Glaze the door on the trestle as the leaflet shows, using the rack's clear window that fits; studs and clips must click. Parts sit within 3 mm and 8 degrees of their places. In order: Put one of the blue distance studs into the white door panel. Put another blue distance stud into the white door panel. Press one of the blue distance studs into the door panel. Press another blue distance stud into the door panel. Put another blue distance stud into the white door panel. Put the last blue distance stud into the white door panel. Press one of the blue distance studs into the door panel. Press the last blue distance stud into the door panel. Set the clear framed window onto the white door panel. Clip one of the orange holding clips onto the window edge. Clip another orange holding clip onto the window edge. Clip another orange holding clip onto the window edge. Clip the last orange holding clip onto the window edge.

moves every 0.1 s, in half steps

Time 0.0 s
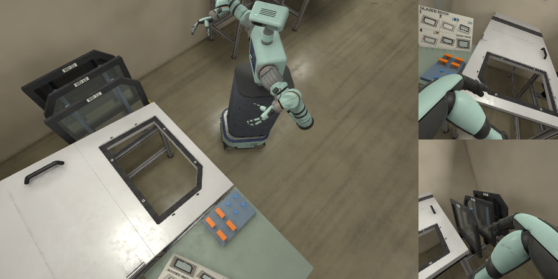C564 R490729545480554418403501524080t513490603i518589604m503590605e528731644 L557733406427554542533474591081t513510603i518411604m503411605e641764414

R503496502 L503496502
Lm500501500
Li498500500m500516499
R502498501 Li496500500m500537488
Li496500500m501548468
Li497500500m502538463
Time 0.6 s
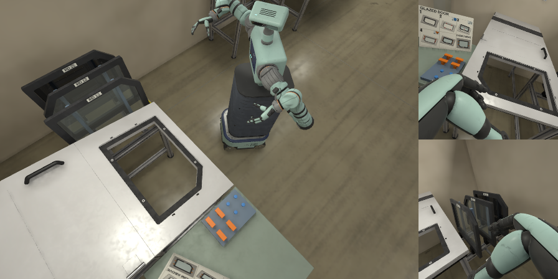C564 R490729545480554418403501524080t513490603i518589604m503590605e528731644 L557733406427554542533474591066t513510603i514411604m504453587e641764414

Lm502518471
hold
Lm500502494
Lm500500496
Rm500499500
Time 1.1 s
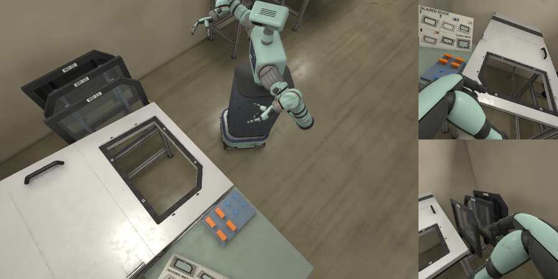C564 R490729545480554418403501524080t513490603i518589604m503590605e528731644 L557733406427554542533474591061t513511603i513411604m505464564e641764414

Ri498500500m500484499
Ri496500500m500463488 Lm500500499
Ri496500500m501452468
Ri497500500m502462462
Rm502482471
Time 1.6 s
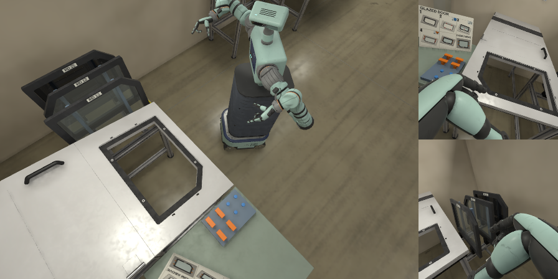C564 R490729545480554418403501524061t513490603i514589604m505539573e528731644 L557733406427554542533474591061t513511603i513411604m505463562e641764414

Rm501495487
Rm500498494
Rm500500496
R503490502 L503492502e528470516
R506474502499500502500e512470503 L503476502e575418542
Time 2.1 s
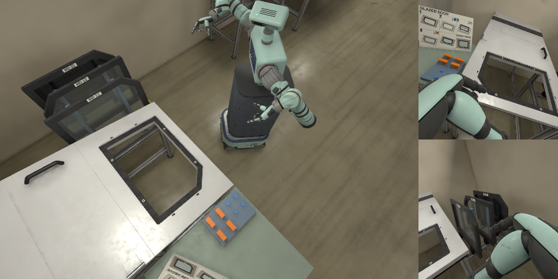C564 R490728544480554418403501524061t513489603i513589604m505537563e528730644 L557732406427554542533474591061t513511603i513411604m505463562e644761415

R508456503e518450505 L508458503499500502500e587376554
R508448505e516446501 L511450502e572368551
R502454504e512454500 L503452502e542396530
R497462501e510460499 L497458501e517436506
R496472499e507466500 L496470499e506464494
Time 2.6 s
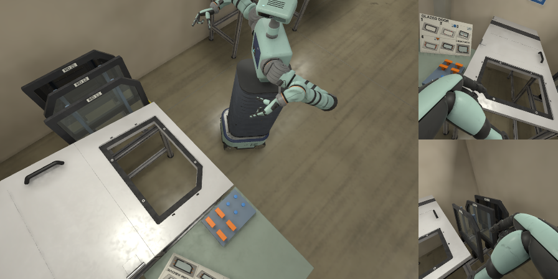C564 R491716545480554418403501524061t513489603i513589604m505537563e532717645 L558720407427554542534475591061t513511603i513411604m505463562e659732424

R494486498501500498500e507474500 L495484497e503480492
L498496499
hold
hold
hold
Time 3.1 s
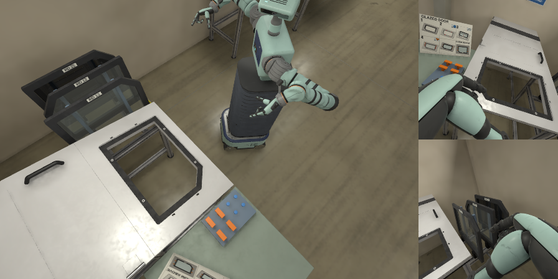C564 R490715545480554418403501524061t513489603i513589604m505537563e533714645 L558719406427554542534475591061t513511603i513411604m505463562e659730423

hold
hold
L498502499503500499500
L491512496506500502500e492518490
L482522495508502505500e484532485
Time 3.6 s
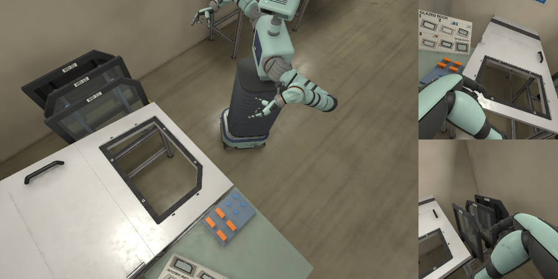C564 R490715545480554418403501524061t513489603i513589604m505537563e533714645 L556722406426551544534472590061t513511603i513411604m505463562e658731422

L474532495511504505500e479538481
L466540497512504503500e470542476
Re500498500 L454548501514506504500e463552473
L441554509516508505500e455558471
L432558520517510504500e444560468
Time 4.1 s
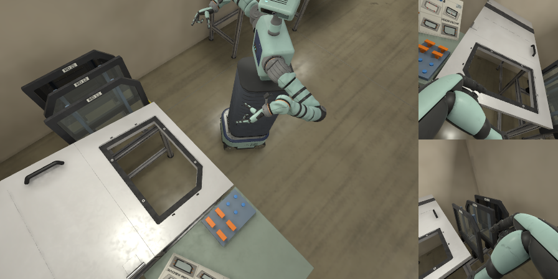C564 R490715545480554418403501524061t513489603i513589604m505537563e533714645 L543735407428541556542462582061t513511603i513411604m505463562e649745416

L422560532517514504500e433562468
L410558546514516504500e423560469
L404556564511518502500e410556470
L400552580507522500500e400550471
L399544596503526502500e392540475
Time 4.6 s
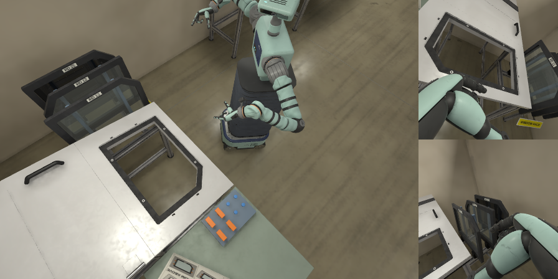C564 R490715545480555419403501524061t513489603i513589604m505537563e533714645 L516752424439532573557454568061t513511603i513411604m505463562e625761407

L405536610499528502500e387530479
L412530620494528501500e384516484
L421524625489528502500e383506488
L433520626485528505500e386494492
L447518621480528506500e391484496
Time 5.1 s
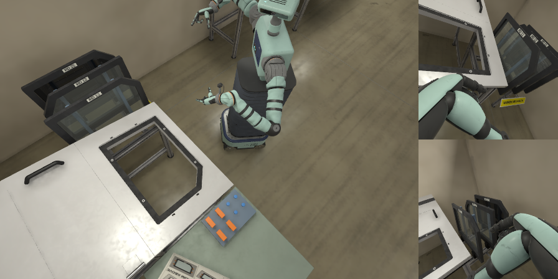C564 R490715545480555419403501524061t513489603i513589604m505537563e533714645 L494761458460538583575461554061t513511603i513411604m505463562e593765403

L459516614477526506500e397472500
L468516604476524508500e405464503
L477516590475522510500e416458505
L484516576473520509500e425454506
L490514560473518509500e434450507
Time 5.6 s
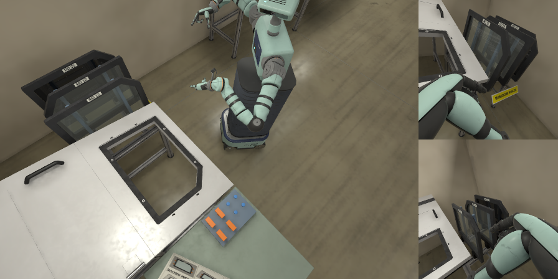C564 R490715545480555419403501524061t513489603i513589604m505537563e533714645 L487767484474556578588480544061t513511603i513411604m505463562e568755404

L492514545475516510500e445450507
L494514534477514509500e455452507
L496512524478512507500e464456508
L496508517480510509500e470460506
L498506511483508508500e477466506
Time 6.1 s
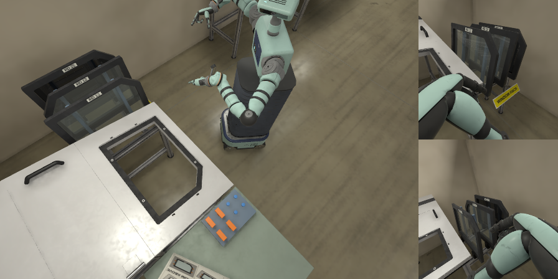C564 R490715545480554418403501524061t513489603i513589604m505537563e533714645 L485772491477570568593496536061t513511603i513411604m505463562e556742406

L498504506488504504500e482474505
L499500502491502503500
L502502501e493492503
L502498501499502502500e497492501
hold
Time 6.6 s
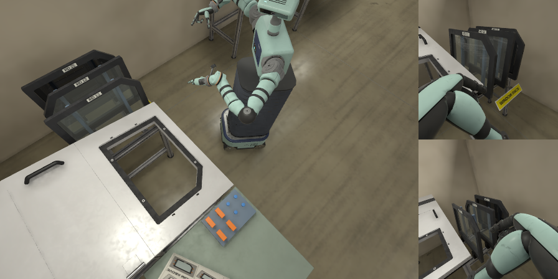C564 R490715545480554418403501524061t513489603i513589604m505537563e533714645 L484773491477573564594500534061t513511603i513411604m505463562e553738407

hold
hold
hold
L504496501
L506494502
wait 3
R503500499498500499500
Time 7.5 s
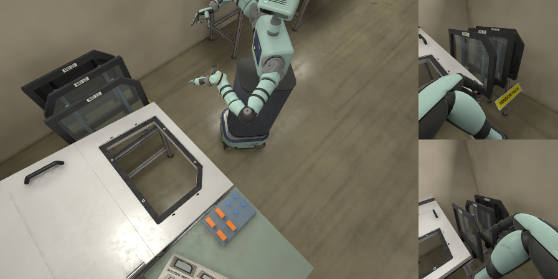C564 R490715545480554418403501524061t513489603i513589604m505537563e533714645 L484772491477573564594500534061t513511603i513411604m505463562e554738406

R508504495494498491500
R516508487484498480500e498504499
R521514478475496469500e497504501
R529518471466496457500e497506501
R535520468459496442500e497512501
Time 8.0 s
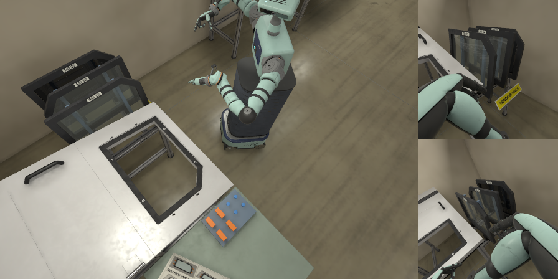C564 R495719540494541409406529519061t513489603i513589604m505537563e532715645 L485772491477573564594500534061t513511603i513411604m505463562e554738406

R541514467453498429500e498510499
R545510465447502413500e498514503
R545502465440506399500e497518501
R541494467437512385500e495522497
R529486474437516370500e497520498
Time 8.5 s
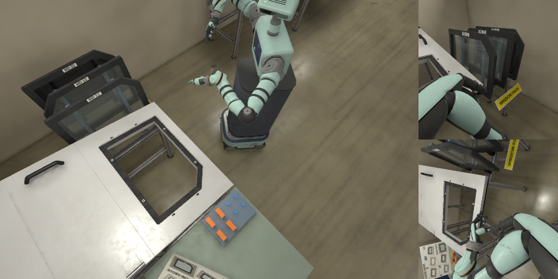C564 R506719530501486401465593487061t513489603i513589604m505537563e532719645 L484772491477573564594500534061t513511603i513411604m505463562e554738406

R513482480435518358500e499520502
R494480487437522347500e496528499
R476484496438526338500e497530501
R459496504440528332500e499528502
R445510512439530329500
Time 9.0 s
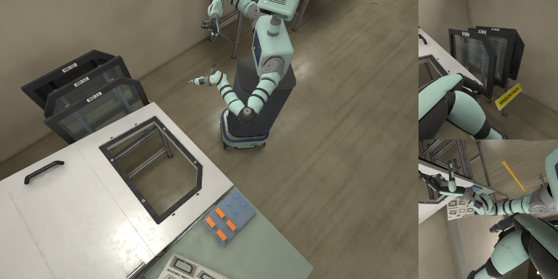C564 R499715528437478426569528433061t513489603i513589604m505537563e532724645 L484772491477573564594500534061t513511603i513411604m505463562e554738406

R436530518438532331500
R431550525439536336500
R432568532441540342500e499528497
R441582536442544350500e502522501
R453592539446546362500e503522502
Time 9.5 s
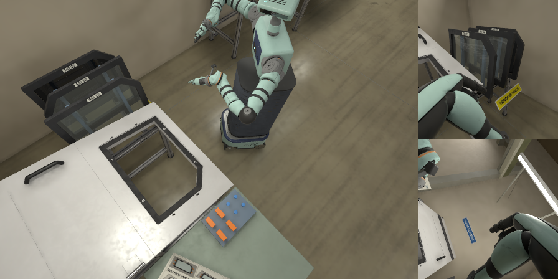C564 R481734536439554442486420441061t513489603i513589604m505537563e532731645 L484772491477573564594500534061t513511603i513411604m505463562e554738406

R467598540454550377500e501518498
R479600539459552390500e499516497
R491594539467550404500e501516498
R500586536474546419500e501514498
R508572532482542433500
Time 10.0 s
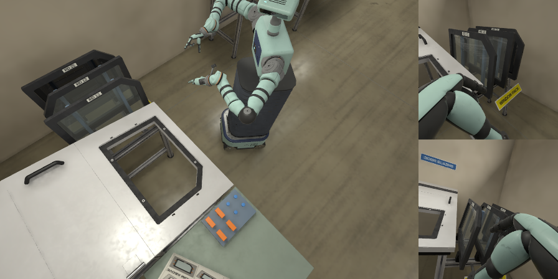C564 R477761546478573435406467495061t513489603i513589604m505537563e533736646 L484772491477573564594500534061t513511603i513411604m505463562e554738406

R511558527487536446500
R511544519492526461500
R508528513495516475500
R506510506499508487500
R503500502
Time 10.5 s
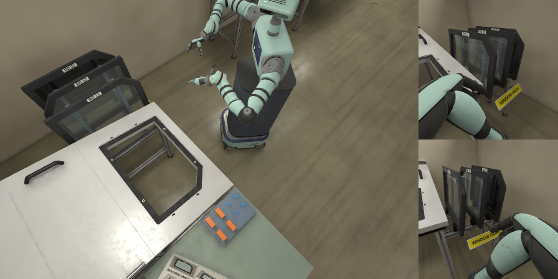C564 R479773551488573433402500517061t513489603i513589604m505537563e533738646 L484772491477573564594500534061t513511603i513411604m505463562e554738406

hold
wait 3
R504494501
hold
hold
hold
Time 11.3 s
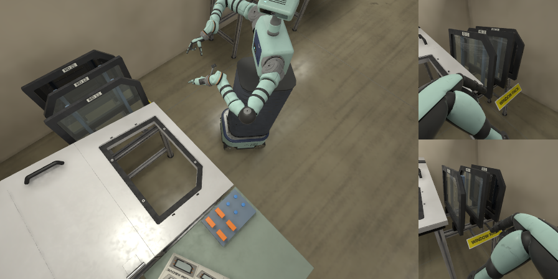C564 R479772551488573433402500517061t513489603i513589604m505537563e533738646 L484772491477573564594500534061t513511603i513411604m505463562e554738406

B500501501
B501506504
B502513508
B503521513
B504528518
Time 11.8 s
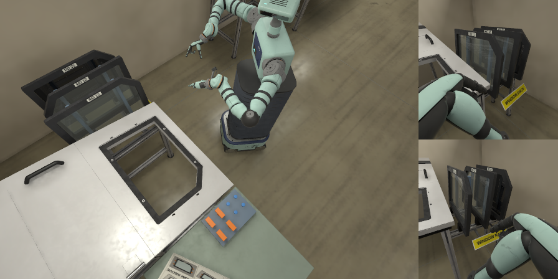C564 R478772541490573432401500514061t513489603i513589604m505537563e530738638 L485772481475573563593500537061t513511603i513411604m505463562e557738400

B504535522
B505541526
B506547530
B506553534
B506557536
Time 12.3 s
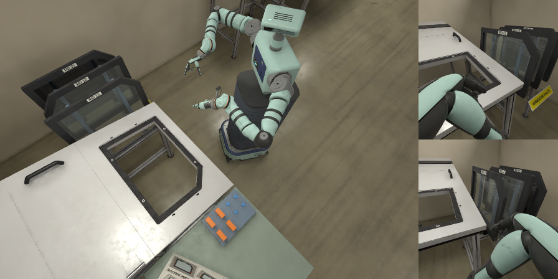C564 R478772500498573432400500503061t513489603i513589604m505537563e519738606 L492772442468573560588500547061t513511603i513411604m505463562e571738371

L503498495 B506561539
B507564541
B507566542
B507568544
R504496501 B507569544
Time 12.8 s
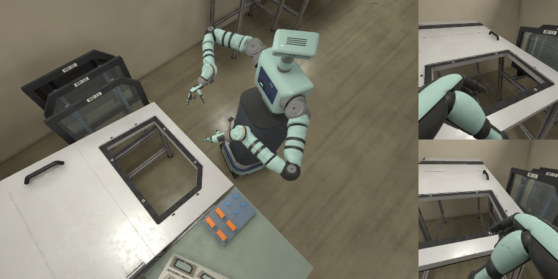C564 R485772443509573432401500486061t513489603i513589604m505537563e509738556 L509772388458573554579500561061t513511603i513411604m505463562e597738333

B507569544
B507569544
B507567542
B507564541
B507561539
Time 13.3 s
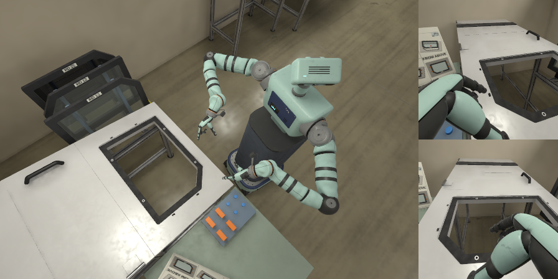C564 R503772387520573435405500470061t513489603i513589604m505537563e507738502 L535772337450573547568500573061t513511603i513411604m505463562e632738297

B507557536
B506552533
B505547530
B505541527
B504535523
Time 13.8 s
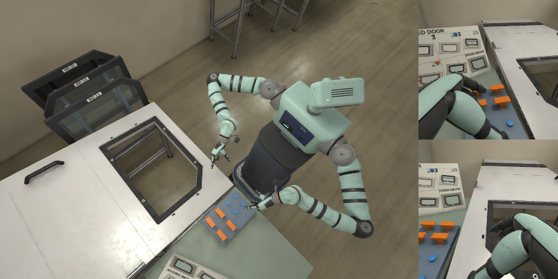C564 R521772350528573438409500459061t513489603i513589604m505537563e511738463 L558772304445573540559500581061t513511603i513411604m505463562e661738274

B503528518
B503521513
B502514509
B501507504
hold
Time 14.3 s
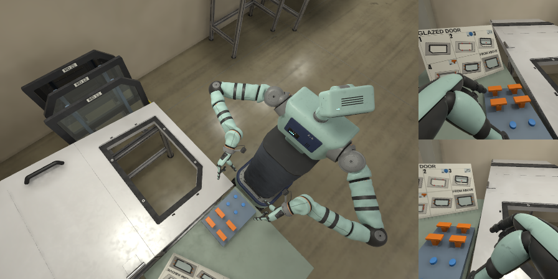C564 R527772339530573439410500456061t513489603i513589604m505537563e514738448 L566772294443573538556500583061t513511603i513411604m505463562e672738267

hold
hold
hold
hold
R511514490t500504501i500497501 L501516503t500496501i500503501
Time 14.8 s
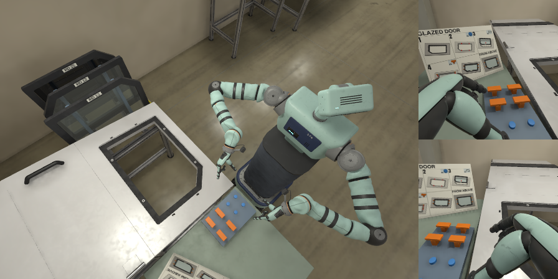C564 R527773339530573439410500456061t513489603i513589604m505537563e514738448 L566773294443573538556500583061t513511603i513411604m505463562e672738267

R517534485t500509501i499491501 L498534511t500491501i500509501
R521542483t500511501i500489501 L496544514500498500500t500489501i500511501
R522544481500498500500t500513500i500488500 L496548514t500487500i500512500
R523546479t500512500i500488500 L496548514t500488500i500512500
R523546479t500512500i500487500 L494548513t500488500i500513500
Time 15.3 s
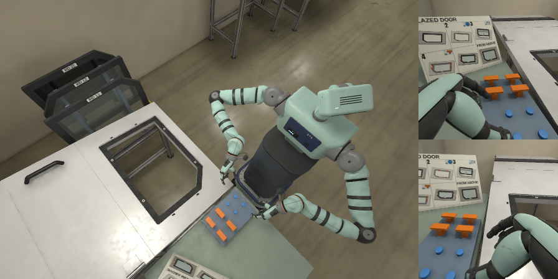C564 R533786333531573439411500455036t513506604i513572605m505537563e515750441 L564786298443573538555500583036t513494604i513428605m505463562e670749269

R523544479t500503500i500497500 L493546514500498500500t500497500i500503500
R523544479500498500500t500511499i500490499m500500499e511538472 L490546515t500489499i500510499m500500499e482538512
R522544476t500501500i500498500e512534470 L487546516t500499500i500502500m499500500e481536514
R521544475t500503500i500495500e515538469 L486544517t500497500i500505500m500500501e480538516
R519544474t500502500i500497500e517538470 L484544518t500498500i500503500m500500501e479538517
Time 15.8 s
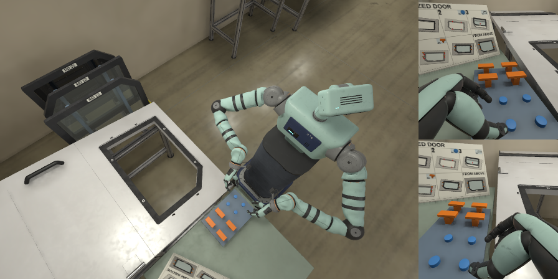C564 R539799326532573440411501454025t513513604i513564605m505537562e519761433 L561800302443573538555500584025t513487604i513436605m505463563e666759273

R519544474t501517497i502483497m500500499 L481544519500498500500t501483497i501517497m501500498e476538518
R519540474499500502500t500501500i500500501m500500501 L479538517t500499500i499500500m500500499
R516536475t500499501i500503501 L480532516t500492499i500506499
R513528480 L484524513t499506501i499491501m500500501
R510518488i499504500 L488516511
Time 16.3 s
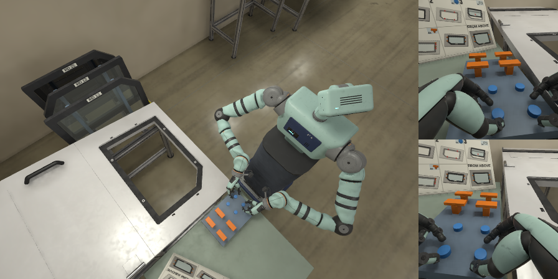C564 R543810319531573440411500454021t513516605i513562606m505537563e524770426 L555810305443573537554499584016t513480604i513441605m505463562e660768277

R506508494t500499500 L496508507t500505501
L499500504
hold
hold
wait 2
L501496498
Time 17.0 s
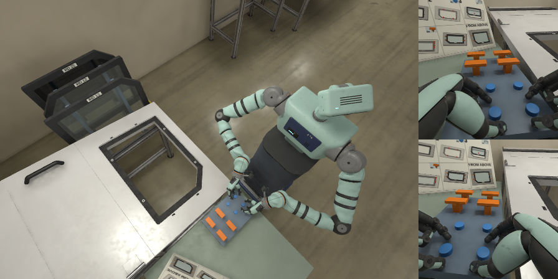C564 R543810318531573440411500454022t513515605i513563606m505537563e525771425 L554811306443573537554500584022t513484605i513437605m505463562e659770278

hold
hold
hold
R501502503t500507500i500494500 L501500503t500493500i500505501
R499504504t500512500i500488500 L501502506t500487500i500510501
R501502503t500513500i501487500 L501502506499500502500i500511500
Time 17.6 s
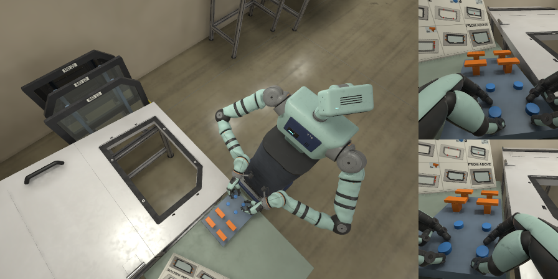C564 R543811319531573440411500454012t513522605i513557606m505537563e525771425 L554811306442573537554500584012t513477605i513442606m505463562e659770278

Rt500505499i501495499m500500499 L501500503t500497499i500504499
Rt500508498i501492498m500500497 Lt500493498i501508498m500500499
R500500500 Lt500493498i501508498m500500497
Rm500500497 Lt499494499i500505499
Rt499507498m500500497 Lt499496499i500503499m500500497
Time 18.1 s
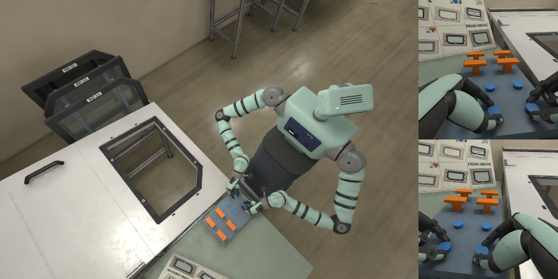C564 R543811319531573440411500454007t514525605i513553605m505537560e525771425 L554811306442573537554500584007t514474604i513446605m506463560e659770279

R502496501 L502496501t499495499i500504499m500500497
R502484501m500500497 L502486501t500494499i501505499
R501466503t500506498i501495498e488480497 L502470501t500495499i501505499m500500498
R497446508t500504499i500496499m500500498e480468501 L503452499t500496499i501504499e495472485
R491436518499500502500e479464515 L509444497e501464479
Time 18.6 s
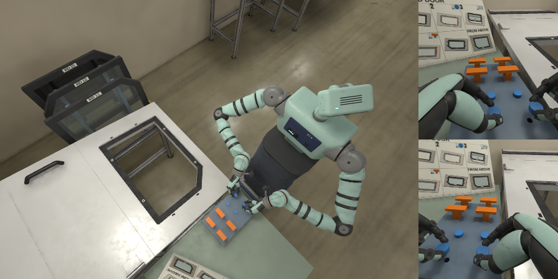C564 R542803320531573439411500454007t513526604i513553605m505537556e523768426 L555804306442573537554500584007t513474605i513446605m506463557e659767277

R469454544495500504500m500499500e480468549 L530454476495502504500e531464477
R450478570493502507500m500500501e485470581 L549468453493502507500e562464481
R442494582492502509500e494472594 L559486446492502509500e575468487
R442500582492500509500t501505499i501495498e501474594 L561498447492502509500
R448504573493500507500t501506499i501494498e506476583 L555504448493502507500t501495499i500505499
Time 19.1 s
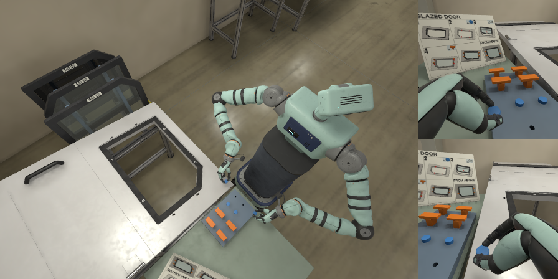C564 R528799339525571435411490455007t513525604i513553605m505537557e520759447 L569799292438571533555510583007t513474605i513446605m506463557e675758272

R453504565493502507500t501507498i501493498m500500499e510476569 L547504454493502507500i500504499
R461504553494502506500i501494499m500500498e512480555 L541502462494500506500t501496499
R469502544495500504500t500504499i500496499m500500499 L534502470497500505500
R477500535498500503500 L525502476497500505500
R484500525498502503500m500500501 L518500483
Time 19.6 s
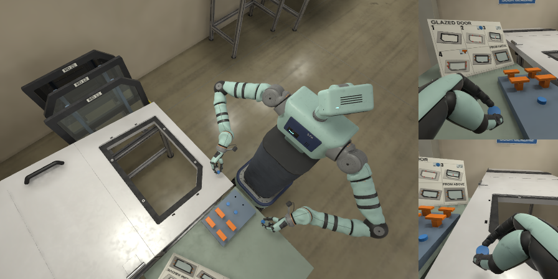C564 R518800351521570431411484456007t513525604i513553605m506537556e523754462 L578800283435569530555516582007t513474605i513446605m506463557e688754274

R491500513 L510498492499500502500
L504498498
hold
hold
hold
R501496503 B500496500
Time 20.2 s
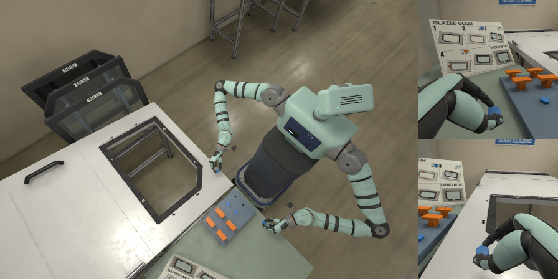C564 R517800352521569431411484457007t513525604i513553605m506537556e523754463 L578800282434569530555517582007t513474605i513446605m506463557e689753274

B501488500
B502480501
B502472501
B502464501
B503457501
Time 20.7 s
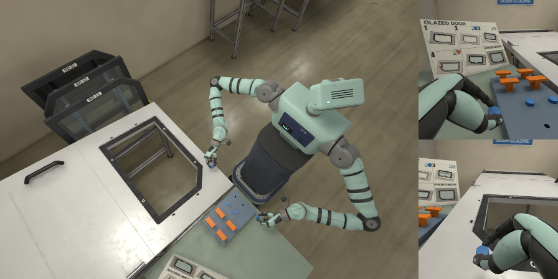C564 R508800361521569431411484457007t513525604i513553605m506537556e514754473 L570800291434569530554517582007t513474605i513446605m506463557e680753283

B504451501
B504445501
B504441502
B505437502
R501498503 B505434502
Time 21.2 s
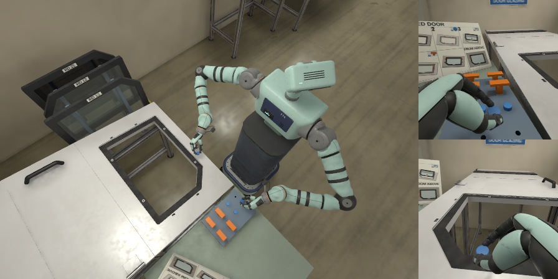C564 R486800382521569431412484456007t513525604i513553605m506537556e491754494 L548800312434569529554517583007t513474605i513446605m506463557e659753305

B505432502
L501496503 B505432501
B505433501
B504434502
B504436502
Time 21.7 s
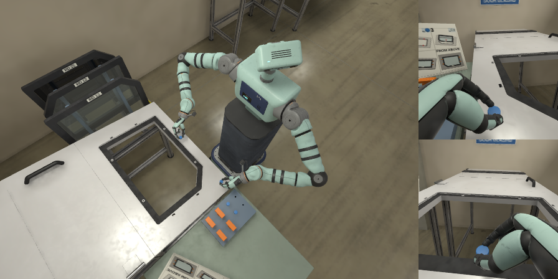C564 R459800408522569431412484456007t513525604i513553605m506537556e464754519 L521800339434569529553517583007t513474605i513446605m506463557e633753332

B505439502
B504444501
B503450501
B503456501
B503462501
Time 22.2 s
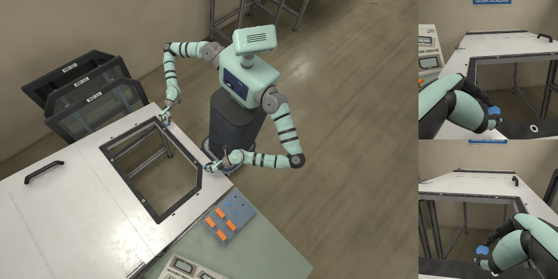C564 R437800429522569431412484455007t513525604i513553605m506537556e442754539 L500800360434569528553517583007t513474605i513446605m506463557e612753354

B502470501
B502478501
B501486500
B500494500
hold
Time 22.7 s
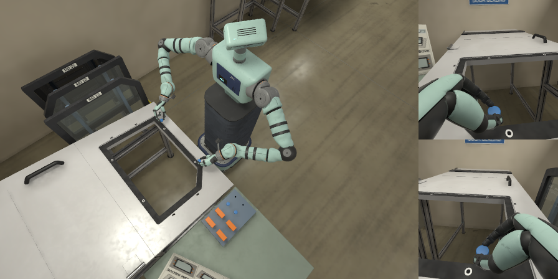C564 R430801436522569431412484455007t513525604i513553605m506537556e434754547 L492800367434569528553517583007t513474605i513446605m506463557e604753361

hold
hold
hold
hold
hold
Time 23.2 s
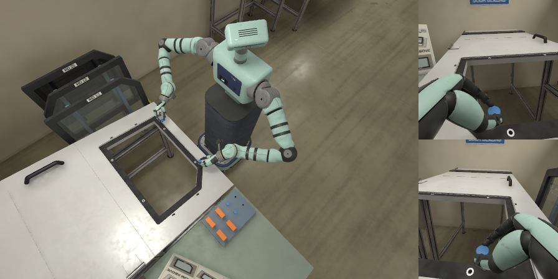C564 R430800435522569431412484455007t513525604i513553605m506537556e434754547 L493800367434569528553517583007t513474605i513446605m506463557e604753361

hold
hold
hold
hold
R507510490 L490510512
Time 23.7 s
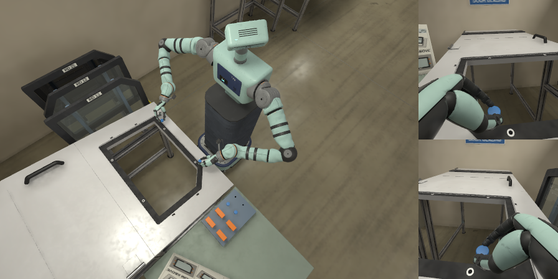C564 R430800435522569431412484455007t513525604i513553605m506537556e434754547 L493800366434569528553517583007t513474605i513446605m506463557e604753361

R513524480 L477524521
R514532478 L474530521
R511534479 L476532518
R507528486 L484530513
R503520495 L493524507
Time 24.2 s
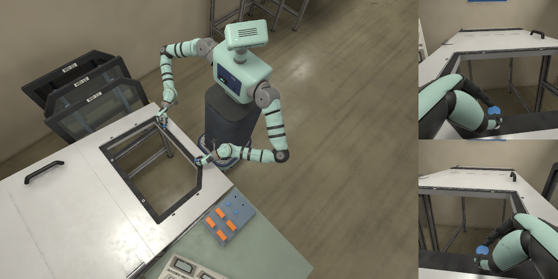C564 R433809430523569431412484455007t513525604i513553605m506537556e436763541 L487809371434569529553517583007t513474605i513446605m506463557e598764364

R503510499 L499512502
hold
R502498501
hold
hold
R499498502499498502500 L502498501
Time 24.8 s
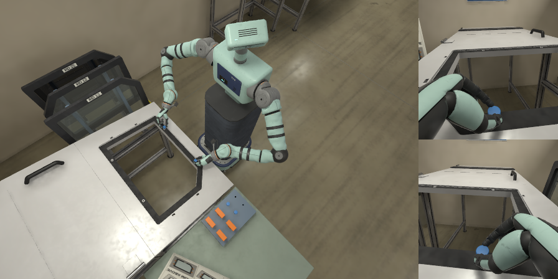C564 R433811429522569431412484455007t513525604i513553605m506537556e436765541 L486811371434569528553517583007t513474605i513446605m506463557e598765364

R499500502 L502500501
R499504502 L500502500
R500504500 L500504500
R500504500 L500504500
R500504500 L500504500
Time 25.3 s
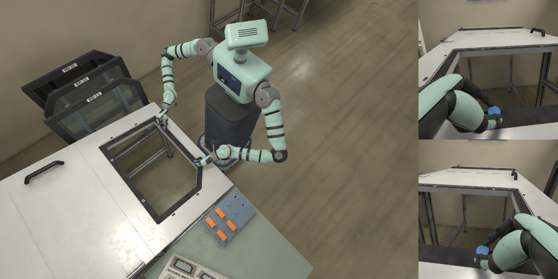C564 R432813429523569431413483454007t513525604i513553605m506537556e437766541 L486813371434569528553517583007t513474605i513446605m506463557e597766365

hold
hold
hold
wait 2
L501496503
hold
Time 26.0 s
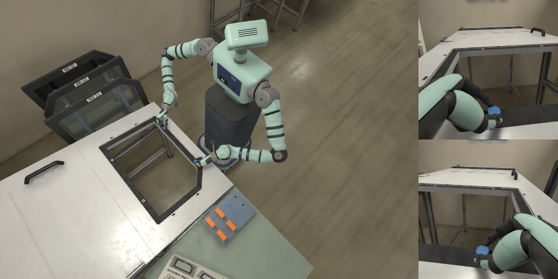C564 R432813429522569431413483454007t513525604i513553605m506537556e437766540 L486813371434569528553517583007t513474605i513446605m506463557e597767365

hold
hold
R502500501 L502500501
R502502501 L502504501
R500504500 L500504500
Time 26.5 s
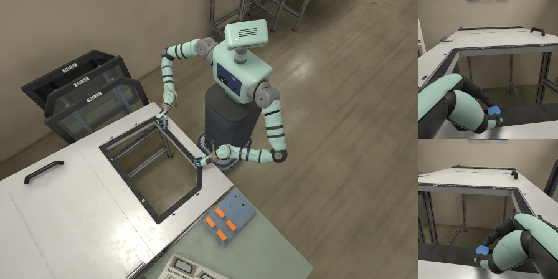C564 R432813429522569431413483454007t513525604i513553605m506537556e437767540 L486813371434569528553517583007t513474605i513446605m506463557e597767365

R500502500 L500502500
R502500501
hold
hold
Rt500504499i500497499m500500501 Lt500496499i500502500
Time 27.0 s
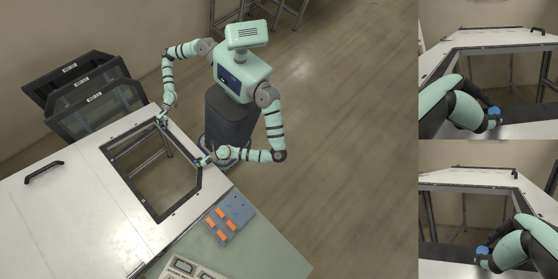C564 R432814429522569431413483454007t514525604i513553605m506537556e438767540 L486814371434569528553517583007t513474605i513446605m506463557e597768365

Rt500501500i500499500m500500501 Lt500499500i500501500
Rt500499500i500501500m500500499 Lt500501500i500499500
Rt500498500i500501500m500500499 Lt500502500i500499500
Rt500497500i500502500 Lt500502500i500498500
Rt500496500i500503500 Lt500503500i500497500
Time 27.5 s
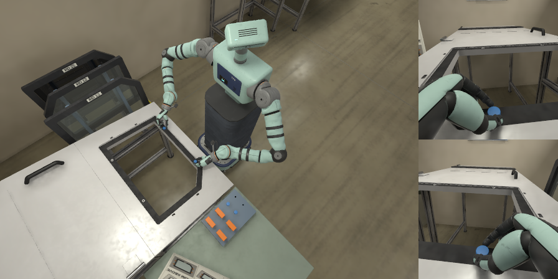C564 R432814429522569431413483454009t514524604i513555605m506537556e437767540 L486814371434569528553517583009t514476605i513444605m506463557e597767365

Rt499494500i500504500 Lt500505500i500496500
Rt499494500 Lt500506500
Rt499493500 Lt499507500i500499500
Rt498493501
Rt498493501 Lt498506501
R503492502 L502492504t498506501e498494496
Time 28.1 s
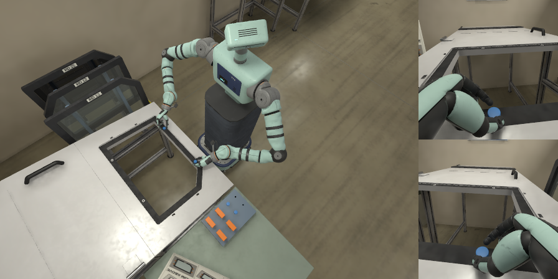C564 R432814429522569431413483454013t515522604i513559605m506537556e437767540 L486814371434569528553517583013t515478604i513441605m506463557e597767365

R505486503t497493501 L504486505t498507501e499490494
R507484507t497494501 L507486507e504494498
R513486509t499500500m500500503 L508486513t499500500i500499500m500500502e507498500
R520492510t500503500m500500504e500496507 L512492518t500498500m500500504e508502503
R520498513m500500505e503500507 L514500519t500497500m500500505e510504507
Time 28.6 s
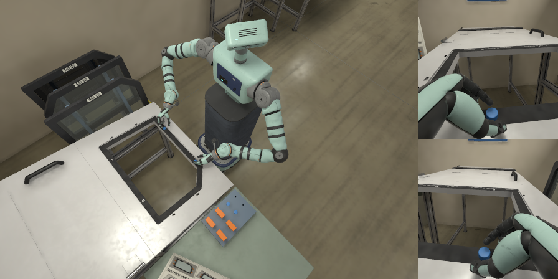C564 R435811431522569431413483454019t512516605i513559605m506537558e437765542 L488812373434569528553517583019t513483605i513441605m506463558e599766365

R515504510i500501500m500499503 L510504514m500500502e506506506
R507506504m500500502 L505506508m500500502e502508504
R503508499m500500502 L501508503e499508504
R500510500 L500510500e498508503
R500512500 L500512500e497508505
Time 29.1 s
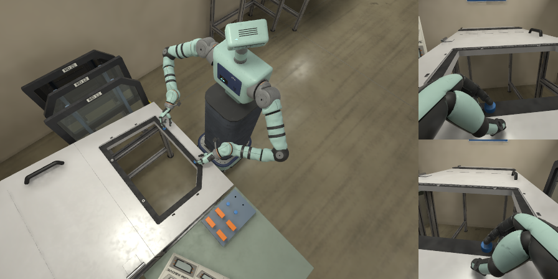C564 R437813432522569431413482454017t513518605i513560605m506537562e438767543 L489813375433569528553517583017t513481605i513441605m506464562e600768366

R498514499 L500516500e497510505
R498516499 L498516499e495508504
R499516497 L497516498i498500500e496506502
Ri498499500 Le494506501
hold
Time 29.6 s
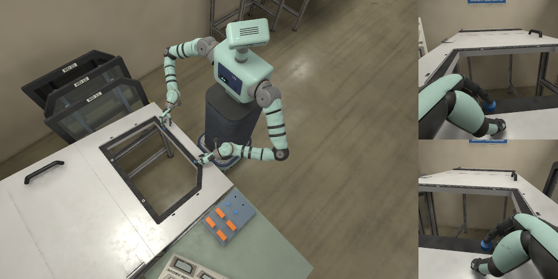C564 R437814432521568430413481455017t513519605i514561605m506537562e439768543 L489814375432568527553519583017t513481605i514440605m506463562e600769367

hold
Ri497498500 Li497501500
hold
Ri497497500 Li497502500
R498510496t500497499i496501500 L497510498t500503499i496498500
R501488498t500497500 L499486502
R504460501i496502500 L499458504t500503500i496497500e499466480
R509436494503500495500i499502500 L493434510505500496500i499498500e490454472
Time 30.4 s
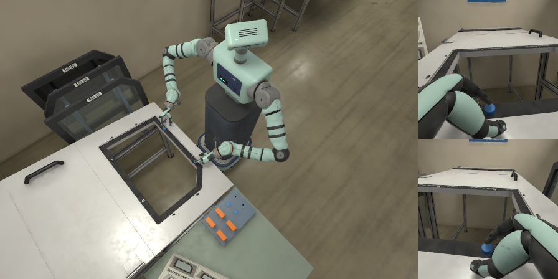C564 R437810432522569431413483455020t512516605i512562606m506537562e438765543 L489810375433569528553517583021t513484604i512438605m506463562e600766365

R517430489505500492500i500501500 L488428518507500493500i501499500e478454471
R520438480509500489500i501501500 L478436524509500489500e461460472
R519448467513500487500 L466450523512500489500e445466474
R516460465513500487500 L462462521512500489500
R511468469509500489500 L467468517510500488500
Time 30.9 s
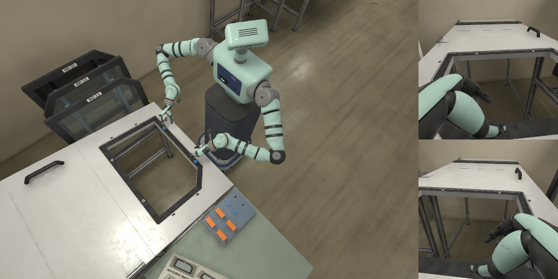C564 R442795425529572437411496454022t513516605i512563606m506537562e430755534 L481795381440572534553504585022t513485605i512437605m506463562e589756358

R511474476507500493500 L477474514507502490500
R510482485506500494500 L485482512504502493500
R506488494 L494488506
R503494499 L501494503
hold
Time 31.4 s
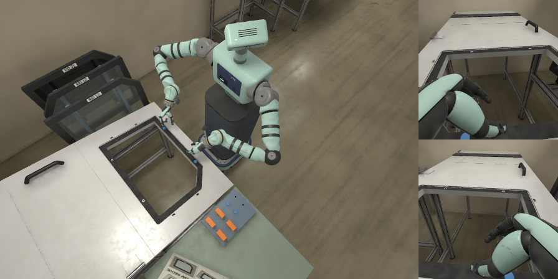C564 R443792421532573440411502454022t513516605i512563606m506537562e428752528 L478791383444574538554498584022t513485605i513437605m506463562e583753357

hold
hold
hold
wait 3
B500502500
B500507500
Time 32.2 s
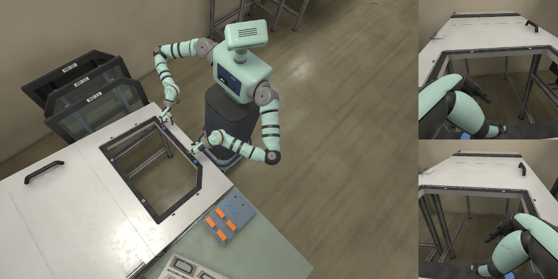C564 R443792420532573440411502454022t513516605i512563606m506537562e428752528 L478792383444574537554498584022t513485605i513437605m506463562e583753356

R503498499 B501515500
B501524500
B501532500
B502539500
B503545500
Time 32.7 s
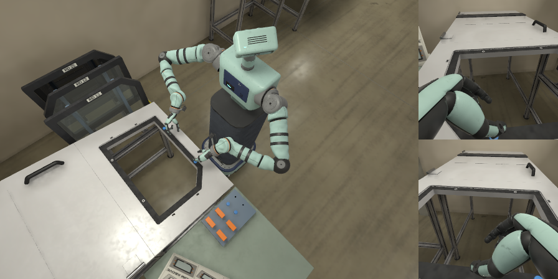C564 R454792407532573440411502454022t513516605i512563606m506537562e437753516 L489792370444574537554498584022t513485605i513437605m506463562e593753345

B503551500
B502557500
L503498499 B502561501
R506496499 B503564501
B504567500
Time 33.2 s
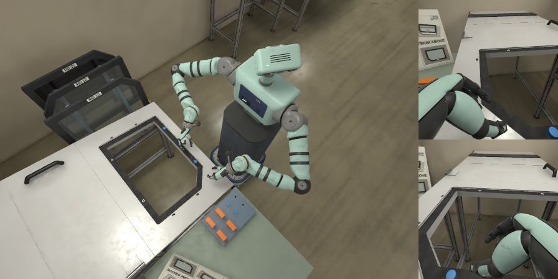C564 R476792381532573440411502454022t513516605i512563606m506537562e458753492 L510792344444574537554498584022t513485605i513437605m506463562e613753320

B503568500
B503568500
B503568500
B503567500
B503563501
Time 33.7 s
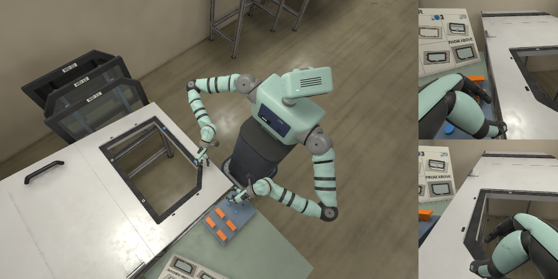C564 R500792352532574440411502454022t513516605i512563606m506537562e482752462 L535792314444574538554498584022t513485605i513437605m506463562e638753291

B503560501
B503556500
B503550500
B502544500
B502538500
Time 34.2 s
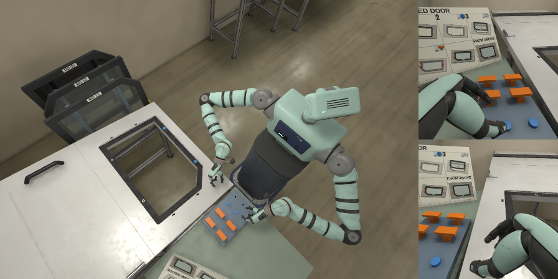C564 R519792330532574441411502454022t513516605i512563606m506537562e501752439 L553792292444574538554498584022t513485605i513437605m506463562e657753268

B501531500
B501523500
B501514500
B500506500
hold
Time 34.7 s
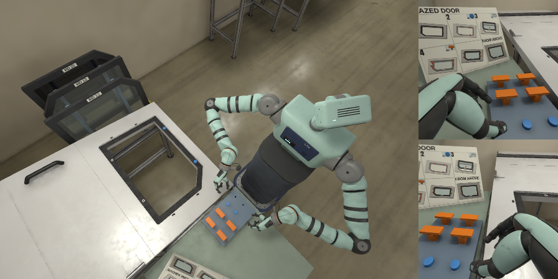C564 R524792323532574441411502454022t513516605i512563606m506537562e508752431 L559792285444574538554498584022t513485605i513437605m506463562e664753260

hold
hold
hold
R510510488 L494510506
R514524478 L481526514
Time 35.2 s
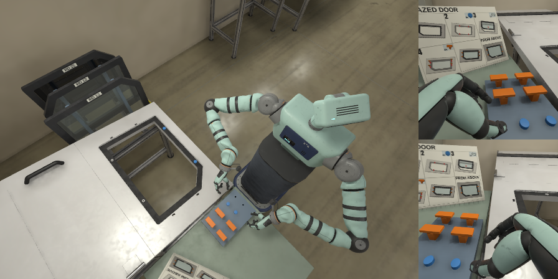C564 R525794321532574440411502454022t513516605i512563606m506537562e509754430 L557794287444574538554498584022t513485605i513437605m506463562e663754260

R517534470499500502500 L470536521499500502500
R520542465 L464542526
R520542465 L463544528499500502500
R521540468 L466542526
R520534473499500502500e515530469 L474534521499500502500e471528519
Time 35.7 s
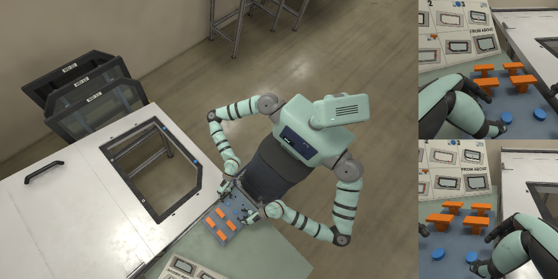C564 R530806312532574440411501454022t513516605i512563606m506537562e513766420 L547806293443573537554499584022t513485605i513437605m506463562e653767266

R515526477e513522473 L479528517e476520515
R511520483e511516479 L484522513
R509514489 L488514511
R506504494 L493504507
hold
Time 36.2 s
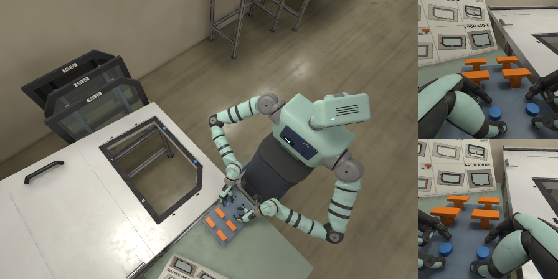C564 R532811308532573440411500454022t513516605i512563606m506537562e516770415 L543811296443573537554499584022t513485605i513437605m506463562e649771269

hold
hold
R502498501
L503498499
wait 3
R501500503t500507500i500493500 L501498503499500502500t500493500i500506500
R498502503t500512500i500488500 L499500504t500488500i500511500
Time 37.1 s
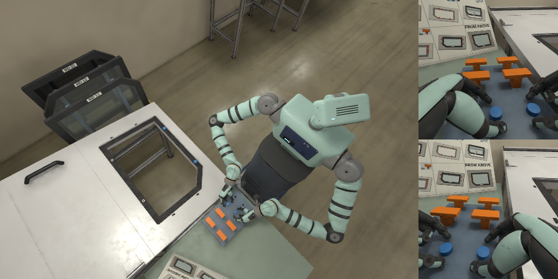C564 R532811308532573440411500454020t513516605i512562606m506537562e516770415 L543811296442573537554500584021t513484605i513437605m506463562e649771269

Ri501489500 L499500504t500487500i501512500
Rt500506499i501494499m500500499 Lt500496499i501503499
Rt500508498i501492498m500500497 Lt500494498i501507498m500500498
Lt500494498i501506498m500500497
Rt499506499i500494499m500500497 Lt499495499i500505499
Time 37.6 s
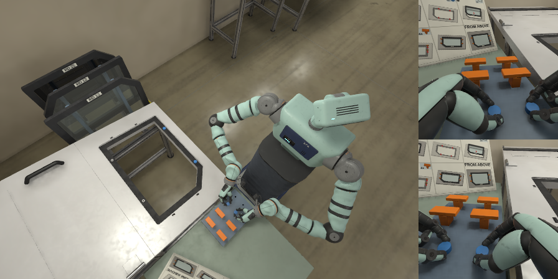C564 R532811308532573440411500454007t514525605i513553605m506537560e516770416 L543811296442573537554500584007t514474604i513446605m506463560e649771270

Rt500507498m500500497 Lm500500497
R502496501t500508498i501493498 L502496501
R502484501m500500497 L502484501
R501464503497500501500t500507498 L502468501
R499442502t500505499i501495499 L502452501
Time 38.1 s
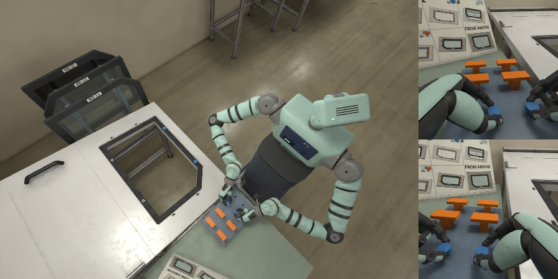C564 R532808308531573439411500454006t513526605i513553606m506537556e515769416 L543808296442573537554500584007t513474604i513446605m506463557e649770269

R492428502500502500500e477462495 L499438497e492470483
R470424502499506502500m500500501e475452498 L495430482499496502500e490460479
R445428500496508502500e477450506 L489426466498492503500e490458479
R421448501495512504500e482460512 L480440446497488505500e491466485
R405472503495514504500e488474514 L472460429497486505500e490476489
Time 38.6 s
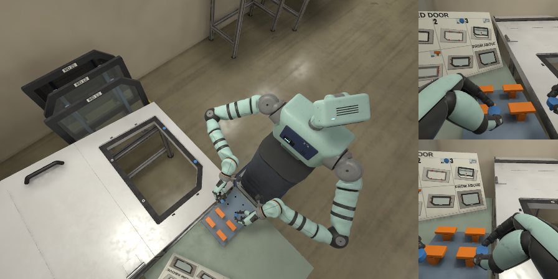C564 R519790308526572436408497460007t513525605i513553606m506537557e509757418 L540791288439572532549503587007t513474604i513446605m506463557e647761264

R401482502495516504500e492482512 L470474418496484507500e490484493
R399486501494516506500e496488507 L469484415496482507500e487490498
R399488501491516506500e498490503 L471488417496482507500e483494501
R401490502492516505500 L471488417495482508500t501495499i500505499e482496502
R401490502494518506500 L473488418495484508500t501494499i501506499m500500499
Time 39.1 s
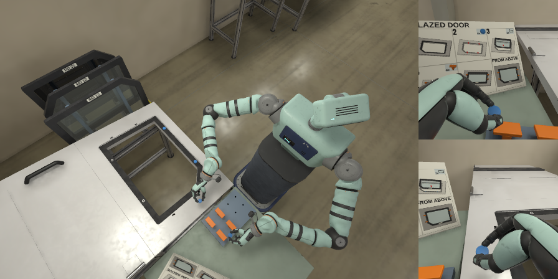C564 R490787308513569429404492474007t513525605i513553606m506537557e507753420 L531787264430569519534508594007t513474604i513446605m506463557e643757263

R403490502494518506500t500506498i500494498 L474488423496484507500
R412490503494514506500t501507498i501493498m500500499 L475492431497484505500t501493498i501507498m500500498
R422490502495512504500 L479492441497486505500
R437492502495512504500t500508498i501493498m500500498 L484492451497490505500m500499498
R450494501497510505500 L487494461497492505500e478492505
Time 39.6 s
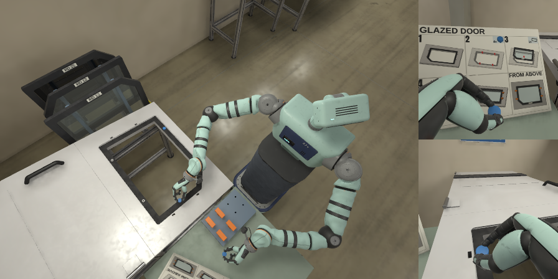C564 R466785308502565424402487487007t513526604i513553606m506537556e507752416 L524785245425566509522512597007t514474604i513447605m506463555e636756265

R461494501498508503500 L491494470496492502500
R471494500499506502500t501507498 L494492477496494502500i501505499
R486496500t501506498i501494498 L499496487499496502500t500496499i500504499m500500501
Rt501505499i501495499m499500501
Lm500501502
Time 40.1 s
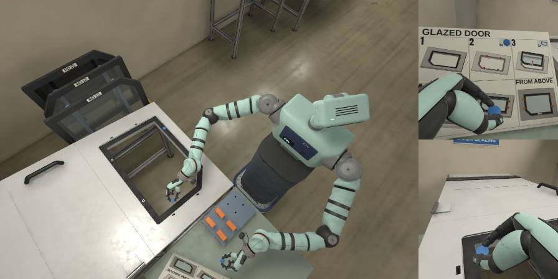C564 R459784308498565424401486491007t513525604i513553605m506537555e507752414 L522784239424565504517514598007t514474604i513446605m506462555e634755265

Rt500505499
Rm500500501
L502496501
hold
R504496501
hold
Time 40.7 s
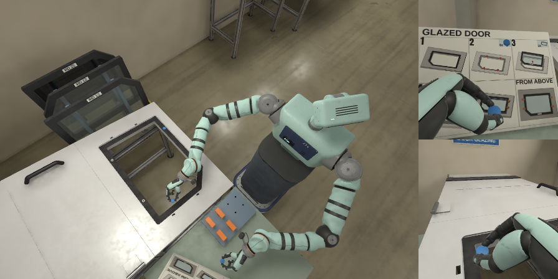C564 R459784308497565424401486491007t513525605i513553606m505537556e507752414 L522784239424565504517514598007t514474604i513446605m506463556e634755265

hold
hold
B500498500
B501492500
B503483500
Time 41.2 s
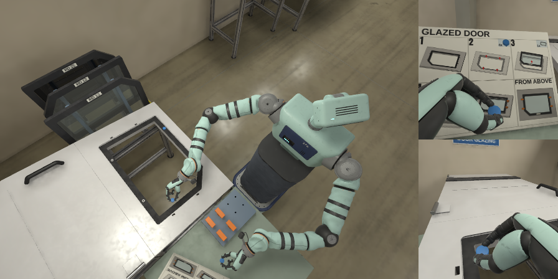C564 R458784309497565424401485491007t513525605i513553606m505537556e506752415 L521784240424564504517514598007t514474604i513446605m506463556e632755266

B505473500
R492502509498500499500 B506465500
B508458500
B509451499
B509445499
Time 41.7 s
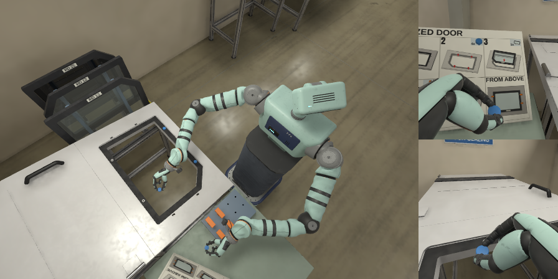C564 R438784324497565424401486492007t513525605i513553606m505537556e489752428 L501784255424565504517514598007t514474604i513446605m506463556e615755279

B510440500
B511436500
B512435499
B512434499
B511434500
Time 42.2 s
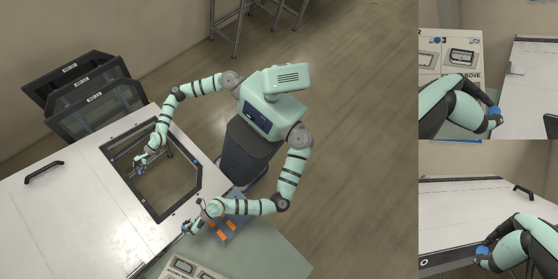C564 R409784347497564424401486492007t513525605i513553606m505537556e461752450 L472784278424565504517514597007t514474604i513446605m506463556e587755301

B511436500
B511439499
B510444499
B509449500
R507494497 B508456500
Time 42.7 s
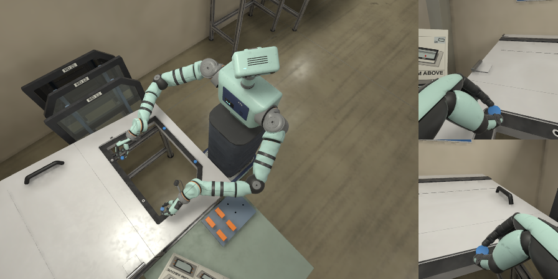C564 R383784367497564423401486492007t513525605i513553606m505537556e435752470 L446784298424565504518514597007t514474604i513446605m506463556e560755321

B506463500
B505471500
B504480500
B502489500
B502494500
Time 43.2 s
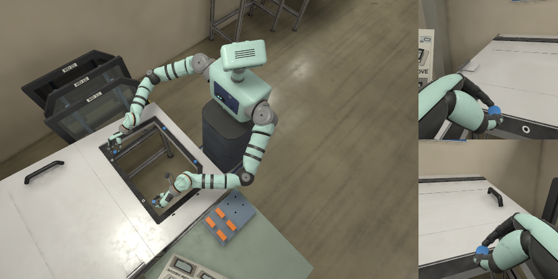C564 R374784374497564423401486492007t513525605i513553606m505537556e423752479 L436784305424565504518514597007t514474604i513446605m506463556e549755330

B508488500
B515478500
B519473500
B516477500
B508488500
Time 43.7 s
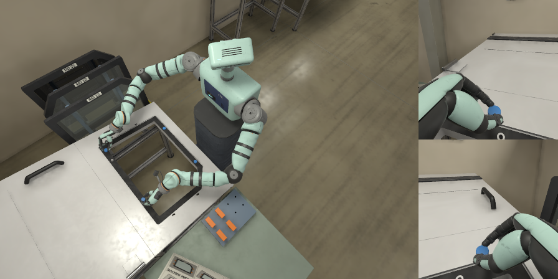C564 R358786377498564423401487492007t513525605i513553606m505537556e411752482 L421785309425566504518514597007t514474604i513446605m506463556e536755333

hold
hold
hold
hold
hold
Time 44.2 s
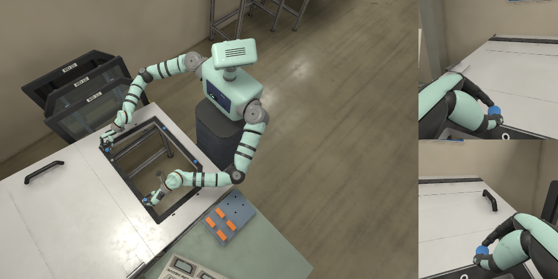C564 R362784377497565424401485492007t513525605i513553606m505537556e410752482 L425784308424564505518514597007t514474604i513446605m506463556e536755333

hold
hold
hold
hold
hold
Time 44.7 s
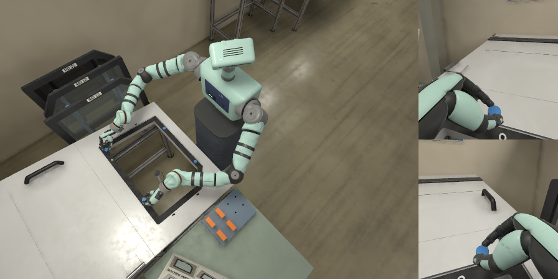C564 R361784377497564424401486492007t513525605i513553606m505537556e410752483 L424784308424565504518514597007t514474604i513446605m506463556e535755333

hold
hold
hold
hold
R513508487 L497510505
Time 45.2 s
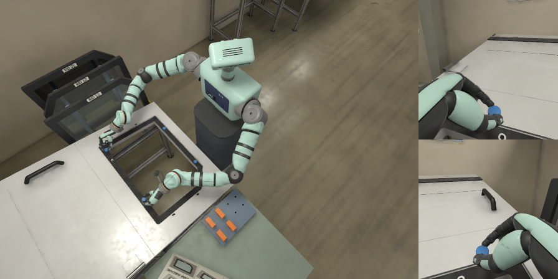C564 R361784377497564424401486492007t513525605i513553606m505537556e410752482 L423784308424565504518514597007t514474604i513446605m506463556e535755333

R523520472 L489526510
R523528465 L486534510
R523532465 L487534508
R515530477 L492528505
R507524490 L499520502
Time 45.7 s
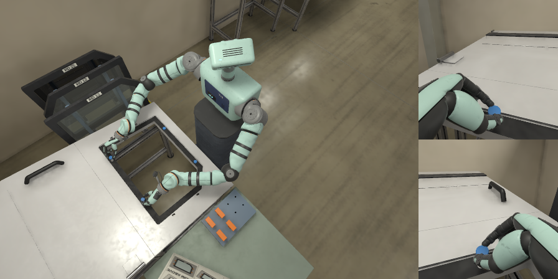C564 R366793368497565424401486492007t513525605i513553606m505537556e413759474 L420794310424565505518514597007t514474604i513446605m506463556e531760338

R504512498 L501508503
hold
hold
hold
hold
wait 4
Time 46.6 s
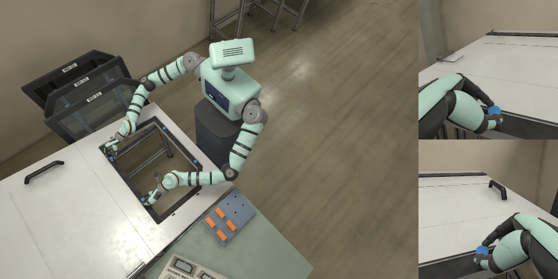C564 R366795368497564424401486492007t513525605i513553606m505537556e414760473 L419795310424565505518514597007t514474604i513446605m506463556e531761338

R502498501503498499500 L502500501
R500500500 L500502500500498500500
R500502500 L500504500
R502502501 L500504500
R502502501 L502504501
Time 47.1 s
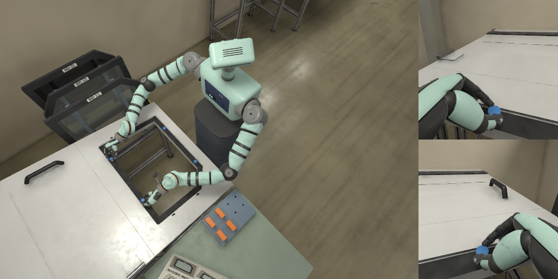C564 R366796368498565424401486491007t513525605i513553606m505537556e414760473 L419796310424565504517514598007t514474604i513446605m506463556e530762339

R502502501 L502502501
hold
hold
hold
R502500501 L502500501
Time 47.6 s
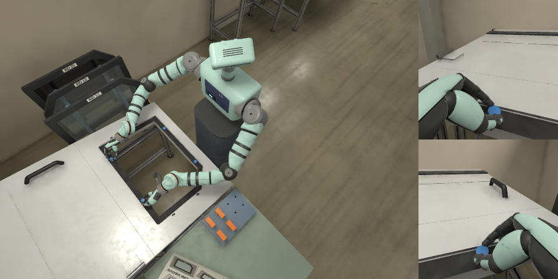C564 R365797368498565424401486491007t513525605i513553606m505537556e414760473 L419797310424565504517514598007t514474604i513446605m506463556e530762339

R502504501 L502502501
R502504501 L502504501
R502500501 L502502501
R502498501
hold
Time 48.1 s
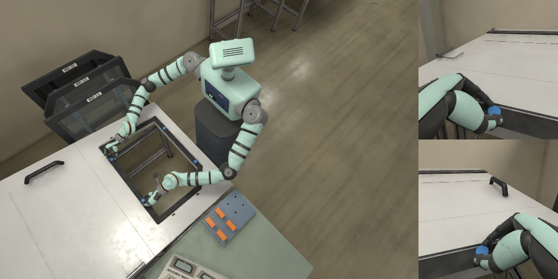C564 R365798368498565424401486491007t513525605i513553606m505537556e415761472 L419798309424565504517514598007t514474604i513446605m506463556e529763340

hold
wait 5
Rt501502499i500497499 Lt500498500i500502500
Rt500501500i500500501 Lt500499500i500501500
Rt500499500i500501500 Lt500501500i500499500
Rt500498500i500502500 Lt500502500i500498500
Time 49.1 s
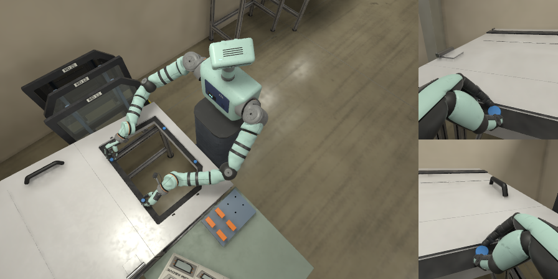C564 R365798368498565424401486491008t513524605i513554607m505537556e415761472 L419798309424565504517514598008t513475605i513446605m506463556e529763340

Rt500498500i500502499 Lt500502500i500497500
Rt500497500i500503500 Lt500503500i500497500
Rt500495500i500506500m500500502 Lt500504500i500497500m500500502
Rt500496500i500504500m500499503 Li500496500
Rm500499503
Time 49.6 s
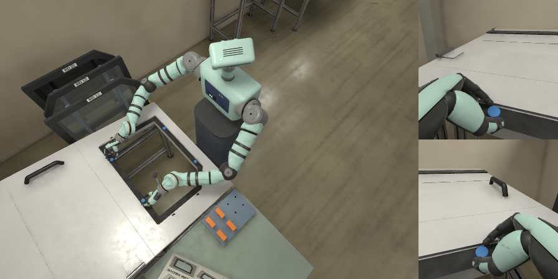C564 R365798368498565424401486491015t513520605i513558606m505537558e415761472 L419798310424565504517514598014t513479605i513443605m506463558e529763340

Rm500499503 L502498501
Ri499502500m500500502 Li500497500
Rm500500502
R502494501 L502494501
R502488501m500501501 L503488502
R506484502m500501501 L503484507i499497501e500488493
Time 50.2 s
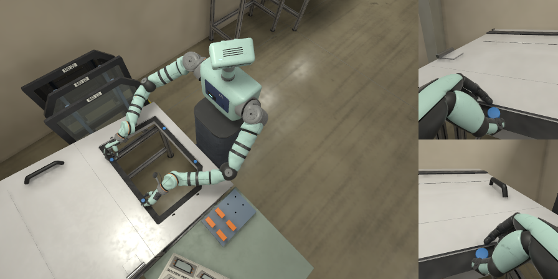C564 R365797368498565424401486491017t513519605i512560606m505536562e415760472 L419797310424565504517514598016t513480605i513439605m506463558e529762340

R514484504e495490504 L505484510i499500500m500500501e502490494
R521488504i500499500 L507488519i500501500m499500503
R526494505 L508494524
R524502504 L507500522
R513504502 L503504514i500501500m500500502
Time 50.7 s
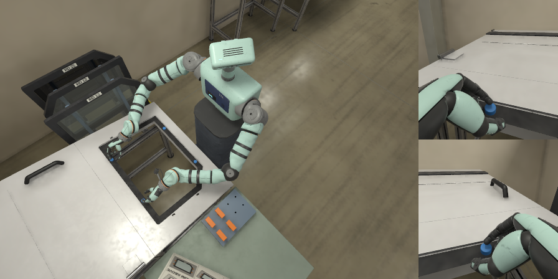C564 R371796368498565424401486491017t513519605i512560606m505537562e414761475 L420796314424565504517514598016t513480605i513439605m505464561e531763339

R504506501 L499508504
R503510499 L500510500
R501510498 L500510500
R501514498 L500514500
R499516497 L498516499
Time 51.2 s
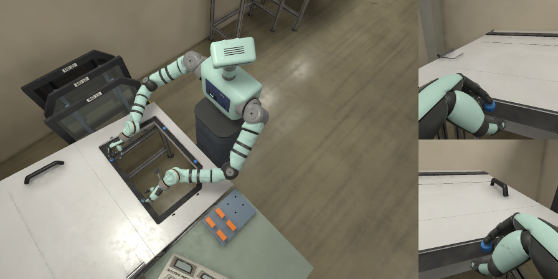C564 R371797369497565424402485491017t513519605i514561606m505537562e415762474 L420797315423564503517515597017t513480605i514439605m505464562e531764340

R498516496 L498518496
R498516496502500497500i499498499 Li498502500
R498516496
Ri498498499
hold
Li497502500
Ri497498500
Ri497497500
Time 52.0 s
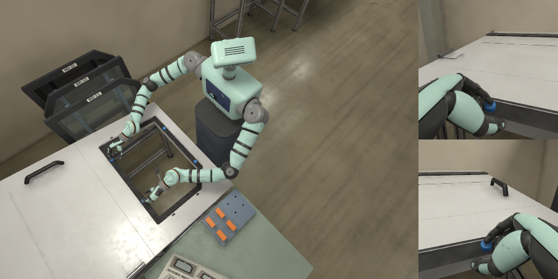C564 R371798368497565424402485491017t513519605i514561605m505537562e415763473 L420798315423564503517516597016t513480605i514440605m505464562e530764340

R501498498 L497508501i497502500
R505470503 L499494502i496502500
R506440513507494497500i498497500 L502484501
R507422526515484503500i500500501e465426532 L504478505
R510424540523476505500i500501500e464406536 L507472507i499500500
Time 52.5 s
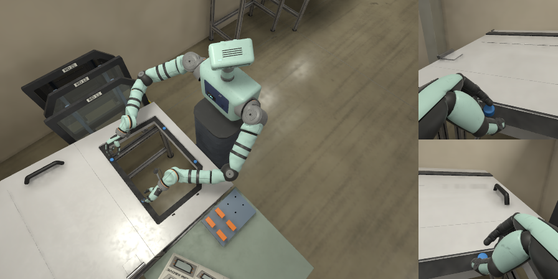C564 R371786372502571430403485482016t513519605i512559606m505537562e411754479 L420795315424565504517514598015t513480605i512441606m505464562e531763339

R507432548532468506500i501501500 L509470508502502501500i501499500
R503440550537464505500 L506472509505502503500
R502446549539462506500 L503474507508504505500e502484489
R500448548539462506500 L499476504510504507500
R502446549539462506500 L500478507510504507500
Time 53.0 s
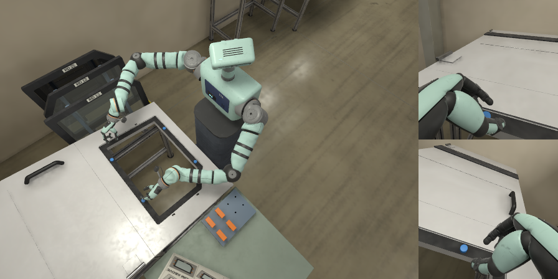C564 R372772386515591461415492447017t513519605i513560605m505537562e406728487 L420788317422561510519508598016t513480605i513441606m505464562e533760337

R503446550539460506500 L502480508512504508500
R503448550539460506500 L501480510513506509500
R501452546539462506500 L499482509513506509500
R497454546539462506500 L499486509514504507500
R495458544539460506500 L500488507514506507500
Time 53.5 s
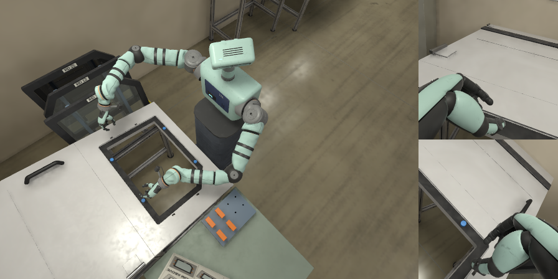C564 R372760401516599502440511421017t513519605i513560605m505537562e406717488 L419784320418553521523497597016t513480605i513441606m505464562e535759335

R492460542538460508500 L500488507513506509500
R489462543538462508500 L499488509513504509500
R487466542539462509500 L499488509513504509500
R485468541539462509500 L499490509513506509500
R483472541541462507500 L498492506512506508500
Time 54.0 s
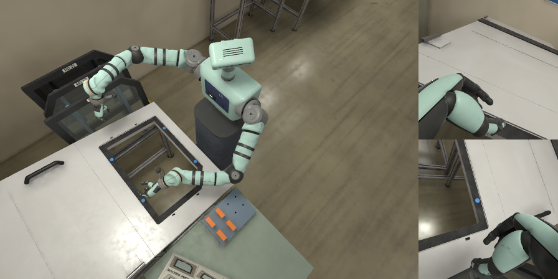C564 R367751413501592540470538413017t513519605i513560605m505537562e407711481 L418781322416543532529487595016t513480605i513441606m505464562e536759335

R480474542541464507500 L498492506510504507500
R479476539539462509500 L500492507510504507500
R477478540538462508500 L500492507510504507500
R474480540538462508500 L500492507510504507500
R472482539539462509500 L500492507508504505500e497492498
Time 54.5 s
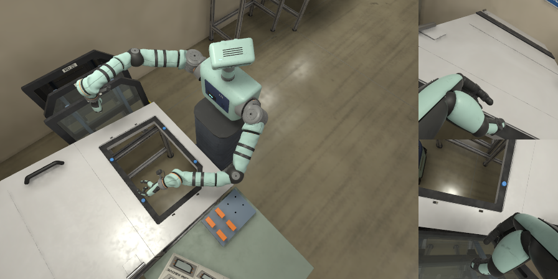C564 R359745425475571566496567426017t513519605i513560605m505537562e409708473 L417779324415535539533479592016t513480605i513441606m505464562e536758334

R471484541539462509500 L498492506508502505500e497492498
R469486540539462509500 L499494504508502505500
R469488540538462511500 L501494506507502504500
R470488538537464510500 L501494506507502504500
R472490536533468507500 L501494506507504504500
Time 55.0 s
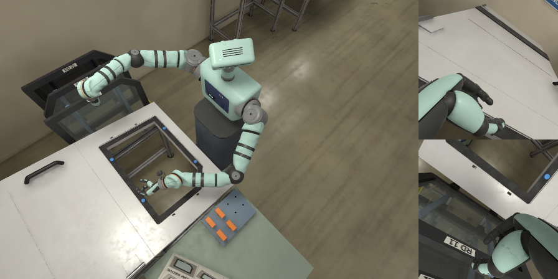C564 R349741436446543572511589455017t513519605i513560605m505537562e409709472 L417778325414528543536474590016t513480605i513441606m505464562e537758334

R474490533530472505500 L501494506505502503500
R477490528527474506500 L499494504503502502500
R482492524523476505500 L499496504503502502500
R486494522518482505500 L502496504505502503500
R491494518514486504500 L502494504
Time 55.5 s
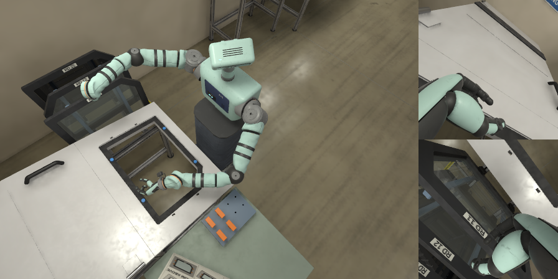C564 R342739442429525566514597479017t513519605i513560605m505537562e408711476 L416778326414524546539472588016t513480605i513441606m505464562e536757334

R494494513511490502500 L502494504501500503500
R497496508506494502500 L502496504502500501500
R501496503503496502500
hold
hold
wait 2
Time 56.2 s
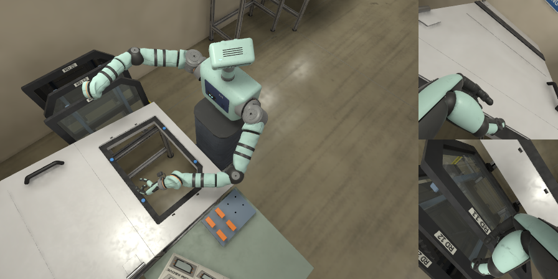C564 R341739444426521563514598484017t513519605i513560605m505537562e408711478 L416777326414523546539471587016t513480605i513441606m505464562e536757334

R505498503
hold
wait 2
Lt500501500i500498500
Lt499507501i500491501m500500508
Lt499518501i500483501m499488529
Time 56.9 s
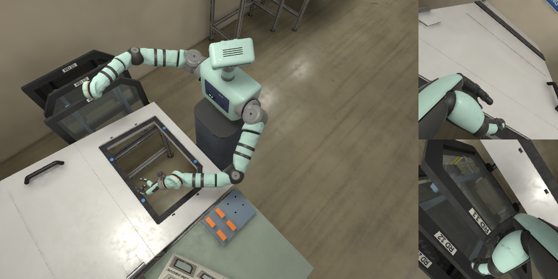C564 R341739444426521563514598484017t513519605i513560605m505537562e408711478 L416777326414523546539471587018t513482605i513438606m505464564e536757334

Lt500526499i503478499m498469540
Lt500524498i502480498m498451534
Li502486497m499455516
Li503492498m500475503
Lm500488499
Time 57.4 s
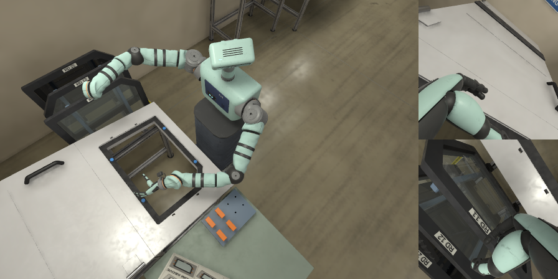C564 R341739444426521563514598484017t513519605i513560605m505537562e408711478 L416777326414523546539471587081t512509604i516412604m503415605e536757334

hold
Ri500501500 Lm500497500
Rt499496501i500506501m500500506
Rt499486501i500516501m499504521
Rt500477500i501524500m498525538
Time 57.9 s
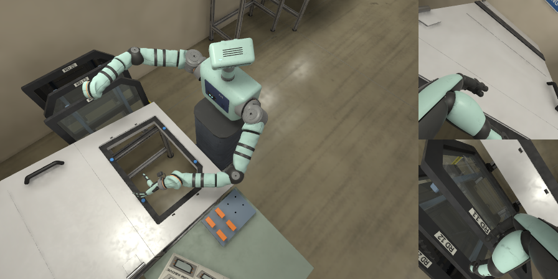C564 R341739444426521563514598484029t512512606i513569607m505537575e408711478 L416777326414523546539471587081t512510603i518411604m503410605e536757334

Rt500475498i504523498m498544536
Ri505515498m497545523
Rt500490498i504507498m501530508
Rm501517500
hold
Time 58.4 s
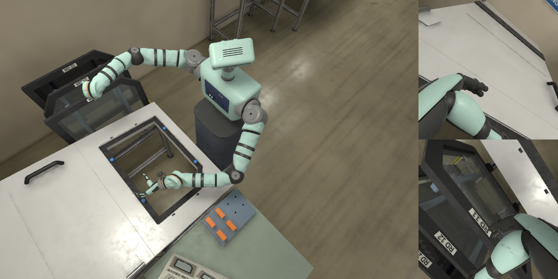C564 R341739444426521563514598484080t513490603i518589604m503586606e408711478 L416777326414523546539471587081t512510603i518411604m503410605e536757334

Rm500505499
Rm500502500
R503500502t500503501i500493501m500496500
R502516504t500509501i500491501m500489500
R499532504i500492501m500488500
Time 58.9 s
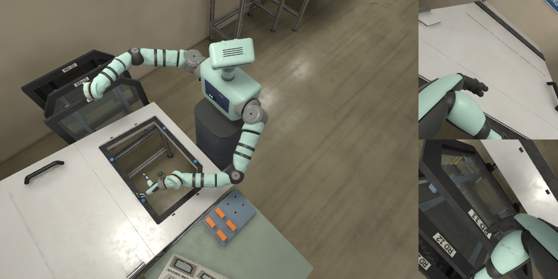C564 R341742444426521564514598484075t513494604i518582605m503583605e407712479 L416777326414523546539471587081t512510603i518411604m503410605e536757334

R498546506501502498500i500494500m500495500
R500558507t500505500i500495500m500495500
R498562506498500499500t500501500i500499500m500499500
R497562508t500512501i500493501m500495500e497526498
R494556513t500503500i500498500m500498500
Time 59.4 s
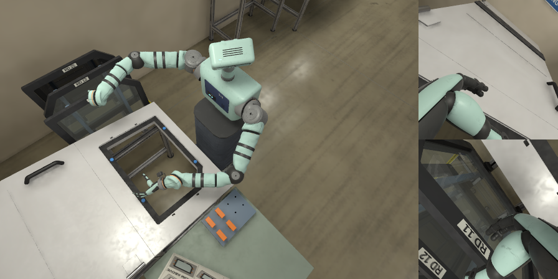C564 R339759446427522564515598484059t513503605i518575606m503576605e406719479 L416777326414523546539471587081t512510603i518411604m503410605e536757334

R488546518501500498500t500511500i500492500m500496500
R485532523t501521498i500486499m500492499
R482518524t500497500i500502500m500501500
R484508521
R491502518t500486500i500510500
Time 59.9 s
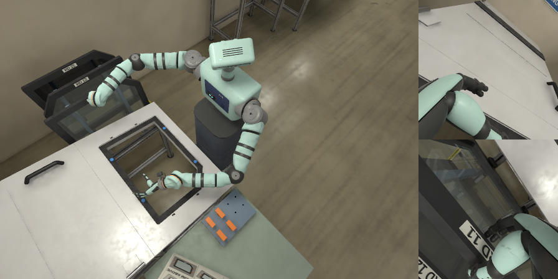C564 R334767452427522564516598485054t513507605i518573606m503575605e406724481 L416777326414523546539471587081t512510603i518411604m503410605e536757334

R496498509
hold
R504496501
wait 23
Rt500501500i500499500m500499500
Rt500505500i500495500m500495500
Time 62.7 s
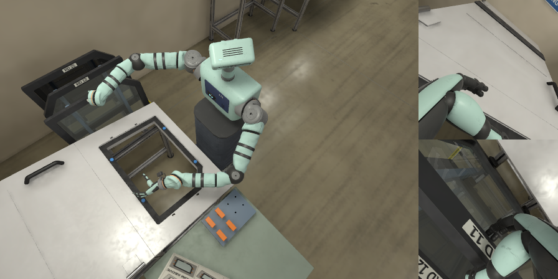C564 R333767452427522564516597484060t513503605i518576605m503576605e406724481 L416777326414523546539471587081t512510603i518411604m503410605e536757334

hold
Rt500505500i500495500m500495500
Rt500504500i500495500m500495500
Rt499504500i500495500m500495500
Rt499504500i500495500m500495500
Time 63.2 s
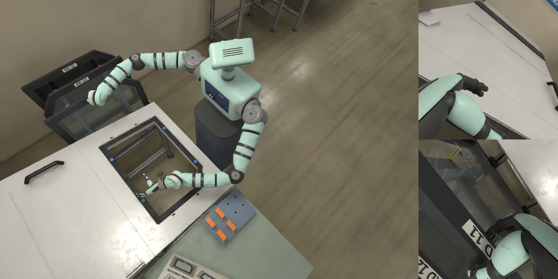C564 R333767452427522564516597484047t513509605i518569605m504568605e406724481 L416777326414523546539471587081t512510603i518411604m503410605e536757334

Rt500504500i500495500m500495500
Rt500504500i500495500m500495500
Rt500504500i500495500m500495500
Rt500504500i500499500m500501500
Rt500504500m500501500
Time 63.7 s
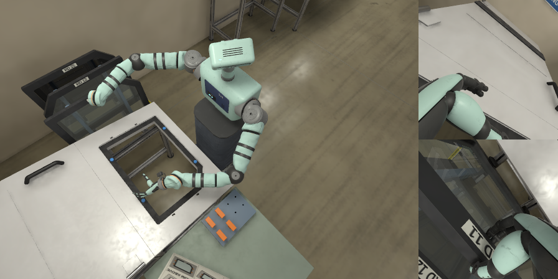C564 R334767452427522564516597484038t513513605i518564606m504564606e406724481 L416777326414523546539471587081t512510603i518411604m503410605e536757334

R502494501t501512498i500491499m500495499
Rt502525493i499481495m500488497
Rt503535487i499473492m500484495
hold
Rt503535486i500473491m500484495
hold
Rm501484495
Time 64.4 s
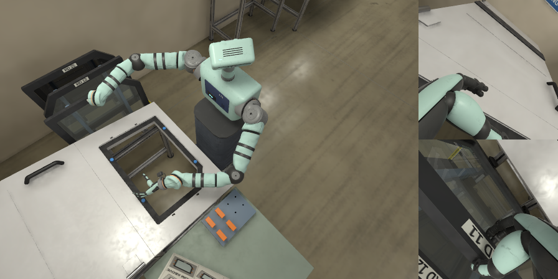C564 R333767452427522564516597484033t513517604i519563605m503563605e406724481 L416777326414523546539471587081t512510603i518411604m503410605e536757334

hold
hold
hold
R505488503500498500500e502498497 L503488502499500502500e497498505
R505476503e504494498 L503476502e497496512
R505460503499500502500e507486493 L505464503e495488518
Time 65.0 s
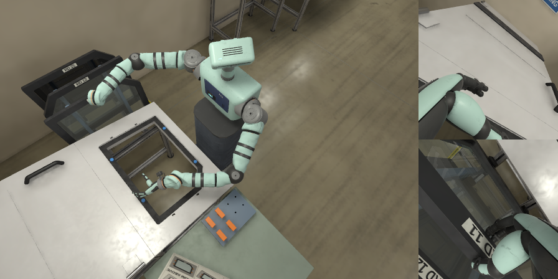C564 R333766452426523564516597484033t514520604i521566606m504566606e406723482 L415775326414523546539471587081t512510603i518411604m503410605e537757335

R507444504e508474488 L508454503e494476520
R509428504e510466485 L511446502e492468519
R515410503e509460482 L514444500e491466518
R516418501e509464479 L515452503e489464517
R513436499e510468478 L513458502e489462517
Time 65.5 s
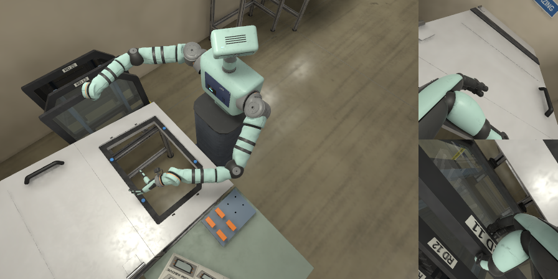C564 R333752452427524564516597483033t514527603i521572606m505573607e408714482 L415762326414523546539472587081t512510603i518411604m503410605e537749339

R510446499e508468477 L507458500e486462517
R507444500e509466479 L504458501e487462516
R509444501502500501500e509468479 L508458503e488462514
R512442500e509466479 L511458502e488462514
R514440500e508464481 L512454500e488460514
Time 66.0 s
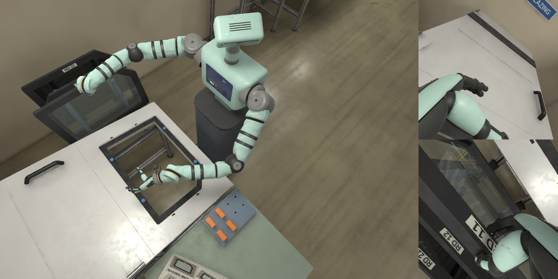C564 R332741452427524564517597483033t514527602i521573606m505573607e410705479 L415751326414523546539471587081t512510603i518411604m503410605e536739342

R514442500e508466481 L512456503e487462513
R514444500e507468478 L511456502e487464513
R513446502e506468480 L509458501e486466515
R512448500e506468480 L509460501e486466515
R513448499e506468480 L509460504e486466515
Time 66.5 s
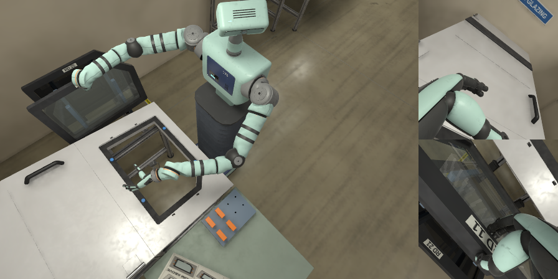C564 R332730452427523564516597483033t514527602i521573606m505574607e411696478 L415740326414523546539471587081t512510603i518411604m503410605e535730345

R514450500e506470480 L511466502e487468516
R516458501e505480482 L512476500e486478517
Re505498482 L512484500502500501500e486494515
L511492502
hold
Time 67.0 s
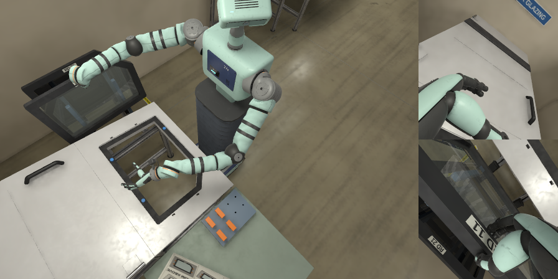C564 R333726452427523564516597483033t514527602i521573606m505574607e412694477 L415736326414523546539471587081t512510603i518411604m503410605e534726348

hold
hold
hold
R518460502502500501500 L512492508503500499500t500492501i500508501m500504500
R518442505 L510494514508500498500t500486501i500514501m500510500
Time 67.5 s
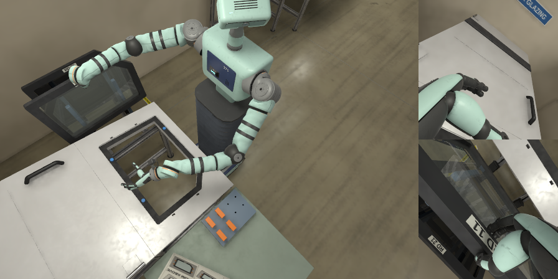C564 R332724452426523564516597484033t514528602i521574606m505574607e412693477 L415736326414523546539470587081t512509604i518412604m503411605e534727348

R520424506503500502500 L508494517511498498500t500492501i500508501m500513500
R523414505505500503500 L509494520513498499500t500495500i500506500m500511500
R523402505504502505500 L508494524514500497500t500496500i500504500m500505500
R523396505504502505500 L507494526517500496500t500495500m501500500
R524394506504500505500 L506494528519498496500t501483500i500511500m500504500
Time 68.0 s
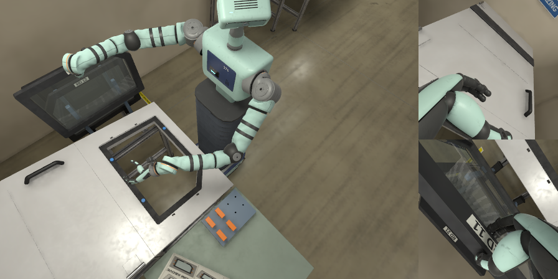C564 R334705454426519564514598486033t514528602i521574606m505574607e411686479 L414737332415519548537457583060t512497604i518425605m503424605e533728350

R524396506505500503500 L506496528519498496500t500496500i500503500m500502500
R524396506507502504500e506450480 L505496529519498496500t500502500i500499500
R524396506 L505496529519498496500i500495500
R524398506504500505500 L505496529519498496500
R526398505506500506500 L505496529520498494500
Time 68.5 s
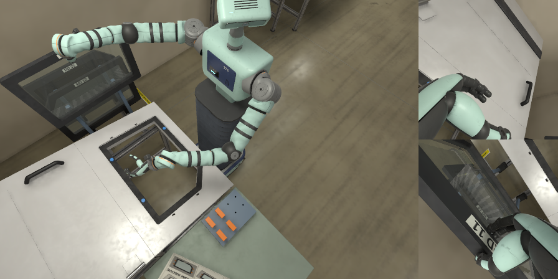C564 R336681455425516565511599489033t514528602i521574606m505574607e412675478 L412737340414514549532440574057t512495605i518426605m503426605e531730353

R527398503506500506500 L506496530520498494500
R530398498506500506500 L506496528519498496500
R536400488506496506500 L506496528519500496500
R545406475504490505500 L508496529519500496500
R552420457504486505500 L508496529519498496500
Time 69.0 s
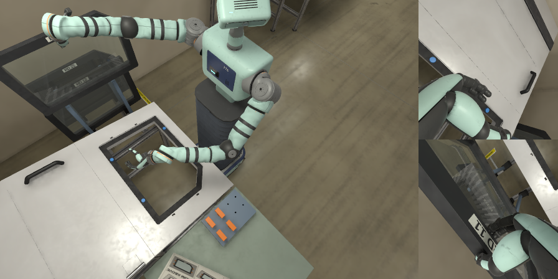C564 R340658453423511563508599493033t514528602i521574606m505574607e415663471 L411738348414509550528426561057t512496605i518426605m503426605e529731355

R554436442503486502500 L506496528520498494500
R556454432502488501500 L504496527522498495500
R557470427502488504500 L504496527521498497500
R557480427502486504500 L506498528519498496500
R556480432501486503500 L504496531519498496500
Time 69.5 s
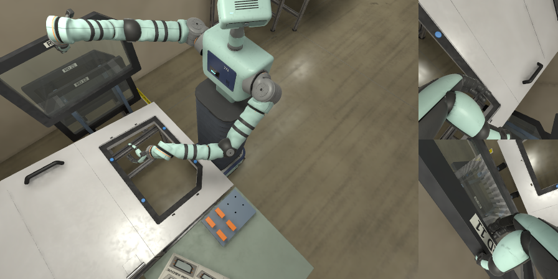C564 R350650433416510553508600495033t514528602i521574606m505575607e421659460 L410739356413504549522414545057t512496605i518426605m503426605e527732359

R559480436501486503500e523488465 L503496533519498496500
R563480441502486504500 L505496532519500496500
R567480441502486504500 L506496530519500496500
R570482440502488501500 L506496530520498494500
R572480442502488501500t502523489e532480466 L506496530520498494500
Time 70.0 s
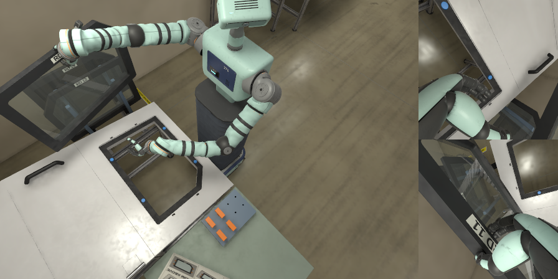C564 R362649413410510542509600496033t514528602i521574606m505575607e427657450 L408739364412499548517405528057t512496605i518426605m503426605e524733362

R574480445501488503500e530472476 L505496529519498496500
R574480448501488503500e531470477 L505496529518498495500
R573480450502486501500e536478471 L506496530518498495500
R572480452502486501500e536484471 L505494529517500496500
R570484455501488503500e536488471 L505496525516500498500
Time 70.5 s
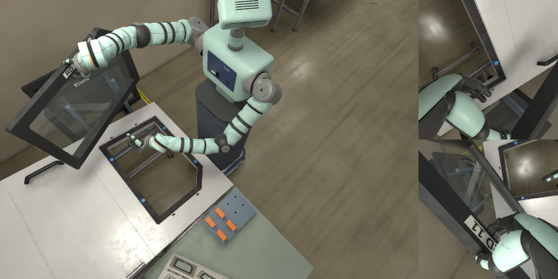C564 R378648396405510529509600498033t514528602i521574606m505575607e435651444 L407740372411495546511401510057t512496605i518426605m503426605e522734365

R564482461501490503500e534492474 L505494522514498497500
R560482467501488503500e530498476 L506496520512498496500
R551480476501488503500e523498484 L506496516508500498500
R546484485501488503500e517502489 L507496514508500498500
R539482492501488503500e507500497 L506492513507500500500
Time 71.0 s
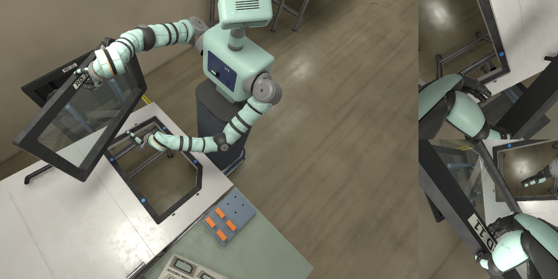C564 R390647384402509518509600498033t515528602i521574606m505575607e440649439 L407740376411492545509400499057t512496605i518426605m503426605e521734367

R530484498501488503500e502502501 L506494513506500499500
R521484504501492503500e502500501 L507494512
Re504502498
hold
hold
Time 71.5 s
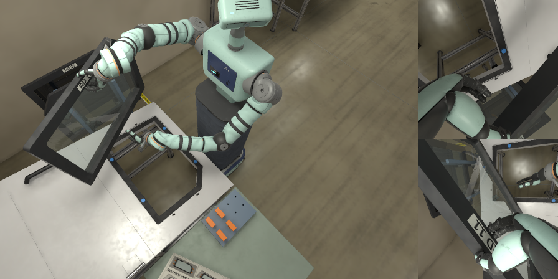C564 R392647383401510512509600499033t515529602i521574606m505575607e439649440 L406741377411492544508400497057t512496605i518426605m503426605e521734368

hold
hold
L511492502
L514490504
L514490504
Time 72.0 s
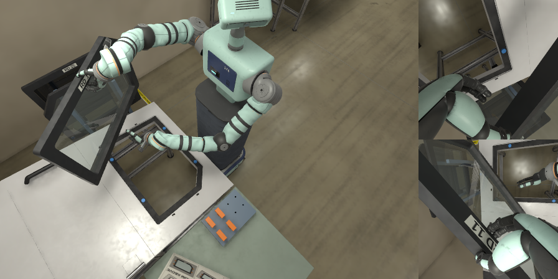C564 R392647383401509512509600499033t514529602i521574606m505575607e439649440 L407740377411492544508400497057t512496605i518426605m503426605e521735368

hold
hold
R513486509502502504500
hold
L500494507502498501500t500499500i500501500
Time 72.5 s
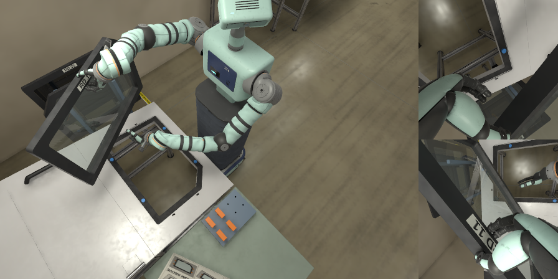C564 R392647382401509513509600499033t515529602i521574606m505575607e440649440 L407740377411492544508400497057t512496605i518426605m503426605e521735368

L483496511502496501500
L470496514501494503500
L460496517501494503500
L461494520502494501500
L468492520
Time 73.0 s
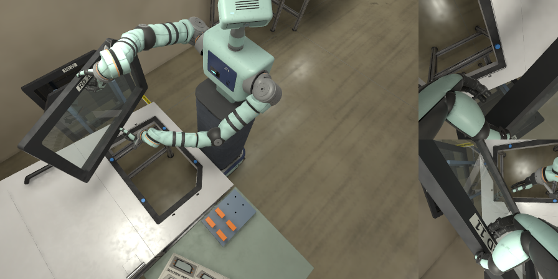C564 R392647383401509513509600500033t515529602i521575606m505575607e440649440 L397740381409490540509401495056t512495605i518426605m503426605e513729373

R515484510499498504500 L476490518e467464507
R516484508 L486490515e474466500
L496492507e482476502
L505490503e489484502
hold
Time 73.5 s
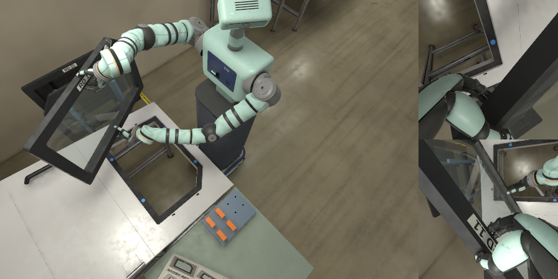C564 R392647383401508512508600499033t514529602i521575606m505575607e440649440 L391740383409490540509401495056t512495605i518426605m503426605e508724374

hold
hold
L509492504t500496500i500505500m500505500
L509492504497500501500
Lt500496500i500505500m500505500e496490495
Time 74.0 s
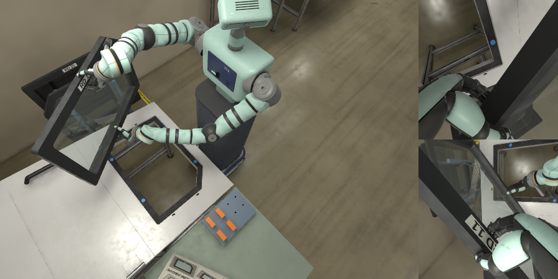C564 R392647383401509512509600499033t514529602i521574606m505575607e439649440 L391740383409490540509400496051t512493605i518430605m503429605e508724374

Lt500496500i500505500m500505500
Lt500496500i500505500m500505500
Lt500496500i500505500m500505500
Lt500496500i500505500m500505500
Lt500496500i500505500m500505500
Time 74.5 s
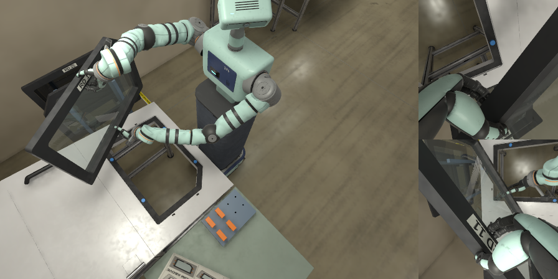C564 R392646383401508512508600499033t514529602i521574606m505575607e440649440 L391740383409490540509400496039t513488605i518436605m503436605e508723373

Lt500496500i500499500m500505500
Lt500493499i500504499m500502499
Lt502479495i500513497m500506498
Lt503467489i499523493m500511496
Lt503465487i499524493m500513496
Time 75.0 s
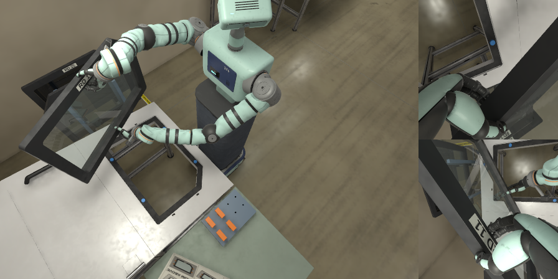C564 R392647383401509513509600499033t514529602i521575606m505575607e440649440 L391740383409490540509400496035t513484604i518437605m503437605e508723373

Lt503464487i499526492m501515496
hold
Lt504464486
hold
hold
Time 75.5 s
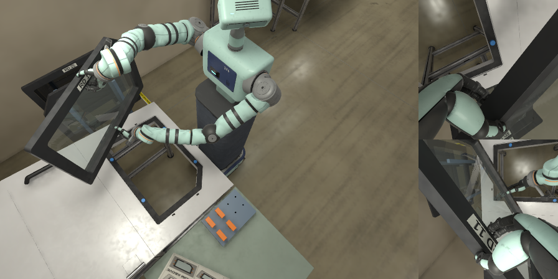C564 R392646383401509512508600499033t514529602i521574606m505575607e440649440 L391740383409490540509400496034t512485605i517438605m504438605e508723373

L512490503
hold
L509492504
L509492504
L512490500
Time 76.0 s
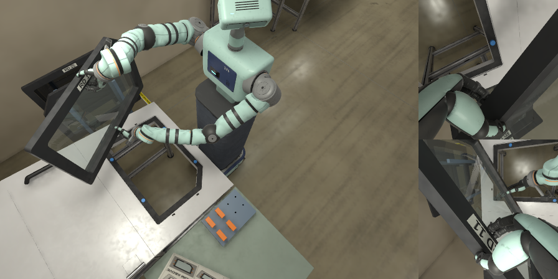C564 R392646383401509512508600499033t514529602i521574606m505575607e440649440 L391740383409491540509400496034t512484605i517438605m504438606e508723373

R516484505499500502500 L515490495
R517482504497500501500 L519486489497500501500
R519480503497500501500 L521484483496500499500
R522478503494500501500 L524482475494500498500
R523478501493500500500 L529482471491500499500
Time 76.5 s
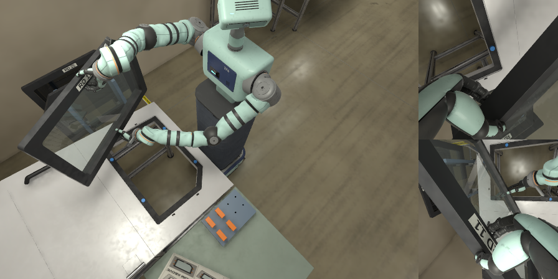C564 R393645381401511512510599496033t514529602i521574606m505575607e441648439 L393738378408494540507400500034t512484605i517438605m504438606e510723369

R524478499491500499500 L533480464491500499500
R526478500488500500500 L536480456489500498500
R527478499487500498500 L538478449488500497500
R527480499486500496500 L542476446486500496500
R529484500484500495500 L547476440483502494500
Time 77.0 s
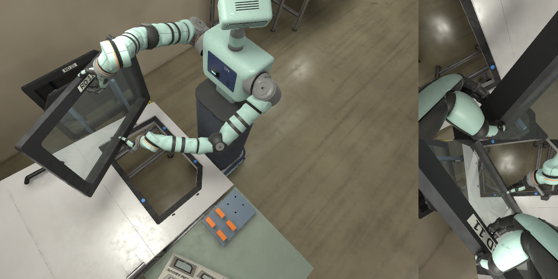C564 R397643378402517511515598484033t514528602i521574606m505575607e444646438 L401735365408502540503401511034t512484605i517438605m504438606e516722360

R529488500482500495500 L551476433483502494500
R529492500480500494500 L555478431481500492500
R531498501479500491500 L557480427479500491500
R532506502478502490500 L559480424478502490500
R532512502478502490500 L562480423476502489500
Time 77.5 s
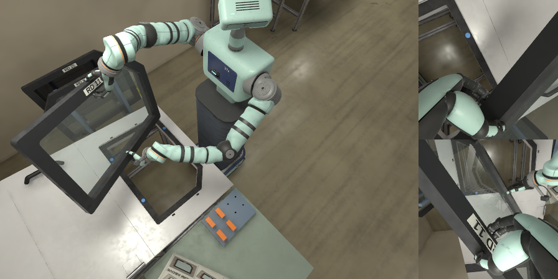C564 R403645375404527507523591466033t515528602i522574606m505574607e441647440 L415732344410518539494405530034t512484604i516438605m504437606e525718349

R533518500476502489500 L566482421476502489500
R533526500473504487500 L570480419474504488500
R535534501474504485500e470522516 L571482420474504485500
R535540501475504484500 L569484423474504485500
R537548502473504483500 L569486428474504485500
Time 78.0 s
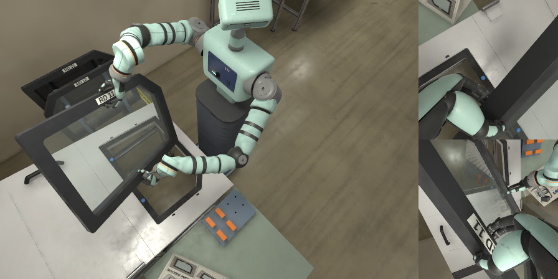C564 R410656372408540502533577445033t516527603i522573606m505573607e432653446 L432731321415540535483417553034t512484604i516438605m504437606e536712339

R537556505474506481500 L569488430475506484500
R537560505474508481500 L569490435476506482500m500515494
R538566503475508479500 L566492438476506482500
R541570503476508478500 L563492443475508479500
R546574503476510478500 L563494448475510479500
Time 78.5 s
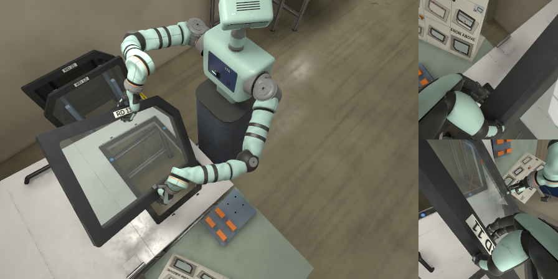C564 R420677369417556496540555427033t516525603i522571606m505572607e424666450 L449733302427562528473435571034t511484604i516438605m503437606e544707334

R547578505478510476500 L561496451478510479500
R549580506479510474500 L558496454479512477500
R552580505479512474500e490574505 L553494458479512477500
R554580504480514472500e496586502 L550494461479512477500
R557580504483514472500e502584501 L546492463480514475500
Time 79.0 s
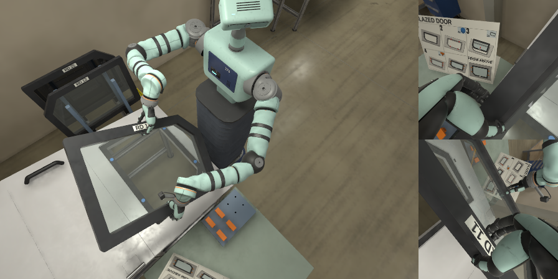C564 R433702367431572492541529414033t516523604i522569606m505569607e421685452 L464736288445581521470457585034t511484604i516438605m503437605e548704332

R561578502483514472500e505580503 L545492465481514474500
R565572499481514471500e511576502 L541486467481514474500
R570572498481514471500e516578501 L538488467483516472500
R572568496482516469500e522576500 L534484470483516472500
R573562495484516470500e525570498 L532484473483516475500
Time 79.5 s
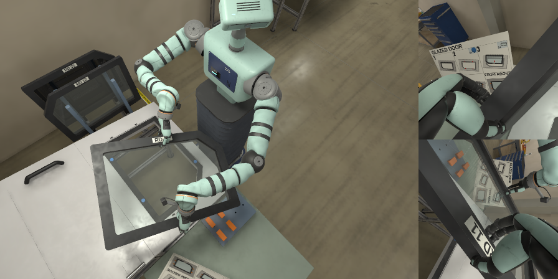C564 R450726364450586487532505405033t516521604i522567606m505567607e425705451 L474739277472595513475479594034t512484605i516438605m503438605e547700332

R570556495484514473500e530568498 L527484477485516476500
R567550496486512474500t501532486i495471491e534568499 L522484481485514476500
R563544495486512474500e533558500 L519486486486512477500
R560538496486512477500e533552500 L517486489489512481500
R557532497488510478500e533546500 L515486491490512482500
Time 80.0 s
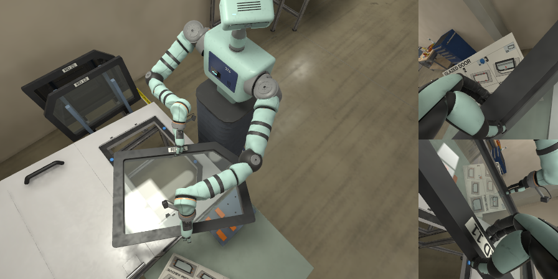C564 R466742359468593482518487403033t514519604i520565606m504566607e435722450 L480740269495600503485496599034t512485605i516439605m503438605e544698332

R554528497490510479500e532542499 L514486493490510482500
R550522499490508482500t503534485i497473491m500483494e531536501 L512486493491508485500
R548518500489508483500e528532501 L509486497492508487500
R543514500491508485500e526526500 L510484499492506487500m501512496
R537512502492506487500e523522501 L509486501493506488500
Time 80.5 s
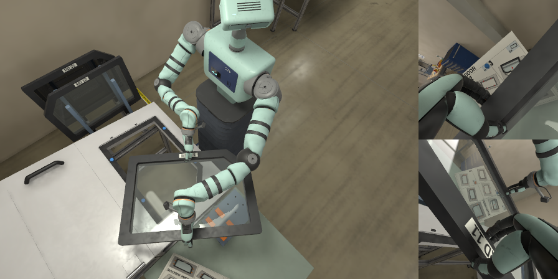C564 R478752355481595477507478403033t514519604i518565606m504565607e443731449 L483741265510599496493505600034t513486605i517439605m503439605e541698333

R534506503493504488500e519518500 L505486503495506492500
R528500504495504490500e517514499 L505484503495504492500
R524498506495504492500e514512500 L506484506
R519494508494502494500e509506501 L505482508498502496500
R516492508496502495500e504504501 L505484508
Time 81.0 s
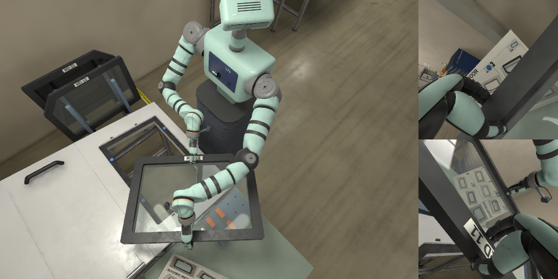C564 R484756353486596474503474403033t513518604i518565606m504565607e448735449 L484742263516598492498508600034t513486605i517439605m504439605e540698333

Re502502501 L502482508498500499500
hold
hold
L503482509
R508488513 B500500497
B498503490
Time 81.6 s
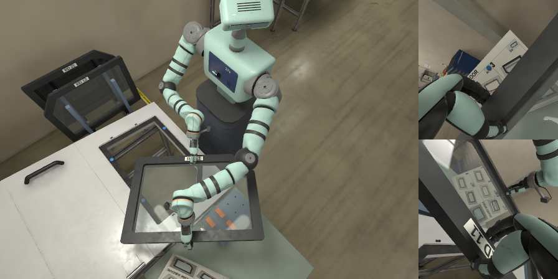C564 R484756353486596474501474403033t513519604i518565606m504565607e448735449 L484742263517598492499509600034t513486605i517440605m504439605e540698333

B495506480
B493509469
B490512459
B488514450
B487517442
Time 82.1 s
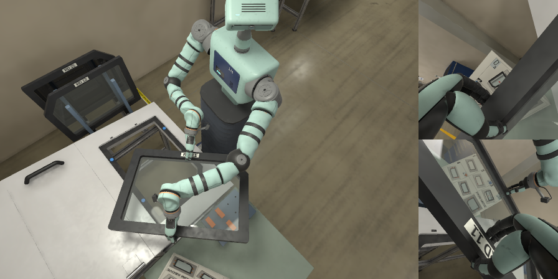C564 R478756359483596476489474404033t513519604i518565606m504565607e456735458 L466742270516598489512509599034t513486605i517440605m504439605e531698332

B486519435
B485520430
B484522426
R509488508 B483523424
B483522423
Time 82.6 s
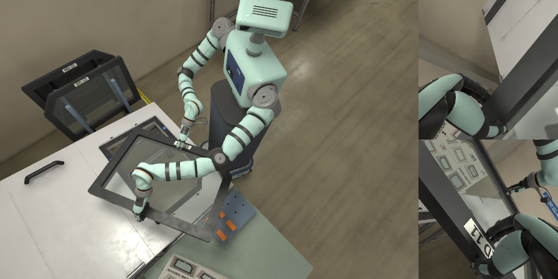C564 R469756373477596482463474411033t513519604i518565606m504565607e474735475 L433742290512598486539509592034t513486605i517440605m504439605e512698333

B483522424
R512486508496500499500 B484522427
B485520432
R511488505 B486518437
B487517444
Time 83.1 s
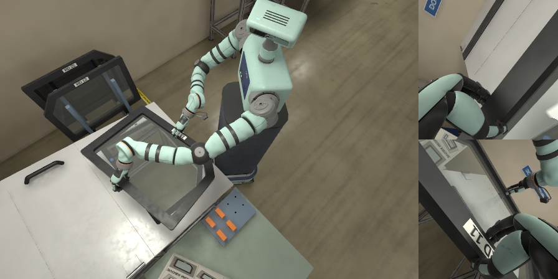C564 R464756389473596488440474424033t513518604i518564606m504565607e497735486 L407742320508598483562509578034t513486605i517440605m504439605e494698339

Rt503535485i499474492m499484494 B489514452
B491511461
B493508471
B496505481
B498503492
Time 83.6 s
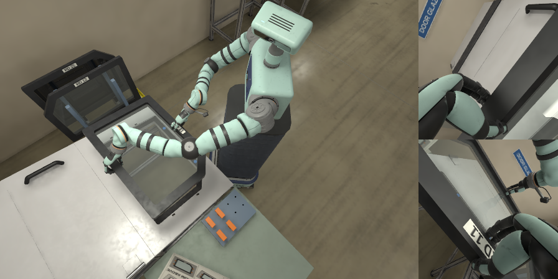C564 R463756398471596492430474433033t512518604i518564606m502565607e509735489 L397742336505598482572509568034t513486605i517440605m504439605e486698344

hold
hold
L509482504
hold
hold
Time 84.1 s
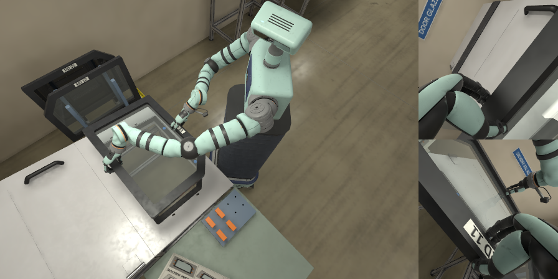C564 R463756398472596492430474434033t512518604i518564606m502565607e509735489 L397742337505598482573509568034t513486605i517440605m504439605e486698343

R511478505501500503500 L511490505
R509486504e507516490 L511500505e497518512
R511506502e517542485 L508508505e496536514
R511522502t504534486i499475492m501485495e519558486 L508520505e496548514
R509530504e519562486 L508528505e496554514
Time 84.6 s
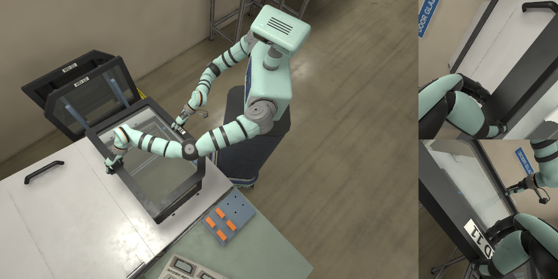C564 R463760398472596494430475433033t512518604i518564606m502565607e512743486 L397748337506598482572508569034t513486605i517439605m504439605e486706344

R508536503e518560488 L508536505e496556514
R511532502t504536485e512554489 L507530507e495550511
R509526504e508552491 L508524505e495546508
R509522504e507550490 L508520505e495544508
R509524504e507548490 L508522505e495544508
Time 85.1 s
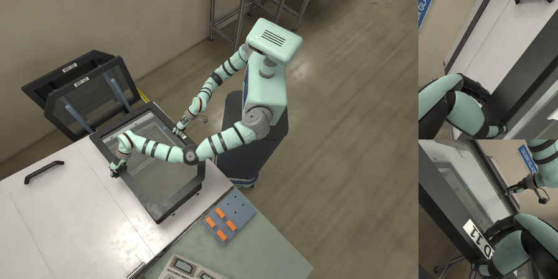C564 R463773398472596493430475433033t512518604i519564606m502564607e517760484 L397761337506598482572508569034t513486605i517439605m504439605e486722345

R509526504e507548490 L508522505e495544508
R509522504e504546491 L508520505e493544507
R508522503e504546491 L507520504498500499500e493544507
R508522503e505548489 L507520504e493546507
R508526505e506550487 L508524505e494550506
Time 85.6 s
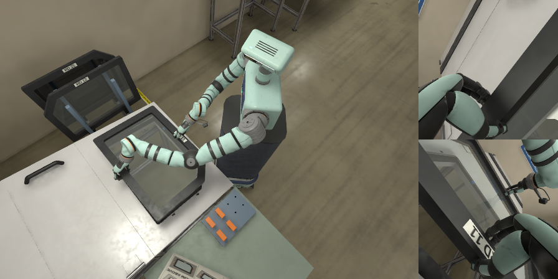C564 R463784398472596493430475433033t512518604i519564606m502564607e519774481 L397772337506598482573508568034t513486605i517439605m504439605e486737345

R508526505t504535485m501486495e506550487 L508524505499500502500e494550506
R508524503e507550486 L507522504e493550507
R508522503e508550484 L507520504e492552509
R509520504e509550482 L508516505e491554511
R508512505e510548478 L508508505e491552511
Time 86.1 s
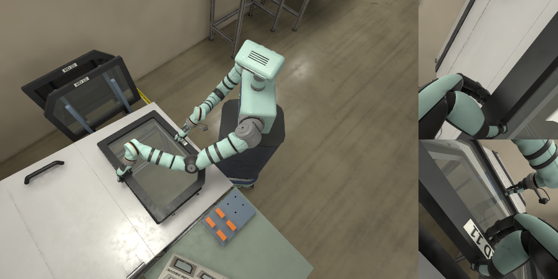C564 R463795398472596493430475433034t513518604i519563606m502564607e522789477 L397783337506598482573508568034t513486605i517439605m504439605e485754346

R508498503e513534484 Le491532513
Re509512489
L508480505499500502500
hold
hold
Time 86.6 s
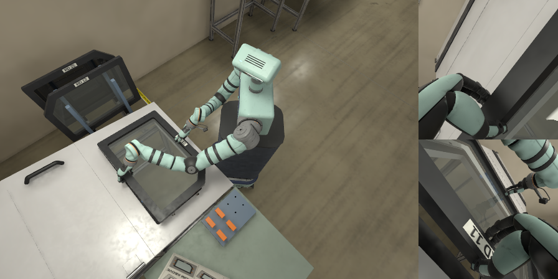C564 R464796398471596493430474433034t512517604i519563606m502564607e525794474 L397783337505598482573509568034t513486605i517439605m504439605e485759346

hold
R504496505498500503500 L501494506499500502500
R501504506e489498521 L500498507
R501508506497500505500e483496527 L501498510498502503500t504462485i500523492m500513495
R503508507498502506500e485496523 L501496510499502504500
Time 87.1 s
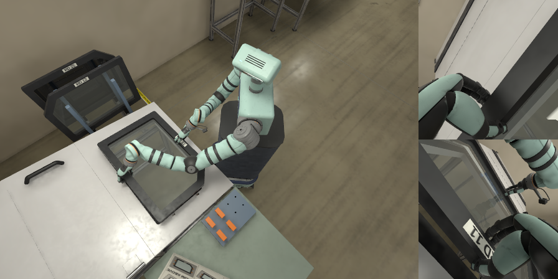C564 R462799398470595493430473434034t512517604i519563606m502564607e523794478 L396786337504598481573510568034t513486605i517439605m504439605e485759347

R504508505e487496520 L502498508
R502506504497500505500t504536484i499476492e487494520 L500498507498500503500
R502506504497500505500e487494520 L500498507498502503500
R501506506e486494517 L501498510499502504500
R504504505498502503500t503535486i497477493e491496511 L503498507
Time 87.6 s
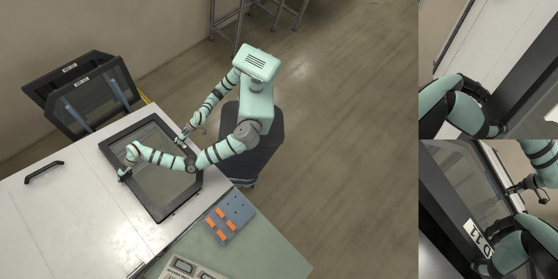C564 R461805398468594493430472435033t514517604i521563606m502564607e520793482 L394790339502598481574512567034t513486605i517439605m504439605e485760348

R505500503 L505496503
R506500502t502536485 L506496502
R506498502 L506496502
R505498503 L505496503
R505500503 L505496503
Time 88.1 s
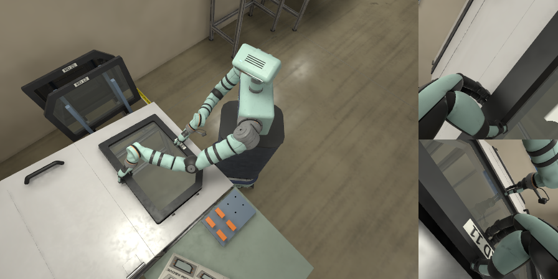C564 R460809398467594493430471435034t513517604i520563606m502564607e520793483 L394794338501598481574512567034t513486605i517439605m504439605e485760348

R505500503 L505496503
R506498502 L505498503
R506498502 L505496503
R506500502 L505500503
L503500502
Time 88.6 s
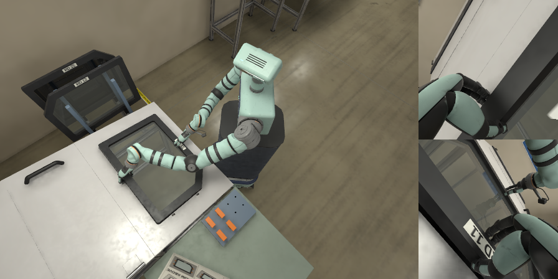C564 R460811398467594493430470435033t512518604i519564606m502565606e520793483 L394795338501598481574512567034t513485605i517439605m504439605e485760349

Rt505536485i498476492m501486496
hold
hold
R502510501498498499500t502519495i499487497m501493498 L504496501t502480496i500513497m500507498
R502506501t499500500i501500500m500499500 L506490502t501500500i500501500m500501500
R502502504t500499500i500501500m500501500 Lt500501500i500499500m500499500
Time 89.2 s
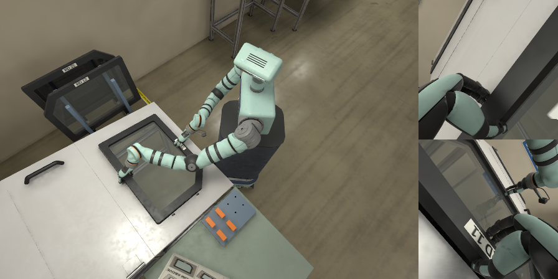C564 R461811398467594492430470435035t511518604i519565606m502566606e520793483 L394795338501598481574512567035t513486605i517438606m503438606e485760349

Rt500498500i500501500m500501500 L503492502t500502500i500499500m500499500
Rt500499500i500502500m500502500 Lt500501500i500499500m500498500
R504498505t501498500i500503500m500503500 L505488503t500502500i500498500m500498500
R506482506t501491500i500508500m500508499 L506474506t500507499i500492499m500492499
R506462509t501489500i499512499m501511499 L509456508t499510499i500487499m500488499
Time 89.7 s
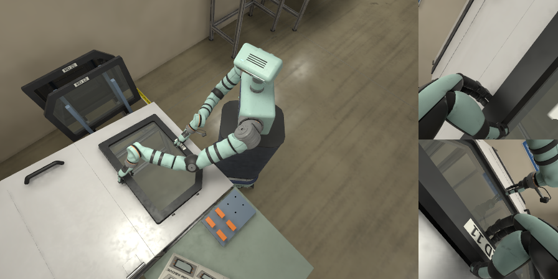C564 R461810398467594492430470435043t512513604i519569606m502570606e520793483 L394792338501598481574512567043t513490605i517434606m503434606e485760348

R504442517497502498500i499507499m501507499e486490503 L517440518504504501500t500507500i500491500m500491500
R500430529493506496500t501496500i499501499m501501499e468480520 L523430534509508501500t500503500i500496500m500496500
R492430552488512490500e456470545 L534438561515516503500
R479436577482520484500m501497500e451462571 L545454584524524504500t500499500
R465448594477524480500e459460588 L550470599530530505500t500499500
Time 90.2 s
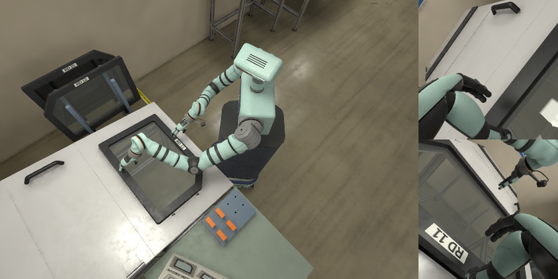C564 R459793409474595486422470445057t513505604i518574605m503575605e512787493 L401777352496600493581507558058t513496604i517426605m503426605e488764347

R457460606472528477500e486476584 L550486607533534505500
R456466608470530476500e508492572 L552492608536536504500
R456470608470528476500 L553494609536536504500
R457470606469528478500 L553494606536534504500
R461470601471528479500 L551494605536534504500
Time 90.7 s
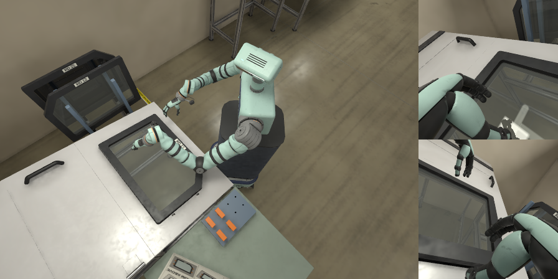C564 R447784438488592463405478476056t513505604i518574605m504573605e513783513 L415775382494596527596498529057t513495604i517426605m503426605e495777353

R463474593475526479500 L547494600533534505500
R466478585479524481500 L541496591529530502500
R471480574479520484500 L537496579527526503500
R476482563483518486500 L533496570524524504500
R479484553486516488500 L528498559521520501500e514518526
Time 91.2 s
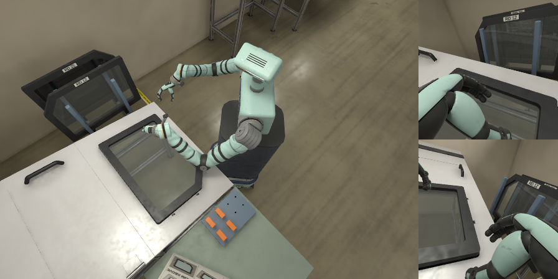C564 R438778460494584446400493500056t513505604i518574605m504573605e515780524 L426774407501586551600498502057t513495604i517426605m503426605e500784359

R483486544488512492500 L524498547518516502500e512516525
R488488533490510493500 L519496536513512502500
R493490526493508493500 L514496526509508501500
L508496513504506501500
R501496503
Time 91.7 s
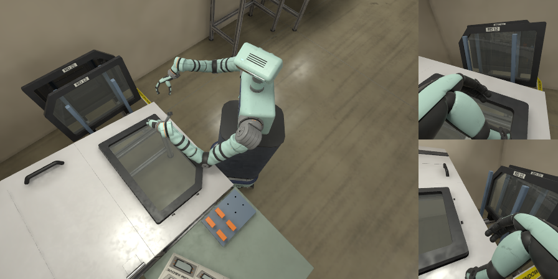C564 R434776469495579439400500509056t513505604i518574605m504573605e516778527 L430774416506580560600500491057t513495604i517426605m503426605e502787363

hold
hold
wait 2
L502498501
L498500503
L496502502
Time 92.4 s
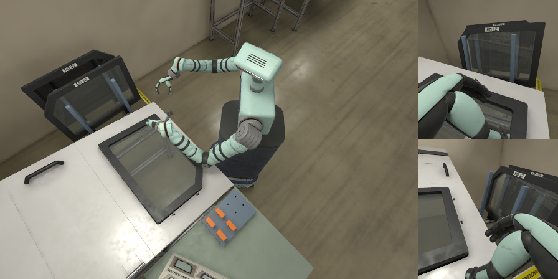C564 R434776469495579439400500509056t513505604i518574605m504573605e516778527 L430774416506580560600499491057t513495604i517426605m503426605e502787363

L499500502
hold
hold
hold
B496501505
B487505518
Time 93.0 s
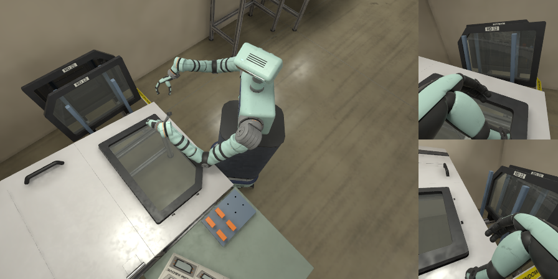C564 R434776468495579439400500508056t513505604i518574605m504573605e516778526 L429775416506580560600499492057t513495604i517426605m503426605e503787363

B475509534
B465512549
B458514559
B454515562
B455514561
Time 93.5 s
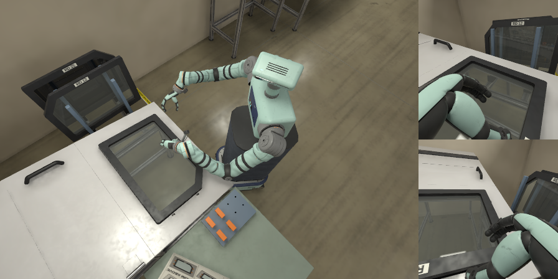C564 R450775434507580440401500489056t513505604i518574605m504573605e518778508 L455774382494580560599500511057t513495604i517426605m503426605e536787344

B461513555
B469510543
B480507527
B492504512
B499506511
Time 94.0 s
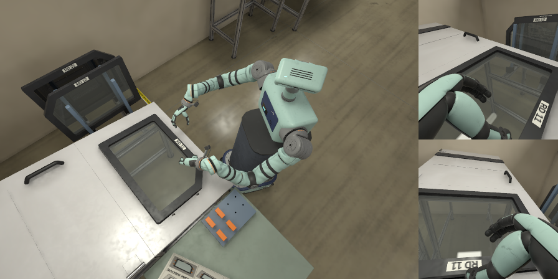C564 R465775412515579441403500475056t513505604i518574605m504573605e522778494 L477774361485580558597500524057t513495604i517426605m503426605e562787335

B500515522
B498525536
B497533548
B496540558
B495545566
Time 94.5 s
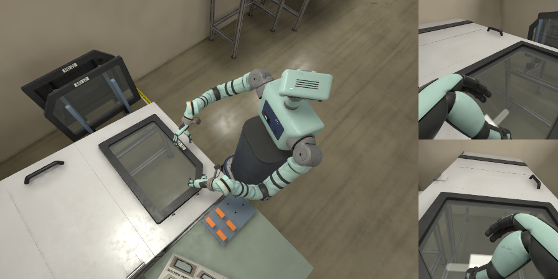C564 R472776377524579444408500461056t513505604i518574605m504573605e516778466 L492775328477580555592499539057t513495604i517426605m503426605e582787315

B494547570
B494547570
B495544566
B496540560
B496534551
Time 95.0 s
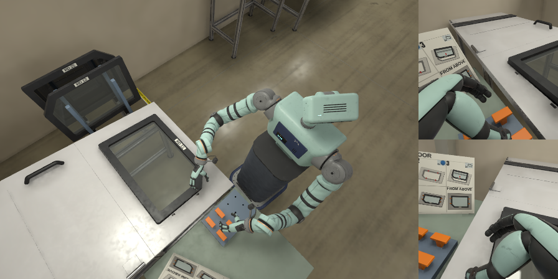C564 R498776321537580452421500438056t513505604i518574605m504573605e518778420 L530775280463580548579499561057t513495604i517426605m503426605e619787291

B497526538
B499517524
B500507510
hold
hold
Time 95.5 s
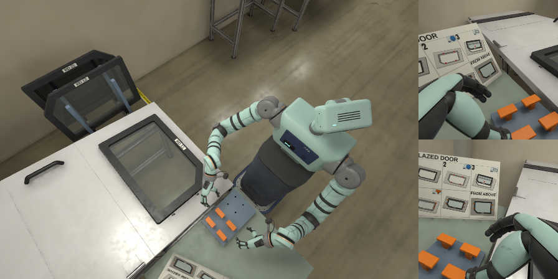C564 R509776306541579455426500432056t513505604i518574605m504573605e521778406 L544775267460580545574499567057t513495604i517426605m503426605e632787285

hold
hold
hold
hold
hold
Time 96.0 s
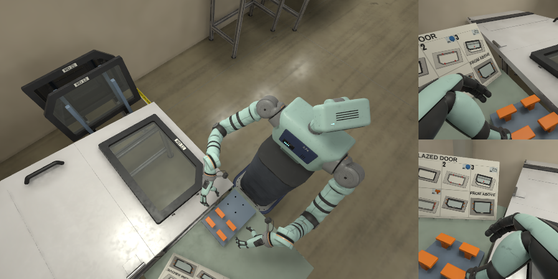C564 R509776306541579455426500432056t513505604i518574605m504573605e521778406 L544775267460580545574499567057t513495604i517426605m503426605e632787285

hold
hold
R508512495t500504501i500496501m500497500 L498514506t500497500i501503500m500503500
R514530490t500505501m500499500 L498532511t500495500i501505500m500505500
R519544486t501517499i499489500m500495499 L495546516m500505500
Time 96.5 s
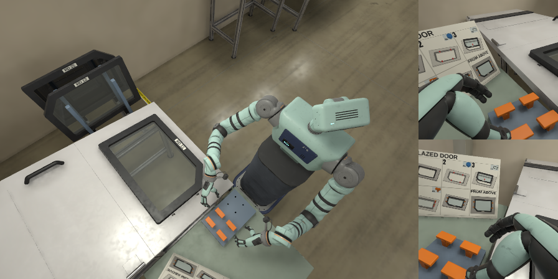C564 R510780305541579455426500432052t513507605i518572606m504572605e522780406 L543778269460580545574499567053t513493604i518428605m503428605e633789287

R523552484t500501500i499500500m500499500 L489556521t500490500i500506500e516520520
R526560479502500501500t500514498i500491499m500493499 L484564525t500498500i500501500e523516513
R527560477t499494500i500502500m500499500 L484566525e519516515
R526556479 L484558525e517510506
R523548479i500504500 L483550522e512506503
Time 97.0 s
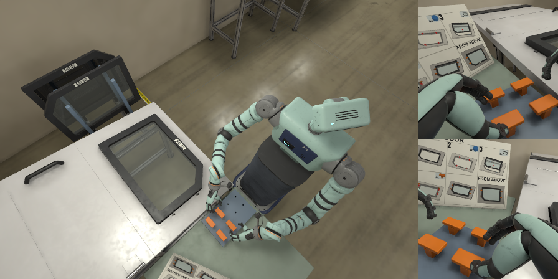C564 R516796299541580456427500432041t513514604i517567605m504568605e530787403 L538796275460580545574499567045t513489604i518431605m503431605e637793291

R519538481t500496500 L485540519e503506509
R516532487 L488532518
R514524490 L490524515
R510514492 L493516510
R507506497
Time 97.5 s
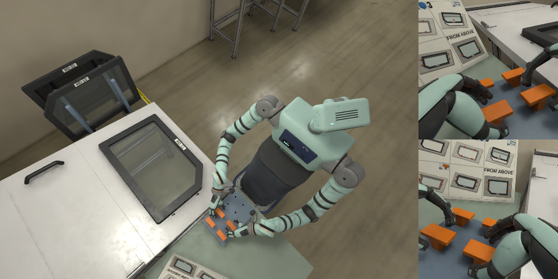C564 R520805295541580456426500432046t513510604i517569605m504569605e535790401 L535805279460580545574499567046t513489604i518431605m503431605e637795294

L501500503
hold
L502496501
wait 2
R500496500
hold
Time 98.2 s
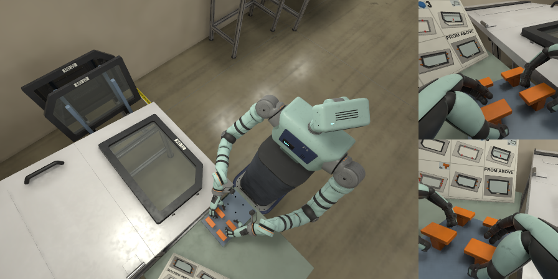C564 R520805295541580456426500432046t513510604i517569605m504569605e535790401 L535805279460580545574499567046t513489604i518431605m503431605e637795294

hold
hold
R502498501t500506500i500494500m500495500 L502500501499498502500t500495500i500506500m500506500
R502500501t500512500i500489500m500489500 Lt500489500i500511500m500511500
Rt500512500i500488500m500488500 L503498502t500488500i500512500m500512500
Rt500511500i500488500m500489500 Lt500489500i500512500m500512500
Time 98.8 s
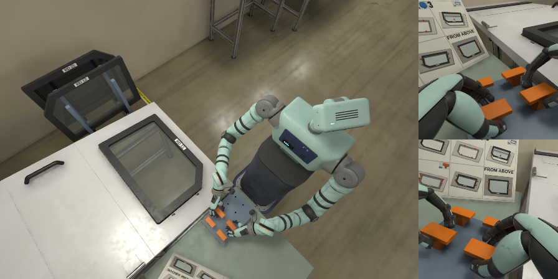C564 R520806295541580456426500432028t513519604i517560605m504560605e535790401 L535806279459580544573500568029t513482604i518440605m503440605e638795295

Rt500501500i500498500m499500500 L502498501t500492500i500505500m500505500
Rt501505499i500497499m500500499 Lt500501500i500501500m500501500
Rt501511497i500494498m500499499 L502498501t500495499i499503499m500501499
Rt501514496i500492497m500496499 Lt501490497i499507498m500504498
Rt501514496i500490497m500495499 Lt501485496i499509497m500505498
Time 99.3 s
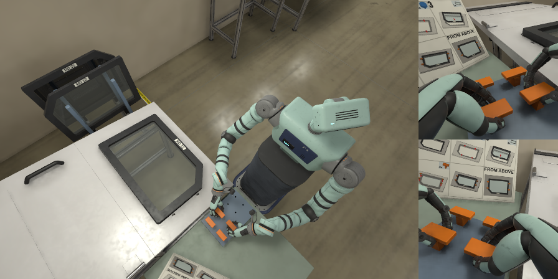C564 R520806295541580456426500432022t513523604i518557605m503558605e535790401 L535806279459580544573500568023t513479605i518444605m503444605e638795295

Lt501486496
R503494502m500495499 L502496501t501485496i500511497m500506498
R503482502 L502486501
R502466501 L502476501
R499448502499502502500 L502464501
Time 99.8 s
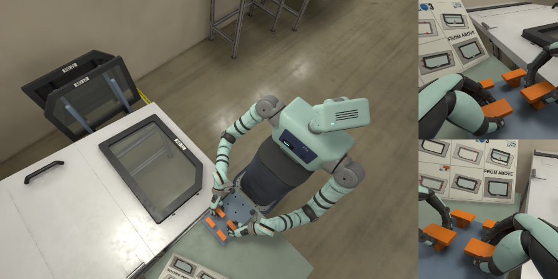C564 R520802295541580456426500432021t513523604i518556605m503557605e534789400 L535804279459580544573500568021t513478604i518445605m503444605e637795294

R495434508 L503454499
R484426525499500502500 L507446497
R470430542 L512440493499500502500
R455452561496498502500 L525440480498502503500
R445478574495500504500 L540448469497502505500
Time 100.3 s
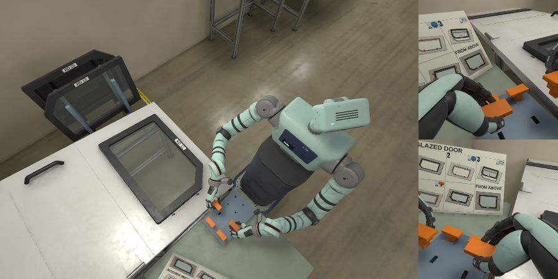C564 R513786304539580454426497433021t513523604i518556605m503557605e527784406 L538790276458580543574502568021t513478604i518445605m503444605e636791289

R441494579495500504500 L551468462497500505500
R440498581497500505500e496496569 L558486454497500505500
R439500579497500505500 L559494450494500506500
R440502578495500504500 L559500450494500506500
R439502579497500505500 L559502453495500504500
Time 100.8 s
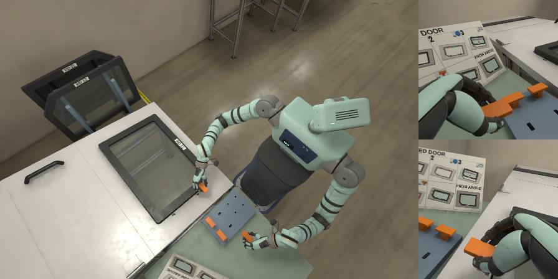C564 R496786326535579451426491433021t513523604i518556605m503557605e525782426 L553786263454579540573509568021t513478604i518445605m503444605e650791284

R440500581497500505500 L556500455497500505500e544502495
R441500579495500504500 L551500459497502505500e537502498
R444500575495500504500 L547502461495502504500
R449500567497500505500e508494529 L542502465495500504500
R455500559497500505500 L536500471
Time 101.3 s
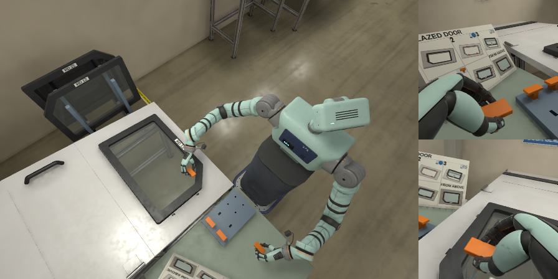C564 R479786347532579447427485433021t513523604i518556605m503557605e527779439 L566787252451579537573515566021t513478604i518445605m503444605e661791283

R463500550 L532500476498500503500
R468500541499500502500 L526498481
R476500532498500503500 L520498484497500501500
R485498523i499491498m501495498 L515498488
R491496513 L510498495
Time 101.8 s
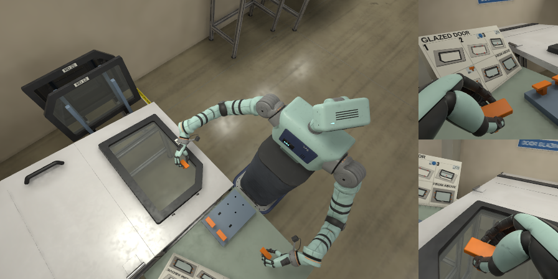C564 R471787358530578446427482434021t513523604i518556605m503557605e527778443 L572787246450579535573517566021t513478604i518445605m503444605e666791282

R499496504
hold
hold
hold
hold
B500498500
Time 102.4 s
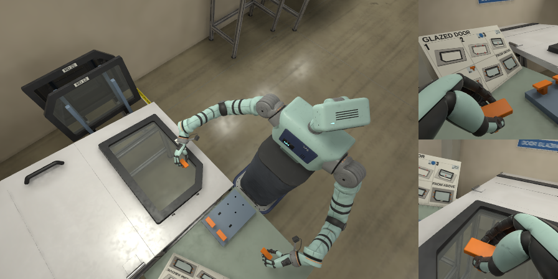C564 R470787358530579446427482434021t513523604i517556605m504557605e527777444 L572787246450579535573517566021t513478604i518445605m503444605e666790282

Lt500485495i499510497 B501492500
B501483500
B501474500
L495494508 B502465500
B503457500
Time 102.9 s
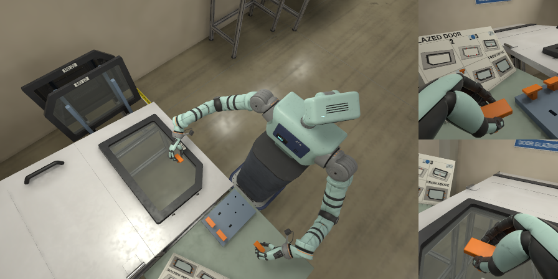C564 R461787367530579446427482434021t513523604i517556605m504557605e519777452 L563787256449579536573517566021t512478604i517445605m503444605e658790290

B503450500
B504445500
B504441500
B504436500
B504433501
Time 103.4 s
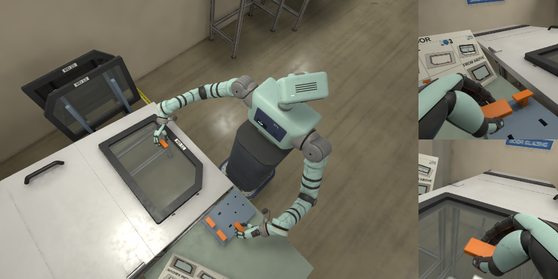C564 R437787390530579446427482434021t513523604i517556605m504557605e496777473 L539787278449579536573517566021t512478604i517445605m503444605e636790312

B505433501
Rt502513497m500495498 B505433500
B504434500
B504437500
B504440500
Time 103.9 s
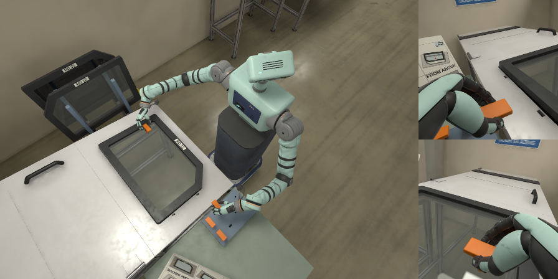C564 R410787416530578446427482434021t513522604i517556605m504556604e469777499 L512787304450579535573517566021t512478604i517445605m503444605e609790338

B503445500
B503452500
B503459500
B502466500
B501475500
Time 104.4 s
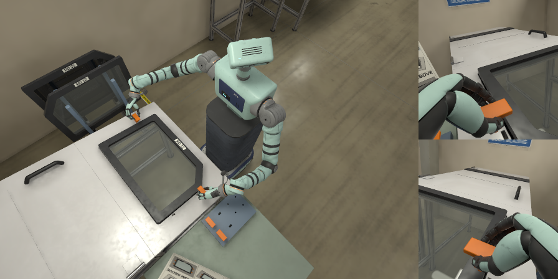C564 R393787432530578446427482434021t513522604i517556605m504556604e451777517 L495787321450579535573517566021t512478604i517445605m503444605e591790356

B501484500
B501493500
hold
hold
hold
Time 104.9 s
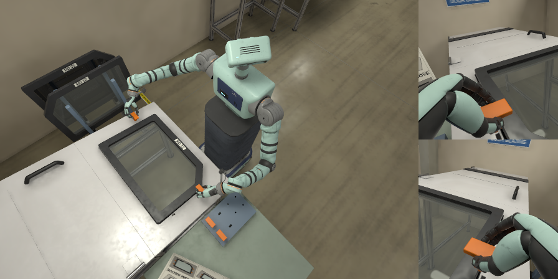C564 R391787433530579446428482433021t513522604i517556605m504556604e447777520 L494787322449579535573517566021t512478604i517445605m503444605e587790359

hold
hold
hold
hold
hold
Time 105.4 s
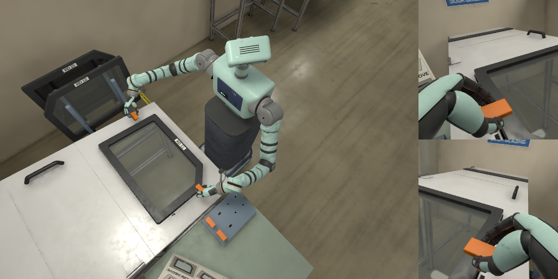C564 R391787434530578446427482434021t513522604i517556605m504556604e448777520 L493787322449579535573517566021t512478604i517445605m503444605e587790359

hold
hold
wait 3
R499512502 L497512501
R494526501 L494528501502498501500
R493530500502498501500 L493532500t502485496
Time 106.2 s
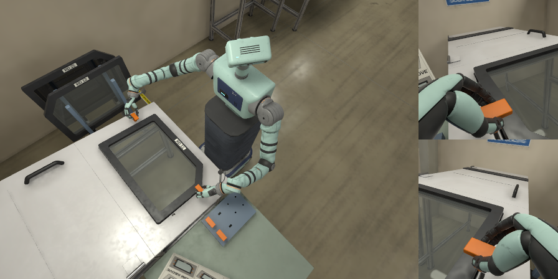C564 R390790434530578446427482434021t513522604i517556605m504556604e448779519 L493790322449578536573517567021t512478604i517445605m503444605e587792360

R494530498 L494532498
R497526498 L497526498
R498518499 L498520499
R500508500 L502510501
hold
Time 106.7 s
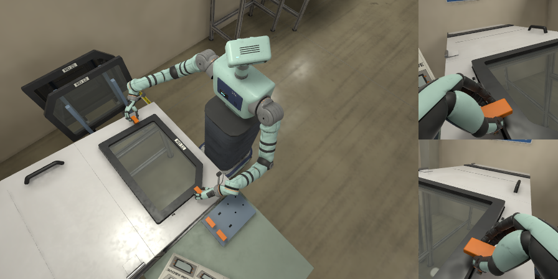C564 R389797433531579447428482433021t513522604i517556605m504556604e449781516 L491798322449578536572517567021t513478604i517445605m503444605e586794363

hold
hold
R502498501501500503500 L501496498499500502500
L501498498
R503500499t500513496 L500500500499500502500
R503502499 L502502501
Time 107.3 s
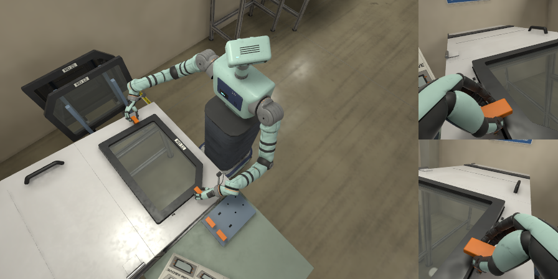C564 R389798433530579447428482433021t513522604i517556605m504556604e449781516 L491798321448578535572518567021t513478604i517445605m503444605e586794363

R502504501 L502504501
R500504500 L500506500
R500506500 L501506498
R500506500 L501506498
hold
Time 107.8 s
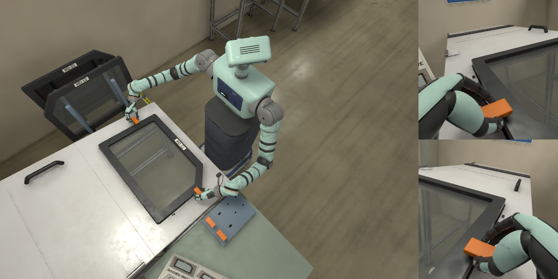C564 R388800433530579447428482433021t513522604i517556605m504556604e450782515 L491800321448578535572518567021t513478604i517445605m503444605e585794364

R503498499
hold
hold
R502498501t501517495i500489497m500494498 L502498501t501481495i500513496m500507498
R502502501t503528489i500482494m500490496 L502504501t503471488i499520492m501511496
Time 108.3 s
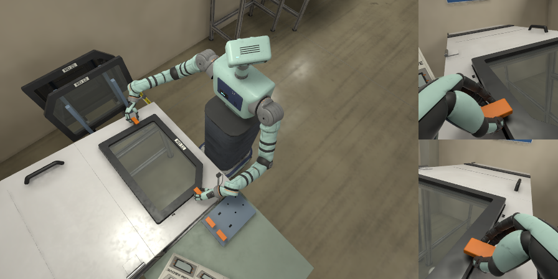C564 R388800433530579447428482433021t513522604i518556605m504556604e450782515 L491800321448578535572518567021t513478604i518445605m503444605e585794364

R500508500t504534485i499478491m500488495 L500508500t504465484i499524490m501513495
R500510500t504535484i499477491m500487495 L501510498t504464483m501513495
R501508498 L501510498
R500508500 L500510500
R501512498t504535483i491480491 L500512500
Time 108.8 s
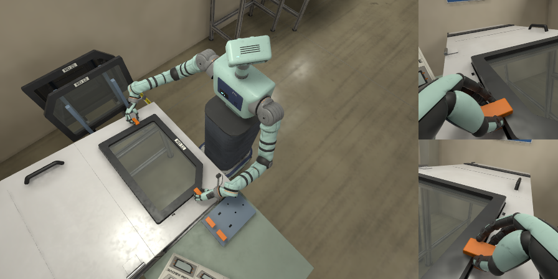C564 R388802433529579446428481433018t513523604i527551604m504556605e450782514 L491803321448578535572519567020t513477604i519445605m504445605e585795365

R499518497 L498516499t504466484
R497520498t505531485i491482492 L497518498t503467485i498523490
R493526500t506531485i496480492m501487495 L495520497t502468486
L492522497
Rt507532485 L492522497
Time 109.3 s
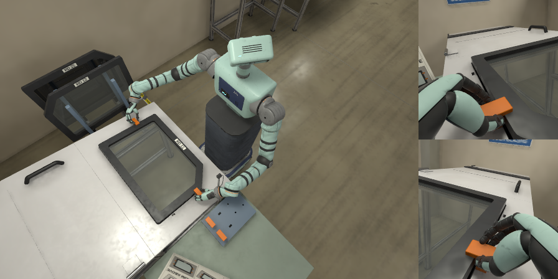C564 R389802433529578445429479433018t510525604i520554604m503557606e450783513 L491803321447577535572520566020t514477604i514445605m504444605e584795365

R492528497 L493524496t503467485
L495526497
R491528499 Lt502466484i502525490m500514495
L493526496
Rt507530486 L492526497
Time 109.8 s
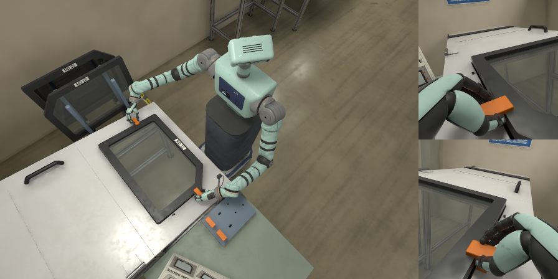C564 R389802433528578444429478433018t509525604i519554604m503557606e450783513 L491804320447577535572520566019t517476604i520444606m505444605e584795365

hold
hold
R493514500t505524491i498485495m500490497 L493510503t499475490i496518493m499511496
R494502501t502508498i499495499m500497499 L493500503t499491498i498506499m500504499
R496500502t500499500i500501500m500501500 L495500504t500501500i501500500m500500499
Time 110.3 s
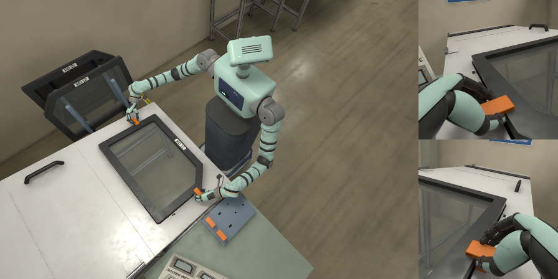C564 R389801433529579446429480433019t509524604i520553604m503557606e450783514 L491804320447578535572519567020t518477604i520444606m504444606e585795364

R498496503t500499500i500502500 L497498505t501501500i502498500m501498500
R499478504t501499499i500504500m500502499 L498486506t501501500i501498500m500498500
R504458501i500505501m500503500 L499470509t500501500i501497500m500497500
R515446481502502497500t501495500i500507501m500506500 L495454508t499504500i500494500m500495500
R524446456505500496500t502489501i499512501m500510500 L487446508501500498500t497510500i499489500m500490500
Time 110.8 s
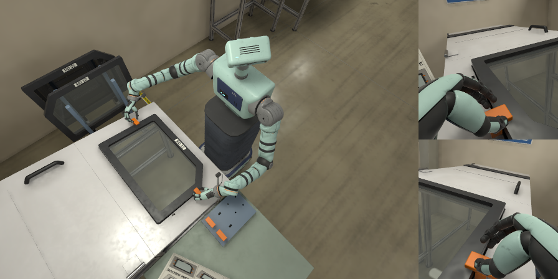C564 R390794431530579447428483433026t509521603i520558605m503561606e448779516 L490798321448578535572518567028t518481604i521441606m505440605e585794362

R529462426505500496500t502489501i499511501 L464456508503500495500t496510500i497490500m499491500
R531482405504500493500t503492501i498507500e477498437 L439468506506500494500t496507500
R528488399505500492500i499503500e477500425 L427476505507500493500
R528490399506500494500e479494422 L423482505505500492500t498501500
R528488402506500494500t501500500e483492420 L424484507504500493500i499500500
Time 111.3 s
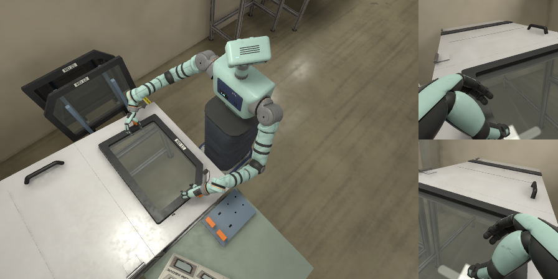C564 R397789406535580452427491432046t512509605i518568605m503569605e441777500 L473790323453579539573510567046t514490604i519431606m504432606e570787355

R530486403506500494500m501499500 L427482510504500493500t499500500
R533488402506502494500 L432484508504500493500
R532488404503502495500 L437484505503500495500
R526490412503500495500 L445486504503500495500
R524492423505500496500 L452488504503498495500
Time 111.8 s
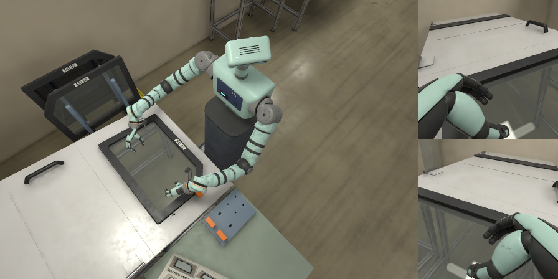C564 R405786379540581456427499432046t513510605i518568606m504568605e438772477 L454787325459580543574502567046t513490604i518431606m504431606e552779352

R521492435504502498500 L461490505502498497500
R518492447502502497500 L469490504501500498500
R513492461502500497500 L475490505501500498500
R511494472 L481494504
R507496486
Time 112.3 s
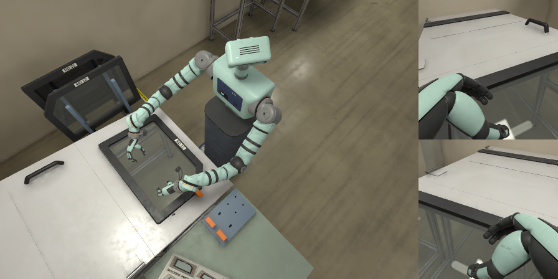C564 R409785365542581459427504432046t513510605i518568606m504568605e439768464 L445785325461581544574499568046t513490604i518431606m504431606e544773352

L499496502500500500500
hold
hold
hold
hold
B500502500
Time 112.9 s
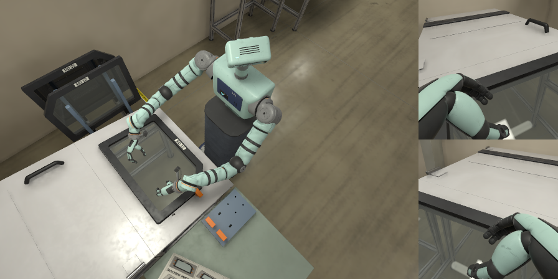C564 R409785364542581458426503432046t513510605i518568606m504568605e439768463 L445785325461580545574499568046t513490604i518431606m504431606e543773352

B499508500
B497517500
B496526500
B495534500
B493542500
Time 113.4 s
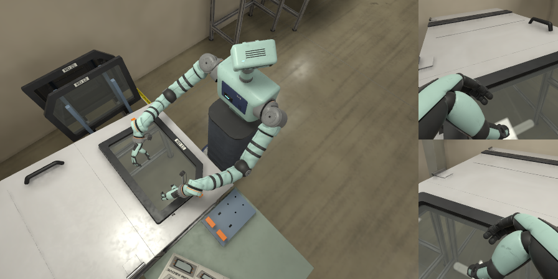C564 R418785357542581458426503432046t513510605i518568606m504568605e448768456 L453785319461581544574499568046t513490604i518431606m504431606e552773345

B492549500
B492554500
B491559500
B490562500
B490565500
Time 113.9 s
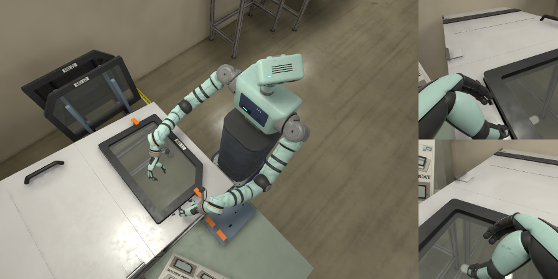C564 R442785337542581458426503432046t513510605i518568606m504568605e473768437 L478785299461581544574498568046t513490604i518431606m504431606e577773326

B490567500
B490567500
B490565500
B490563500
B491560500
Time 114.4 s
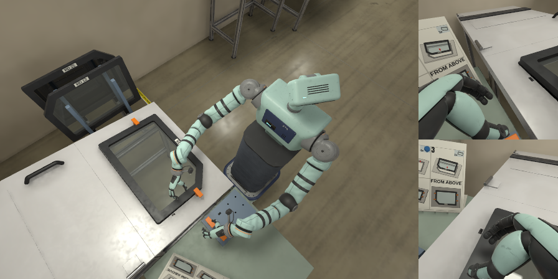C564 R472785314542581458426503432046t513510605i518568606m504568605e502768413 L507785275461580545574499568046t513490604i518431606m504431606e605773302

B492555500
B492548500
B493542500
B495535500
B496526500
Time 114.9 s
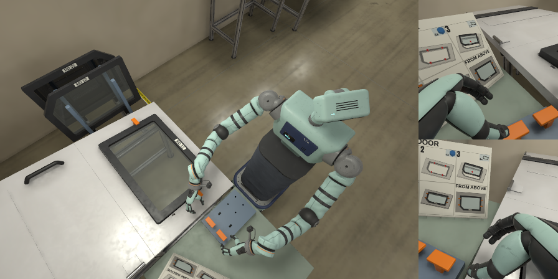C564 R492785297542581458426503432046t513510605i518568606m504568605e522768397 L528785259461580545574499568046t513490604i518431606m504431606e626773286

B497517500
B499509500
hold
hold
hold
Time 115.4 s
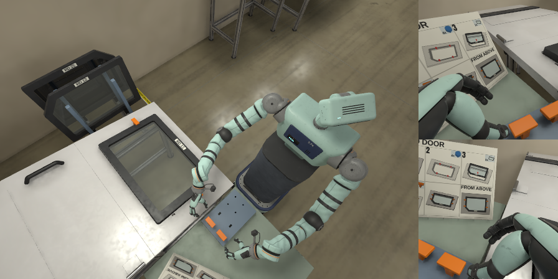C564 R495785295542581458426503432046t513510605i518568606m504568605e526768394 L531785256461581545574499568046t513490604i518431606m504431606e629773283

hold
hold
hold
hold
hold
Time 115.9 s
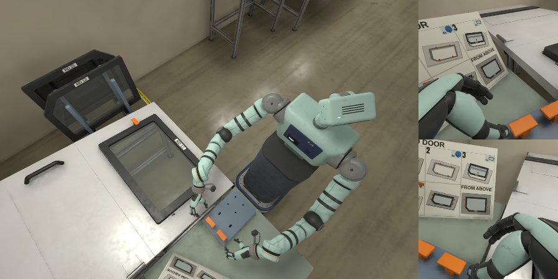C564 R496785294542581458426503432046t513510605i518568606m504568605e526768394 L531785256461580545574499568046t513490604i518431606m504431606e630773283

R509510494 L495510511
R519526486 L488526518
R528538480497500501500 L484540525
R531544475496500502500 L480548530499500502500
R531546475 L478546531
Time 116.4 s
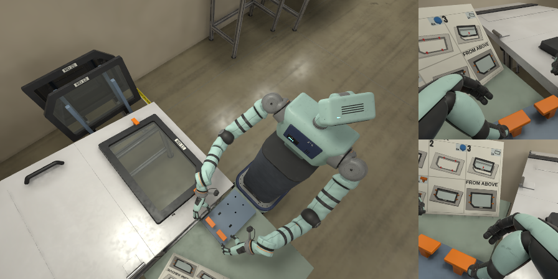C564 R500794290542580457426502432046t513510605i518568606m504568605e530771391 L527794261461580544574499567046t513490604i518431606m504431606e628776287

R530544476497500501500 L480544527
R526538479 L484536525501500503500
R521530483499500502500 L487530520e493502507
R518520488 L489522517e496496499
R514514493499500502500 L494514513e496494499
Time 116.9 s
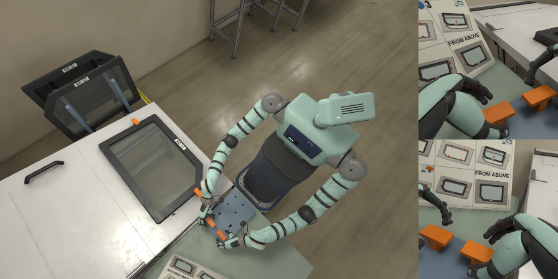C564 R507804284541580456427501432046t513510605i518568606m504568605e535775387 L522804267460580545574500567046t513490604i518431606m504431606e626777290

R507506497 L497506508e496496499
Le496496499
hold
hold
R503498502t500503500i500497500m500497500 L504498501t500497500i500503500m500503500
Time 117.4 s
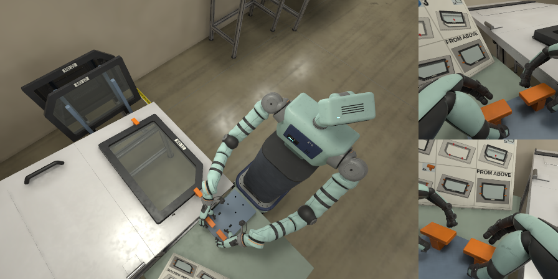C564 R507805283541580456427500432046t513510605i518568606m504568605e535775387 L522806268460580545574500567046t513490604i518431606m504431606e626777290

R504498501498502499500t500508500i500492500m500492500 Lt500491500i500508500m500509500
Rt500512500i500488500m500488500 L504498501500498500500t500488500i500512500m500512500
R502498501t500512500i500487500m500488500 Lt500488500i500513500m500513500
Rt500511500i500494500m500495500 L502496501t500490500i500507500m500506500
Rt500505500i500494500m500494500 Lt500497500i500506500m500506500
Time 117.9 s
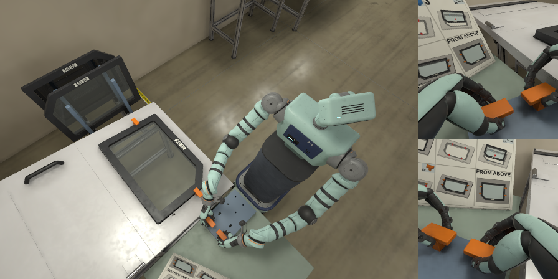C564 R507806283541580455426500433023t513521605i518556606m504557606e536775387 L522806267459580544573500568023t513479605i518444606m504444606e626777290

Rt500505498i499496498m500498499 Lt500497499i500505499m500502499
Rt501510496i499492497m500496498 Lt501491497i500508497m500504498
Rt501516495i499490497m500495498 Lt501485495i499510496m500505497
Rm500496498 Lm500504498
Ri500490497m500495498 Lt501483495i499510497m500506498
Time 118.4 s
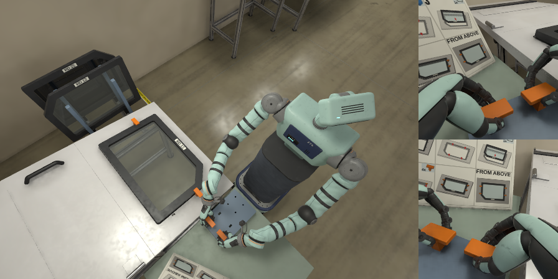C564 R507806283541580455426500433021t513522604i518555606m504556605e536775387 L522806267459580544573500568021t513479604i517445605m504445605e626777290

Lt501484496i500511497
R503496502
hold
hold
R502480504 L503486502
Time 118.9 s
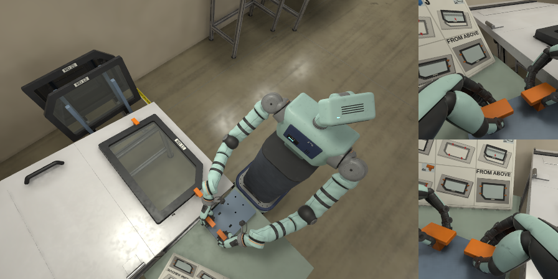C564 R508805283541580455426500433021t512522604i518555605m504556605e536775387 L522806267459580544573500568021t512479604i518446605m504445605e626777290

R502462504 L503474502
R502446504 L501464503
R497430508 L502454501
R480422523499500502500 L507444497
R465426539 L511438490499500502500
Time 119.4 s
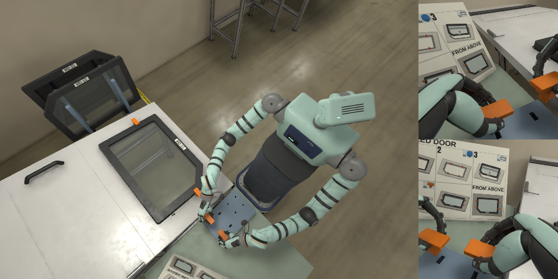C564 R504789287540580455426499433021t512521604i518555605m504556605e531772389 L523794266459580544573500568021t512479604i518446605m504445605e626775288

R450448555498498503500 L520438480498502503500
R437470567497498505500 L531442468498502503500
R433482573495500504500 L540456457495500504500
R432488575495500504500 L548472448494500506500
R432492575497500505500 L552482443496500507500
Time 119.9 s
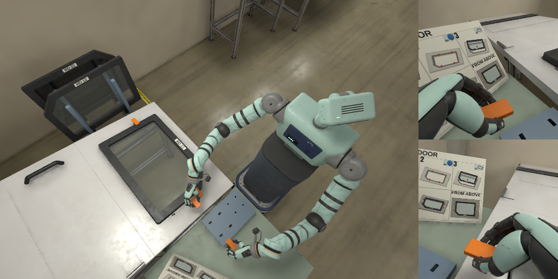C564 R486782306537580452426493433021t512521604i518555605m504556605e524770402 L532783255456580541573506568021t512479604i518446605m504445605e633773281

R433492573497500505500 L552488443496500507500
R433492573495500504500 L550490445494502506500t503484496
R431490572495500504500 L547492447494502506500
R433490571497500505500 L543490452497500505500
R435492570497500505500 L541490455497500505500
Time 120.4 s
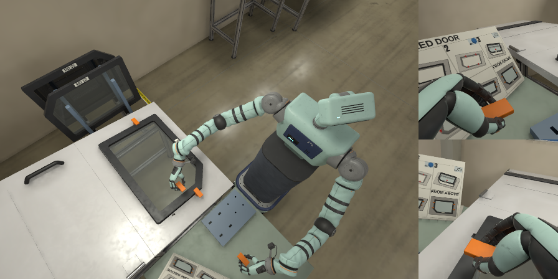C564 R466781325533579449427488433021t512521604i518555605m504556605e520767413 L545781239452579538573513567021t514479604i518446605m504445605e642773276

R443492565497500505500 L537492462495500504500
R448492557497500505500 L531494468496500502500
R457492548 L526494471498500503500
R465494539498500503500t503515496 L522492476498500503500
R473494530 L519494481
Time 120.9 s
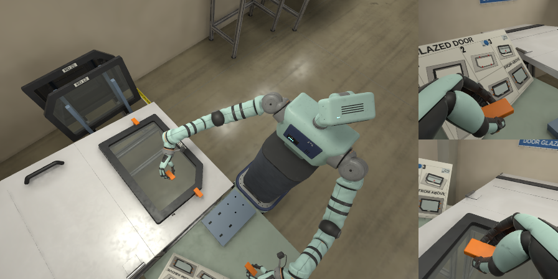C564 R453780339531579447428483433021t513521604i518555605m504556605e517762417 L552780231450579536573517566021t514479604i518446605m504445605e647772273

R483494522 L516496487499500502500
R492494512 L509496494
R499496504
hold
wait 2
Lt500484496
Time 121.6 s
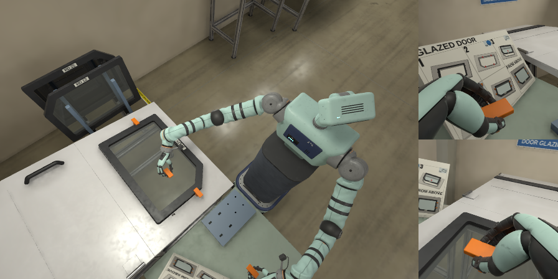C564 R451780341531579447427483433021t513521604i518555605m504555605e516761417 L553780229449579535573518566021t514479604i518446605m504445605e648771273

hold
R504498501
hold
hold
hold
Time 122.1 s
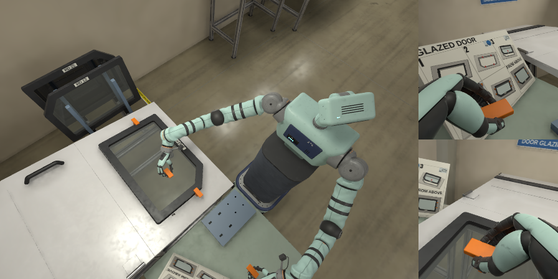C564 R451780341531579447427483433021t513521604i518555605m504555605e517761417 L553780229449578535573518566021t513479604i518446605m504445605e648771273

B500498500
B502492500
B504484500
B505475500
Rt501515496 B507467500
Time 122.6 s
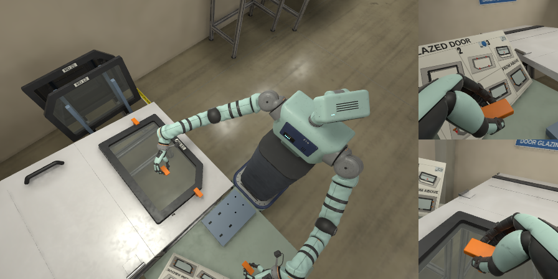C564 R445779346531579447428483433021t513521604i518555605m504555605e511761421 L547780234449578536573518566021t512479604i518446605m504445605e642771277

B508460499
B509453499
B511447500
R501496503 B512442500
B513439499
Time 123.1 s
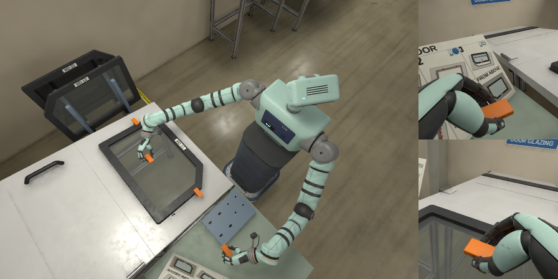C564 R420779364531579447427483433021t513521604i518555605m504555605e488761437 L522780252449578536573518566021t512479604i518446605m504445605e619771293

B514436499
B514434499
B514433499
B513434499
B513436499
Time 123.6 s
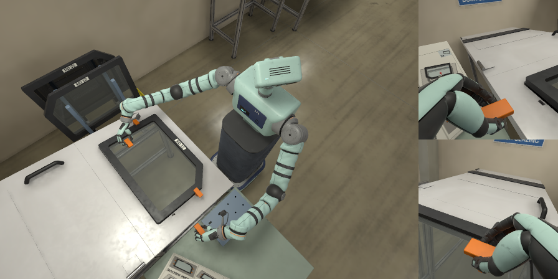C564 R389780387531579446427483434021t513521604i518555605m504555605e458761460 L490780275449579536573518566021t512479604i518446605m504445605e589771315

Lt502484495i499510497 B513439499
B512443500
B511448500
B509454499
B508461499
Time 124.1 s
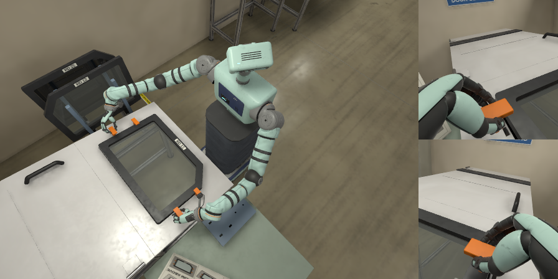C564 R365780405531579446427483434021t513521604i518555605m504555605e433761479 L466780292450579536574518565021t513479604i517446605m504445605e563771334

B507468500
B505476500
B503485500
B501493500
hold
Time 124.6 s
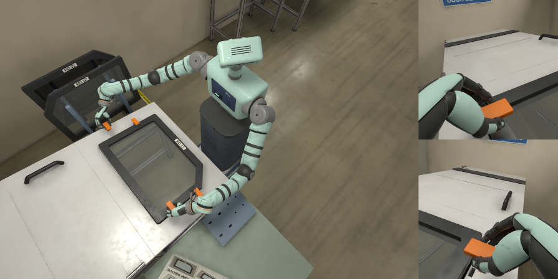C564 R357780411531579446427483434021t513521604i518555605m504555605e423761486 L458780298450579536574518565021t513479604i517446605m504445605e554771341

hold
hold
hold
Rt500515496
hold
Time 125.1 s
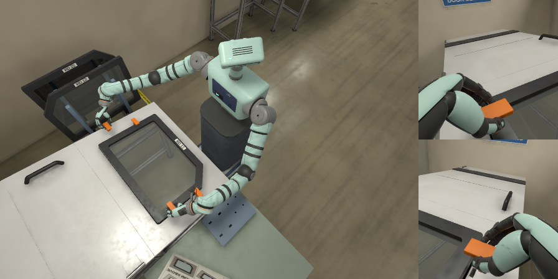C564 R357780411530579446427483434021t513521604i518555605m504556605e423761486 L458780298449579536574518565021t513479604i517446605m504445605e553771341

hold
hold
hold
hold
hold
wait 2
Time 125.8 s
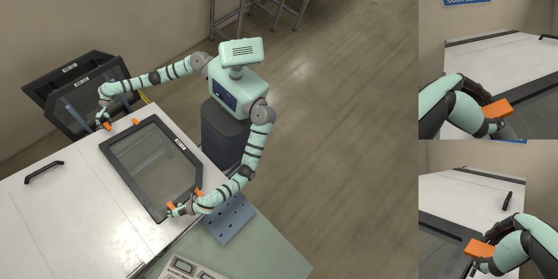C564 R357780411530579446427483434021t512521604i518555605m504556605e423761486 L459780298449579536574518565021t513479604i517446605m504445605e554771341

R507510490 L507510493
R509524479498502499500 L513524484500498500500
R507528478t502515496 L512532482
R506530480498502499500 L511532483498498499500
R503526485 L507526490
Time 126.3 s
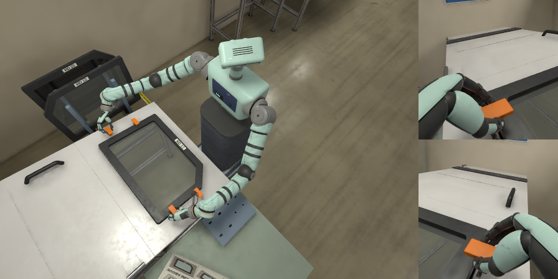C564 R358787406531578445426483435021t512521604i518555605m504556605e425763482 L461787294449579535573518566021t513479604i517446605m504445605e554772341

R502520494 L503520495
L501510498
R503500502 L502500501
hold
hold
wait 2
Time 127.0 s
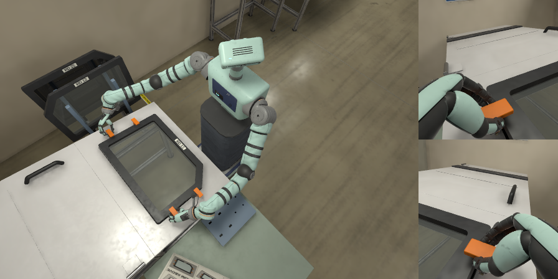C564 R358790405530578445426483435021t512521604i518555605m504556605e425764480 L461790293449579535573518566021t513479604i517446605m504445605e553773342

R501494503
hold
Rt503516496
hold
Lt500484496
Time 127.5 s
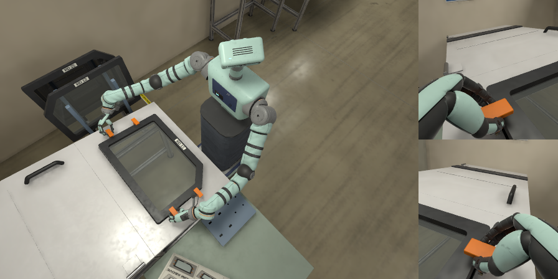C564 R358790405530578445426483435021t513522604i518555605m504556605e425763480 L461790293449579535573518566021t513479604i517446605m504445605e553773342

hold
hold
R503498502502498501500 L502498501
R502502501 L502500501
R502502501 L502502501501500498500
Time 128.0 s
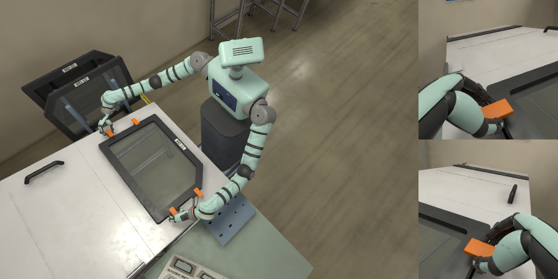C564 R358790405531578446427483434021t513522605i518555605m504556605e425763479 L460790293449579535573518566021t512479604i517446605m504445605e553773342

R502502501 L502504501
R502504501 L502504501
R503504499 L502504501
R503506499 L502506501
L502504501
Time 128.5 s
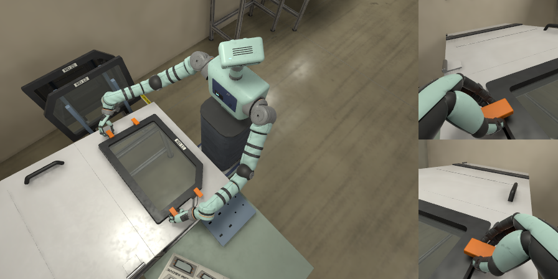C564 R358793404531578446427483434021t513522605i518555605m504556605e425763478 L460793293450579535573517566021t512479604i517446605m504445605e552773342

R504498501 L502500501
hold
R503496502
Lt502484496
R502498501t502524491i499484495m500492498 L502500501t504475491i500516494m500508497
R502504501t504535484i499477491m500488496 L500504500t505464484i499523490m500512495
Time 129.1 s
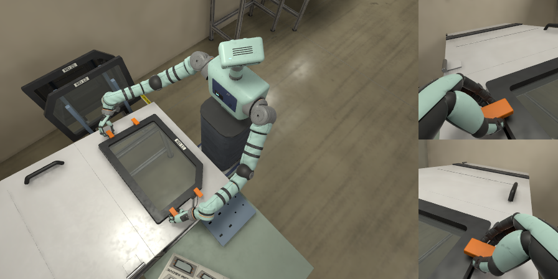C564 R358793404531578446427483434021t513522604i518555605m504555605e425763478 L460793293450579535573517566021t512479604i517446605m504445605e552773342

R503508499t504536483i499477490 L500508500t505464483i499524490m500513495
R503510499i499475489m500487495 L500510500t505464483i497524489
R502510501 L500510500i495522490
R501514503 L500510500t505466484
R500516500t503535484i498477490m501488495 L500516500t504468486i497521491m501512495
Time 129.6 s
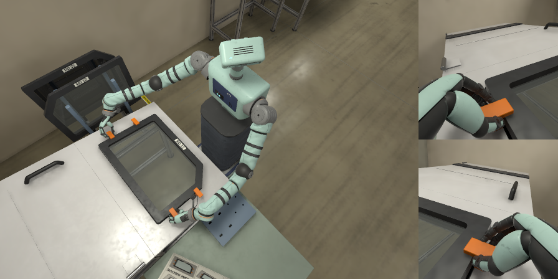C564 R357795404530578445427482434019t514522604i520554605m503555605e425762476 L460795292449579535573517566020t513478604i517446605m503445605e551773343

R499518497t502532485i497478491m500489495 L499520497t504470488i500521492
R501520496t501531487i495480492m500490496 L499524497t503471489i501520492m501511496
R501520496t500530488i492482493 L498524499501500498500t502472489i501521492
R502522494t499529489m500491497 L497524498
R501526496t501528489m500490496 L497526498
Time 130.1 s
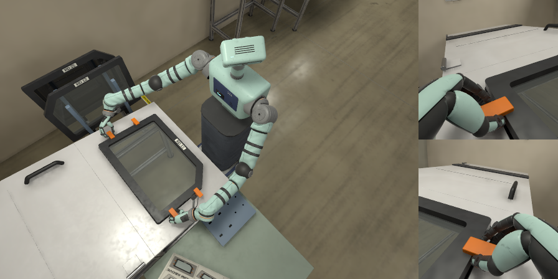C564 R357796404530578445426482435020t515522604i520554605m504555605e425760473 L460796292448578535573519566020t515478604i515446605m504445605e549772343

R499526494t501530488i496480492 L497528498t501470488i502522491
R499528494t501531487i496479492m500488496 Lt501468486i502524490m500512495
Rt501533485i496477490m500487495 L497530498
R499528494t501535484i498475489
Rt501535483 L494528501
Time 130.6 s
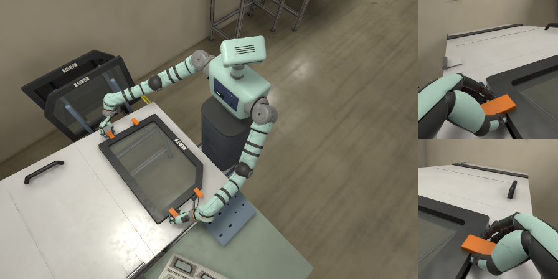C564 R356797405530578445426482435019t519522604i523554605m504555605e424759473 L460797291448578534572519566019t519478604i522446606m504446605e550772343

R505524492503498499500 L492526505
hold
hold
R504514493t499519494i497488496m500493498 L494514506t498482495i496512496m500507498
R506506494t500499500i500499500m500499500 L496504507t500499500i500501500m500501500
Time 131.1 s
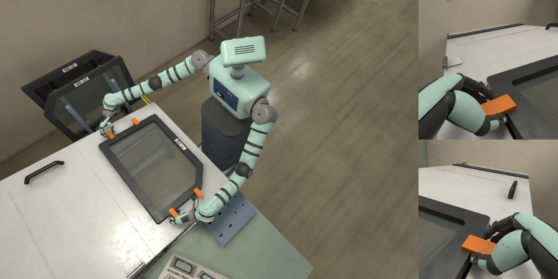C564 R357797405530578445427482435019t518523604i521555605m503555605e425760473 L460797291448578535572518567020t519478604i522446606m504445605e550773343

R506504494i501501500m500501500 L496504507t500501500i501499500m500499500
R508502495t500499500i501502500m500502500 L497502508t500501500i502498500m500498500
R510486499t500499500i501503500m500503500 L501484510t500501500i501497500m500497500
R515464503t500499500i501504501m500503500 L503464514t500502500i501496501m500497500
R522442510t498493500i500510501m500508500 L511442524t498507500i500489500m500492500
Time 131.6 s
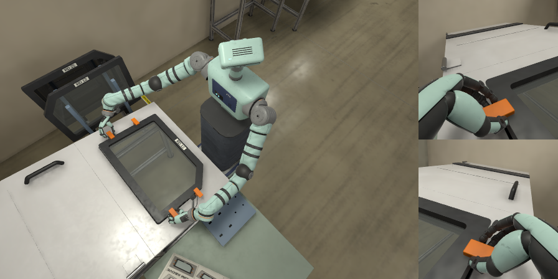C564 R357794404530578446427483434026t518518605i522557605m503558606e425763478 L460794292450579535573517566026t519482604i523443606m505442606e552773342

R532430516t497490500i498512500m500510500 L520430532t495511500i498487500m499489500
R542428520t496492500i497510500 L523428539t495508500i497490500
R546430521i497505500 L523430541t496504500i496495500
R542436516t498499500 L520436539
R536444514t498500500i498500500 L518444535t498500500
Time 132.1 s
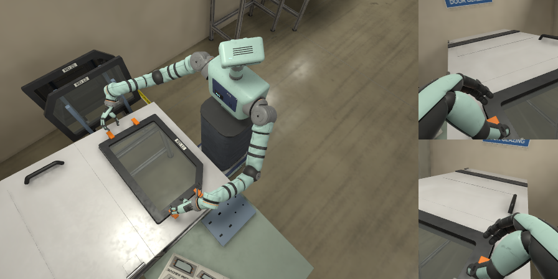C564 R368775409530579446427483434046t514510605i519569606m503568606e426766492 L465775302450579534573518567047t514490604i519431606m504432606e561773340

R530452512 L515452529
R526460512 L514460523i499500500
R521468509 L511468519
R516476505 L509476515
R509486504
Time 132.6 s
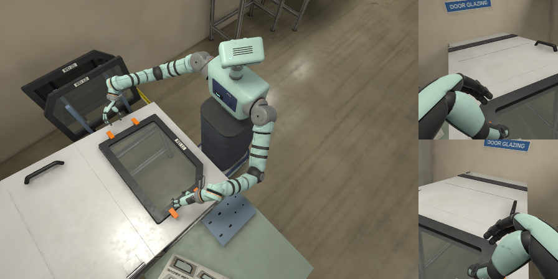C564 R374765411530578446427483434045t513510605i517568606m503568606e426764498 L468765308450579535573517566047t513490604i517431606m504431606e565771338

L503496502
R502498501
hold
hold
hold
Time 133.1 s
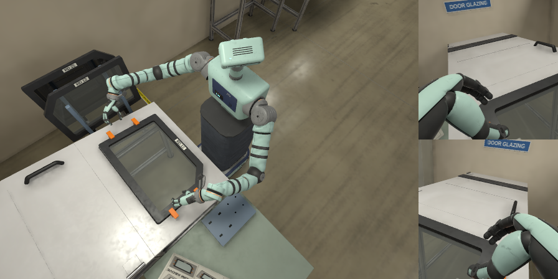C564 R374765411531578446427483434045t513510605i517568606m503568606e425764499 L468765309450579535573517566047t513490604i517431606m504431606e565771338

hold
hold
hold
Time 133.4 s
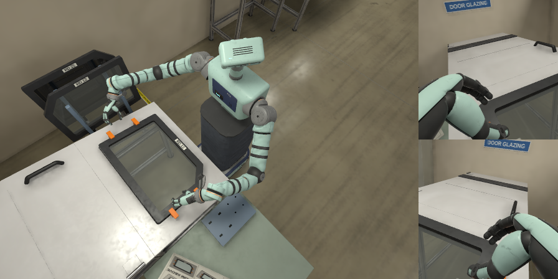C564 R374765411531578446427483434045t513510605i517568606m503568606e425764499 L468765309450579535573517566047t513490604i517431606m504431606e565771338

hold
hold
hold
hold
hold
hold
hold
hold
hold
hold
hold
hold
hold
hold
hold
hold
hold
hold
hold
hold
hold
hold
hold
hold
hold
hold
hold
hold
hold
hold
hold
hold
hold
L502496501
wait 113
done
